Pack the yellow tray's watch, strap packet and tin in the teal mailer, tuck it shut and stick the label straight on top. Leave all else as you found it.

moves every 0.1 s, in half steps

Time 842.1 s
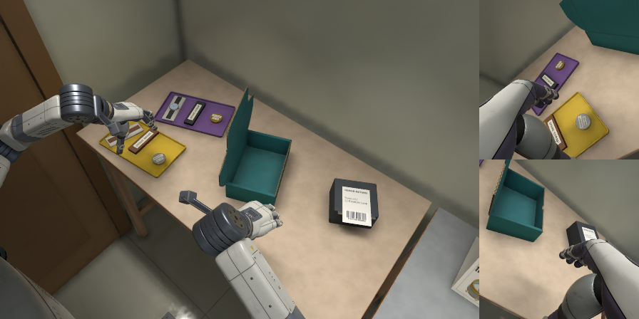C552 R509689345500600500566500575096t515488623i521606624m504606625r487607622l472604602e536668260 L434692418500600500435500424096t515512623i521394624m504394625r487393622l472396602e347687406

Rt500501500i500499500m500499500r500499500l500499500 Lt500499500i500501500m500501500r500501500l500501500
R500496500t500512501i500488501m500488500r500488500l500491505 L500496500t500489501i500512501m500512500r500512500l500509505
R500488500t500512501i500486501l500492504 L500488500t500488501i500514501r500512500l500508504
R500486500t500514501i500487500m500488500r500489500 L500486500t500486501i500513500m500512500r500512500
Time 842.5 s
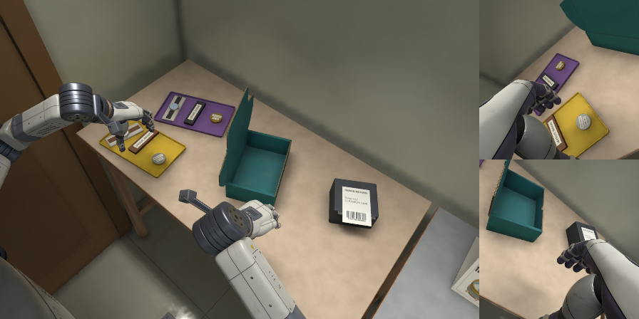C552 R509688345500600500566500575080t515499624i521593625m504595625r487596622l472596607e536667260 L434690418500600500435500424080t515501624i521407625m504405625r487404622l472404607e347686406

R500490500t500513500i500488500m500488500r500488500l501489503 L500490500t500487500i500511500m500512500r500512500l501511503
Rt500513500i500488500m500488500r500488500l500487502 Lt500495500i500505500m500510500r500510500l500506502
Rt500512500i500488500m500488500r500489500l500488501 Lt500495500i500504500m500505500r500505500l500505501
Rt500511500i500488500m500488500r500488500l500493499 Lt500497500m500499500r500502500l499500499
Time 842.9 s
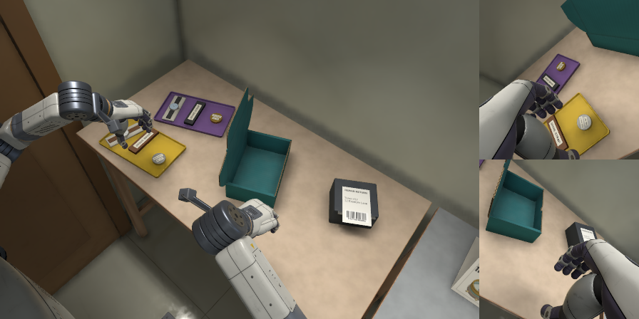C552 R509687345500600500566500575049t515515625i521578625m504580625r488581622l473580610e536667260 L434690418500600500435500424062t515492624i521415625m504415625r488415622l473416611e348686406

Rt500510500i500488500m500488500r500488500l500492499 Lt500499500m500501500l499497499
R500498500t500509500i500490500m500488500r500488500l500490500 L500496500t500497500i500503500m500502500l499497498
R500488500t500509500i500495500m500495500r500494500l500494500e500486500 L500488500t500490500i500506500m500505500l499497498e500488500
R500472500t500503500i500497500m500495500r500495500l500496500e500472500 L500472500t500499500i500499500m500501500e498472499
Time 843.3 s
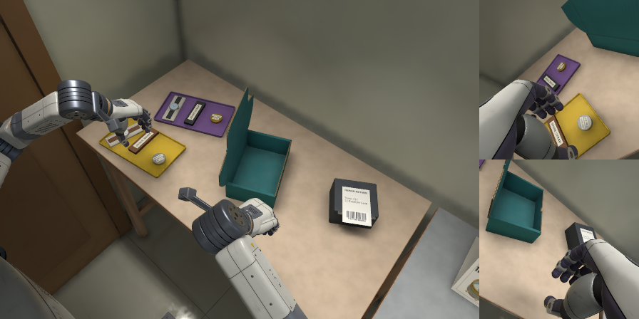C552 R509686345500600500566500576026t515526625i521567625m504568626r488569622l473571609e536666260 L434688418500600500435500424052t515485625i521420625m504418625r488415622l473417611e348685406

R500456500t500503500l500497500e500456500 L500458500i500498500e498456499
R498446499t500504499i500497499m500497499e500448500 L498446499t500505500i500497500l499496498e502448501
R500440500t500501500i500499500m500499500e501446503 L500440500e505446503
R500444500t500501500e501448503 L500444500e504448502
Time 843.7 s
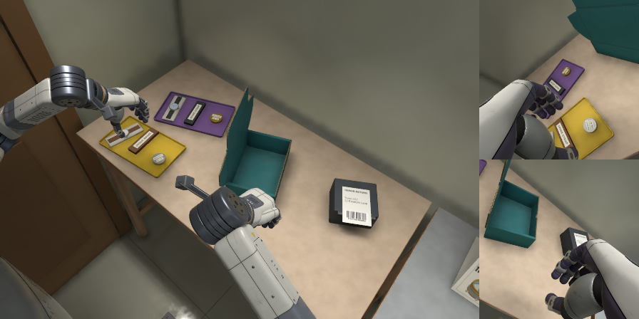C552 R509675345500600500566500576022t515528624i521564625m504565625r488566622l473568609e536657261 L434678418500600500435500424058t515490625i521417625m504417625r488415622l473417611e348676407

R500450500i500501500e500452500 L500450500e502452501
R500456500e500456500 L500456500e500456500
R500456500e500456500 L500456500e500456500
R500456500e500456500 L500454500e500454500
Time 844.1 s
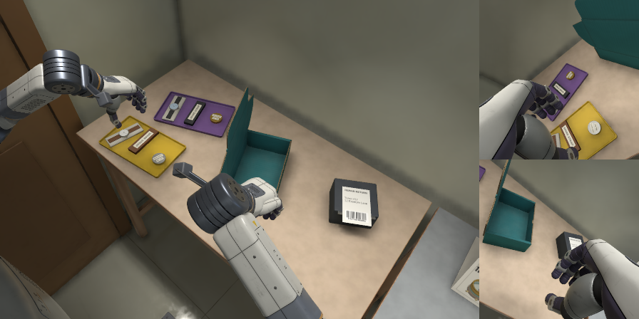C552 R509667345500600500566500576022t515528624i521565625m504565626r488566622l473568609e536648261 L434670418500600500435500424058t515490625i521417625m504417625r488415622l473417611e349667407

R500458500e500456500 L500456500e498454499
R500456500e500454500 L500456500e498454499
R500452500e500452500 L500454500e500454500
R500454500e500454500 L500454500e500454500
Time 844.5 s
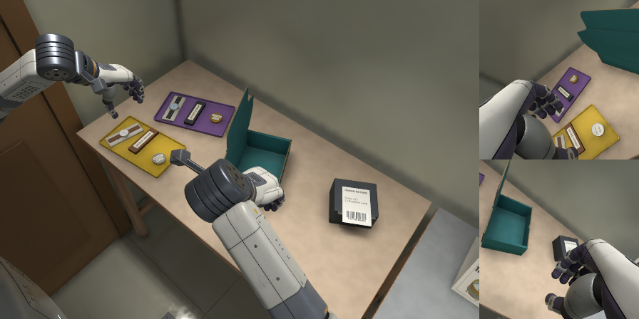C552 R509657345500600500566500576022t515528624i521565625m504565626r488566622l473568609e536639261 L434660418500600500435500424058t515490625i521417625m504417625r488415622l473417611e349658407

R500464500e499458497 L500462500e496458498
R500478500e500470496 L500476500e495468497
hold
R500498500
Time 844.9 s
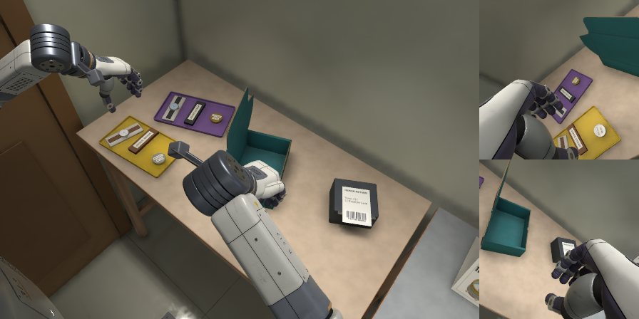C552 R509654345500600500566500575022t515528624i521565625m504565626r488566622l473568609e536633260 L434656418500600500435500424058t515490625i521417625m504417625r488415622l473417611e348652406

hold
hold
hold
B500500501
B505500509
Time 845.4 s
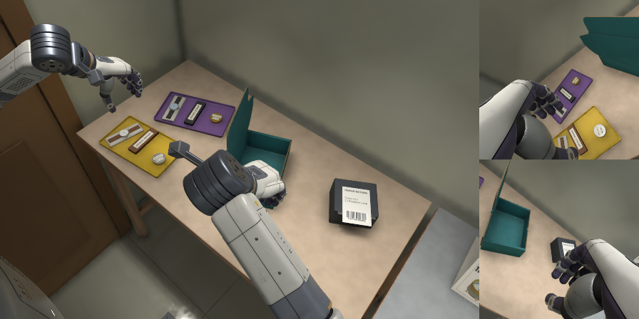C552 R509654345500600500566500576022t515528624i521565625m504565626r488566622l473568609e536633260 L434656418500600500435500424058t515490625i521417625m504417625r488415622l473417611e348652406

B514500525
B525500544
B532499558
B535497562
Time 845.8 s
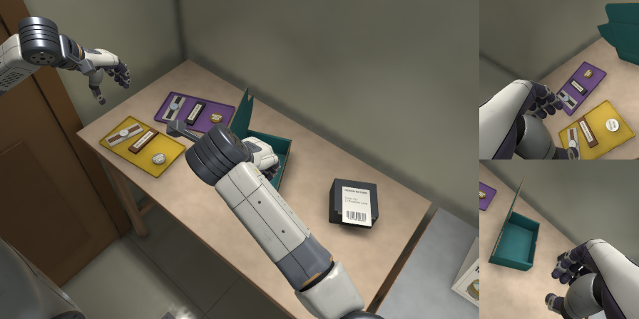C552 R506653363500600500557500582022t515528624i521565625m504565626r488566622l473568609e542633282 L424655427500600500443500418058t515490625i521417625m504417625r488415622l473417611e340652407

B532496558
B525497546
B514498528
hold
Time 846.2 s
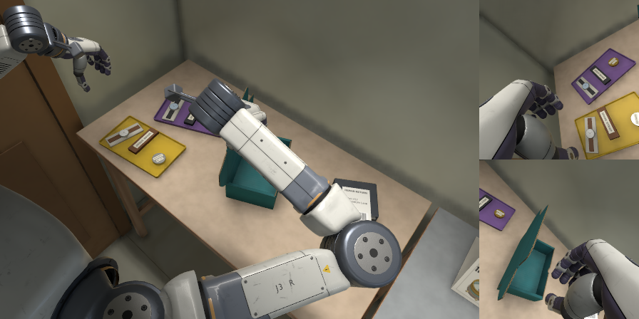C552 R502654386500600500545500589022t515528624i521565625m504565626r488566622l473568609e548633309 L411656438500600500455500411058t515490625i521417625m504417625r488415622l473417611e330652405

hold
hold
hold
hold
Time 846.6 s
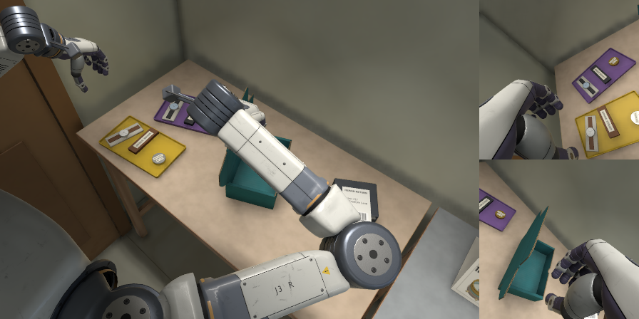C552 R502653384500600500545500589022t515528624i521565625m504565626r488566622l473568609e548633309 L411655436500600500455500411058t515490625i521417625m504417625r488415622l473417611e330652405

hold
hold
hold
hold
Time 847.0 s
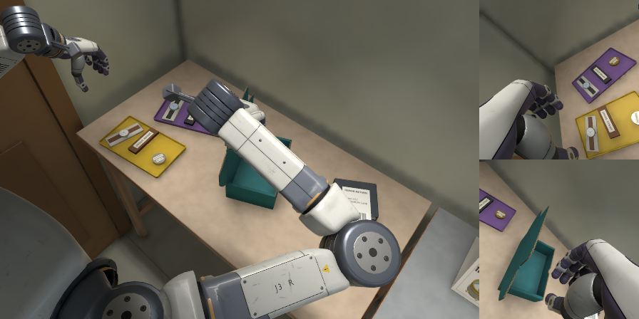C552 R502653385500600500545500589022t515528624i521565625m504565626r488566622l473568609e548633309 L411656437500600500455500411058t515490625i521417625m504417625r488415622l473417611e330652405

Re505478491
Re507450483 Le500502500
Re505430478
Re503430477
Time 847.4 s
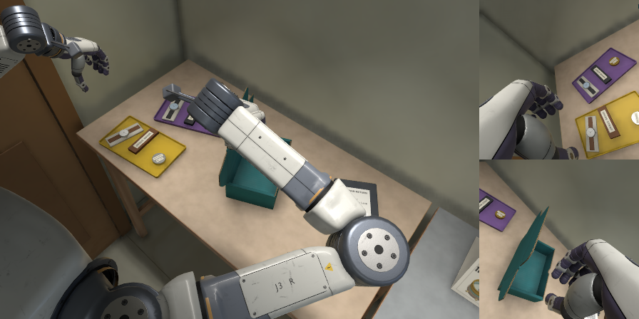C552 R502653385500600500545500589022t515528624i521565625m504565626r488566622l473568609e549625306 L411656437500600500455500411058t515490625i521417625m504417625r488415622l473417611e331652405

Re500434479
Re498434478
Re492430482
Re490430481
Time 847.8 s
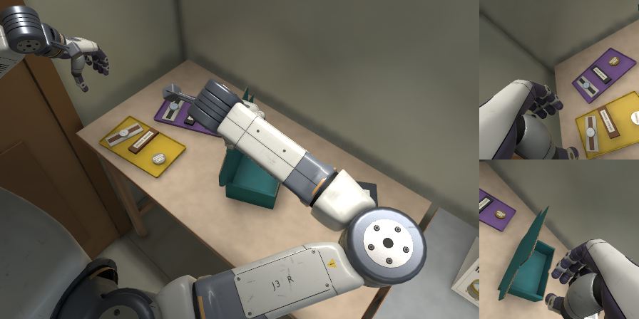C552 R502654385500600500545500589022t515528624i521565625m504565626r488566622l473568609e549613302 L411656437500600500455500411058t515490625i521417625m504417625r488415622l473417611e331652405

Re486432483
Re484432484
Re480432487
Re475432487
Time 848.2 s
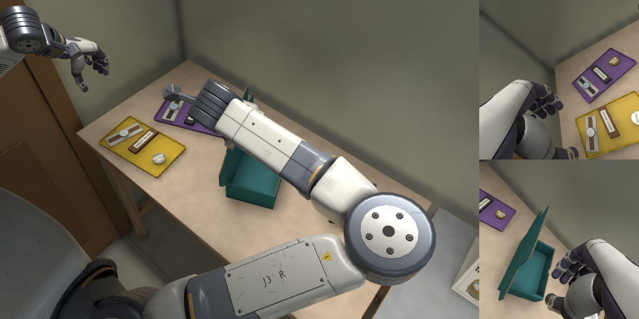C552 R502653385500600500545500589022t515528624i521565625m504565626r488566622l473568609e546599299 L411656437500600500455500411058t515490625i521417625m504417625r488415622l473417611e331652405

Re474432486
Re467430489
hold
Re488476498
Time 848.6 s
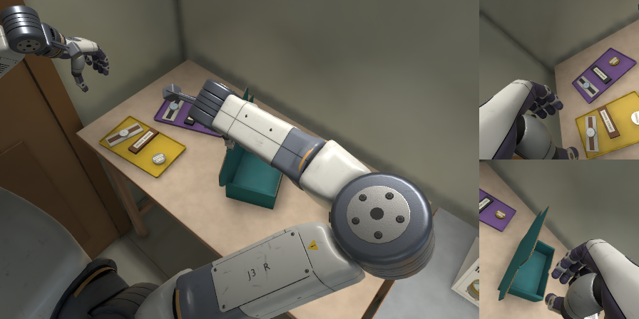C552 R502653385500600500545500589022t515528624i521565625m504565626r488566622l473568609e540587297 L411656437500600500455500411058t515490625i521417625m504417625r488415622l473417611e331652405

hold
hold
hold
hold
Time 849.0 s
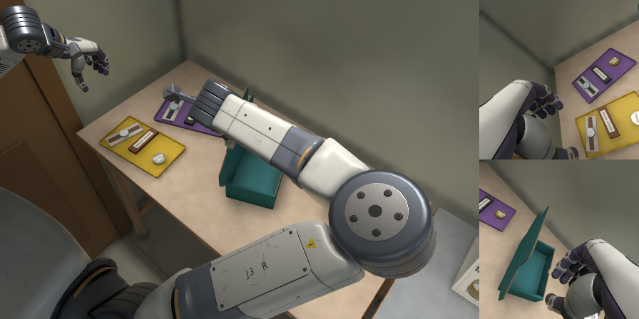C552 R502653385500600500545500589022t515528624i521565625m504565626r488566622l473568609e540587297 L411656437500600500455500411058t515490625i521417625m504417625r488415622l473417611e331652405

R500500509500508500500
R501498519500520500500
R502498538500538500500
R504496552500552500500
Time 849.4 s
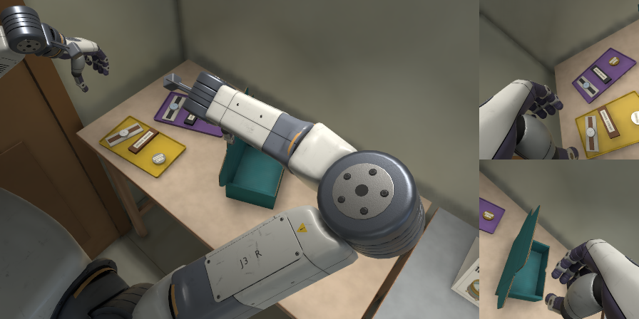C552 R502653389500600500560500580022t515528624i521565625m504565626r488566622l473568609e537585302 L411656437500600500455500411058t515490625i521417625m504417625r488415622l473417611e331652405

R503498561500562500500e442470589
R503496565500566500500e433474593
R503496565501568498500
R503496565501568498500
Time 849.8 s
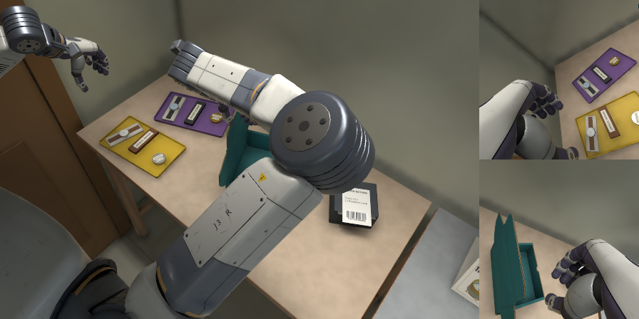C552 R503652401500600500588500548022t515528624i521565625m504565626r488566622l473568609e526580320 L411656437500600500455500411058t515490625i521417625m504417625r488415622l473417611e331652405

R503496565500568500500
R505496566500568500500
R505496566500566500500e439538587
R504496564501566498500e438548585
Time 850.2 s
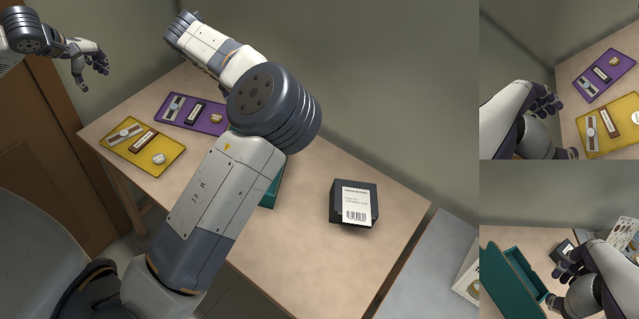C552 R504652414500600500600500504022t515528624i521565625m504565626r488566622l473568609e514584337 L411656437500600500455500411058t515490625i521417625m504417625r488415622l473417611e331652405

R504496559500562500500e435548578
R505496553500554500500
R503496536500536500500
R502498522501522498500
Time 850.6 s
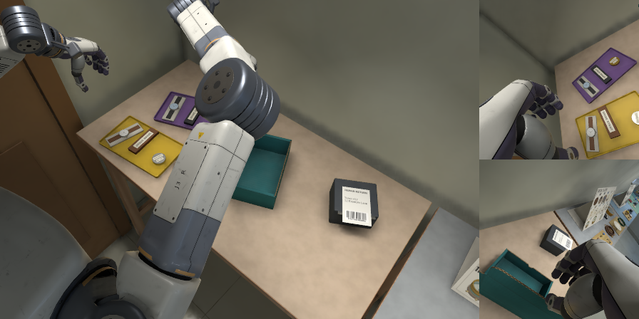C552 R504651423500600500596500473022t515528624i521565625m504565626r488566622l473568609e502592350 L411656437500600500455500411058t515490625i521417625m504417625r488415622l473417611e331652405

R502498508501510498500
hold
hold
hold
R500512500
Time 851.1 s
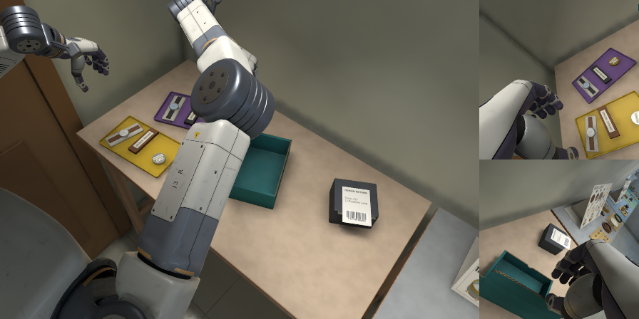C552 R504651424500600500595500470022t515528624i521565625m504565626r488566622l473568609e500594351 L411656437500600500455500411058t515490625i521417625m504417625r488415622l473417611e331652405

R500526500
R501548498
R501562498
R498570499
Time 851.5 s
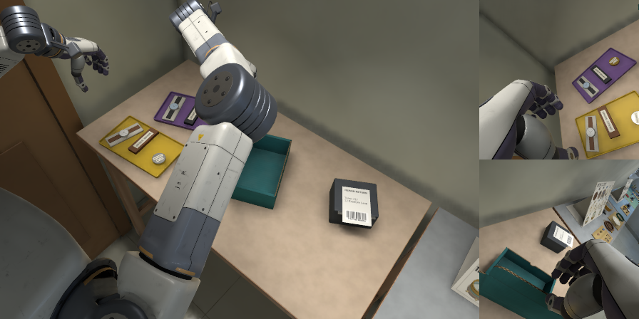C552 R504659423500600500595500470022t515528624i521565625m504565626r488566622l473568609e502597352 L411656437500600500455500411058t515490625i521417625m504417625r488415622l473417611e331652405

R497566501t500505500i500496501m500494500r500494500l500495500
R497554501e501520507
R500540500t500505500i500495500m500494500r500494500l500495500
R500522500t500505500i500493500m500494500r500494500l500494500
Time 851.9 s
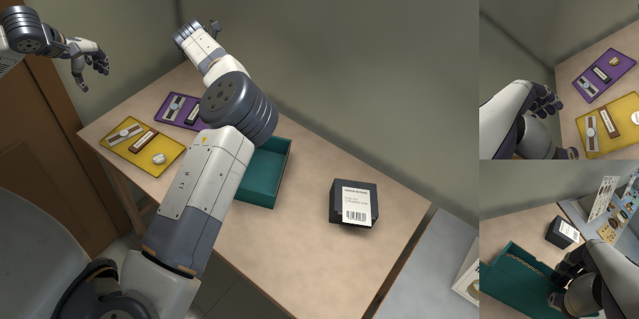C552 R504669424500600500595500470012t515533624i521561626m504560626r488560622l473563609e502602354 L411656437500600500455500411058t515490625i521417625m504417625r488415622l473417611e331652405

R500514500t500504500i500493500m500494500r500494500l500494500
Rt500505500i500493500m500494500r500494500l500494500
R500502500t500505500i500494499m500495499r500495500l500494500
Rt500503500
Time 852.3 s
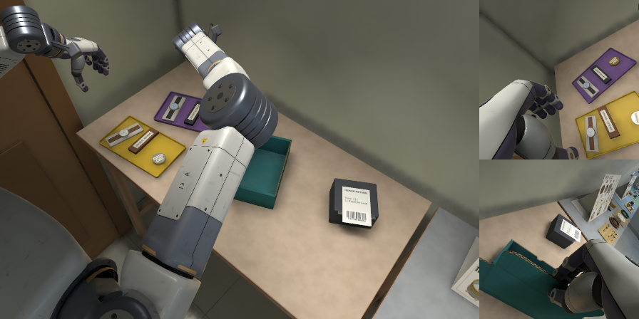C552 R504671424500600500595500470001t515538625i521553626m504553626r487553622l472555610e502603354 L411656437500600500455500411058t515490625i521417625m504417625r488415622l473417611e331652405

Rt501506497i500496498r500494499l500494500
Rt501513495i499493497m500497498r500497499
Rt502518492i499491496m500496497r501497498
R499500497500498500500t501517493r501498499
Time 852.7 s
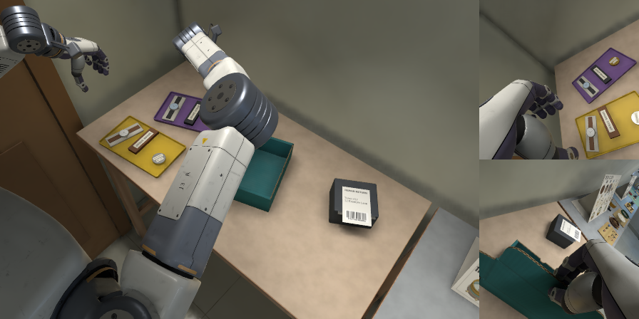C552 R504671424500600500595500470000t515539624i521553625m504552625r487550622l472549610e503603354 L411656437500600500455500411058t515490625i521417625m504417625r488415622l473417611e331652405

R498500495500490500500i499490496r500498499
R498498487500480500500t501516494r500499500
R497498480500468500500m501496499
R496498473500458500500r500499500e554486463
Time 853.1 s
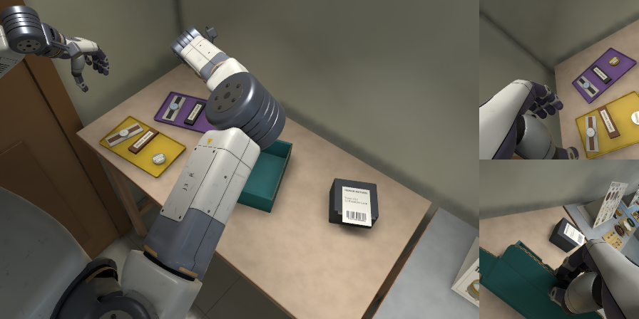C552 R504671422500600500598500478000t516539624i520553626m504552625r487550622l472549610e506600351 L411656437500600500455500411058t515490625i521417625m504417625r488415622l473417611e331652405

R497500469500448500500e563486455
R499500463499438502500e566480445
R504500459499432502500m500497498r501498499e565472435
R508498456500428500500e567476427
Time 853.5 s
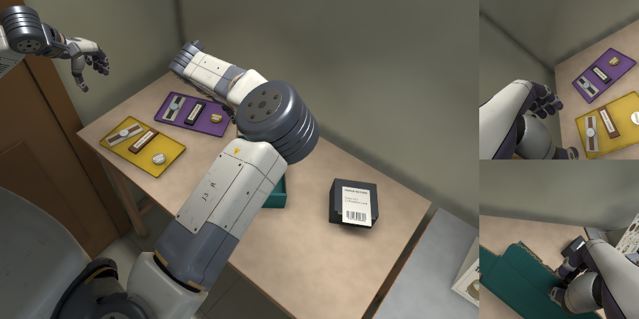C552 R503671415500600500598500520000t516539624i520553626m504551625r487549622l472549610e518596342 L411656437500600500455500411058t515490625i521417625m504417625r488415622l473417611e331652405

R511498456500428500500e570484422
R514500458500428500500e570492417
R518500459499428502500e569500415
R521500461499426502500e568508409
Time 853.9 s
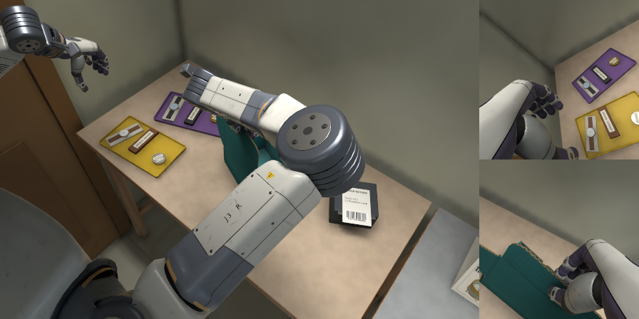C552 R506671407500600500578500563000t516539624i520553626m504551625r488549621l472549610e531594326 L411656437500600500455500411058t515490625i521417625m504417625r488415622l473417611e331652405

R525498463500426500500e562514406
R525500466500428500500e557524408
R528500470500428500500e548526412
R530500473500426500500e540526417
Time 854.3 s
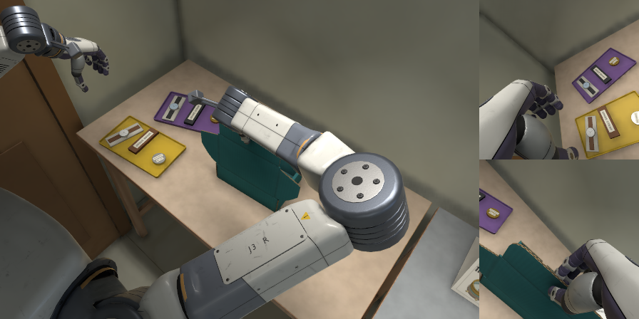C552 R510671400500600500539500592000t516539624i520553626m504551625r488549621l472549610e542598309 L411656437500600500455500411058t515490625i521417625m504417625r488415622l473417611e331652405

R532500479500426500500
R533500481500428500500
R533500486500426500500e526550457
R533500490500426500500e523560469
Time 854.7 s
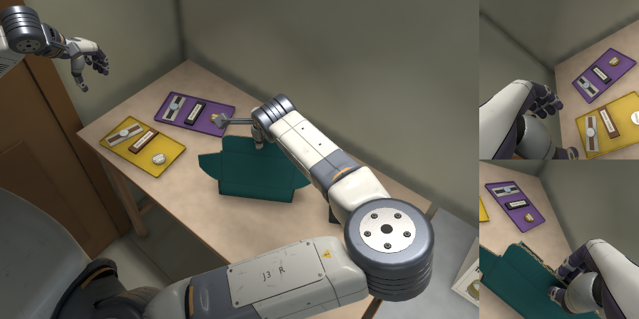C552 R516671396500600500492500600000t516539624i520553626m504551625r488549621l472549610e548604297 L411656437500600500455500411058t515490625i521417625m504417625r488415622l473417611e331652405

R531500494500424500500
R529500497500426500500
R524500502500424500500t500515494i500489496m500498499
R522500505500424500500
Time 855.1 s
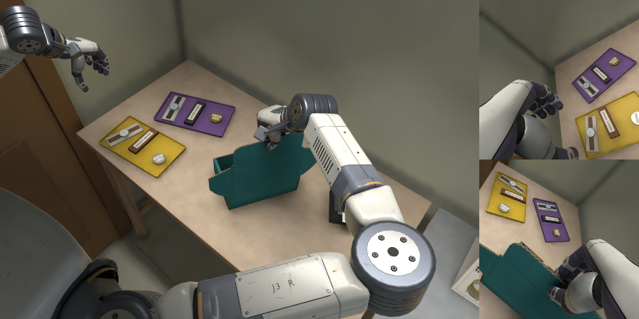C552 R522671396500600500446500584000t516539624i521553626m504551625r488549621l472549610e550615297 L411656437500600500455500411058t515490625i521417625m504417625r488415622l473417611e331652405

R518500510500426500500
R514500512500430500500e486518563
R511500513500434500500e482512563
R507500513501442498500e480508562
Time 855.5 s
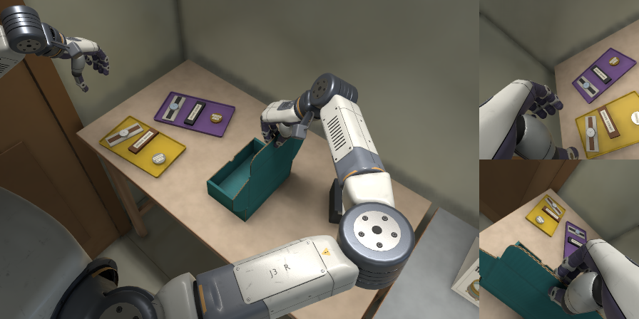C552 R525671398500600500414500551000t516539624i522553626m504552625r488549621l472549610e548619308 L411656437500600500455500411058t515490625i521417625m504417625r488415622l473417611e331652405

R505500512501452498500e479504555
R502500508500464500500e482502545
R502500505500476500500t500508497i499495498m500499499r500499499
R501500503500488500500t499500500i500499500m500499500r500501500
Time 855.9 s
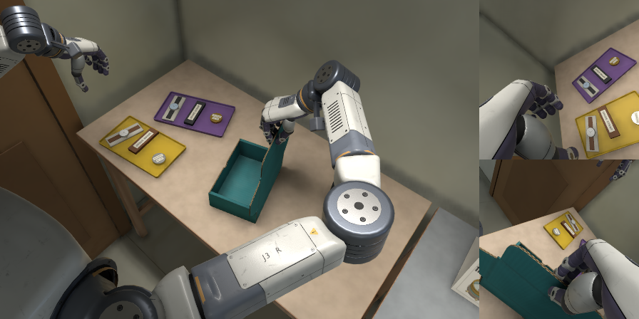C552 R526671399499600500404499527000t516539624i522553626m504552625r488549621l472549610e545620316 L411656437500600500455500411058t515490625i521417625m504417625r488415622l473417611e331652405

Rt500498500i500502500m500502500r500502500l500502500
Rt500496500i500505500m500505500r500505500l500505500
Rt500490500i500512500m500511500r500511500l500511500
Rt500489500i500513500m500511501r500509500l500514500
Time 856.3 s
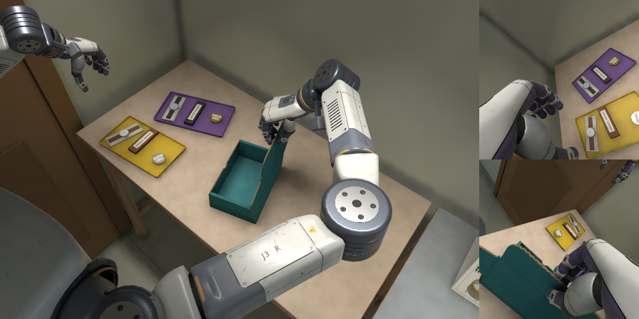C552 R526671399500600500403500525010t516533624i522559626m504557625r488555621l472555610e545620317 L411656437500600500455500411058t515490625i521417625m504417625r488415622l473417611e331652405

Rt500495500i500507499r500509500l500510500
Rm500504500r500507500l501507500
R500496500l500504500
R500484500
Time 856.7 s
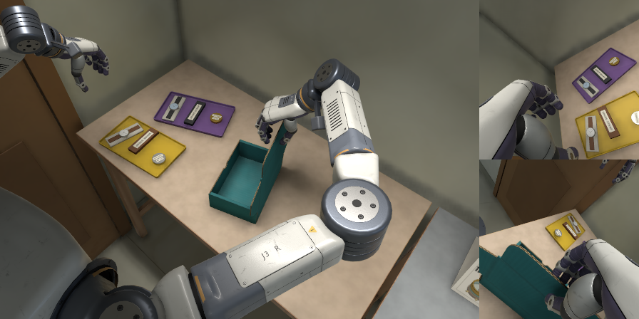C552 R526671399500600500403500525022t516528624i522566625m504565625r488565621l473566610e545620317 L411656437500600500455500411058t515490625i521417625m504417625r488415622l473417611e331652405

R500468500500498500500i499500500
R500446500t499500500
R500434500
R500436500
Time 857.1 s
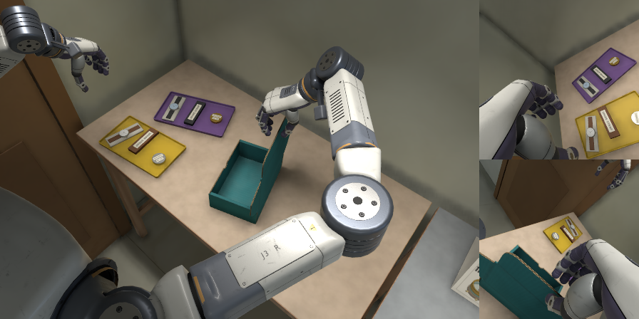C552 R526662399500600500403500524022t515528624i521566625m504566625r488566621l472567610e544617317 L411656437500600500455500411058t515490625i521417625m504417625r488415622l473417611e331652405

R500452500
R500474500
hold
R500498500
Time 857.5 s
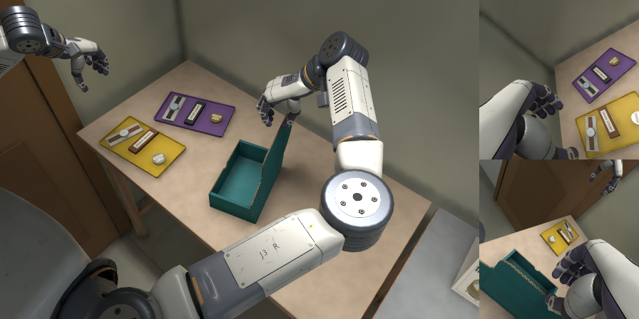C552 R526656400500600500403500524023t515528624i521566625m504566625r488566621l472567610e543615318 L411656437500600500455500411058t515490625i521417625m504417625r488415622l473417611e331652405

hold
hold
B500500497
B503499487
B506498470
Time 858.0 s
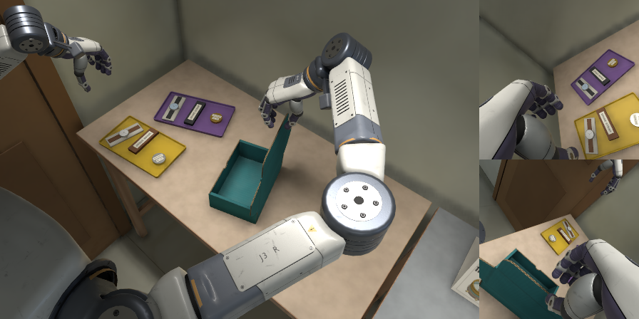C552 R528655397500600500404500526023t515528624i521566625m504566625r488566621l472567610e544615316 L414656437500600500453500412058t515490625i521417625m504417625r488415622l473417611e332652406

B510498453
B513498440
B515497432
B516498430
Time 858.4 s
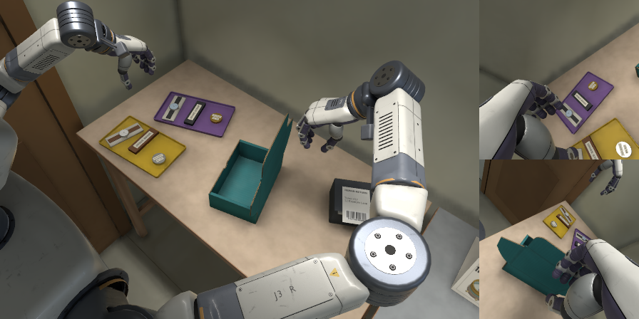C552 R549656379500600500410500543023t515528624i521566625m504566625r488566621l472567610e550615298 L444656439500600500438500421058t515490625i521417625m504417625r488415622l473417611e355652421

B515499432
B513500440
B510500454
B506500471
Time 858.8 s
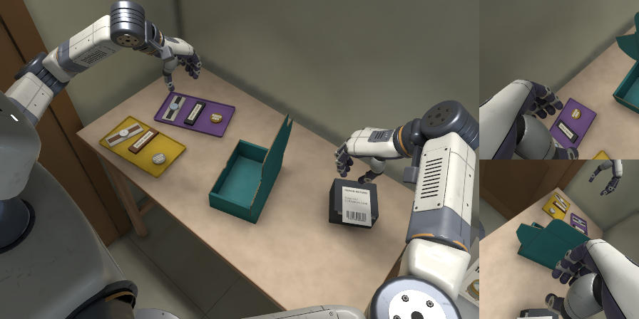C552 R564656361500600500418499557023t515528624i521566625m504566625r488566621l472567610e552615279 L470656436500600500427500432058t515490625i521417625m504417625r488415622l473417611e381652433

B502500487
hold
hold
hold
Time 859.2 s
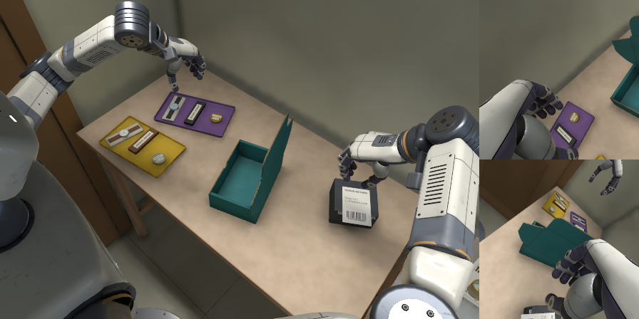C552 R564655359500600500418500557023t515528624i521566625m504566625r488566621l472567610e552615276 L470656435500600500426500433058t515490625i521417625m504417625r488415622l473417611e384652434

hold
hold
Re502510501
Re504524502
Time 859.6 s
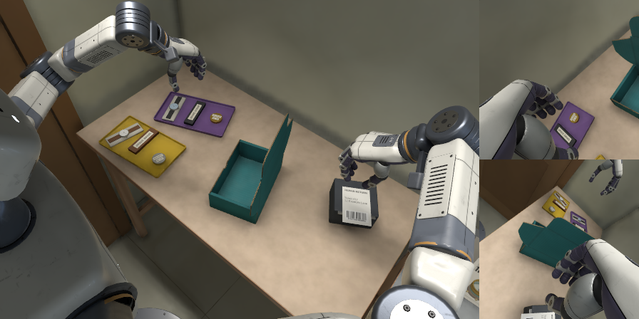C552 R565656359500600500418500557023t515528624i521566625m504566625r488566621l472567610e552615276 L471656435500600500426500433058t515490625i521417625m504417625r488415622l473417611e384652434

Re505540503
Re504544505
Re503542506
Re501542507
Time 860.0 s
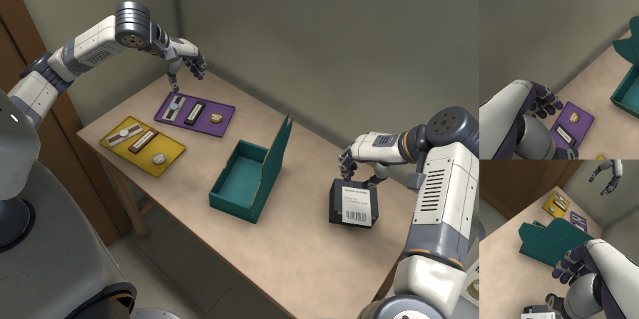C552 R565656359500600500418500557023t515528624i521566625m504566625r488566621l472567610e552623277 L471656435500600500426500433058t515490625i521417625m504417625r488415622l473417611e384652434

Re502544513
Re499544515 Le502500501
Re498540517
hold
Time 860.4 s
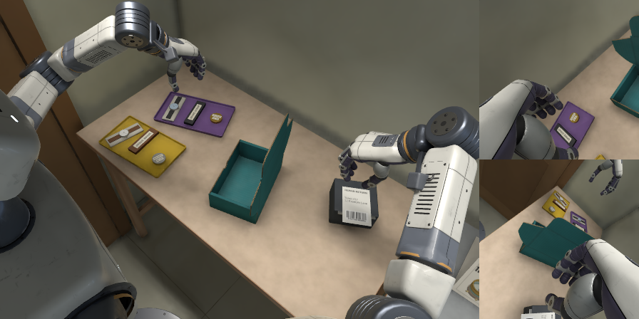C552 R565656359500600500418500557023t515528624i521566625m504566625r488566621l472567610e552631280 L471656435500600500426500433058t515490625i521417625m504417625r488415622l473417611e384652434

hold
hold
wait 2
L496504503499502502500
L493510505499506506500e496508498
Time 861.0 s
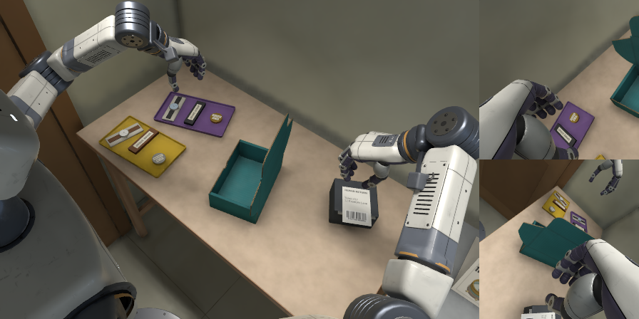C552 R565656359500600500418500557023t515528624i521566625m504566625r488566621l472567610e552632280 L471656435500600500426500433058t515490625i521417625m504417625r488415622l473417611e384652434

L488520509497510510500e497512496
L482530513497516514500e489518494
L475538516495520518500e483516493
L467544519494526519500e475516491
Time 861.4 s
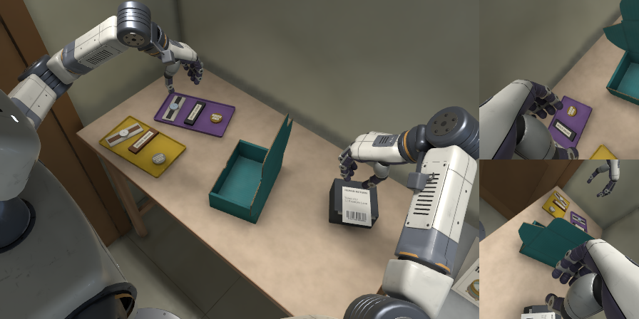C552 R565656359500600500418500557023t515528624i521566625m504566625r488566621l472567610e552632280 L467661438491600498420492441058t515490625i521417625m504417625r488415622l473417611e382655433

L462550520490532522500e473518490
L455556523490536522500e473522487
L450562525488540523500e471522486
L443566526487544520500e463520484
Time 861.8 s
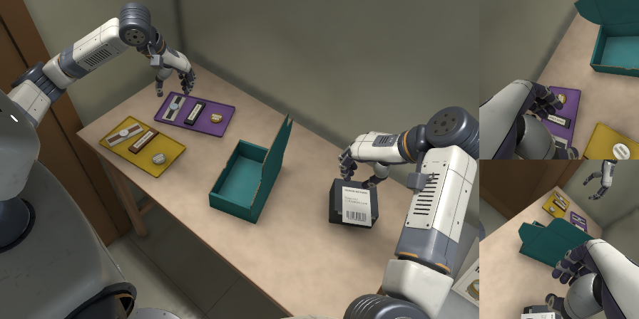C552 R565656359500600500418500557023t515528624i521566625m504566625r488566621l472567610e552632280 L458671442476597495411476461058t515490625i521417625m504417625r488415622l473417611e377658431

L438568526483550518500e461520483
L434568525483552514500e460520481
L429566525484554509500e459518480
L428566524482556504500e457516479
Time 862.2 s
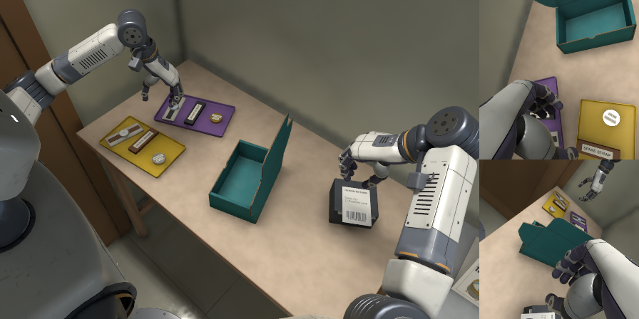C552 R565656359500600500418500557023t515528624i521566625m504566625r488566621l472567610e552632280 L445684447465593495407465496058t515490625i521417625m504417625r488415622l473417611e369662428

L426564523482556499500e457514479
L426562523482554495500e457508479
L427558522485552490500e458508477
L428554520485550485500
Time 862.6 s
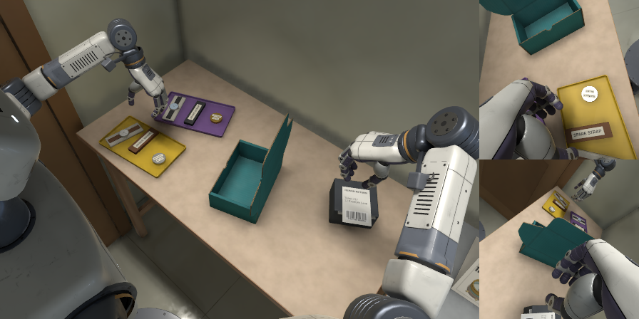C552 R565656359500600500418500557023t515528624i521566625m504566625r488566621l472567610e552632280 L431696451466594497411469533058t515490625i521417625m504417625r488415622l473417611e360664423

L430550519487546482500
L433544518491542479500
L439540517494538478500
L444534515496534477500
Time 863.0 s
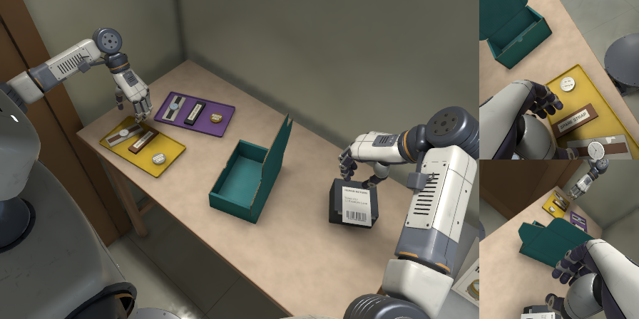C552 R565656359500600500418500557023t515528624i521566625m504566625r488566621l472567610e552632280 L419705455478598498421484559058t515490625i521417625m504417625r488415622l473417611e353664420

L449528513496530477500
L455524512498526478500
L460520510499524481500
L467516510501518485500
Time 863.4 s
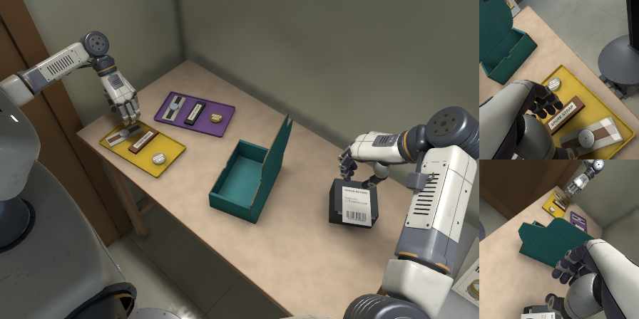C552 R565656359500600500418500557023t515528624i521566625m504566625r488566621l472567610e552632280 L410710457492600499432496573058t515490625i521417625m504417625r488415622l473417611e348663417

L474510506500514487500e487492495
L481508506500510491500e489492496
L489504503501506494500
L495504502
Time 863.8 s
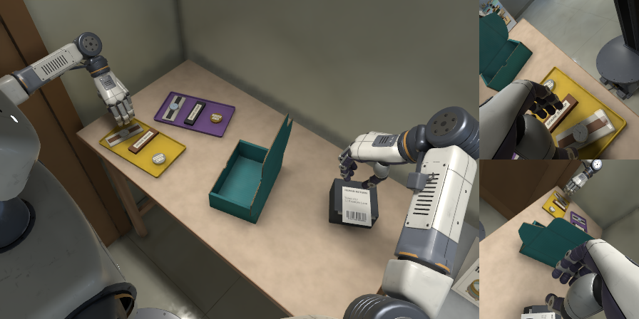C552 R565656359500600500418500557023t515528624i521566625m504566625r488566621l472567610e552633280 L407712458500600500437500578058t515490625i521417625m504417625r488415622l473417611e346662416

hold
hold
R488508493502506501500t500497500i500503500m500503500r500503500l500504500
R474520486505512503500t500485500i500515500m500514500r500511501l500514500
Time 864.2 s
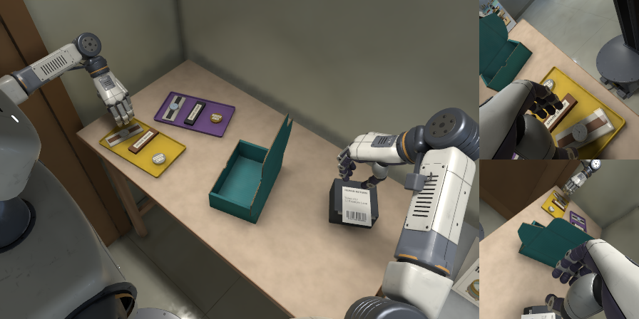C552 R563656359500600501419499559026t515526624i521568625m504568625r488568621l472570610e552633279 L406712459500600500437500578058t515490625i521417625m504417625r488415622l473417611e346662416

R450540471508522507500t500478500i500522500m500517500r500518501l500520500
R433554459511530508500m500515500l501515500
R418564451513536509500m500511500r500512499
R412568448515540510500l500504499
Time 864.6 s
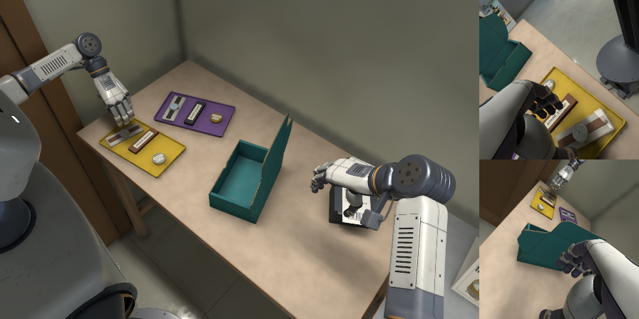C552 R550667351496600509433491574066t515506624i521588625m504587625r488587622l473588610e552642260 L406712458500600500437500578058t515490625i521417625m504417625r488415622l473417611e346662416

R408570448517540511500l500503499
R408572448517540511500
R407570449517540511500e452494376
R410570448514540512500e450478386
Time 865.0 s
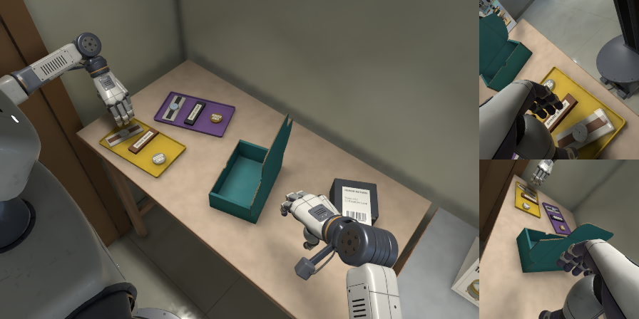C552 R533680342493598521456479587068t515506624i521588625m504588625r488589621l473591609e544645234 L406712458500600500437500578058t515490625i521417625m504417625r488415622l473417611e346662416

R414564453515536510500
R424556459513532509500
R445538472510522507500
R467524482506514506500
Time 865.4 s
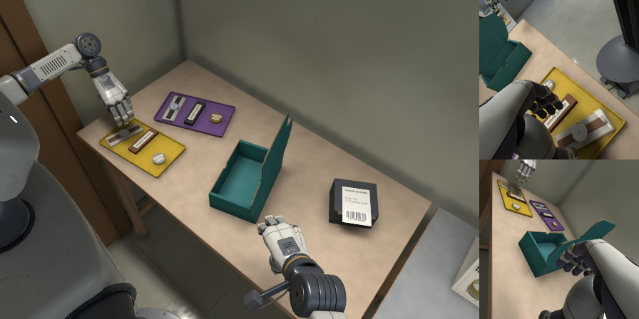C552 R519690335492595529475470592068t515506624i521588625m504589625r488589621l473590609e536641219 L406712458500600500437500578058t515490625i521417625m504417625r488415622l473417611e346662416

R486512492
hold
hold
hold
L500510500500502500500
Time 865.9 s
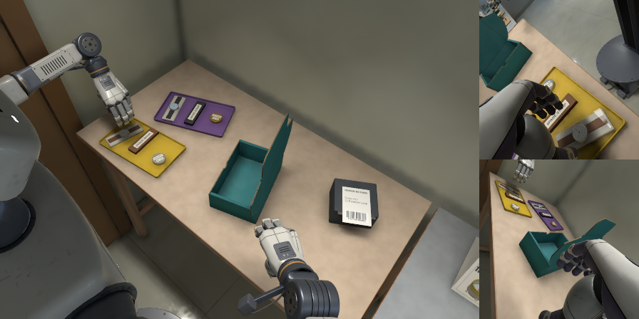C552 R518691335492595530476469592068t515506624i521588625m504589625r488589621l473590609e535640218 L406712458500600500437500578058t515490625i521417625m504417625r488415622l473417611e346662416

L501522498
L504540497
L504554497
L505564496
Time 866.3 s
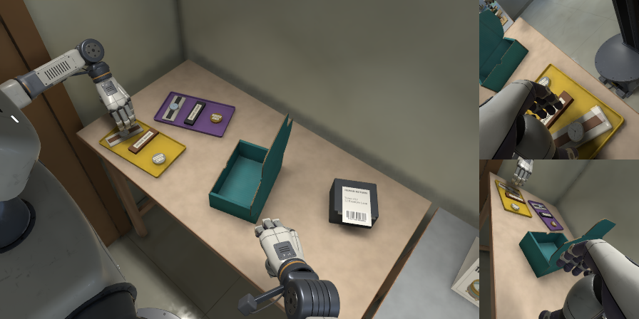C552 R518691335492595530476469592068t515506624i521588625m504589625r488589621l473590609e535640218 L407719458500600500438500578058t515490625i521417625m504417625r488415622l473417611e347665415

L503564495500502500500
L504554497
L503542499t500494500i500506500m500506500r500506500l499498498
L501528498t500498500i500501500m500501500r500507500l499503498
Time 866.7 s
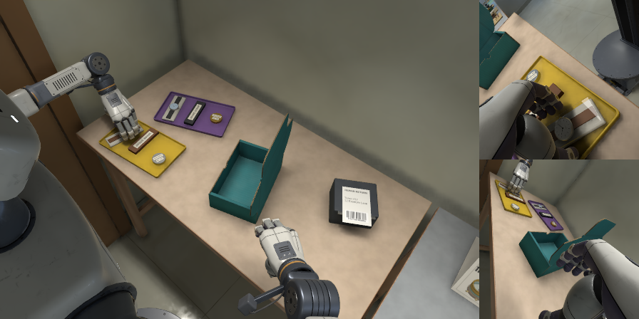C552 R518691335492595530476469592068t515506624i521588625m504589625r488589621l473590609e535640218 L407729457500600500439500579058t515490625i521417625m504417625r488416622l473417611e350670414

L500514500t500493500i500503500m500502500r500506500l500505498
L500506500t500496500i500505500m500505500r500505500
Lt500496500i500505500m500505500r500505500l500505500
L500500500t500496500i500505500m500505500
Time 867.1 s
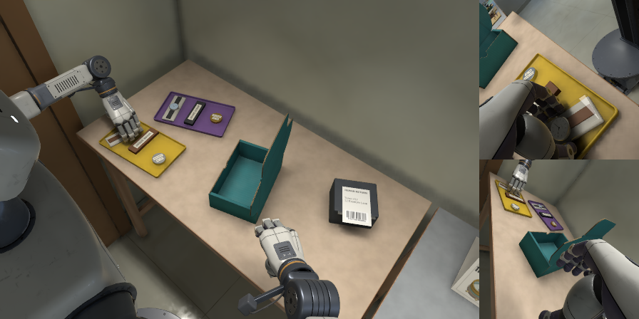C552 R518691335492595530476469592068t515506624i521588625m504589625r488589621l473590609e535640218 L408731457500600500439500579045t515483625i521424625m504423625r488425622l473422609e351671414

Lt500499500i500501500m500501500r500504500l500505500
Lt500495499i500502500r500501500
L500496500t500491498i500504499m500501499r500502500
L500488500t500488498i500505499m500502499
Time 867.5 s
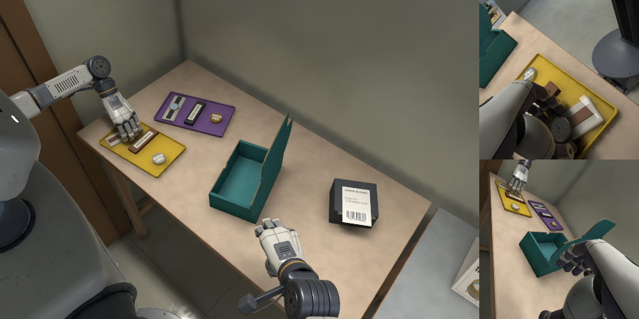C552 R518691335492595530476469592068t515506624i521588625m504589625r488589621l473590609e535640218 L407731457500600500439500579043t516482624i521425625m504424625r487426622l473427609e351671414

L509472496r500503499
L523460487500496500500t500489498i500507499m500504499l500502500
L547450476500494500500
R500500500 L572450464500490500500
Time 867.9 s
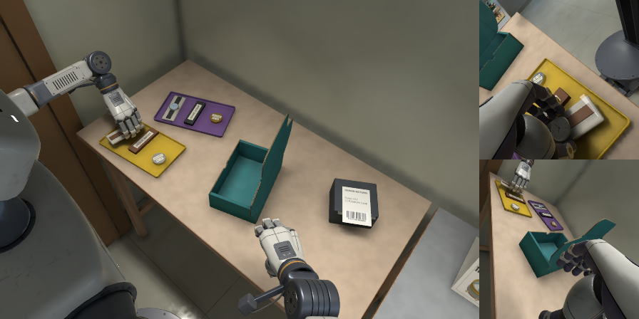C552 R518691335492595530476469592068t515506624i521588625m504589625r488589621l473590609e535640218 L411725455500600500437500578041t516482624i521425625m504425625r487426622l473428609e350670414

L593452455500488500500m500503500
L602456451498486499500
L605454450498486499500
L605454450500486500500
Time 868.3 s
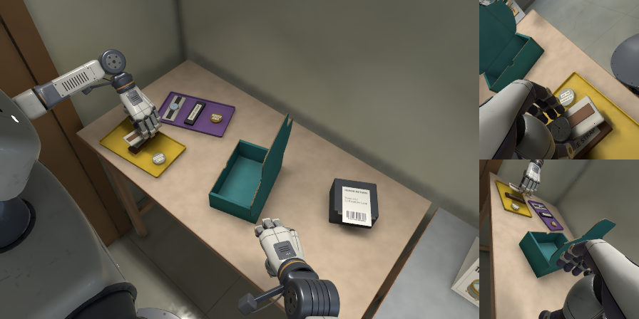C552 R518691335492595530476469592068t515506624i521588625m504589625r488589621l473590609e535640218 L430716446500600500431500572041t516482624i521425625m504425625r487426622l473429609e354673415

L606454448500486500500
L606456448501484498500
L606458448499484497500
L606464448499486497500
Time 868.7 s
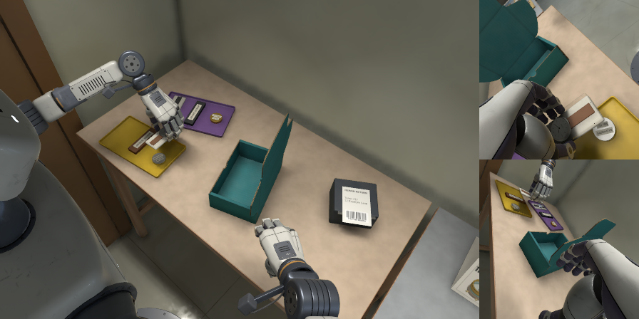C552 R518691335492595530476469592068t515506624i521588625m504589625r488589621l473590609e535640218 L450707436500600500424500565041t516482624i521425625m504425625r487426622l473429609e365677418

L608474447498486499500t499489498
L610484448500484500500
L611492447500484500500
L611496447500484500500
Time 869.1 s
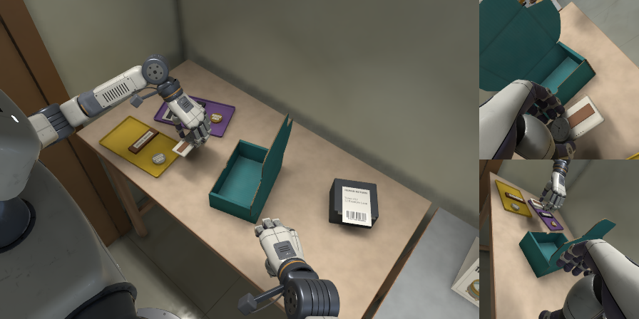C552 R518691335492595530476469592068t515506624i521588625m504589625r488589621l473590609e535640218 L471704426499600500418500557041t516482624i521425625m504425625r487426622l473429609e381682419

L612500445501486498500
L612500445501486498500
L610500444501484498500
L609498446500484500500
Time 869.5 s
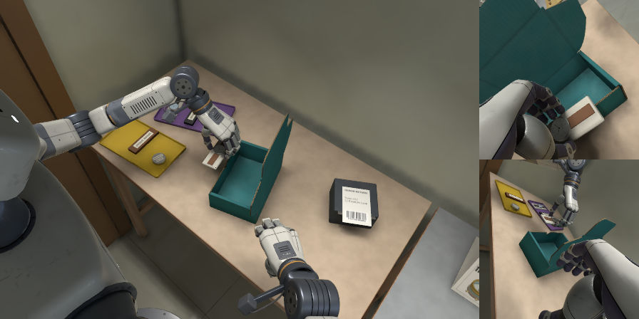C552 R518691335492595530476469592068t515506624i521588625m504589625r488589621l473590609e535640218 L493704416499600500413500548041t516482624i521425625m504425625r487426622l473429609e399685417

L600498450500486500500
L581500460501490498500
L553500474501492498500
L526500487
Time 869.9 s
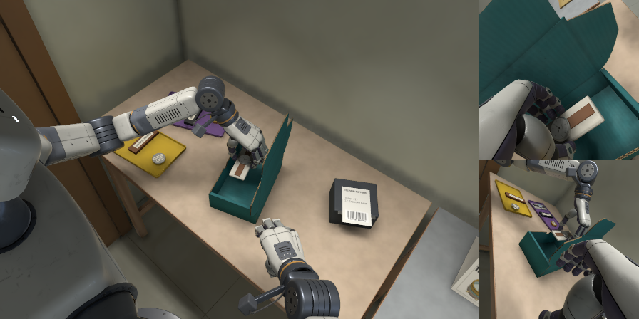C552 R519691335492595530476469592068t515506624i521588625m504589625r488589621l473590609e535640218 L509704408499600500409499542041t516482624i521425625m504425625r487426622l473429609e413686413

L509498496
hold
hold
hold
L498514499t498489498
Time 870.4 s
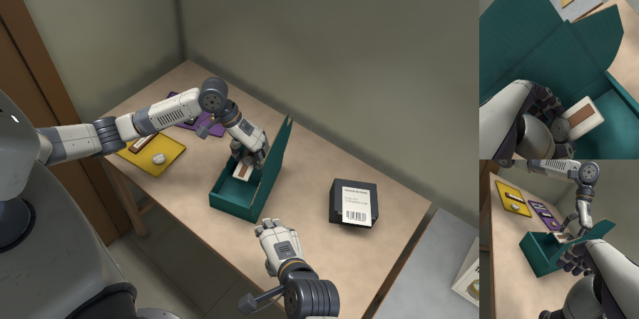C552 R518691335492595530476469592068t515506624i521588625m504589625r488589621l473590609e535640218 L510704407500600500409500541041t516482624i521425625m504425625r487426622l473429609e414685413

L497530501
L497558501
L500578500
L501594498
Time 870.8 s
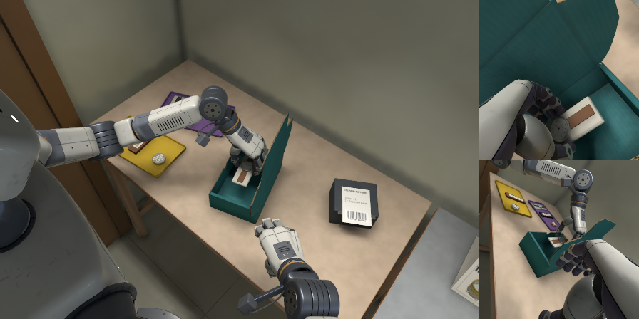C552 R518691335492595530476469592068t515506624i521588625m504589625r488589621l473590609e535640218 L510713407500600500409500541041t515482624i521426625m504425625r487426622l473429609e412688411

L501594498
L500580500
L500560500
L500538500
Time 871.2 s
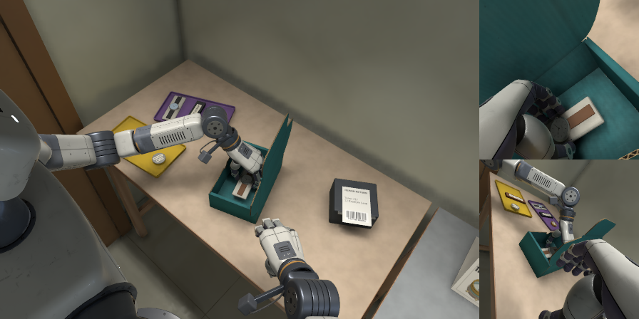C552 R518691335492595530476469592068t515506624i521588625m504589625r488589621l473590609e535640218 L510729407500600500409500541041t515482624i521426625m504425625r487426622l473429609e410693407

L500522500500502500500t500491499i500504499m500502499r501502500
L500510500t500497500i500501500m500501500r500501500
Lt500501500i500499500m500499500r500499500l500499500
Lt500503500i500497500m500497500r500497500l500496500
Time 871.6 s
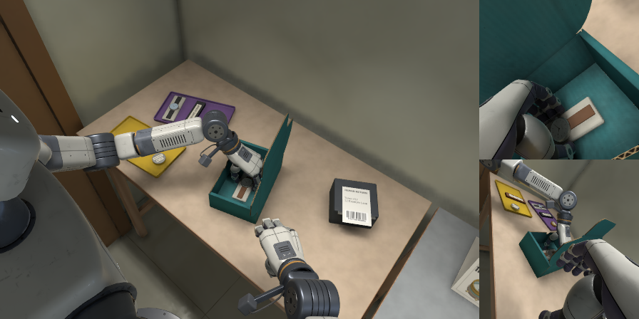C552 R518691335492595530476469592068t515506624i521588625m504589625r488589621l473590609e535640218 L510732407500600500409500542043t515483624i521425625m504425625r487426622l473429609e410693406

Lt500505500i500495500m500494500r500495500l500494500
Lt500508500i500491500m500490500r500491500l501489500
Lt500505500i500490500m500490500
Lm500492500r500495500l500492500
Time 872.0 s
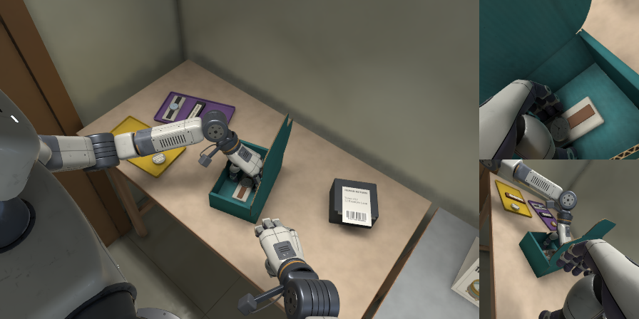C552 R518691335492595530476469592068t515506624i521588625m504589625r488589621l473590609e535640218 L510732407500600500409500542059t515490624i521416625m504416625r487417622l473418609e410693406

Li500499500m500495500
Li500502500
Lm500499500
hold
Lm500501501
Lm500502501
hold
Lm500503500
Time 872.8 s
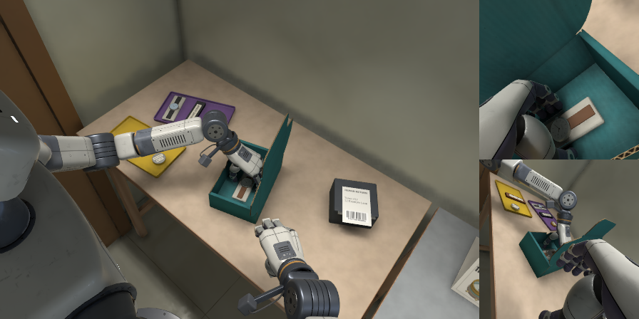C552 R518691335492595530476469592068t515506624i521588625m504589625r488589621l473590609e535640218 L510732407500600500409500542061t515491624i521416625m504413626r487415622l473413609e410693406

L500498500m500503500
L500492500m500503500
L500472500m500503500
L500446500m500501500
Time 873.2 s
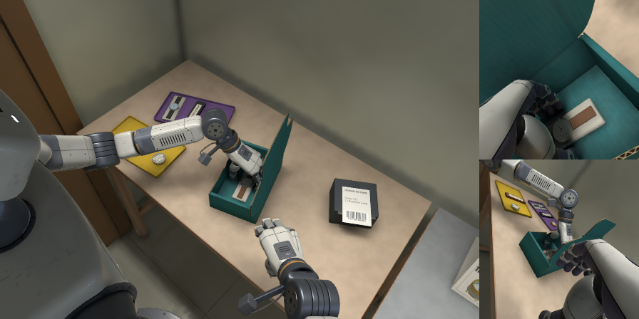C552 R518691335492595530476469592068t515506624i521588625m504589625r488589621l473590609e535640218 L510729407500600500409500542060t515491624i521416625m504417626r487415622l473413609e410693407

L494422503t500495500i500505500m500505500r500505500l500506500
L482412508m500505500
L459422521500502500500t500495500i500505500m500505500r500505500l500505500
L433446536500504500500t500498500i500501500m500501499r500503500
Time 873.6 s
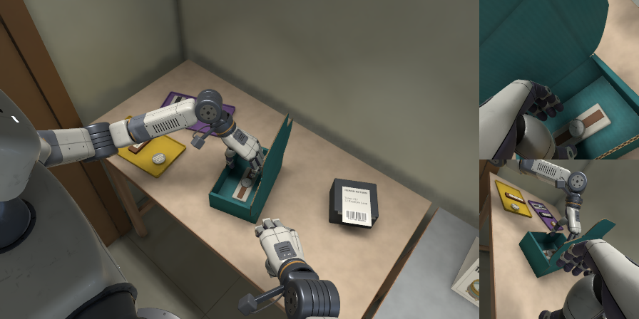C552 R518691335492595530476469592068t515506624i521588625m504589625r488589621l473590609e535640218 L505713409500600500409500542049t515486624i521421625m504422626r487421622l473420609e409689411

L411468547500506500500t501494500i500503500m500502499
L395482554498506499500t500499500i500501500m500501500
L391490554497506501500t500495500i500503500m500503500
L390498556499506502500t500501500i500501500m500500501e403484511
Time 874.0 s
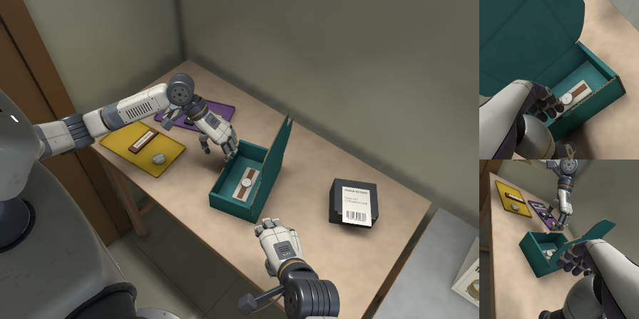C552 R518691335492595530476469592068t515506624i521588625m504589625r488589621l473590609e535640218 L485710420500600500411501546043t515482624i521423625m504424625r487422622l473420609e392686416

L390506556499506502500e405484503
L390514556500506500500m500499500
L389518558500506500500
L391520557500506500500
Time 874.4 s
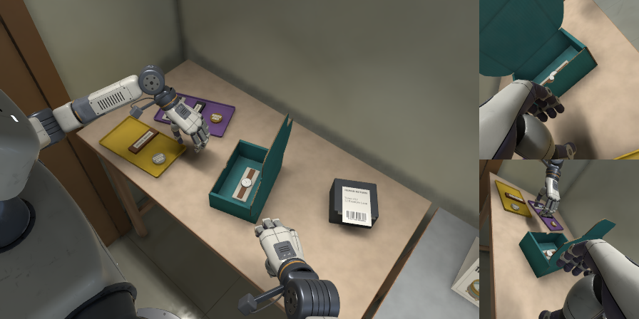C552 R518691335492595530476469592068t515506624i521588625m504589625r488589621l473590609e535640218 L464712430501600500413501549045t515483624i521423625m504423625r487422622l473420609e373682416

L391522557499506502500
L392522555499506502500
L392522555501506503500
L391520554502506501500
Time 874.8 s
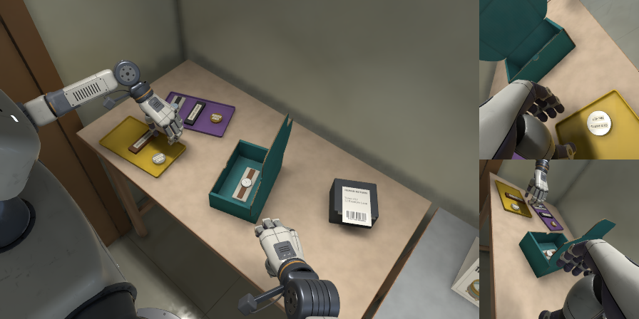C552 R518691335492595530476469592068t515506624i521588625m504589625r488589621l473590609e535640218 L443716441500600500415500553045t515483624i521423625m504423625r487422622l473420609e358676415

L396520553500506500500
L405518549
L427514538499504502500
L453508524
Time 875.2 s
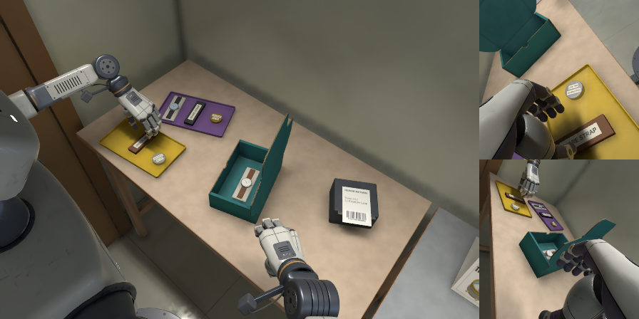C552 R518691335492595530476469592068t515506624i521588625m504589625r488589621l473590609e535640218 L427719450500600500417501555045t515483624i521423625m504423625r487422622l473420609e348670413

L477504513
L493502505
hold
hold
hold
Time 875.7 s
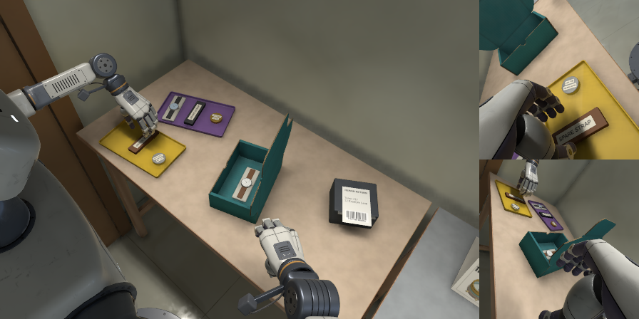C552 R518691335492595530476469592068t515506624i521588625m504589625r488589621l473590609e535640218 L425720451500600500417500556045t515483624i521423625m504423625r487422622l473420609e348669413

L501510498
L501522498
L501538498
L501548498
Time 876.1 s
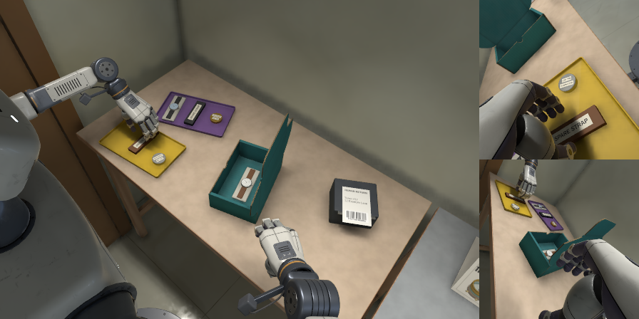C552 R518691335492595530476469592068t515506624i521588625m504589625r488589621l473590609e535640218 L425725451500600499417500555045t515483624i521423625m504423625r487422622l473420609e348671412

L501548498
L500540500t500494500i500506500m500506500r500506500l500506500
L502524501t500498500i500501500m500501500
L500514500t500494500i500502500m500501500r500506500l500506500
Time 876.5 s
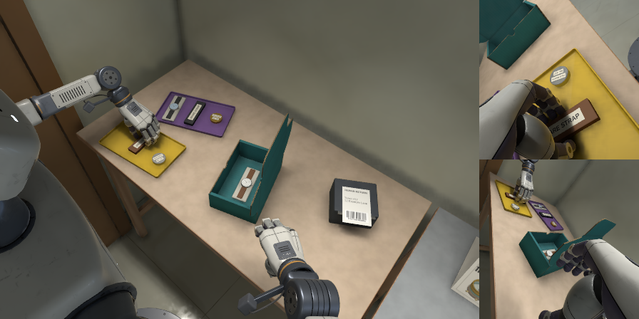C552 R518691335492595530476469592068t515506624i521588625m504589625r488589621l473590609e535640218 L425731451500600499417500555040t515480624i521426625m504426625r487427622l473426609e350674411

Li500504500m500505500r500506500l500505500
Lm500505500r500505500l500505500
Lt500495500i500505500m500505500
Lt500495500i500505500m500504500
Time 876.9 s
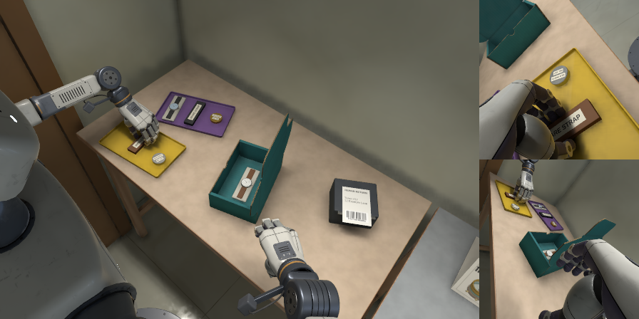C552 R518691335492595530476469592068t515506624i521588625m504589625r488589621l473590609e535640218 L425731451500600500417500555033t515479625i521431625m504431625r487432622l472431609e350674411

Lt500494500
L501500498t500497499i500501500m500500499r500504500l500503500
L501492498t500492498i500502499m500500499
L510476494t501488497i500504499m500501499
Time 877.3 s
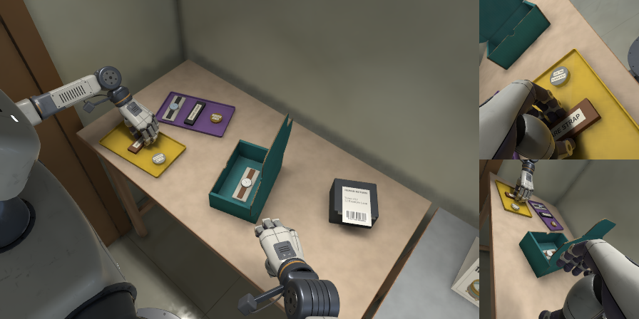C552 R518691335492595530476469592068t515506624i521588625m504589625r488589621l473590609e535640218 L425731450500600500417500556031t515478624i521432625m504432625r487434622l472433609e350674411

L524458490t500487498i500506499m500502500r500503499l500501500
L546446477501498498500t500488498m500503500l500501500
L569444465500496500500i500507498
L587446454500494500500m500503499
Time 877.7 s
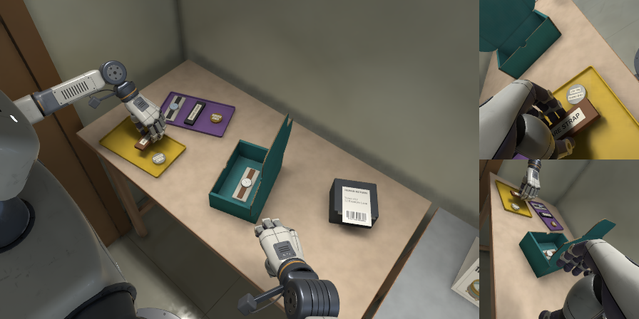C552 R518691335492595530476469592068t515506624i521588625m504589625r488589621l473590609e535640218 L435721445500600500416500554029t516477624i521432625m504432625r487434622l472434609e351673413

L597446451500494500500
L601448448500494500500
L603448449
L601450448500494500500
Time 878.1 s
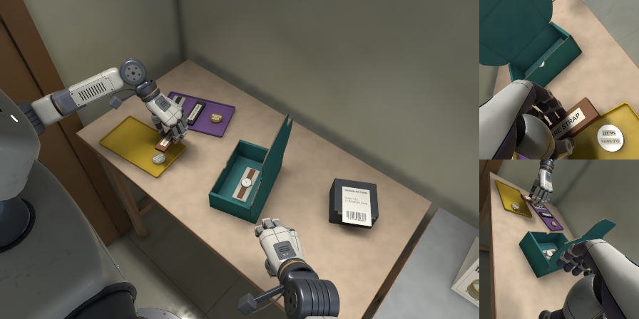C552 R518691335492595530476469592068t515506624i521588625m504589625r488589621l473590609e535640218 L454711436499600500414499551029t516477625i521432625m504433625r487435622l472435609e362677416

L603452449
L604462447499494497500
L608474445499494497500
L609486443500494500500
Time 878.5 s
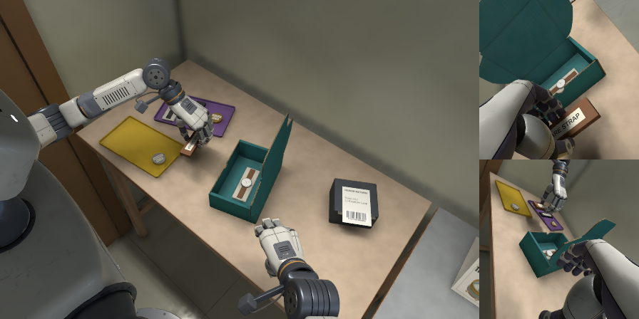C552 R518691335492595530476469592068t515506624i521588625m504589625r488589621l473590609e535640218 L474704425500600500412500548029t516477625i521432625m504433625r487435622l472435609e378681419

L610494444500494500500
L610498444500494500500
L611500442499494497500
L608500445501494498500
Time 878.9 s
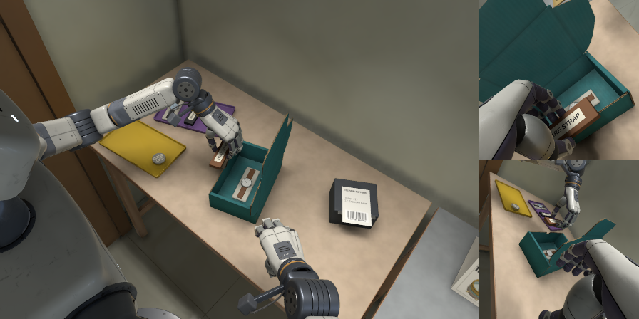C552 R518691335492595530476469592068t515506624i521588625m504589625r488589621l473590609e535640218 L495704414500600500410500544029t516477625i521432625m504433625r487435622l472435609e398684418

L598500449501494498500t499488497r501503499
L579500459
L555500471500496500500
L528500486
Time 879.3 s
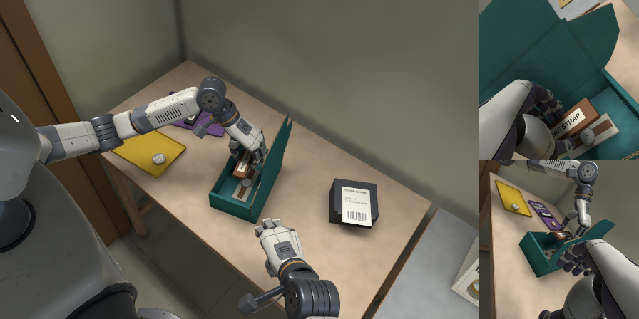C552 R519691335492595530476469592068t515506624i521588625m504589625r488589621l473590609e535640218 L509704407499600500409499542029t516477624i521432625m504433625r488435622l472435609e412684414

L510500494
hold
hold
hold
L499514502
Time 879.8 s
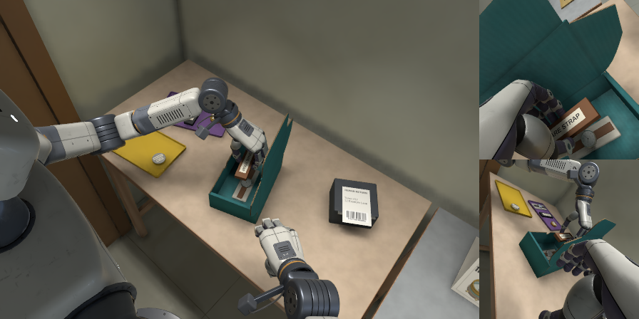C552 R518691335492595530476469592068t515506624i521588625m504589625r488589621l473590609e535640218 L510704407500600500409500541029t516477624i521432625m504433625r488435622l472435609e414684414

L499530502
L499558502
L500578500
L500588500501502498500
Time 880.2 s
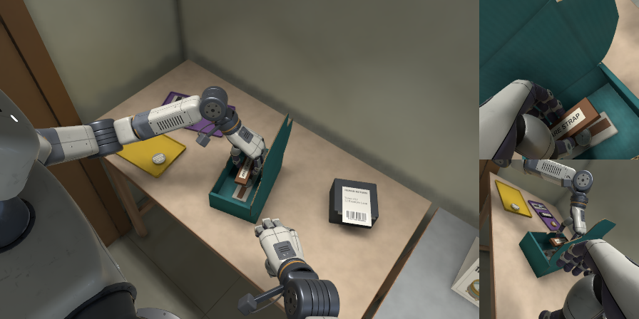C552 R518691335492595530476469592068t515506624i521588625m504589625r488589621l473590609e535640218 L510713407499600500409500541029t516477624i521432625m504433625r488435622l472435609e412687412

L500580500
L500562500
L500542500t499491498i500504499r500502499
L500524500t499497500i500501500m500501500r500501500
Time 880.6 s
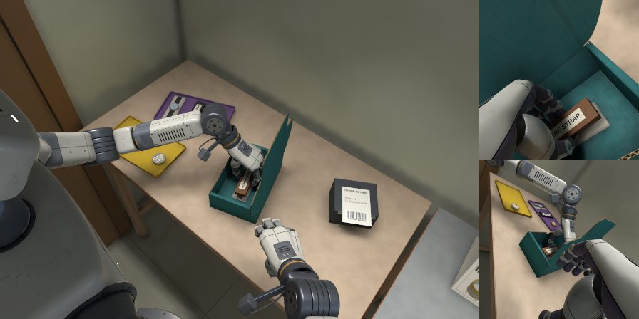C552 R518691335492595530476469592068t515506624i521588625m504589625r488589621l473590609e535640218 L510726407500600500409500542030t516477624i521432625m504433625r488435622l472435609e410691409

L500512500t500501500i500499500m500499500r500499500l500499500
Lt500503500i500497500m500496500r500497500l500496500
Lt500504500i500495500m500494500r500495500l500494500
Lt500507500i500492500m500491500r500489500l500487500
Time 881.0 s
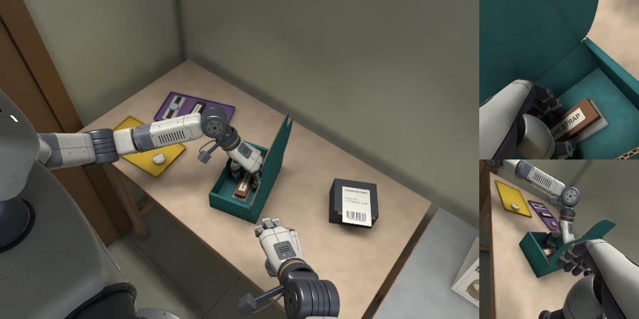C552 R518691335492595530476469592068t515506624i521588625m504589625r488589621l473590609e535640218 L510727407500600500409500542036t515480625i521429625m504429625r488431622l472431609e410691408

Lt500505500r500490500
Lt500502500
hold
L500494500
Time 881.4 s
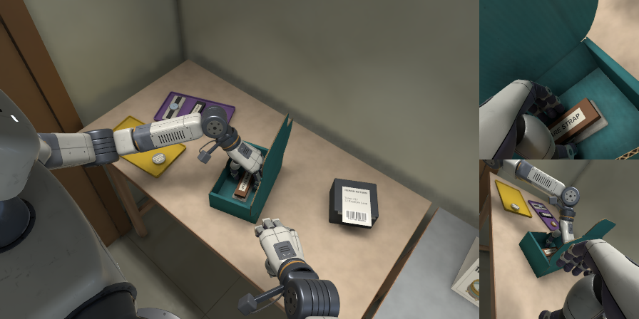C552 R518691335492595530476469592068t515506624i521588625m504589625r488589621l473590609e535640218 L510728407500600500409500542047t515485625i521423625m504422625r488422622l472420609e410691408

L500484500
L499462502
L495440502t500504500i500496500m500496500r500496500l500495500
L477428508
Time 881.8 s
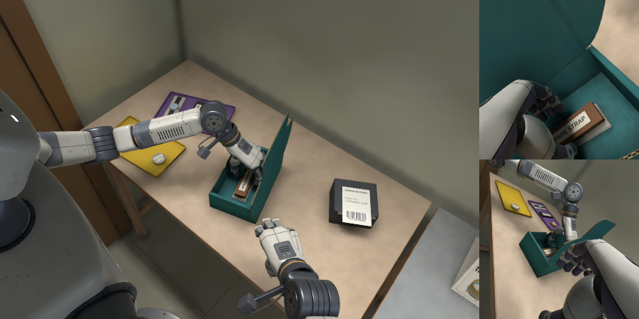C552 R518691335492595530476469592068t515506624i521588625m504589625r488589621l473590609e535640218 L510721407500600500409500542049t515485625i521422625m504421625r487421622l472419609e410690410

L456430515500502500500
L427450526499504502500
L402470533499504502500e419494520
L388486539499504502500
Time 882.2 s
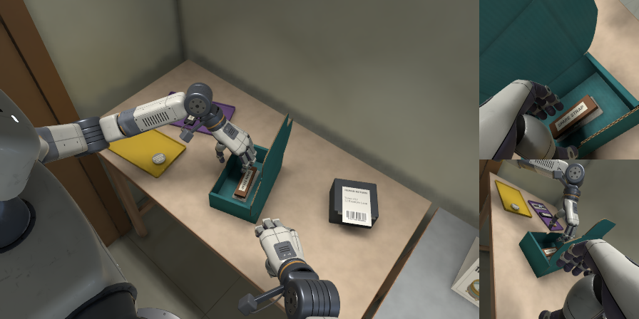C552 R518691335492595530476469592068t515506624i521588625m504589625r488589621l473590609e535640218 L498711411500600500410500544054t515488625i521419625m504419625r487418622l472416609e400687415

L382494541500506500500
L383504539500506500500
L385514540499506502500
L385522540499506502500
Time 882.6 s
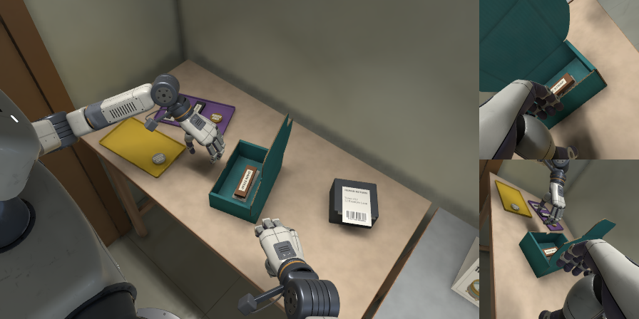C552 R518691335492595530476469592068t515506624i521588625m504589625r488589621l473590609e535640218 L475711419501600500412500547055t515488625i521419625m504419625r487418622l472416609e379684416

L385528540
L385530540500504500500
L388532539500506500500
L399528536
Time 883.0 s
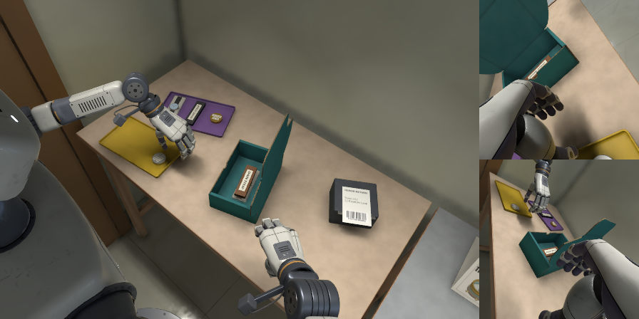C552 R518691335492595530476469592068t515506624i521588625m504589625r488589621l473590609e535640218 L453716427501600500413500550055t515488625i521419625m504419625r487418622l472416609e358677414

L416524529499504502500
L447514519
L472508510
hold
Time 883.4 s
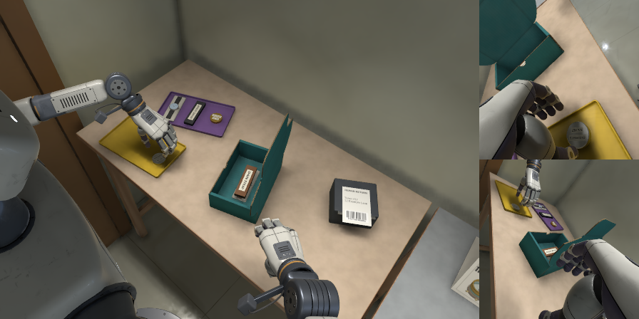C552 R518691335492595530476469592068t515506624i521588625m504589625r488589621l473590609e535640218 L441720431500600500414500551055t515488625i521419625m504419625r487418622l472416609e349672412

L497502501
hold
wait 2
L500500500500496500500
L500502500500488500500
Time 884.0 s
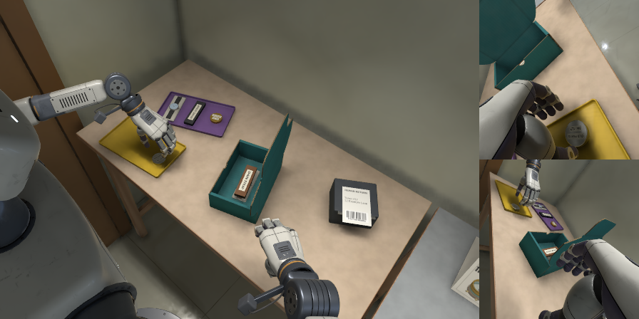C552 R518691335492595530476469592068t515506624i521588625m504589625r488589621l473590609e535640218 L441720431500600500414500551055t515488625i521419625m504419625r487418622l472416609e348671412

L500504500500476500500
L500506500500468500500e480502482
L500506500500462500500
L503506499501458498500
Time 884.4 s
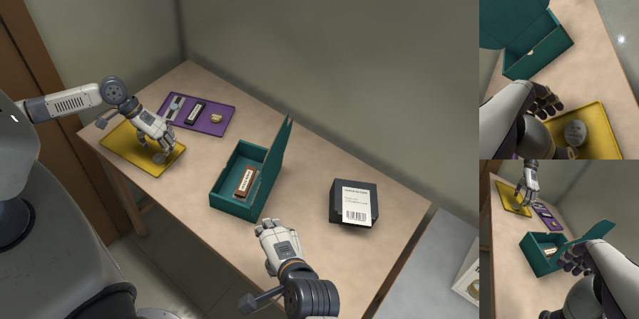C552 R518691335492595530476469592068t515506624i521588625m504589625r488589621l473590609e535640218 L441721431500600500406500534055t515488625i521419625m504419625r487418622l472416609e345671409

L502506501500456500500
L500508500500456500500
L500508500500458500500
L501510498500460500500
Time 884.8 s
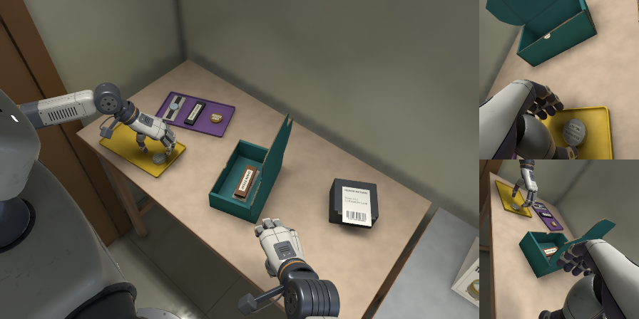C552 R518691335492595530476469592068t515506624i521588625m504589625r488589621l473590609e535640218 L441722431500600500400500505055t515488625i521419625m504419625r487418622l472416609e341672406

L501516498500464500500
L501526498500472500500
L500536500500482500500
L500540500
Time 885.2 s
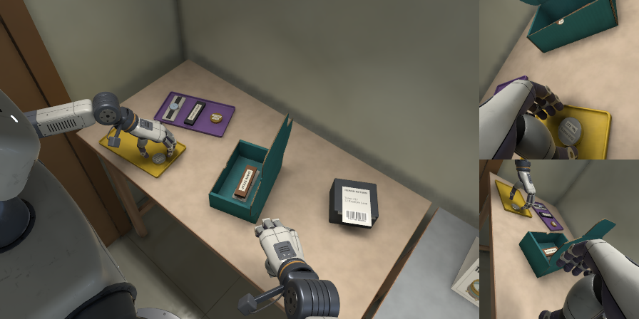C552 R518691335492595530476469592068t515506624i521588625m504589625r488589621l473590609e535640218 L441727431500600500401500486055t515488625i521419625m504419625r487418622l472416609e340676401

L500534500
L500524500
hold
L500504500
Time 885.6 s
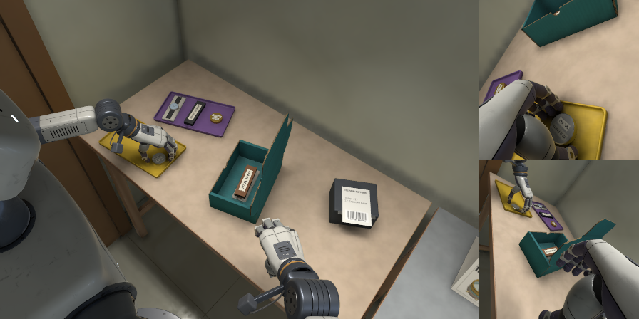C552 R518691335492595530476469592068t515506624i521588625m504589625r488589621l473590609e535640218 L441731431500600500401500485055t515488625i521419625m504419625r487418622l472416609e341678400

hold
Lt500494500i500505500m500505500r500505500l500505500
hold
Li500505500r500505500l500505500
Lt500495499i500505500m500504500r500505500l500505500
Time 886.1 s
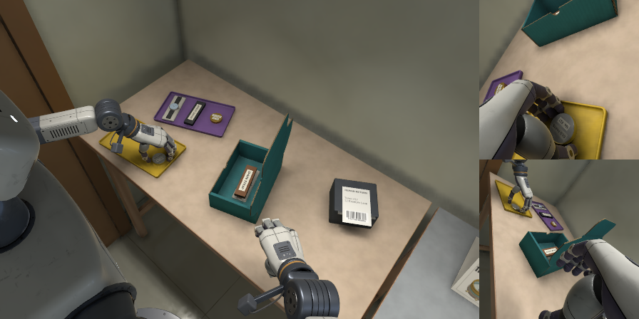C552 R518691335492595530476469592068t515506624i521588625m504589625r488589621l473590609e535640218 L441731431500600500401500485047t515486625i521423625m504423625r488423622l472421609e341678400

Li500504500m500504500
Lt500495500r500503500
Lt499500500i500501500m500499500
Lt500496500i500502500m500501500r500505500l500504500
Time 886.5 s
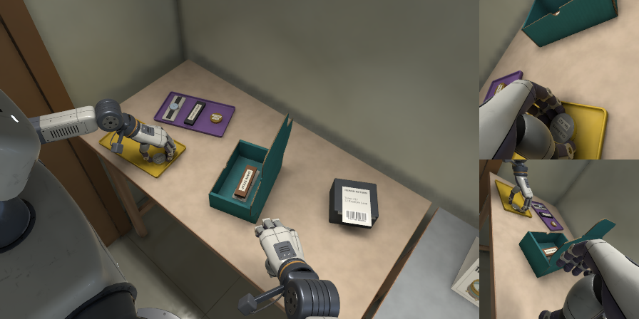C552 R518691335492595530476469592068t515506624i521588625m504589625r488589621l473590609e535640218 L441731431500600500401500485041t515482624i521426625m504426625r488427622l472425609e341678400

Lt500491499i500505500
Lt500489498i500506499m500503499
hold
Li499508499m500505500r500502500l501503500
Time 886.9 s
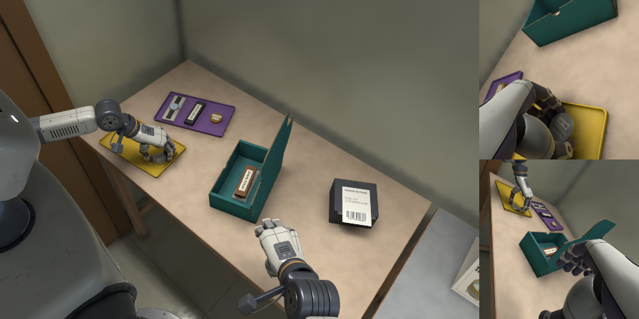C552 R518691335492595530476469592068t515506624i521588625m504589625r488589621l473590609e535640218 L441731431500600500401500485038t515479624i521427625m504426625r488431622l472428609e341678400

Lt501495500i499506500m500504500
Lt501494499i499506499
Lt501492499
Lt500494499i500504499m500502499
L499494502t500496499i500503499
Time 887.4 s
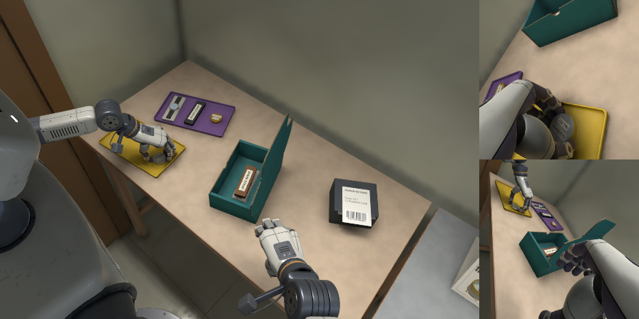C552 R518691335492595530476469592068t515506624i521588625m504589625r488589621l473590609e535640218 L441731431500600500401500485038t515480624i521427625m504427625r488433622l473431609e341678400

L503482499t500497500i500502500
L516464495500504500500t500496500i500503500
L534450489500508500500t500495500
L561442481500514500500
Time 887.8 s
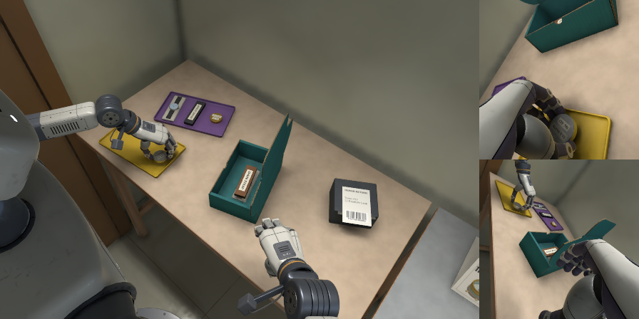C552 R518691335492595530476469592068t515506624i521588625m504589625r488589621l473590609e535640218 L444726430500600500401500487039t515481625i521427626m504427625r488433622l473431609e342677402

L583440472500520500500t500496499e573528537
L600438468500524500500
L603440465500526500500t500497499i500502499m500501500
L606444464500526500500
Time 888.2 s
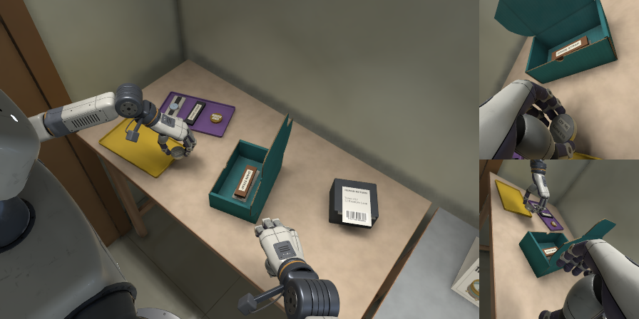C552 R518691335492595530476469592068t515506624i521588625m504589625r488589621l473590609e535640218 L461714424500600500400500501039t515481624i521428626m504427625r488433622l473431609e359682410

L607450463501526498500t500495500
L611464463501526498500t500494500i500503500
L614476462500528500500t500493500m500502500
L617490461500528500500t500494499
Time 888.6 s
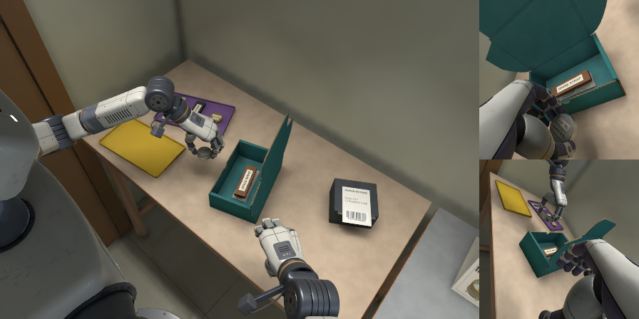C552 R518691335492595530476469592068t515506624i521588625m504589625r488589621l473590609e535640218 L482707417500600500402500519038t515480625i521427625m504427625r488433622l473431609e383686415

L615496460498528499500t500496499
L610500462498526499500
L601498466501524498500t500497499i500503499
L578498474501518498500i500502500
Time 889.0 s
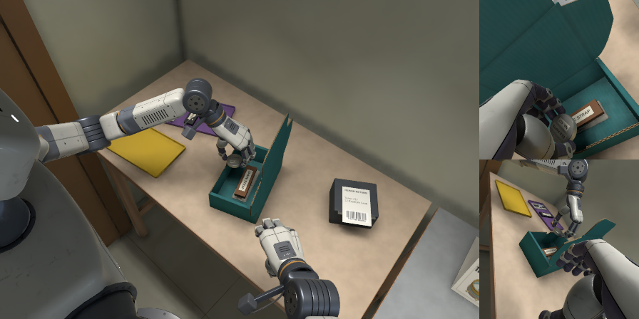C552 R518691335492595530476469592068t515506624i521588625m504589625r488589621l473590609e535640218 L503706410500600500407500537039t515481624i521428625m504427626r488433622l473431609e406686415

L553500483501512498500t501497500
L524500493t501495500
hold
Li500504499r500501500l500501500
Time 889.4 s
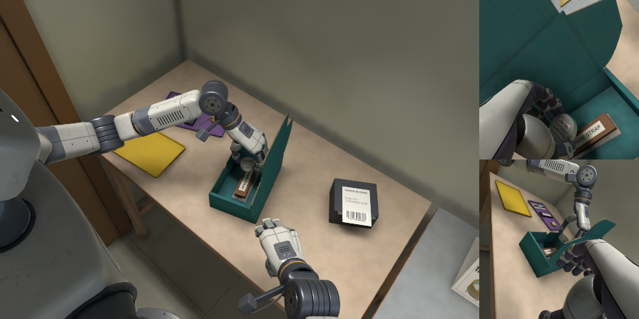C552 R518691335492595530476469592068t515506624i521588625m504589625r488589621l473590609e535640218 L510706407500600500409500542039t515481625i521427626m504427626r488433622l473431609e413685414

L498500499i500503499
Lt500497499
Li499502500
L500504500t500498500
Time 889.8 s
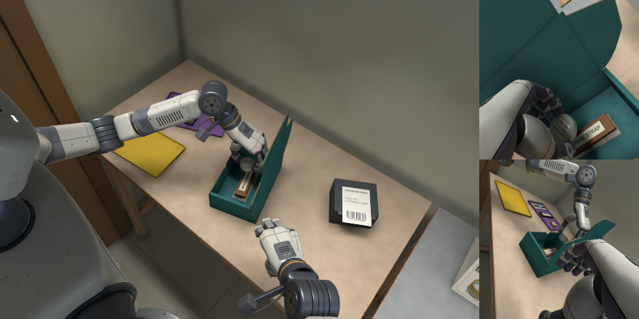C552 R518691335492595530476469592068t515506624i521588625m504589625r488589621l473590609e535640218 L510706407500600500409500541039t515481624i521427625m504427626r488434622l473432609e413685414

L500514500t500495500
L500530500500502500500i500503499
L500554500
L500570500t500496499
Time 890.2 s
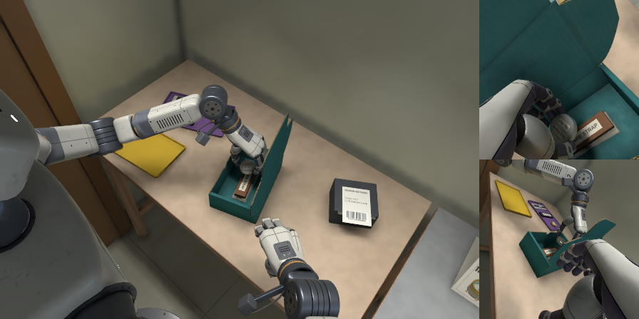C552 R518691335492595530476469592068t515506624i521588625m504589625r488589621l473590609e535640218 L510712407500600500409500542039t515481625i521428625m504427626r488434622l473432609e412686413

L500570500t500497499i500502500
L500556500t500498500i500501500
L502536501t500499500m500501500
L500522500t500501500i500499500m500499500r500499500l500499500
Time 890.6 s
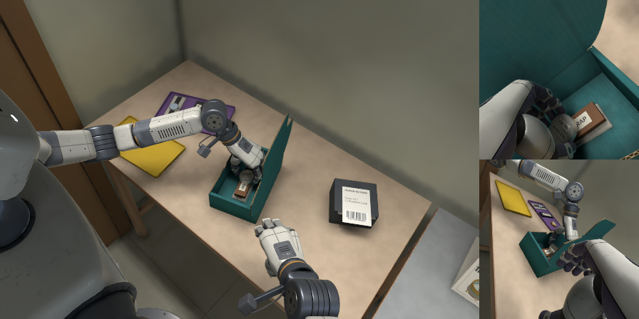C552 R518691335492595530476469592068t515506624i521588625m504589625r488589621l473590609e535640218 L510723407500600500409500542040t515482625i521427625m504427626r488434622l473432609e410690410

Lt500503500i500497500m500496500r500496500l500496500
Lt500505500i500495500m500494500r500494500l500494500
Lt500507500i500492500m500491500r500486500l501488500
Lt500505500i500493500r500487500
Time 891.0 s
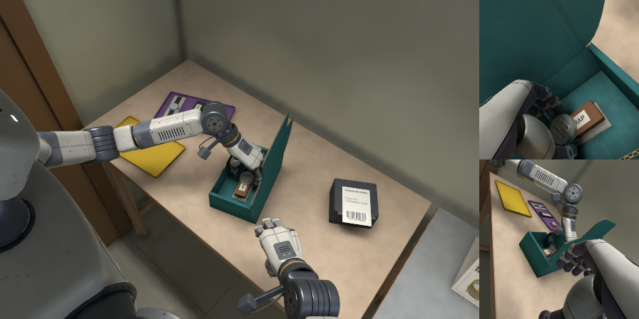C552 R518691335492595530476469592068t515506624i521588625m504589625r488589621l473590609e535640218 L510724407500600500409500542050t515487625i521422625m503421626r488426622l473424610e410690410

Ll500493500
Ll499495500
L500494500
R499500502 L500486500t500493500i500505500m501505500r500505500l500504500
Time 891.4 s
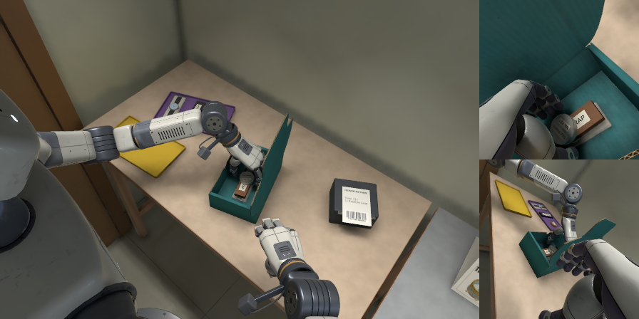C552 R518691335492595530476469592068t515506624i521588625m504589625r488589621l473590609e535640218 L510724407500600500409500542057t515490625i521418625m503417626r488417622l472415610e410690410

R491504509 L503462504t500487500i500512500m501512500r500512500l500511500
R480512516500498500500 L505438507499500502500t500488500i500512500m500513500r500512500l500510500
R461522534500496500500 L513416523499498502500t500489500i500512500m500512500r500511500l500510500
R447530546500494500500 L522406539498496504500t500497499i500502499m500501499
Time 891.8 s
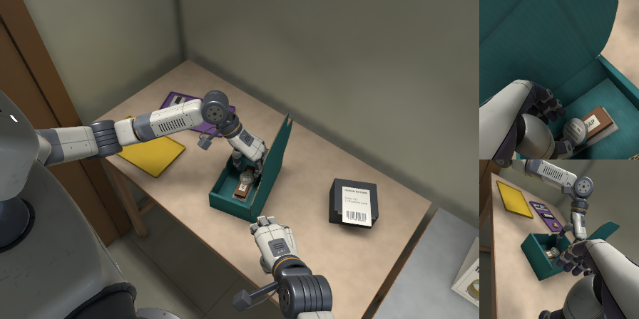C552 R515693338492595530475469592068t515506624i521588625m504589625r488589621l473590609e537643221 L511713409500600500409500542030t515476625i521431626m504431626r488430622l472427610e413686413

R447530546500494500500 L532402558497494505500t500498500i500504500m500504500l500502500
R460524535500494500500 L538404568496494507500t500499500i500502500m500502500l500502500
R478512520 L544410574497494505500t500494499i500505500m500504500
L552412572499494506500t500499500i500501500m500501500
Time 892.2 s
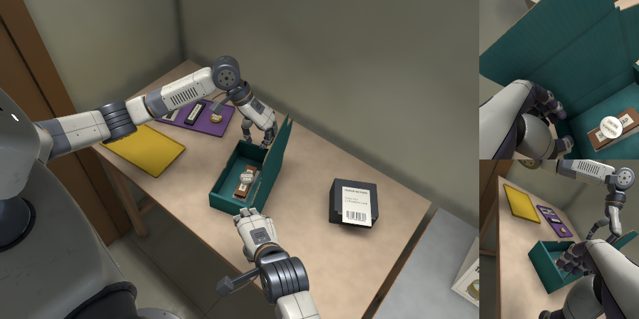C552 R507698345491595529472469591068t515506624i521588625m504589625r488589621l473590609e540653230 L518695421496600498408497538023t515473624i521435625m504434626r488434622l472431610e424674418

L566422563499494506500t500495499i500502499m500502499
L580436550499494506500t500500501i500499500m500500499
L587456532498494504500m500499500
L585472515m500499501
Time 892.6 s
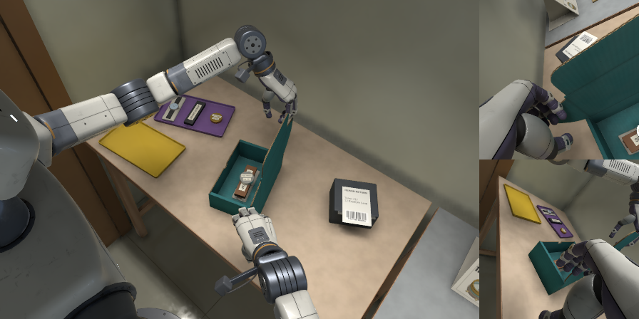C552 R506697345491595529472469591068t515506624i521588625m504589625r488589621l473590609e540653230 L532682431492600496406494535021t515471625i521435625m504435625r488434622l472432610e442656417

L567488498502498501500t500501500
L546496491
L524502490
L511502497
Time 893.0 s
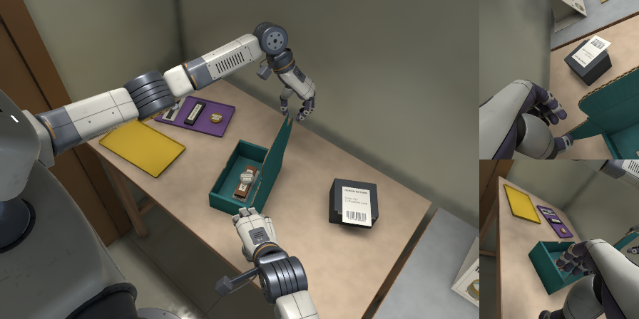C552 R506697345491595530472469591068t515506624i521588625m504589625r488589621l473590609e540653230 L542681430492600496406493534022t515472625i521435625m504434626r488434622l472432610e452647411

hold
hold
hold
L498510499
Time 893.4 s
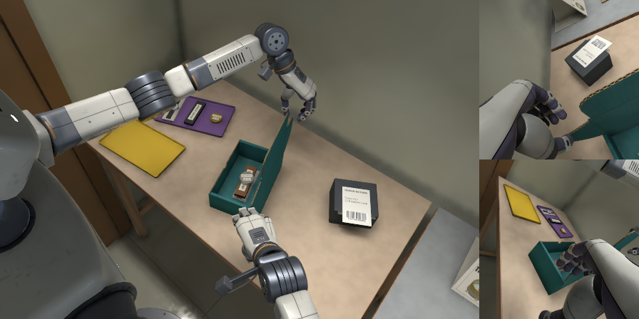C552 R506697345491595530472469591068t515506624i521588625m504589625r488589621l473590609e540653230 L542681430492600496406494534022t515472625i521435625m504434626r488434622l472432610e452647411

L497522501498498499500
L495538504
L495546504t500494500i500504500m500506500r500506500l500506499
R502502505 L496542503500498500500
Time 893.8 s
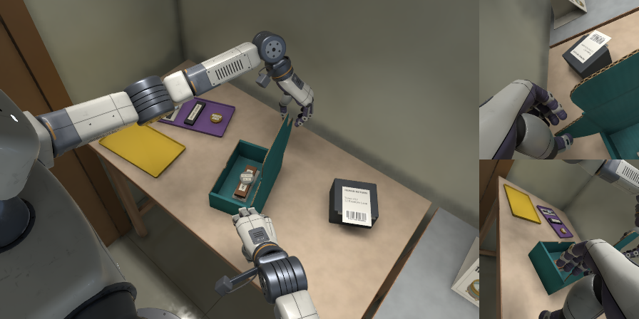C552 R506697345491595530472469591068t515506624i521588625m504589625r488589621l473590609e540653230 L541688431492600495406494533017t515469625i521437625m504438626r488437622l472435609e451651411

R505502512 L497532501t500494500i500505500m500506500r500506499l500506500
R510500519500498500500 L499516502t500495499i500505500m500506499r500506499l500505500
R515500526 Lt500495500i500505500m500506500r500506500l500505500
R513500530 L500502500t500496500i500505500m500506500l500505500
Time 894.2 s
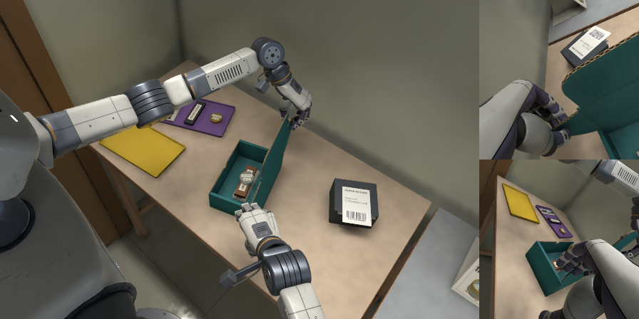C552 R509698349490595529471469591068t515506624i521588625m504589625r488589621l473590609e541654233 L541691431492600496406494532004t515463624i521443625m504445626r487444622l472442609e450653411

R510500528500498500500 L497502501t500496500i500505500m500505500r500505500l500505500
R500498525 L492502502499500497500t500501500i500505500m500501499r500504500l501504500
R492500523 L484502505497498496500t500495498i500502499m500502498r500506500l501505500
R483500523499502497500 L479502505498492495500t502486495i500505497m500505497
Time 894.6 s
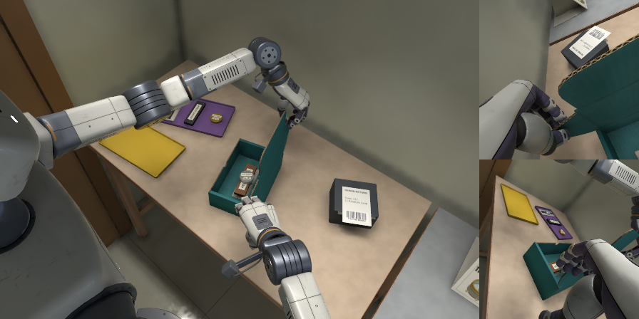C552 R508698353490595529470469590067t515506624i521588625m505587625r488587621l473590609e542657238 L539691432494600495405496532001t514463624i521447625m504447625r487449622l473448609e448655412

R479502523 L477502504497484496500t504478492i499508496m500506498r501504498
R477500522r500502500 L477502501497474496500t505477491i499510496m501506498r501505498
R480500521m498503500r499503501 L478502499497464496500m501506497r501505498
R482502520498504499500m497503500r499504501 L479502497497458496500i499512495m501507497l500501500
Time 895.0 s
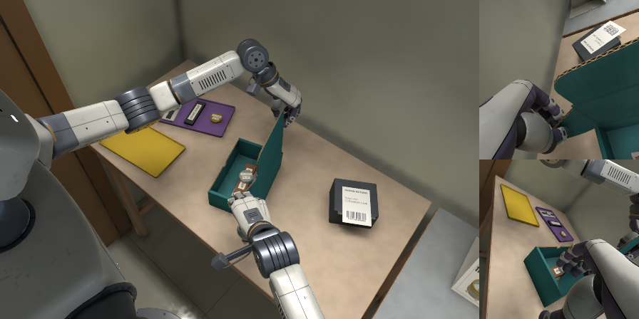C552 R504698357491595529470470590067t515506624i521588625m506587625r487586622l473590609e542661243 L535691433498600494401499514000t514460624i521446625m504447625r487450622l473449609e440663415

R484504521499508497500r500505500 L480504496496456498500
R484504521499510497500m496503500r500505499 L481504494496458498500
R483504523498512499500 L479504493496456498500
R484504521498514499500r501505499 L481506494496458500500
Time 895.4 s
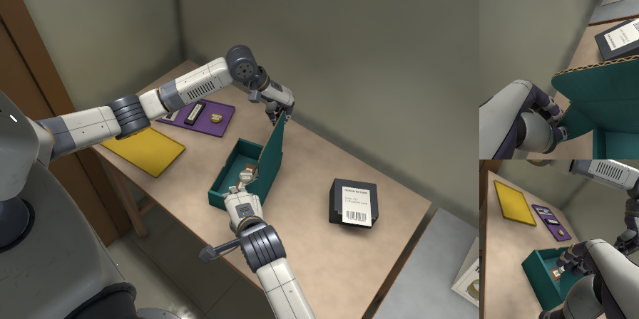C552 R500698361495595529475470592069t515506624i521588625m504591625r486588622l473590609e541666248 L532691432502600492401501485000t515459624i520445625m505448625r488452622l473450609e433670416

R484504521498514499500m497499499 L481506494496456500500
R484506521498516499500m497497499e493528533 L481506492496456500500
R485504524498516499500m497496500r502505500e492530536 L482506490496456500500
R485506524498518499500 L481508492496458500500
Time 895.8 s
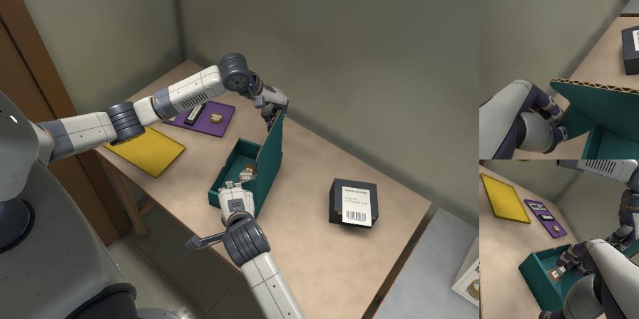C552 R497699364498596529484471594069t515506624i521588625m504592625r487588622l473590609e540671254 L528692431505599490409500458000t515459624i520445625m505448625r488452621l473450609e428675415

R488504523500516500500m498495500 L482508490496458500500i500514494
R489506524501516498500m498495500r502506500 L482508490495456502500
R491504525501516498500m499497500 L485508490495456502500
R489504524499516497500m500500501r500503499 L486508488495458502500
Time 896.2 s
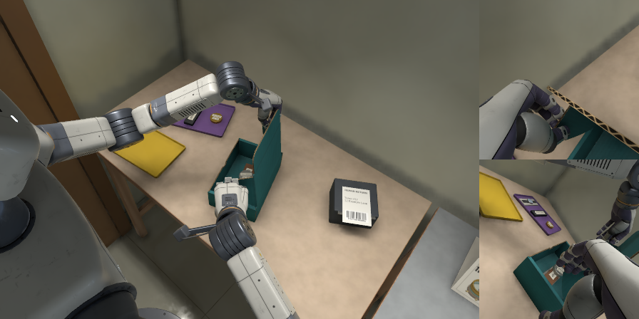C552 R495700369502596530494471595067t515506624i521588625m502587625r489591622l473590609e537678260 L525692430508599489425499434000t516459624i522445625m505448625r488452621l473450609e427678413

R490504522498516499500m501501500r499502499 L485508485493458501500
R493504521498514499500m502501500r499501499 L487508486493458501500
R497504523501512498500 L488508484492458502500
R497504521501508498500r499501500 L490508485492458502500t501480492
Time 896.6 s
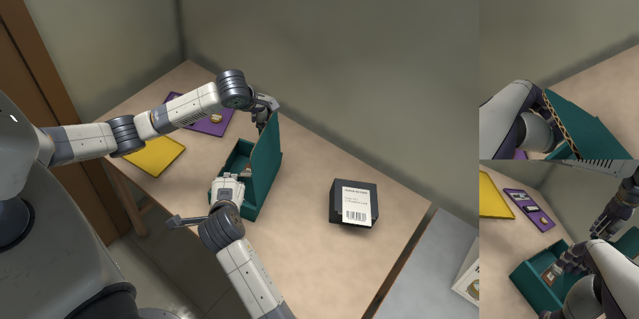C552 R494701373506596529502471596067t515506624i521588625m504588625r488590621l473590609e533683266 L523693428512599487446496416000t516459624i522445625m505448625r488453621l473450609e429681410

R499504518501506498500r499501500 L492508486494462503500
R499502511498504499500 L494506490495472502500
R501502507r499500500 L496506491496482503500
hold
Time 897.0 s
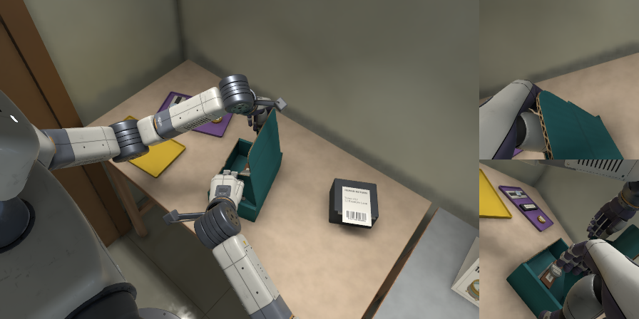C552 R494701375507596528505471596067t515506624i521588625m504588625r487591621l473589609e532685270 L522693427514598487461493408000t516459624i522445625m505448625r488453621l473450609e431682407

R502502501500500500500r499499500l499502499
hold
R500500500
hold
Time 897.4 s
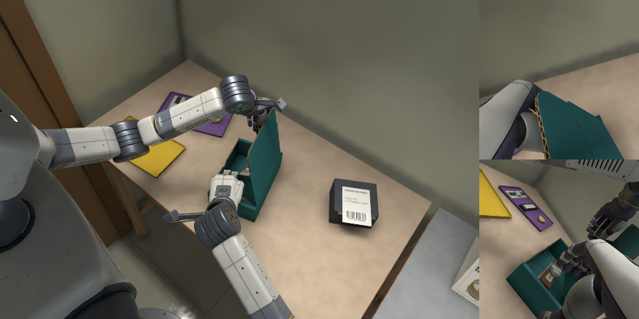C552 R494701375507596529505471596067t515506624i521588625m504588625r487589621l473588610e532685270 L522693427513598487462493408000t516459624i522445625m505448625r488453621l473450609e432682407

Rr500500501l499503499
R498502504 L496506498498500499500
R493506508498502499500 L494508499497500494500e484508505
R486512513497502496500l500503499 L487514502493500487500
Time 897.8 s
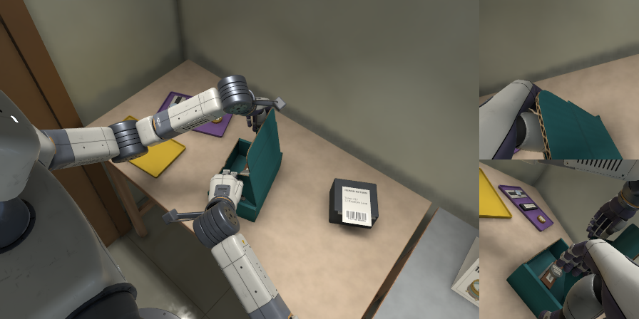C552 R493702375508596528505471596067t515506624i521588625m504588625r487589622l473588610e531686271 L522694427516598486462493408000t516459624i522445625m505448625r488453621l473450609e430683407

R480518516497502494500 L480522507488502480500
R477526517498500492500r500501499l499504499 L474528511486502472500
R476532514496500491500l499505499 L468536512482502465500
R481534510496500491500l498505498 L469540511482500463500
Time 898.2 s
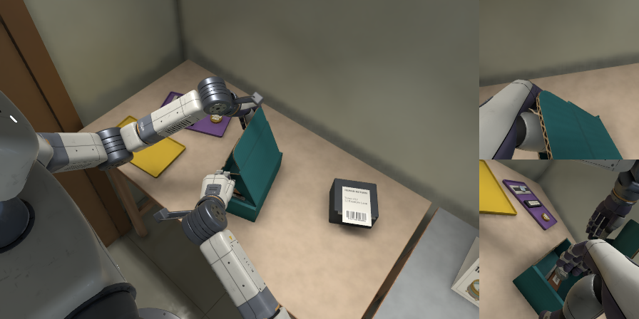C552 R489707378513596526504473596067t515506624i521588625m504588625r487589621l473590609e528689275 L517697429535591477460493409000t516459624i522445625m505448625r488453621l473450609e419690406

R483534507496500491500 L470542509480500462500
R485530499495498493500 L473542508482500463500
R485526490495498493500e495504502 L478544506482502465500
R486518479l498505498 L484538505486500472500
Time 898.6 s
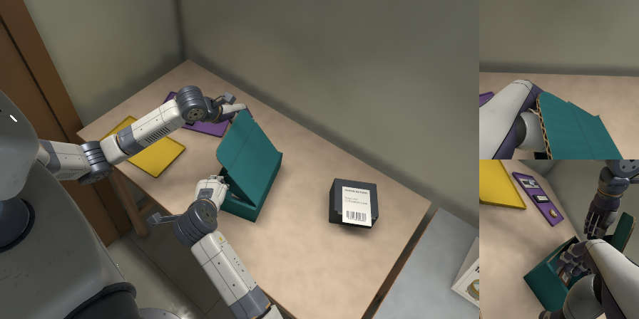C552 R486712377518595523502476597067t515506624i521588625m504588625r488589621l473590609e525692277 L513703431555577468458492410000t516459624i522445625m505448625r488453621l473450609e404698401

R488510475499498497500l499503499 L487530502489500478500
R493506480l500502500 L493522501493500487500
R497502489l500501500 L496514498495502493500
hold
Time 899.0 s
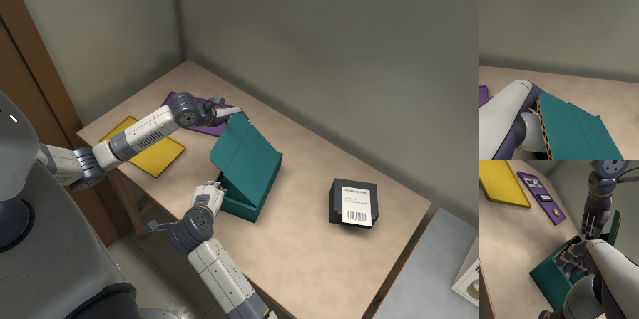C552 R484713374519595524501476597067t515506624i521588625m504588625r487589621l473591608e525692275 L512706431562570464457492410000t516459624i522446625m505448626r488452621l473450609e399701398

hold
L501506498
Lt500481492i498515494r501503498
hold
R505494498500498500500
R516482495501496503500
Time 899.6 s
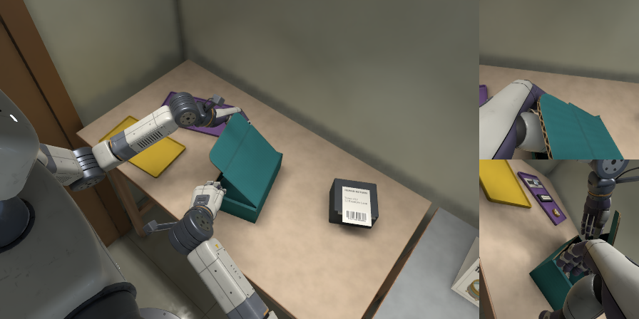C552 R484713374519595523501476597067t515506624i521588625m504588625r487589621l473591608e525692275 L512706431562570464457492410000t516460624i522446625m505448626r488452621l473450609e399701398

R534462487502494505500
R556440480501490510500
R568424480502488513500
R574416486502486513500
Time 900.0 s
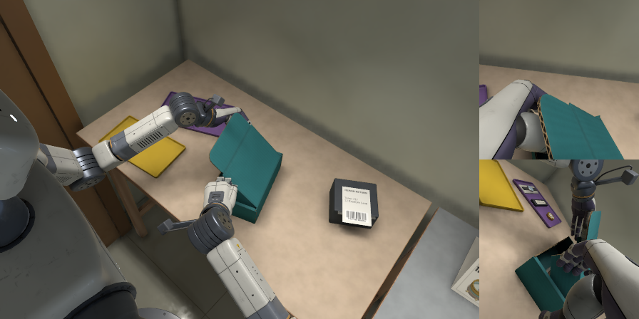C552 R493703371512596525496475597067t515506624i521588625m504588625r487589621l473591608e534683268 L512706431562570464457492410000t516460624i522446625m505448626r488452621l473450609e399701398

R564426508502486513500
R554444543502486513500
R540462577502486513500
R528478599502488513500
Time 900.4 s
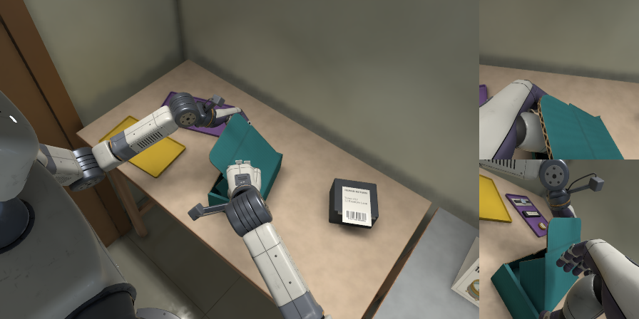C552 R504691377502596528489473596067t515506624i521588625m504588625r487589621l473591609e541672269 L512706431562570464457492410000t516460624i522446625m505448625r488452621l473450609e399701398

R515494602501492510500e502488581
R508506593502494505500
R502512572 L501504498t500490496i498507497m500503498r500501499
R498512549 L502504501t500499500i500499500m500501500r500501500
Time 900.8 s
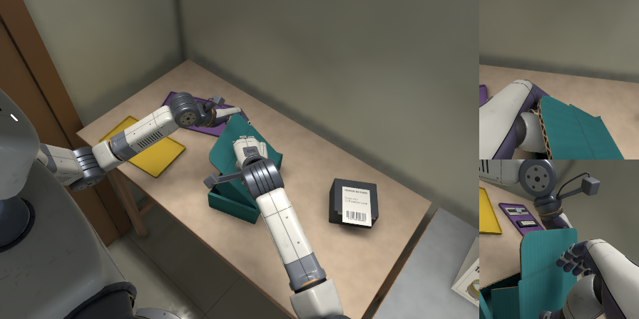C552 R506691395496596528486472595067t515506624i521588625m504588625r487589621l473591609e541670284 L512706431562570464457492410000t516460624i522447625m505448625r488452621l473450609e399701398

R498510529 L501504503t500502500i500498500m500498500r500498500l500498500
R500506513 L498504508t500504500i501496500m500496500r500496500l500495500
L491498513t500509499i500490500m500489500r499484502l500488500
L478488520t500508500m500488500r500487500l500489500
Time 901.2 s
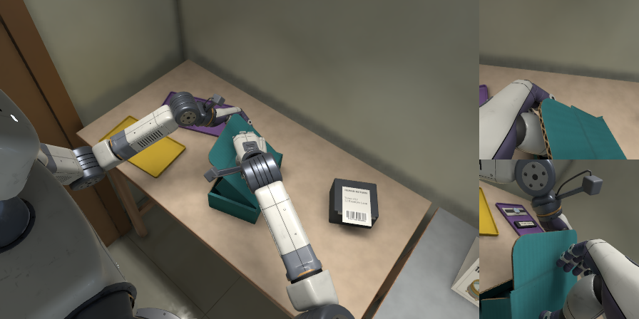C552 R506692399496596529486471595067t515506624i521588625m504588625r487589621l473591609e540671287 L511707432561570464457492410009t516465624i522441625m505442626r487445622l473445609e398700399

Ri501500501 L461472526504506500500t499495500i499504500m499501499r500504499l500503500
L446454532513518500500t499494500i499504500m499501499r500508499l500505500
R495506502497500501500 L440436535522536501500t500494500i499505500m500500499l500506500
R490516506494500499500 L441422536533552502500t500495500i499505500m500497500r500504500l500503500
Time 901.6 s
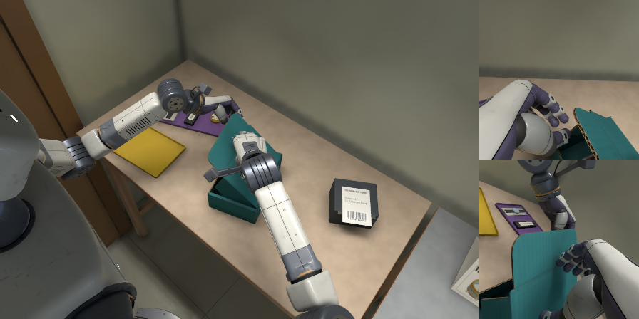C552 R505692399496596529486471595068t515506624i521588626m504588625r487589621l473591609e540671287 L502699438557573463447498415007t515463624i521442625m504439625r487446622l472445609e390696405

R485528508488500498500 L450420525540564501500i500505500l500502500
R481540510481500497500 L458428502545568502500t500496500i500506500
R484544509480500498500 L470442472545570502500t500497499i500502499m500502500r500499500l500498500
R489542508483500498500 L480454448545572502500t501490496i499506497m500504499r500499500l500499500
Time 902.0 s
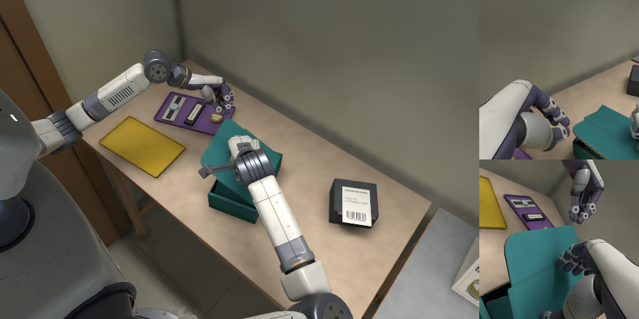C552 R502699400497598519486481597068t515506624i521589626m504588625r487589621l473591609e538672292 L493686439540585464417517447002t515459624i521447626m504437625r487449622l472447609e383684417

R503528504i500499499 L489462432545570502500t502482493i499510496m500506499
R519512499504498500500 L493466425543570501500t502482493i499510496m500505498r500501500
R542496493522498505500 L495468425540564501500t502493498i500506498m500501500
R561484488539496508500i499500500 L502466426538560502500t501502500i500503499m500498501l500501500
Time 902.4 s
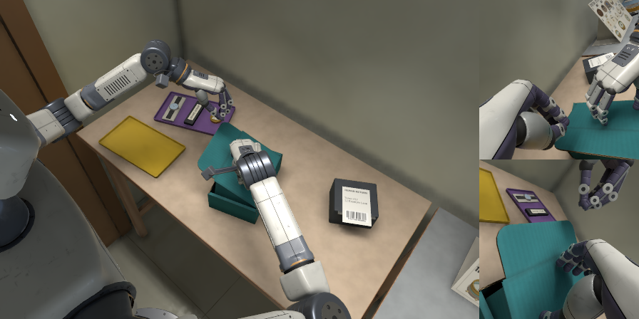C552 R505702401496598521485479597067t515506624i521588625m504588625r487589621l473591608e538673290 L490679426525594476403525496000t514453623i521446626m504443624r487449622l472446609e385678422

R568484487545496509500 L508466427533552502500
R566496488544494508500 L513466430530548503500
R554512493539494508500 L512472440524540502500
R545526497535494507500 L510480457518530501500
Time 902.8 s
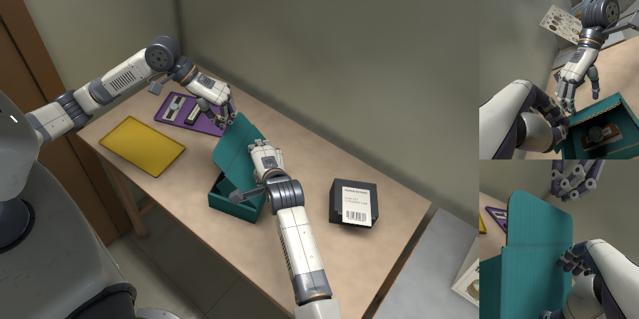C552 R517700399490588547484452586068t515506624i521588625m504588625r487589621l473591608e539675276 L492673413518598489407520532000t514457623i521447625m504441625r487449622l472447609e393674425

R535532499530494507500 L505488473509518500500
R534528500525496504500 L502494488504508500500t501500501i500502500m500504500
R531526501523498503500
R527528501521496503500 Lm500504500
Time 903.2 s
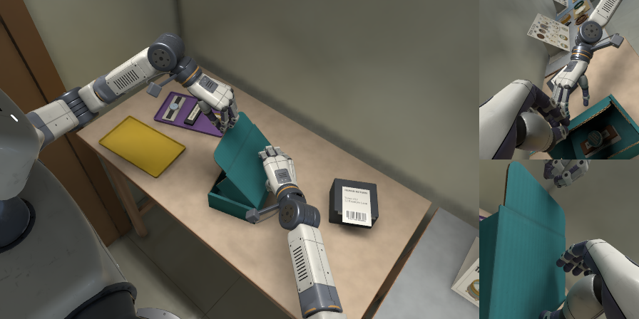C552 R523705400486578561483437576067t515506624i521588625m504588625r487589621l473591609e539676271 L493671410517598493410519540000t514458624i521448626m504444625r487449622l472447609e396673426

R520530502522494505500 Lm500504500
R512528502519496503500 Lm500504500
R503526504512498502500 Li500502499m500499500
R495518504507500499500 Lt502490497i499507498m500501499
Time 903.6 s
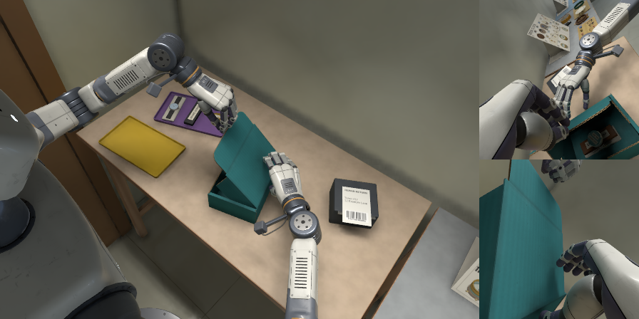C552 R526710400482570569483428568067t515506624i521588625m504588625r487589621l473591609e526691272 L493671410517598492410519540000t514458624i521448626m504447625r487449622l472447609e396673426

R495510504503500499500
Lt501496499i499504499m501500500
R500500500
hold
Lt502496499m500501500
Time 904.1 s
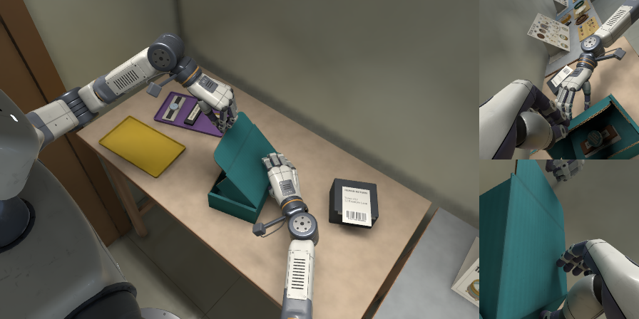C552 R525712401482569570483427567067t515506624i521588625m504588625r487589621l473591609e524693272 L493671410517598492410519540000t514457624i521449626m505447625r487449622l472447609e396673426

Li500503499
L501502498t502497499
L502506496
L503512495499500497500t501496498i500502499
L507520492
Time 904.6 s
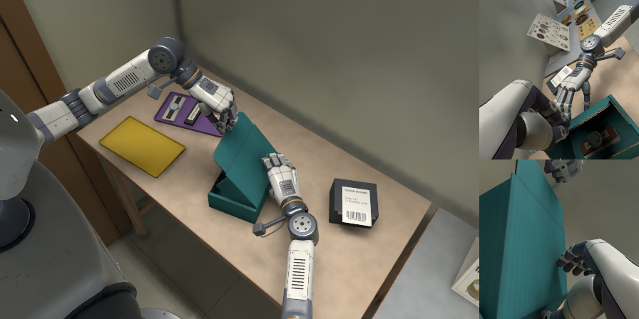C552 R525712401482569570483428567067t515506624i521588625m504588625r487589621l473591609e524693272 L493673409518598492410519540000t513458624i521450625m504447625r487449622l472447609e395673425

L507526492497498496500
L500528496497498494500
L489530503495500488500t502496499
R498500499 L475534512491500479500r500504500l500503500
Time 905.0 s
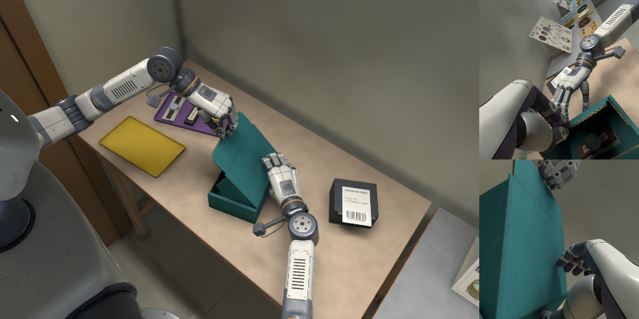C552 R525712401482569570483427567067t515506624i521588625m504588625r487589621l473591609e524693272 L492678409523597490411525539000t513459624i521451625m504447625r487449622l472447609e392677423

R496500498 L466544513488500473500t502492497i500502499l500504500
L465548515485500469500
R499502497500498500500 L471544512487500470500i500502499
Rt502500500 L484534509489500474500t503491498
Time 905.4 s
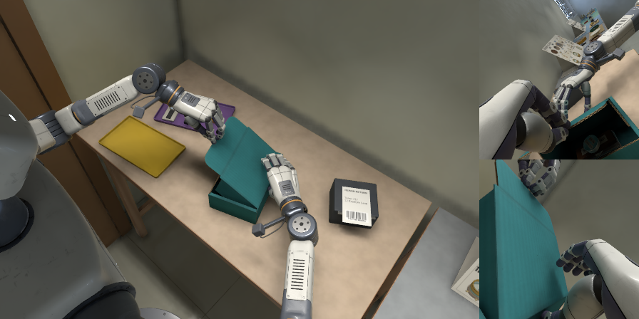C552 R525712400482569570482428567068t513505624i521588625m504588625r487589621l473591609e524693272 L487685411541589482418545536000t513459624i521452625m504447625r487453622l472451609e377684416

L494524503491500479500i499502499
L499514502
Rt503500501 L503510499497500494500
Rt504500501 Li500503499m500501500
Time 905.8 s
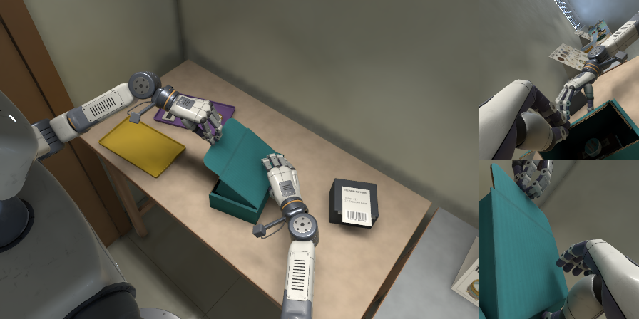C552 R525712400482569570482428567068t513505624i521588625m504588625r487589621l473591609e524693272 L486686412548585479422552534000t512459624i521452625m504447625r487453622l472451609e373687411

hold
hold
Rt505501500
L505508498499500497500t503490498
R497502501t506501500 L506514497497502494500
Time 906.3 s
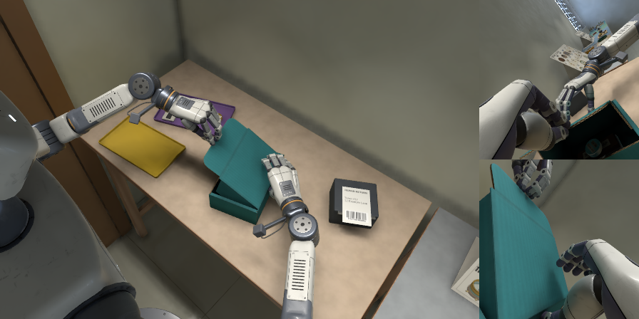C552 R525712400482569570482428567069t513504624i521588625m504588625r487589621l473591609e524692272 L486687412550584479423554534000t513459625i521452625m504448625r487453622l472451609e372688411

L508522498494502485500t503490497
Rt506502501 L511528497489502478500m500501499
Rt507503501 L512538495486502472500
Rt509504501 L515546494484502466500
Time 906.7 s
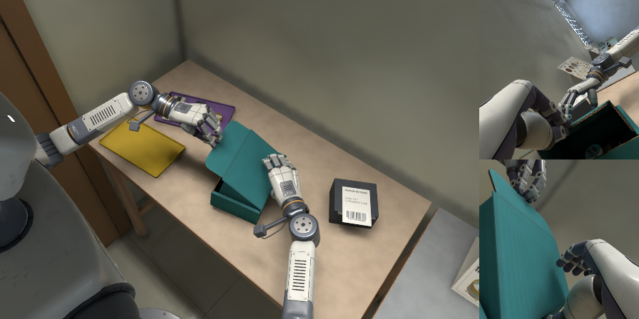C552 R526711400483569570482428567072t510502624i521588625m504588625r487589621l473591609e525692271 L486689412559576474430565531000t513458625i521451625m504448625r487453622l472451609e372693405

Rt511506501 L518554492483502464500
R493504505t514508501 L524558490483500464500r501501499
R493504505500500504500t516510501 L530556487485500469500
R496504503t512508501 L533550486489500478500
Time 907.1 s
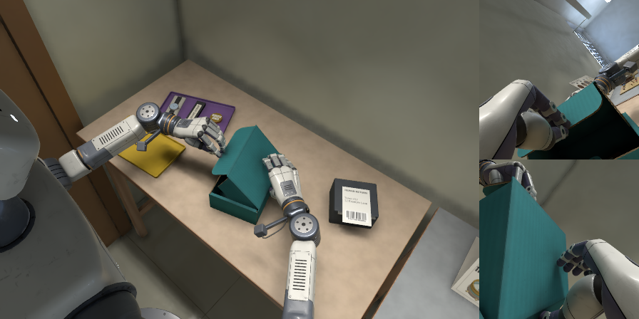C552 R526712400482569570482428567069t517505624i520590625m504588625r487589621l473591609e525692271 L491699410575556466449583523000t513458625i521451625m504448624r488454621l472451609e377704390

R498502499497502501500 L531538485495500488500t503492498i499502499r500496500l501496500
Ri501498501 L523526487t503491497
R498500499t505505500 L510508494503500504500t503490497i499503499m500502500r500497500
R497500501499500502500t503504500 L495492502507500513500i500501500l500499500
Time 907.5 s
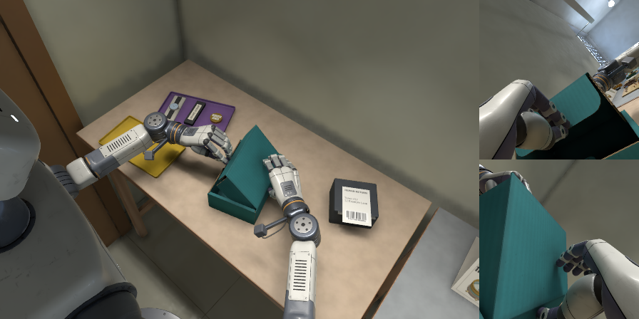C552 R526712400483570569482429568066t520507625i521589626m504588625r487589621l473591609e525692271 L494703408576555466450583522000t512458624i521451625m504448625r488450621l473447609e381706386

Rt502503500 L481470510510500524500t503497498i501495501m500497500r499495501l499495501
Rt501502500 L473450512513500530500t503511500i500487501m499486501r500489501l499486501
Rt500502500 L481430510515500535500t502520500i501480500m500483500r500479501l500485500
Rt499501499 L492420502515500535500t501520501i501480499m500488500r500483500l501489499
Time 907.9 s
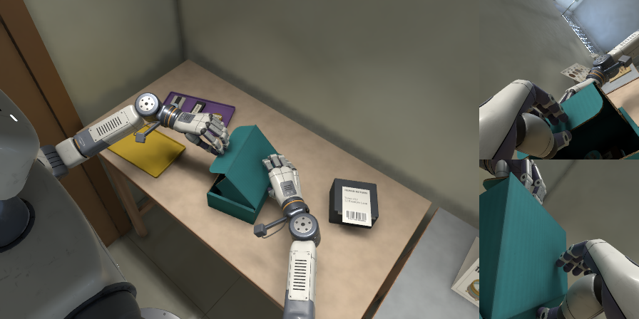C552 R526712400482570569483429568065t520508625i521588626m504588625r487589621l473591609e525692271 L490694410563572472434569529021t515470624i521436626m504433625r488434622l472433610e374699398

L511418497514500533500t500514500i500486499m500492500l501493499
Rt498500499 L524426490511500526500t500505500i499495500r500496500l500493499
Rt497498500i500500499 L524446490508500518500i499499500l500495500
Rt497497500 L515470492504500509500r500499500
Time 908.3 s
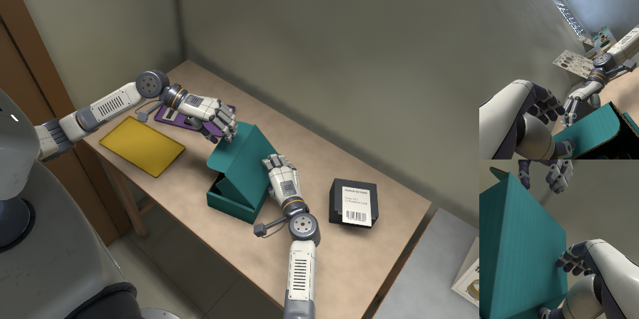C552 R526712400482570569483429568066t517507624i521587625m504588625r487589621l473591609e525692271 L493682409550583477424555534036t515479624i521427626m504428626r488427622l473426609e378688412

Ri500501500 L506490497
L503496499500500500500
hold
Rt499500500 L500500500
hold
L504504497
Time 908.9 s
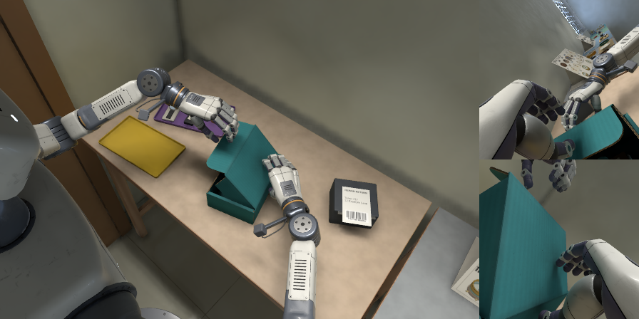C552 R526712400483570569483429568068t515506624i521589626m504588625r487589621l473591609e525691271 L493681409550584478424555534036t515479624i521427625m504428626r488427622l473425609e380687413

R498500499500502500500 L509510496501502503500
R496500500502502501500e503498495 L518518492502504505500
R492500498502504501500e501500494 L529524488
R494500499e498504495 L534530484503504504500
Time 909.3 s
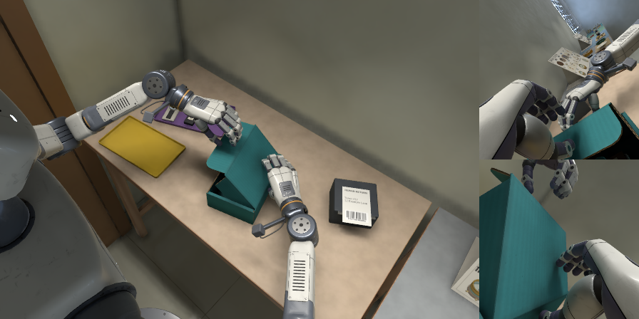C552 R525712400483570570484428568068t515506624i521588626m504588625r487589621l473591609e526691270 L496684407548585477423553536036t515479624i521427625m504428626r488427622l473425609e383688414

R494500499502502501500e496506495 L531536485503502506500
R496500500 L525540488508502515500
L521542491512500527500
L519542490518500535500
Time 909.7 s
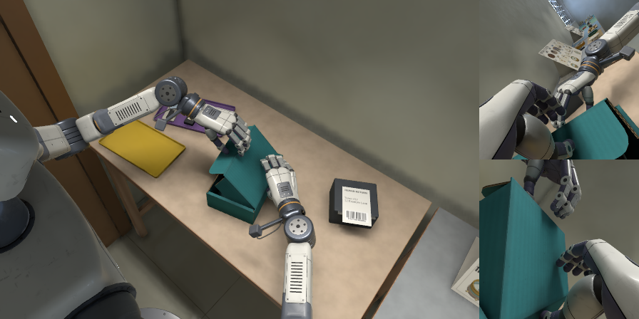C552 R524712399484569571485428567068t514505624i521589626m504588625r487589621l473591609e525692270 L501691405539590481419543539037t515479624i521427625m504428626r487427622l473425609e389688414

R502500501500502500500 L518540492518500537500
Rt501500501 L512540495514500528500
L503544499508500515500
Rt502501501 L492550502499500497500t501496500
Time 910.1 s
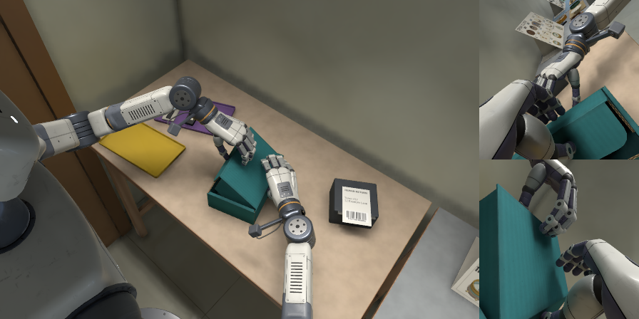C552 R524712399484569571485428567069t513504624i521589626m504588625r487589621l473591609e525692270 L502698405521597490412523542040t515483625i521427625m504428626r487427622l473425609e396685417

Rt503501500 L485556508492500482500t501494500
L481554510486500472500
L481550510482500465500t501491499
Rt504502500 L485538508485500469500t501490499
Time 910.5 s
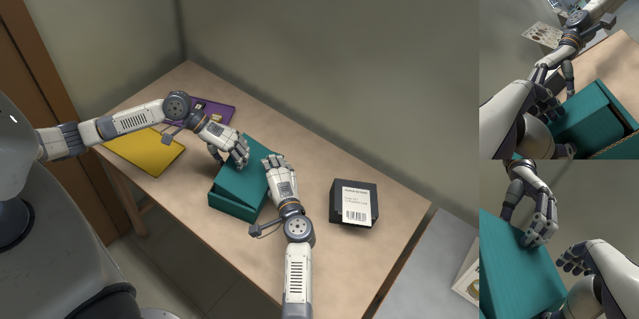C552 R524712399485569571485428568069t513504624i521589626m504588625r487589621l473591609e526692270 L499707406534592483417538541040t515483625i521427625m504428626r487427622l473425609e386690412

L490528506489498478500
Rt504503500 L496514503493498487500t501491499
Rt505503501
hold
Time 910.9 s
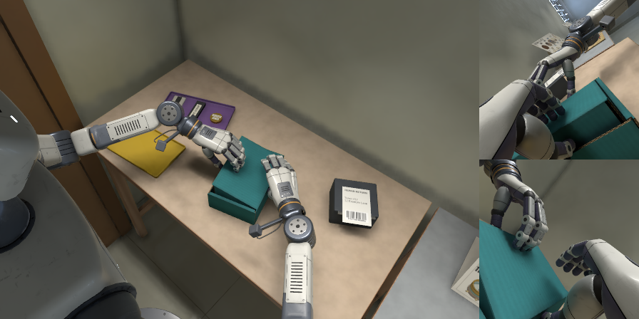C552 R525712399485569571485428568069t513504624i521589626m504588625r487589621l473591609e526692270 L497711407543588479421548538036t515479624i521427625m504428626r487427622l473425609e382693408

hold
R497502501t506504500 L504500497503500504500
L505498496506500510500
L505496496509500521500
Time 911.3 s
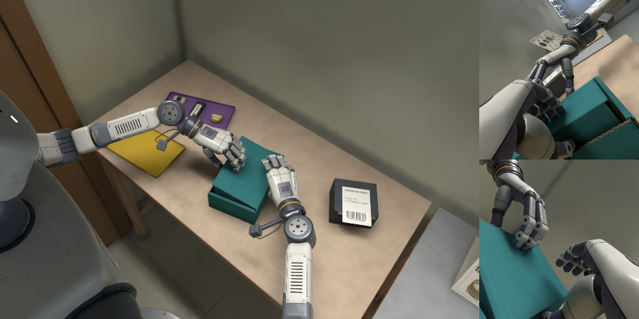C552 R525712399485569571485428568068t514505624i521589626m504588625r487589621l473591609e526692269 L497711407539590481419543539037t515479624i521427625m504427625r487427622l473425609e382693409

R497500501t504507500i500495500m500494500r500494500l500494501 L505496496512500527500t500500499i500495500m500494500r500494500l500494500
R498496492t502513500i500489500m500488500r500488500l500487501 L501500498512500527500t500503500i500492500m500491500r500492500l500492500
R503492479t501513500i500489500m500488500r500488500l500488500 L497506501512498525500t501503500m500491500
R516484458502502501500t501512500i500488500m500488500r500488500l500490499 L493510505508498518500t501502500m500494500
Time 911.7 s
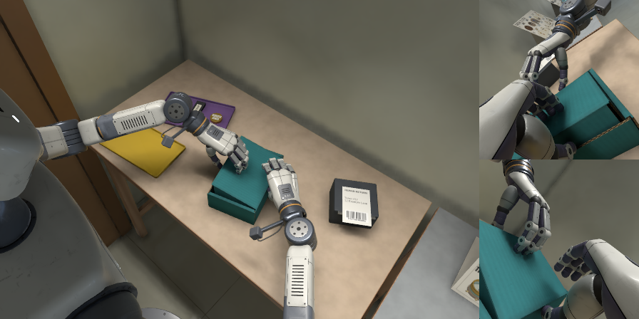C552 R525711397484569571485428567047t514515624i521578626m504576625r487577621l473578609e526692268 L497711407523597489413526541049t515483624i521420625m504418625r487420622l473418609e387689414

R532478442504506500500t501511500i500489500m500495500r500490500l500496500 L490516506505500512500t500503500
R556482430509512500500t500509500i500494500m500495500r500495500l500495500 L491522504503500506500t500503500m501499500
R577486426512516502500t500501500m500498500r500497500l500496500e472512435 L494524503
R589490423513520500500t501510498i500493498m500494499 L495522502501500503500m500502500
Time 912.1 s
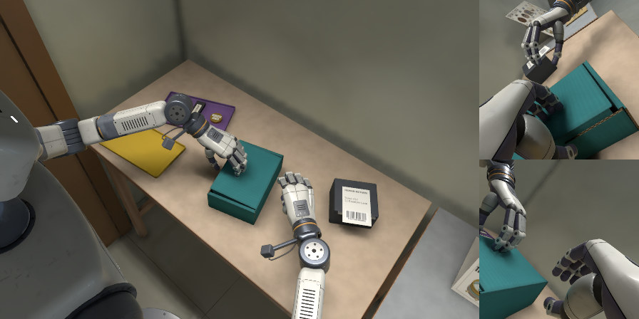C552 R534707386489565575490424565032t515523624i521570626m504570625r487570621l473572609e523692256 L495714407520598491412522541054t515486624i521418625m504415625r487419622l473418609e387688414

R597490423513522500500t500502500i500497500m500499500 L496518503m500503500
R596492425516522500500t501511498i500494499m500498499 L496514503i500502500m500504500
R597492426516522500500t500498501i500503501m500501501e462520470 L496512503i500503500m500505500
R593496430515520501500e469516478 L499508502m500505500
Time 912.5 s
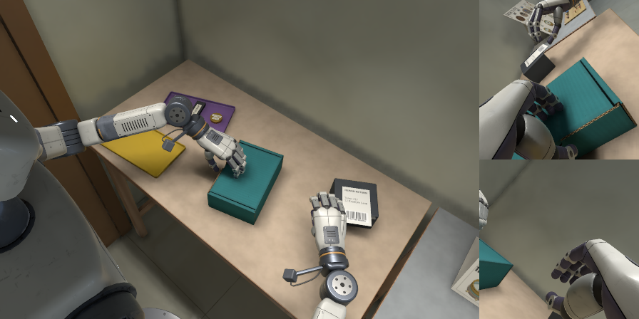C552 R555705369502556583499417556023t516529624i521566625m504568625r487569621l473571609e515696248 L495716408519598491412521542053t515486624i521419626m504417625r487419622l473418609e386688414

R591502433513520500500t499495501e474514488 L499508502m500505500
R584516446513518500500e477518505 Li501501500
R578530458509516500500e482518520 Lm500504500
R568538471509512500500e490516531
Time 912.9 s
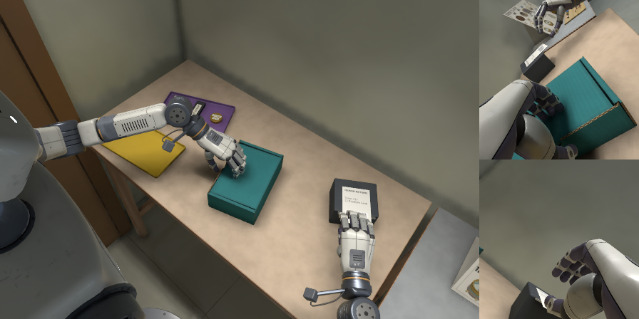C552 R569707360510550586505414550028t515525624i521568626m504569626r487569621l473571609e511699248 L495717408519598491412521542052t515486624i521420626m504418625r487419622l473418609e386689413

R561540476506510501500
R544532485504508500500
R530522491503506499500 Lm499504500
R514512496 Li499500500
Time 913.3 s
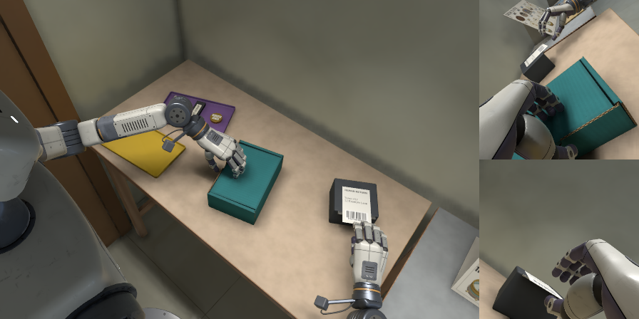C552 R579713356515547587508412546028t515525624i521568626m504569626r487569621l473571609e511701253 L495717408520598491412522542052t515486624i522421626m504419625r487419622l473418609e386689413

Li499499500m499505500
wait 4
R501500503 Lm500504499
hold
R501500503
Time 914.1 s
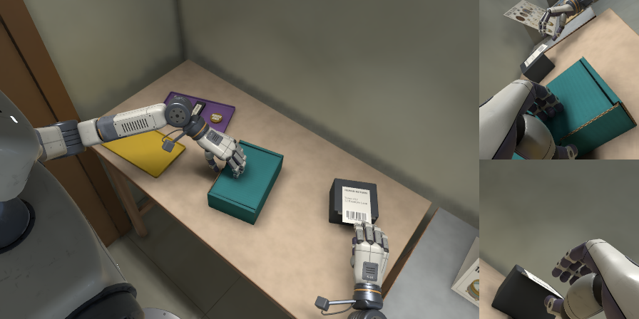C552 R580714356515547587508412546028t515525624i521568626m504569626r487569621l473571609e511701254 L495717408520598491412522542051t515486624i521420625m503420625r487419622l473418609e386689413

R499502502 Lm501503500
hold
hold
R501504507 L498498499
R503508515 L498494499
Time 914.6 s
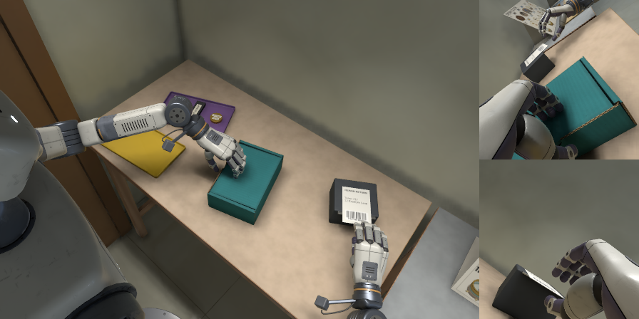C552 R580714357515547587508412546028t515525624i521568626m504569626r487569621l473571609e511701254 L495716408519598491412521542050t515486624i521420625m504422625r487419622l473418609e386689413

R505514528 L500482500m500502501
R506514535t500505500i500494499m500494499r500495500l500495500 L501474503t500494500i500506500m500506500r500506500l500505500
R507510538 L502470501t500488500i500512500m500512500r500512500l500511500
R506506535t500505500i500495500m500494500r500495500l500495500 L500476500t500488500i500512500m500512500r500512500l500511500
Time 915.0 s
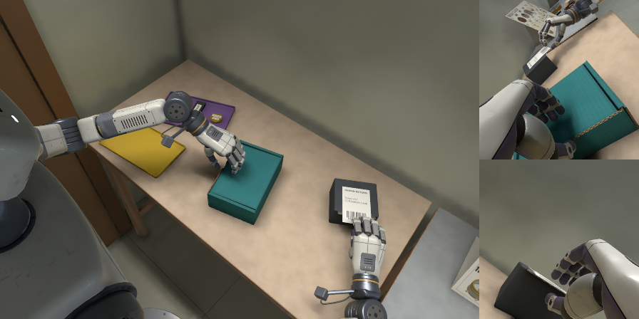C552 R581716363515547587508412546019t515529624i521563625m504563625r487565621l473567609e512701261 L495712408519598491412521542034t515478625i521428626m504431625r487428622l472426609e387687415

R506502526t500504500i500496500m500495500r500495500l500495500 Lt500489500i500511500m500505500r500511500l500511500
R502502517t500503500i500496500m500495500r500495500l500495500 L500492500t500496500i500506500m500503500r500506500l500504500
R501500507t500504500i500495500m500495500r500495500l500495500 Lt500496500i500504500l500504500
Rt500504500i500496500m500495500r500495500l500495500 L500498500t500498499i500502499m500502500
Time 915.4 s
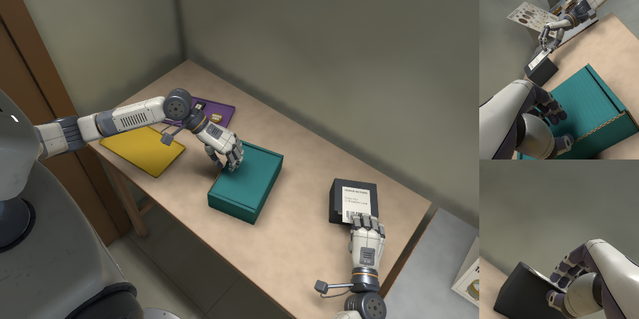C552 R581717366515547587508412546009t515534624i521558625m504557625r487559621l473561609e513701264 L495710408519598491412521542020t515471625i521436626m504436625r487436622l472433610e387687415

Rt500504500i500496500m500495500r500495500l500495500 Lt500492498i500505499m500503499
Rt500504500i500495500m500495500r500495500l500495500 Lt499499500i501500500m499500500
Rt500504500i500495500m500500499r500495500l500495500 Li500499500
Rt500504500i500495500m500501499r500496500
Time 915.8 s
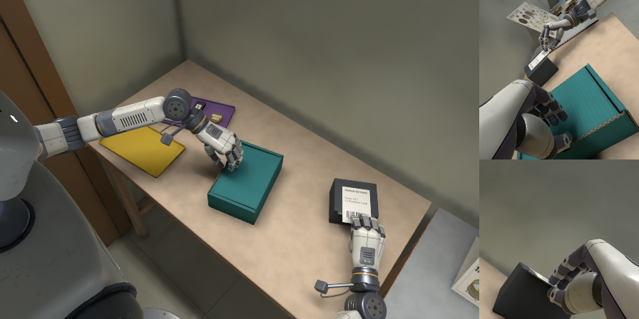C552 R581717366515547587508412546002t515537625i521554626m504555626r487553622l473554609e513701264 L495710408519598491412521542017t515469624i521438625m504437625r487436622l472434610e387687415

Rt500505500i500500499 Li500499500
R502500501t500504499i499496499m500499500l500496500 L501496510501500503500t500501500
R502496501t501512496i499492497m500496499r501498499 L501488523503500506500
R503484504t502519492i499487495m500494498r501496498 L501478544507500513500
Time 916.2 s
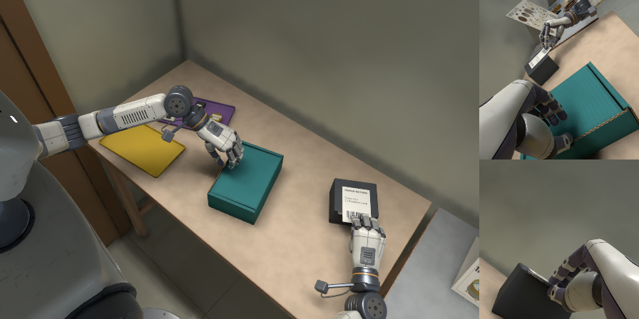C552 R581716366515547587508412546000t515539625i521554626m504555625r487552622l473551609e513701264 L495710410517598492411519542018t515470624i521437625m503437625r487436622l472434610e388686416

R502470505t502521491i499486494 L501472560508502518500
R502454508m500495498l500499500e514490483 L501468569511502522500
R503440511e519484478 L501468564509502521500
R501430514i498487495m500495498 L501474548508500515500
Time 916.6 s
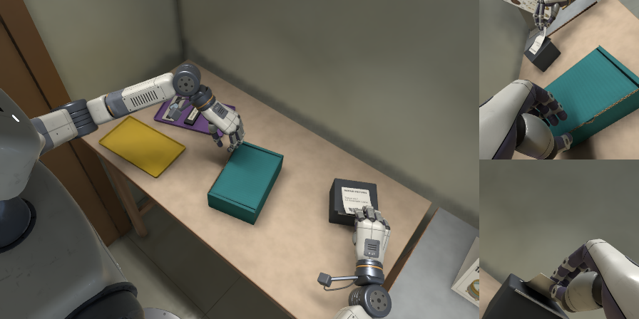C552 R582707368515547587508412546000t515543623i521552626m504553625r488549620l473549609e515699261 L494703423503600498410504544018t515470624i521437625m503436625r487436622l472434610e395679422

R500422516m501494497 L501482532506500510500
R497422519t502517493 Lm501500500
R491426520500502500500 L499498506
R468444526500504500500
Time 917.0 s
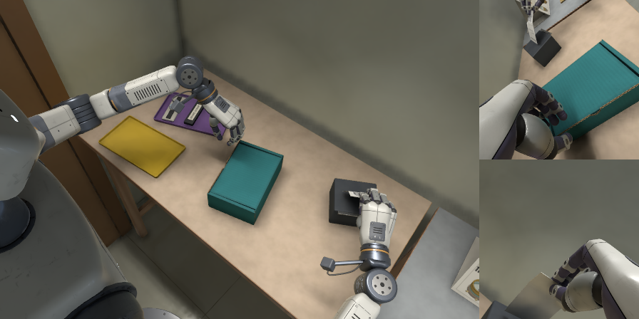C552 R581693372516547587508412547000t515543623i520552626m505553625r488549620l473549609e520696259 L494702426500600500410500544018t515470624i521437625m504436625r487436622l472434610e397676424

R443462530500506500500e498498478
R416484536500508500500e485508478
R403496540502510501500e477514483
R392504544502510501500e473518492
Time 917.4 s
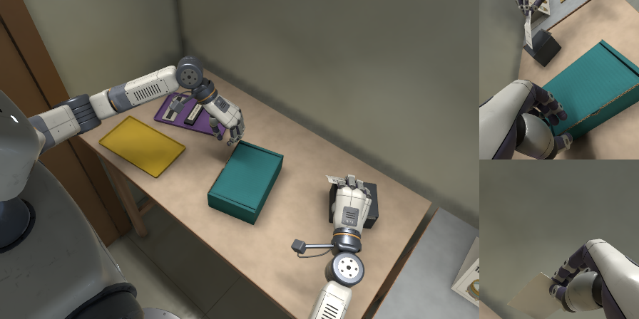C552 R565689379520547586511412546000t515543623i520552626m505553625r488549620l473549609e518696255 L494702426500600500410500544018t515470624i521437625m504436625r487436622l472434610e397676424

R392504544500510500500
R392502544500510500500
R392504544500510500500
R392504544500510500500
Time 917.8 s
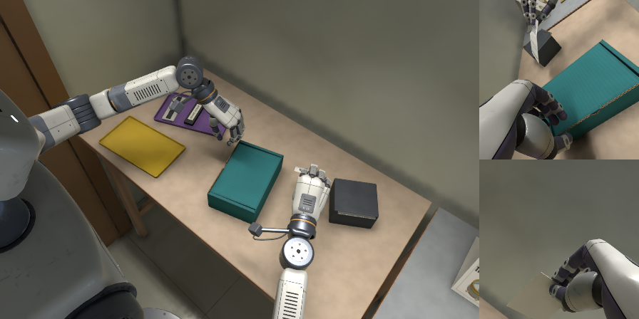C552 R545690387526547584514412545000t515543623i520552626m505553625r488549620l473549609e514699255 L494702426500600500410500544018t515470624i521437625m504436625r487436622l472434610e397676424

R393504542500510500500
R392502544500510500500t502516493i500486494e472524539
R392502544500510500500e455534549
R392504544500510500500e444536554
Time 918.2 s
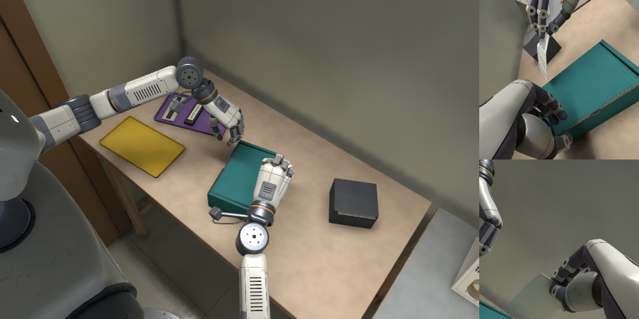C552 R524691395532547582517412544000t515542623i520552626m505553625r488549620l473549609e510703262 L494702426500600500410500544018t515470624i521437625m504436625r487436622l472434610e397676424

R396504541500510500500e436534554
R412504536500508500500e440528547
R432502529500506500500e449520538
R459502516
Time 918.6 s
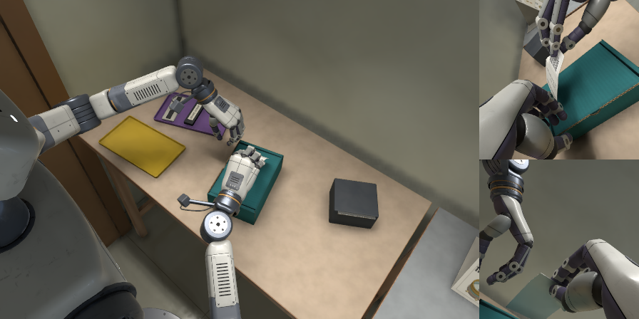C552 R508691402536547580520412543000t515542623i520552626m505553625r488549620l473549609e498708271 L494702426500600500410500544018t515470624i521437625m504436625r487436622l472434610e397676424

R480502507500502500500
hold
hold
hold
Rm500493496
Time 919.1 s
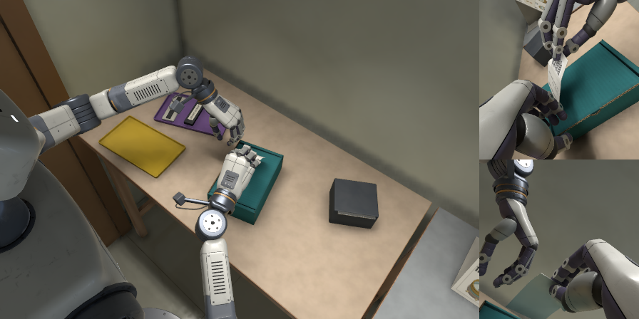C552 R507691402537547580520412543000t515542623i520552626m505553625r488549620l473549609e496709273 L494702426500600500410500544018t515470624i521437625m504436625r487436622l472434610e397676424

hold
R501498498
hold
hold
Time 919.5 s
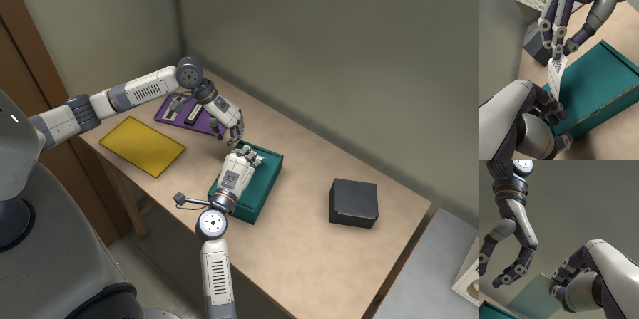C552 R507691402537547580520412543000t515542623i520552626m504553625r488549620l473549609e496709273 L494702426500600500410500544018t515470624i521437625m504436625r487436622l472434610e397676424

hold
R500506500
R499514502
R500524500 L504502500
R498532499 L513504498499500502500
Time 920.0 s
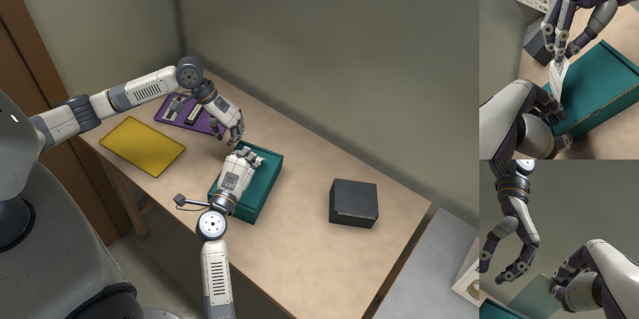C552 R507693402537547580520412543000t515542623i520552626m504553625r488549620l473549609e495709272 L494702426500600500410500544018t515470624i521437625m504436625r487436622l472434610e397676424

R497540494 L530510491501500503500
R494542490 L549516486503500504500
R494540485 L566524479503500504500
R493540483 L575526479502500505500
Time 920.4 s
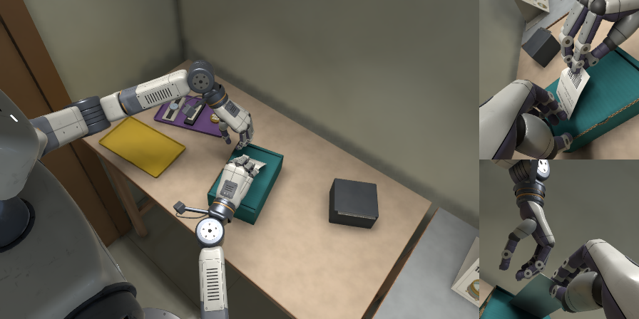C552 R506701401537547580520412543000t515542623i520552626m504553625r488549620l473549609e492711269 L502705424498600501410498544018t515470624i521437625m504436625r487436622l472434610e406677422

R492536482 L570524481502500505500
R492534485t501516494 L554518484
R494526490 L533512490
R497518494 L516506495
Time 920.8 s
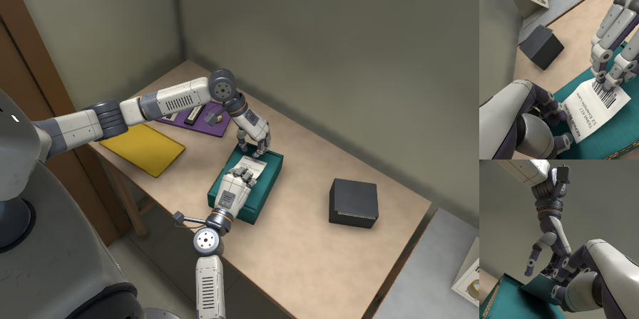C552 R505707398537547580520412542000t515542624i520552626m504553625r488549620l473549609e490711266 L513709421495600501410495544018t515470624i521437625m504436625r487436622l472434610e417676419

hold
hold
L500500500
hold
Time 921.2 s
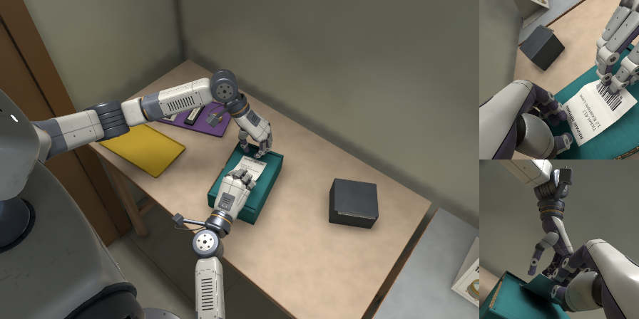C552 R505708397537547580520412543000t515542624i520552626m504553625r488549620l473549609e490711265 L514709420496600502410495544018t515470624i521437625m504436625r487436622l472434610e417676419

hold
L498512487502500501500
L496524477
L495536479
Rt501512496i500490496m500495498 L499532490
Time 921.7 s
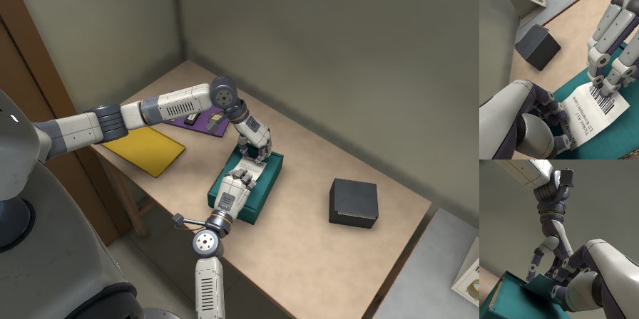C552 R505708397537547580520412543000t515542624i520552626m504553625r488549620l473549609e490711266 L514713418495600502410495544018t515470624i521437625m504436625r487436622l472434610e416678418

Rt500504499i500497499m500498499 L498524499
R501500503t500499500i500501500m500501500r500501500l500501500 L500508500
R502502505t500497500i500504500m500503500r500504500l500504500 L499494502
R503502506t500495500i500507501m500505500r500506500l500505500 L501482498i500497501m499499501
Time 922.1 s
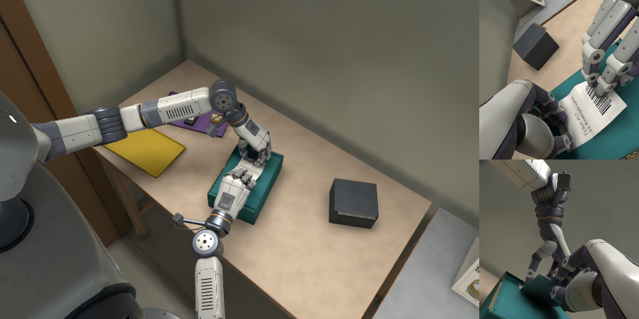C552 R505708397537547580520412542000t515541624i521554626m504555625r488550620l473551609e490711266 L513714417496600502410495543017t515470624i521438625m504437625r487436622l472434610e416679417

Rt500489500i499512500m500508500r500511501l499511500 L509482484i500497501
R501500503t500489500i500507499m500506500 L516492470i500499500
Rt500490500i500503499r500507501l500506500 L514512471
Rl500505500 L508524486i500501500
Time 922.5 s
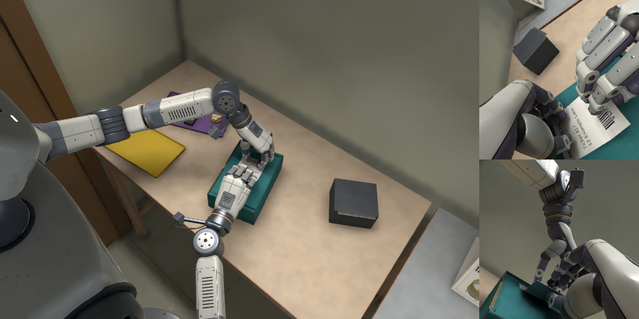C552 R505708398537547580520412543019t515529624i521563625m504562625r488561621l472561609e490711267 L516713413495600502410495544019t515470624i521436625m503436626r487436622l472434610e418679417

L501524498
L499510502
R501502503t501501500l500501500 L496498503m501499500
L495484502
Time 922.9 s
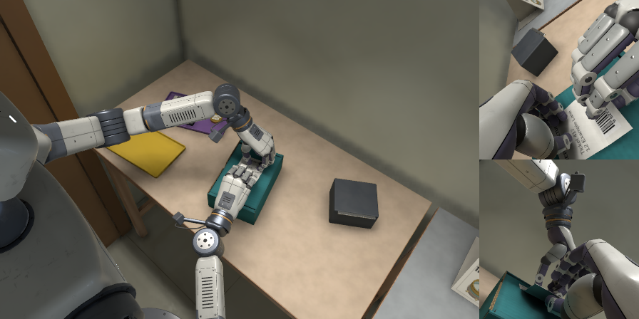C552 R505709398537547580520412543021t515526624i521563625m504562625r488562621l472565609e490711267 L516714413496600502410495544018t515470624i521437625m504437625r487436622l472434610e418680416

R501502503t501502500 L480484498i500499501
Rt500503501 L464492494
R500500500 L467514493
Rt500503500 L483524498i500500499
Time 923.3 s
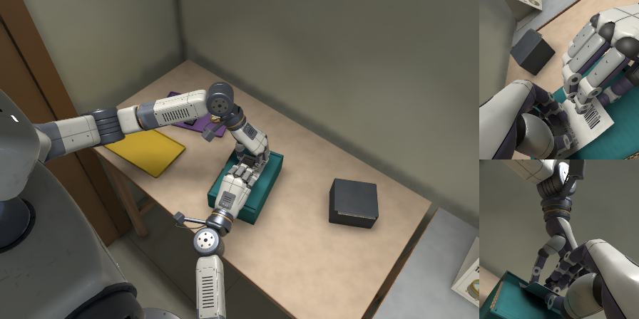C552 R505709398537547580520412543019t515529625i521563625m504562625r488562621l473565609e490711267 L511713412495600502410495543019t515470624i521436626m505437625r487436622l472434610e413680417

R502502501t500502500 L500522500
L502512501
Rt499503499 L499496502
L500482500m499499501
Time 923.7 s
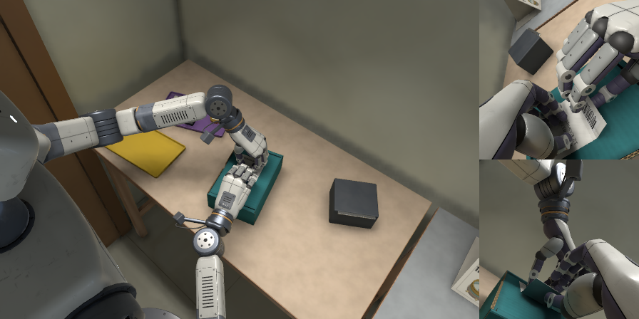C552 R505709399537547580520412542018t516530625i521563625m504562625r488562621l473565609e490711267 L511714412496600502410495544018t515470624i521438625m505437625r487436622l472434610e413681417

L509482484i500498501
L517492468i500500501
Rt499500500 L516514470
L508524486i500501500
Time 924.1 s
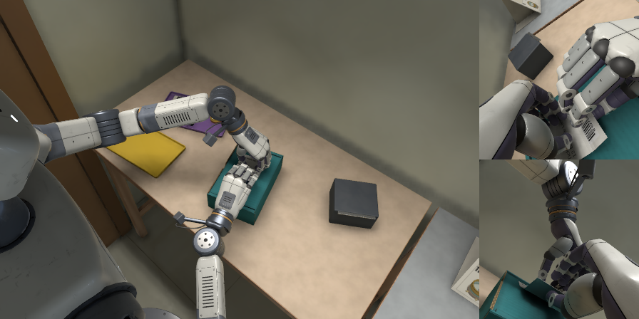C552 R505709398537547580520412543016t515532624i521563625m504562625r488562621l473565609e490711267 L513713408495600502410495544018t515470624i521437626m504437626r487436622l472434610e416681416

Rt499499500 L501522498
hold
hold
Rt499503500 Li500498500
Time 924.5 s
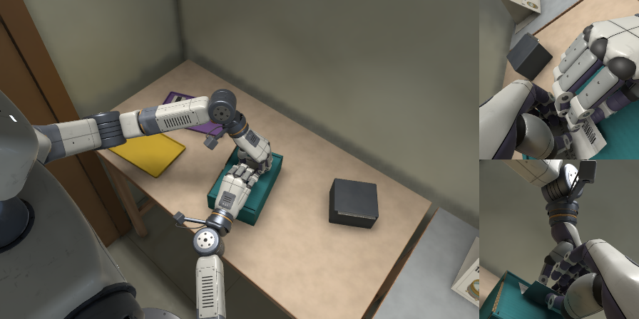C552 R505709399537547580520412542019t515529625i521563625m504562625r488562621l473565609e490711267 L513714407496600502410496544017t515470624i521438625m504437625r487436622l472434610e416682416

L496512503m501500500
Li500497501
R500500496t499503499 Li500497501
R496500491t500502499 Li500497501m500499500
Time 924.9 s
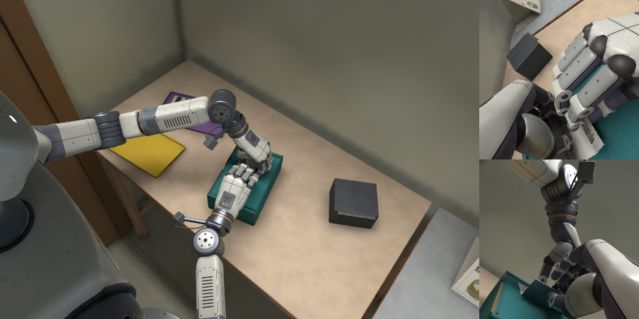C552 R505709398537547580520412542016t514532625i521563625m504562625r488562621l473565609e490711267 L513714407496600502410496544018t515470624i521438625m505437625r487436622l472434610e415682416

R490498481t501500500
R486498472 Li500497501
R484498466
R484498466 Li500496501
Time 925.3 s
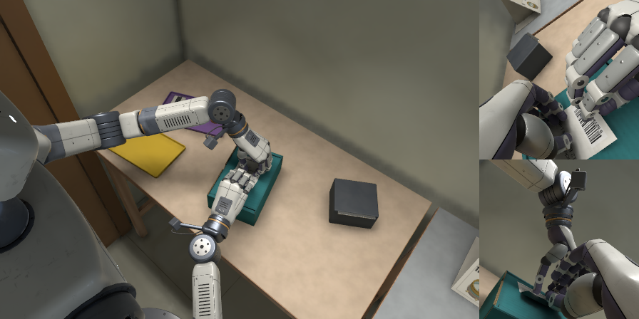C552 R503708393537547580520412543016t515532625i521563625m504562625r488562621l473565609e489711262 L513714407496600502410496544018t515470624i521438625m504436625r487436622l472434610e415682416

R489498478
hold
hold
Li500496502
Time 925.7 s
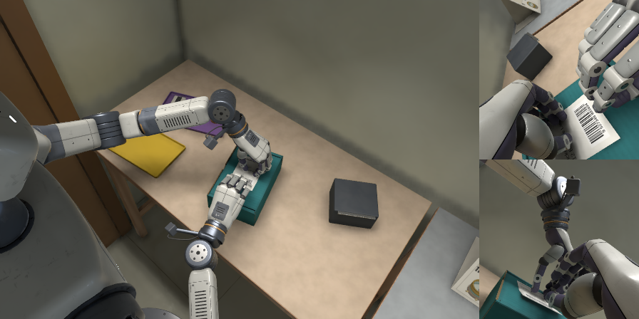C552 R501708390537547580520412543016t515532625i521563625m504562625r488562621l473565609e488711259 L513714407496600502410496544018t515470624i521437625m504436625r487436622l472434610e415682416

hold
L499512502
R502502501
hold
R504504502 Li501495501
Li501494501
hold
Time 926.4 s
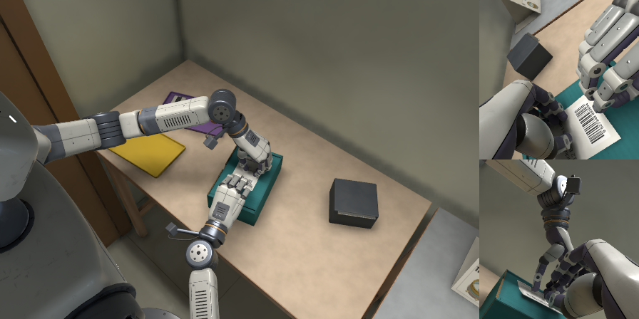C552 R502708390537547580520412542016t515532625i521563625m504562625r488562621l473565609e488711259 L513714407496600502410496544018t515470624i521438625m504436625r487436622l472434610e415682416

R501500503
hold
R498498495 L497504501i500494502
R497496485 L499490502
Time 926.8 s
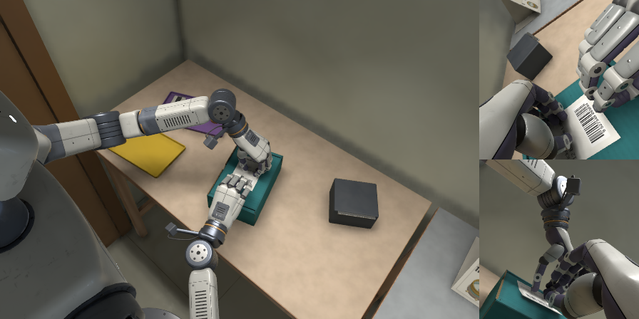C552 R501708390537547580520412543016t515532625i521563625m504562625r488562621l473565609e488711259 L513714407496600502410495543019t515470624i521436626m504436625r487436622l472434610e415682416

R499488463 L488482498501498503500
R509474441 L468484492500496500500
R515462422 L458500489i500503499
R518456417 L472520494500498500500i500505498
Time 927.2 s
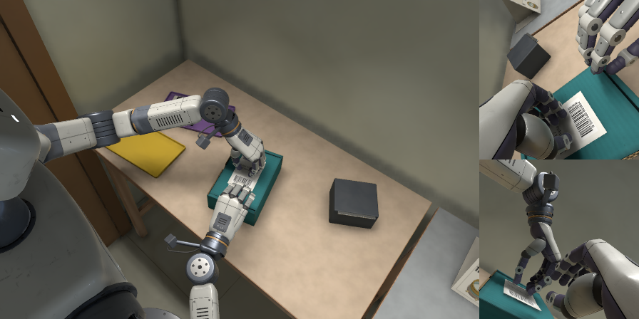C552 R503703378537547580520412543016t515532625i521563625m504562625r488562621l473565609e489709249 L508712406496600502409495542020t515470624i521434626m504436625r487436622l472434610e411682417

R520460426t500488500i500511500m500512500r499512500l500511500 L490524497
R522468443t500476500i500523500m500524500r500520501l499523500 L502518501
R519478465t500470500i500529500m500528501r500526501l499526498 L502500501
R511490483m500520500l501516498 L499484502
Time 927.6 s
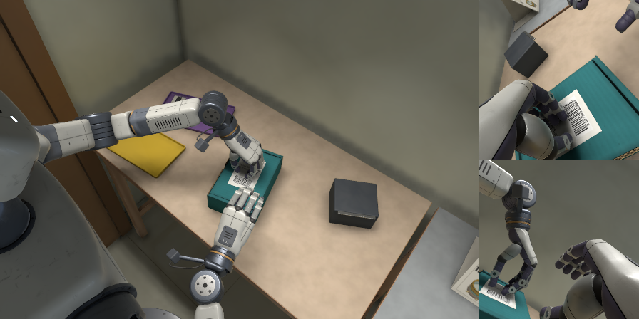C552 R506697368537547580520412543068t515505625i521589626m504588626r488586623l472590609e493703237 L507714406495600502409495542018t515470624i521437625m504436625r487436622l472434610e410683416

Rr500513499 L503478490i500498501
Rl501503499 L511484467
Rl500503499 L514504458
L509522471i500501500
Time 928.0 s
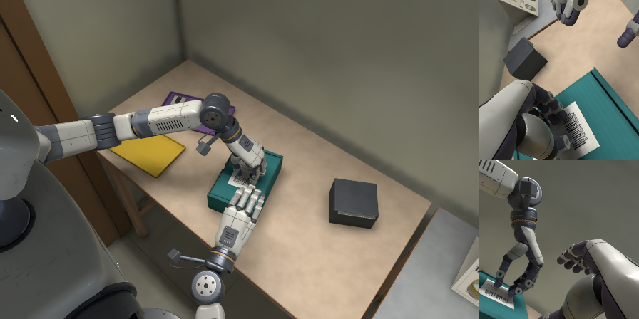C552 R507697368537547580520412543080t515499625i521594626m504594625r488595622l473595607e494703237 L509712400495600502409495542019t515470624i521436626m504436625r487436622l472434610e412683416

L502524492
L499518502
L499502502
L499486502
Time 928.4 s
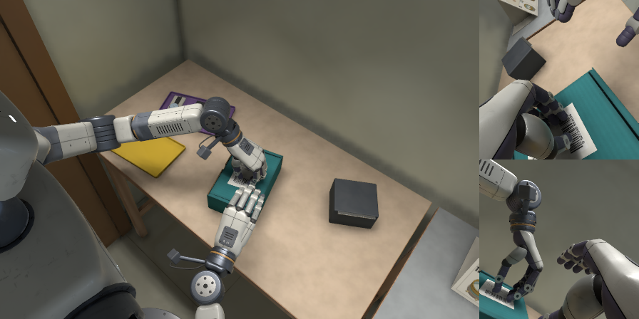C552 R507697368537547580520412543080t515499625i521594626m504594625r488595622l473596607e494703237 L509714400495600502409495542018t515470624i521437625m504436625r487436622l472434610e412684415

L489480496
L470484488
L464504483
L476520489
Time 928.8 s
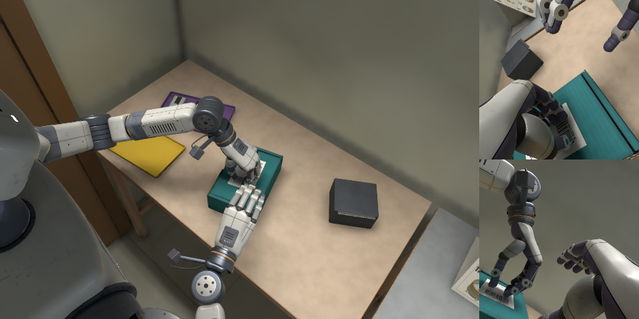C552 R507697368537547580520412543080t515499625i521594626m504594625r488595622l473596607e494703237 L504712398495600502409495542018t515470624i521437625m504436625r487436622l472434610e408684416

L493526496
hold
L501500503
L499484502i499498500
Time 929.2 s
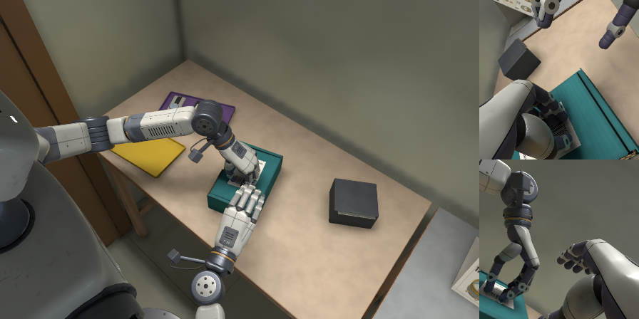C552 R507697368537547580520412542080t515499625i521594626m504594625r488595622l473596607e494703237 L504714398495600502409495542018t515470624i521438625m504436625r487436622l472434610e407685415

L494462503t500511500i499485500m500489500r500491500l500490500
L484440505i500487500
L465432510i500492500r500492500l500491499
L445436518
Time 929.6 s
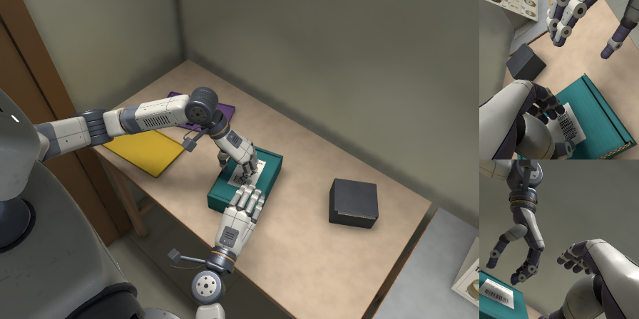C552 R507697368537547580520412543080t515499625i521594626m504594625r488595622l473596607e494703237 L501705399495600502409495542039t515480624i521425625m504426625r487427622l472424609e406682418

L430440524l500499500
L425444525
L435452524
L451466519
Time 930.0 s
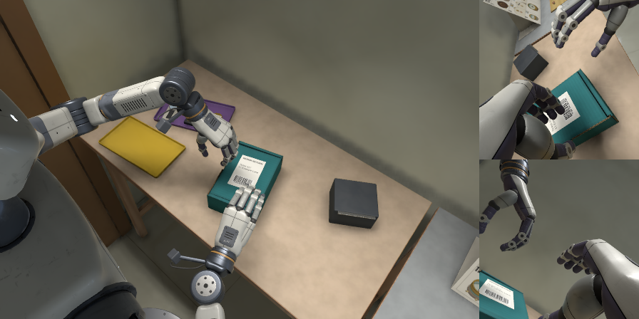C552 R507697368537547580520412543080t515499625i521594626m504594625r488595622l473596607e494703237 L487693404496600502409495542040t515481624i521426625m504425625r487426622l472423609e395677423

L472482510
R500500500 L488494505
hold
hold
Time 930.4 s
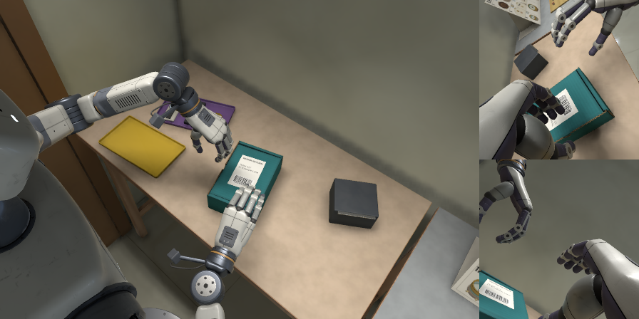C552 R507697368537547580520412543080t515499625i521594626m504594625r488595622l473596607e494703237 L484692405495600502409495542040t515481624i521426625m504425625r487426622l472423609e392676424

hold
L500500500
hold
hold
R499500497
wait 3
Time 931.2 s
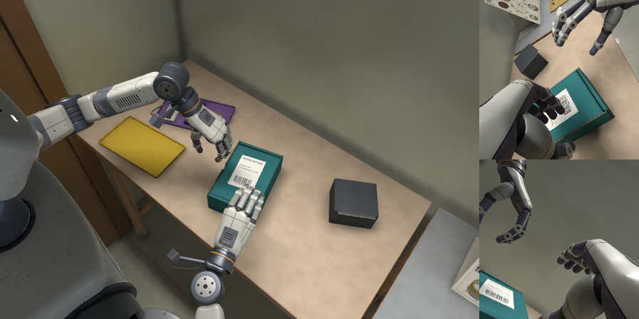C552 R506697368537547580520412543080t515499625i521594626m504594625r488595622l473596607e494703236 L484692405495600502409495542040t515481624i521426625m504425625r487426622l472423609e392676424

hold
hold
hold
hold
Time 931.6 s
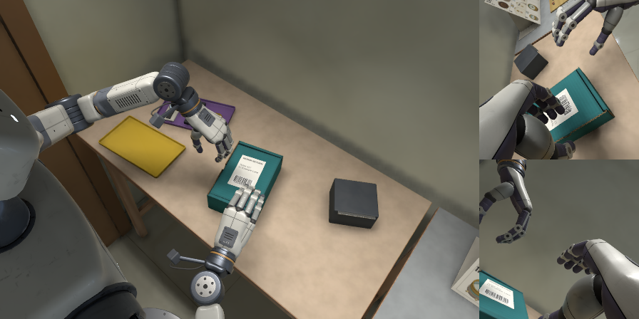C552 R506697368537547580520412543080t515499625i521594626m504594625r488595622l473596607e494703236 L484692405495600502409495542040t515481624i521426625m504425625r487426622l472423609e392676424

hold
hold
hold
hold
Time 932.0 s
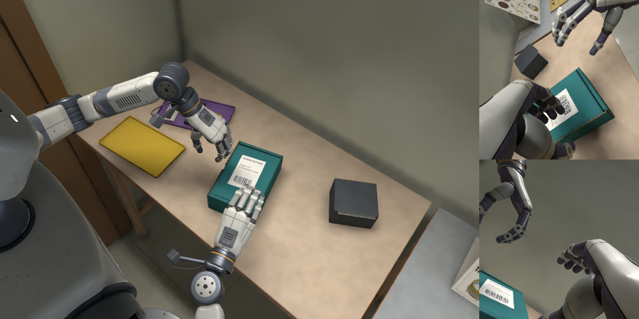C552 R506697368537547580520412543080t515499625i521594626m504594625r488595622l473596607e494703236 L484692405495600502409495542040t515481624i521426625m504425625r487426622l472423609e392676424

done
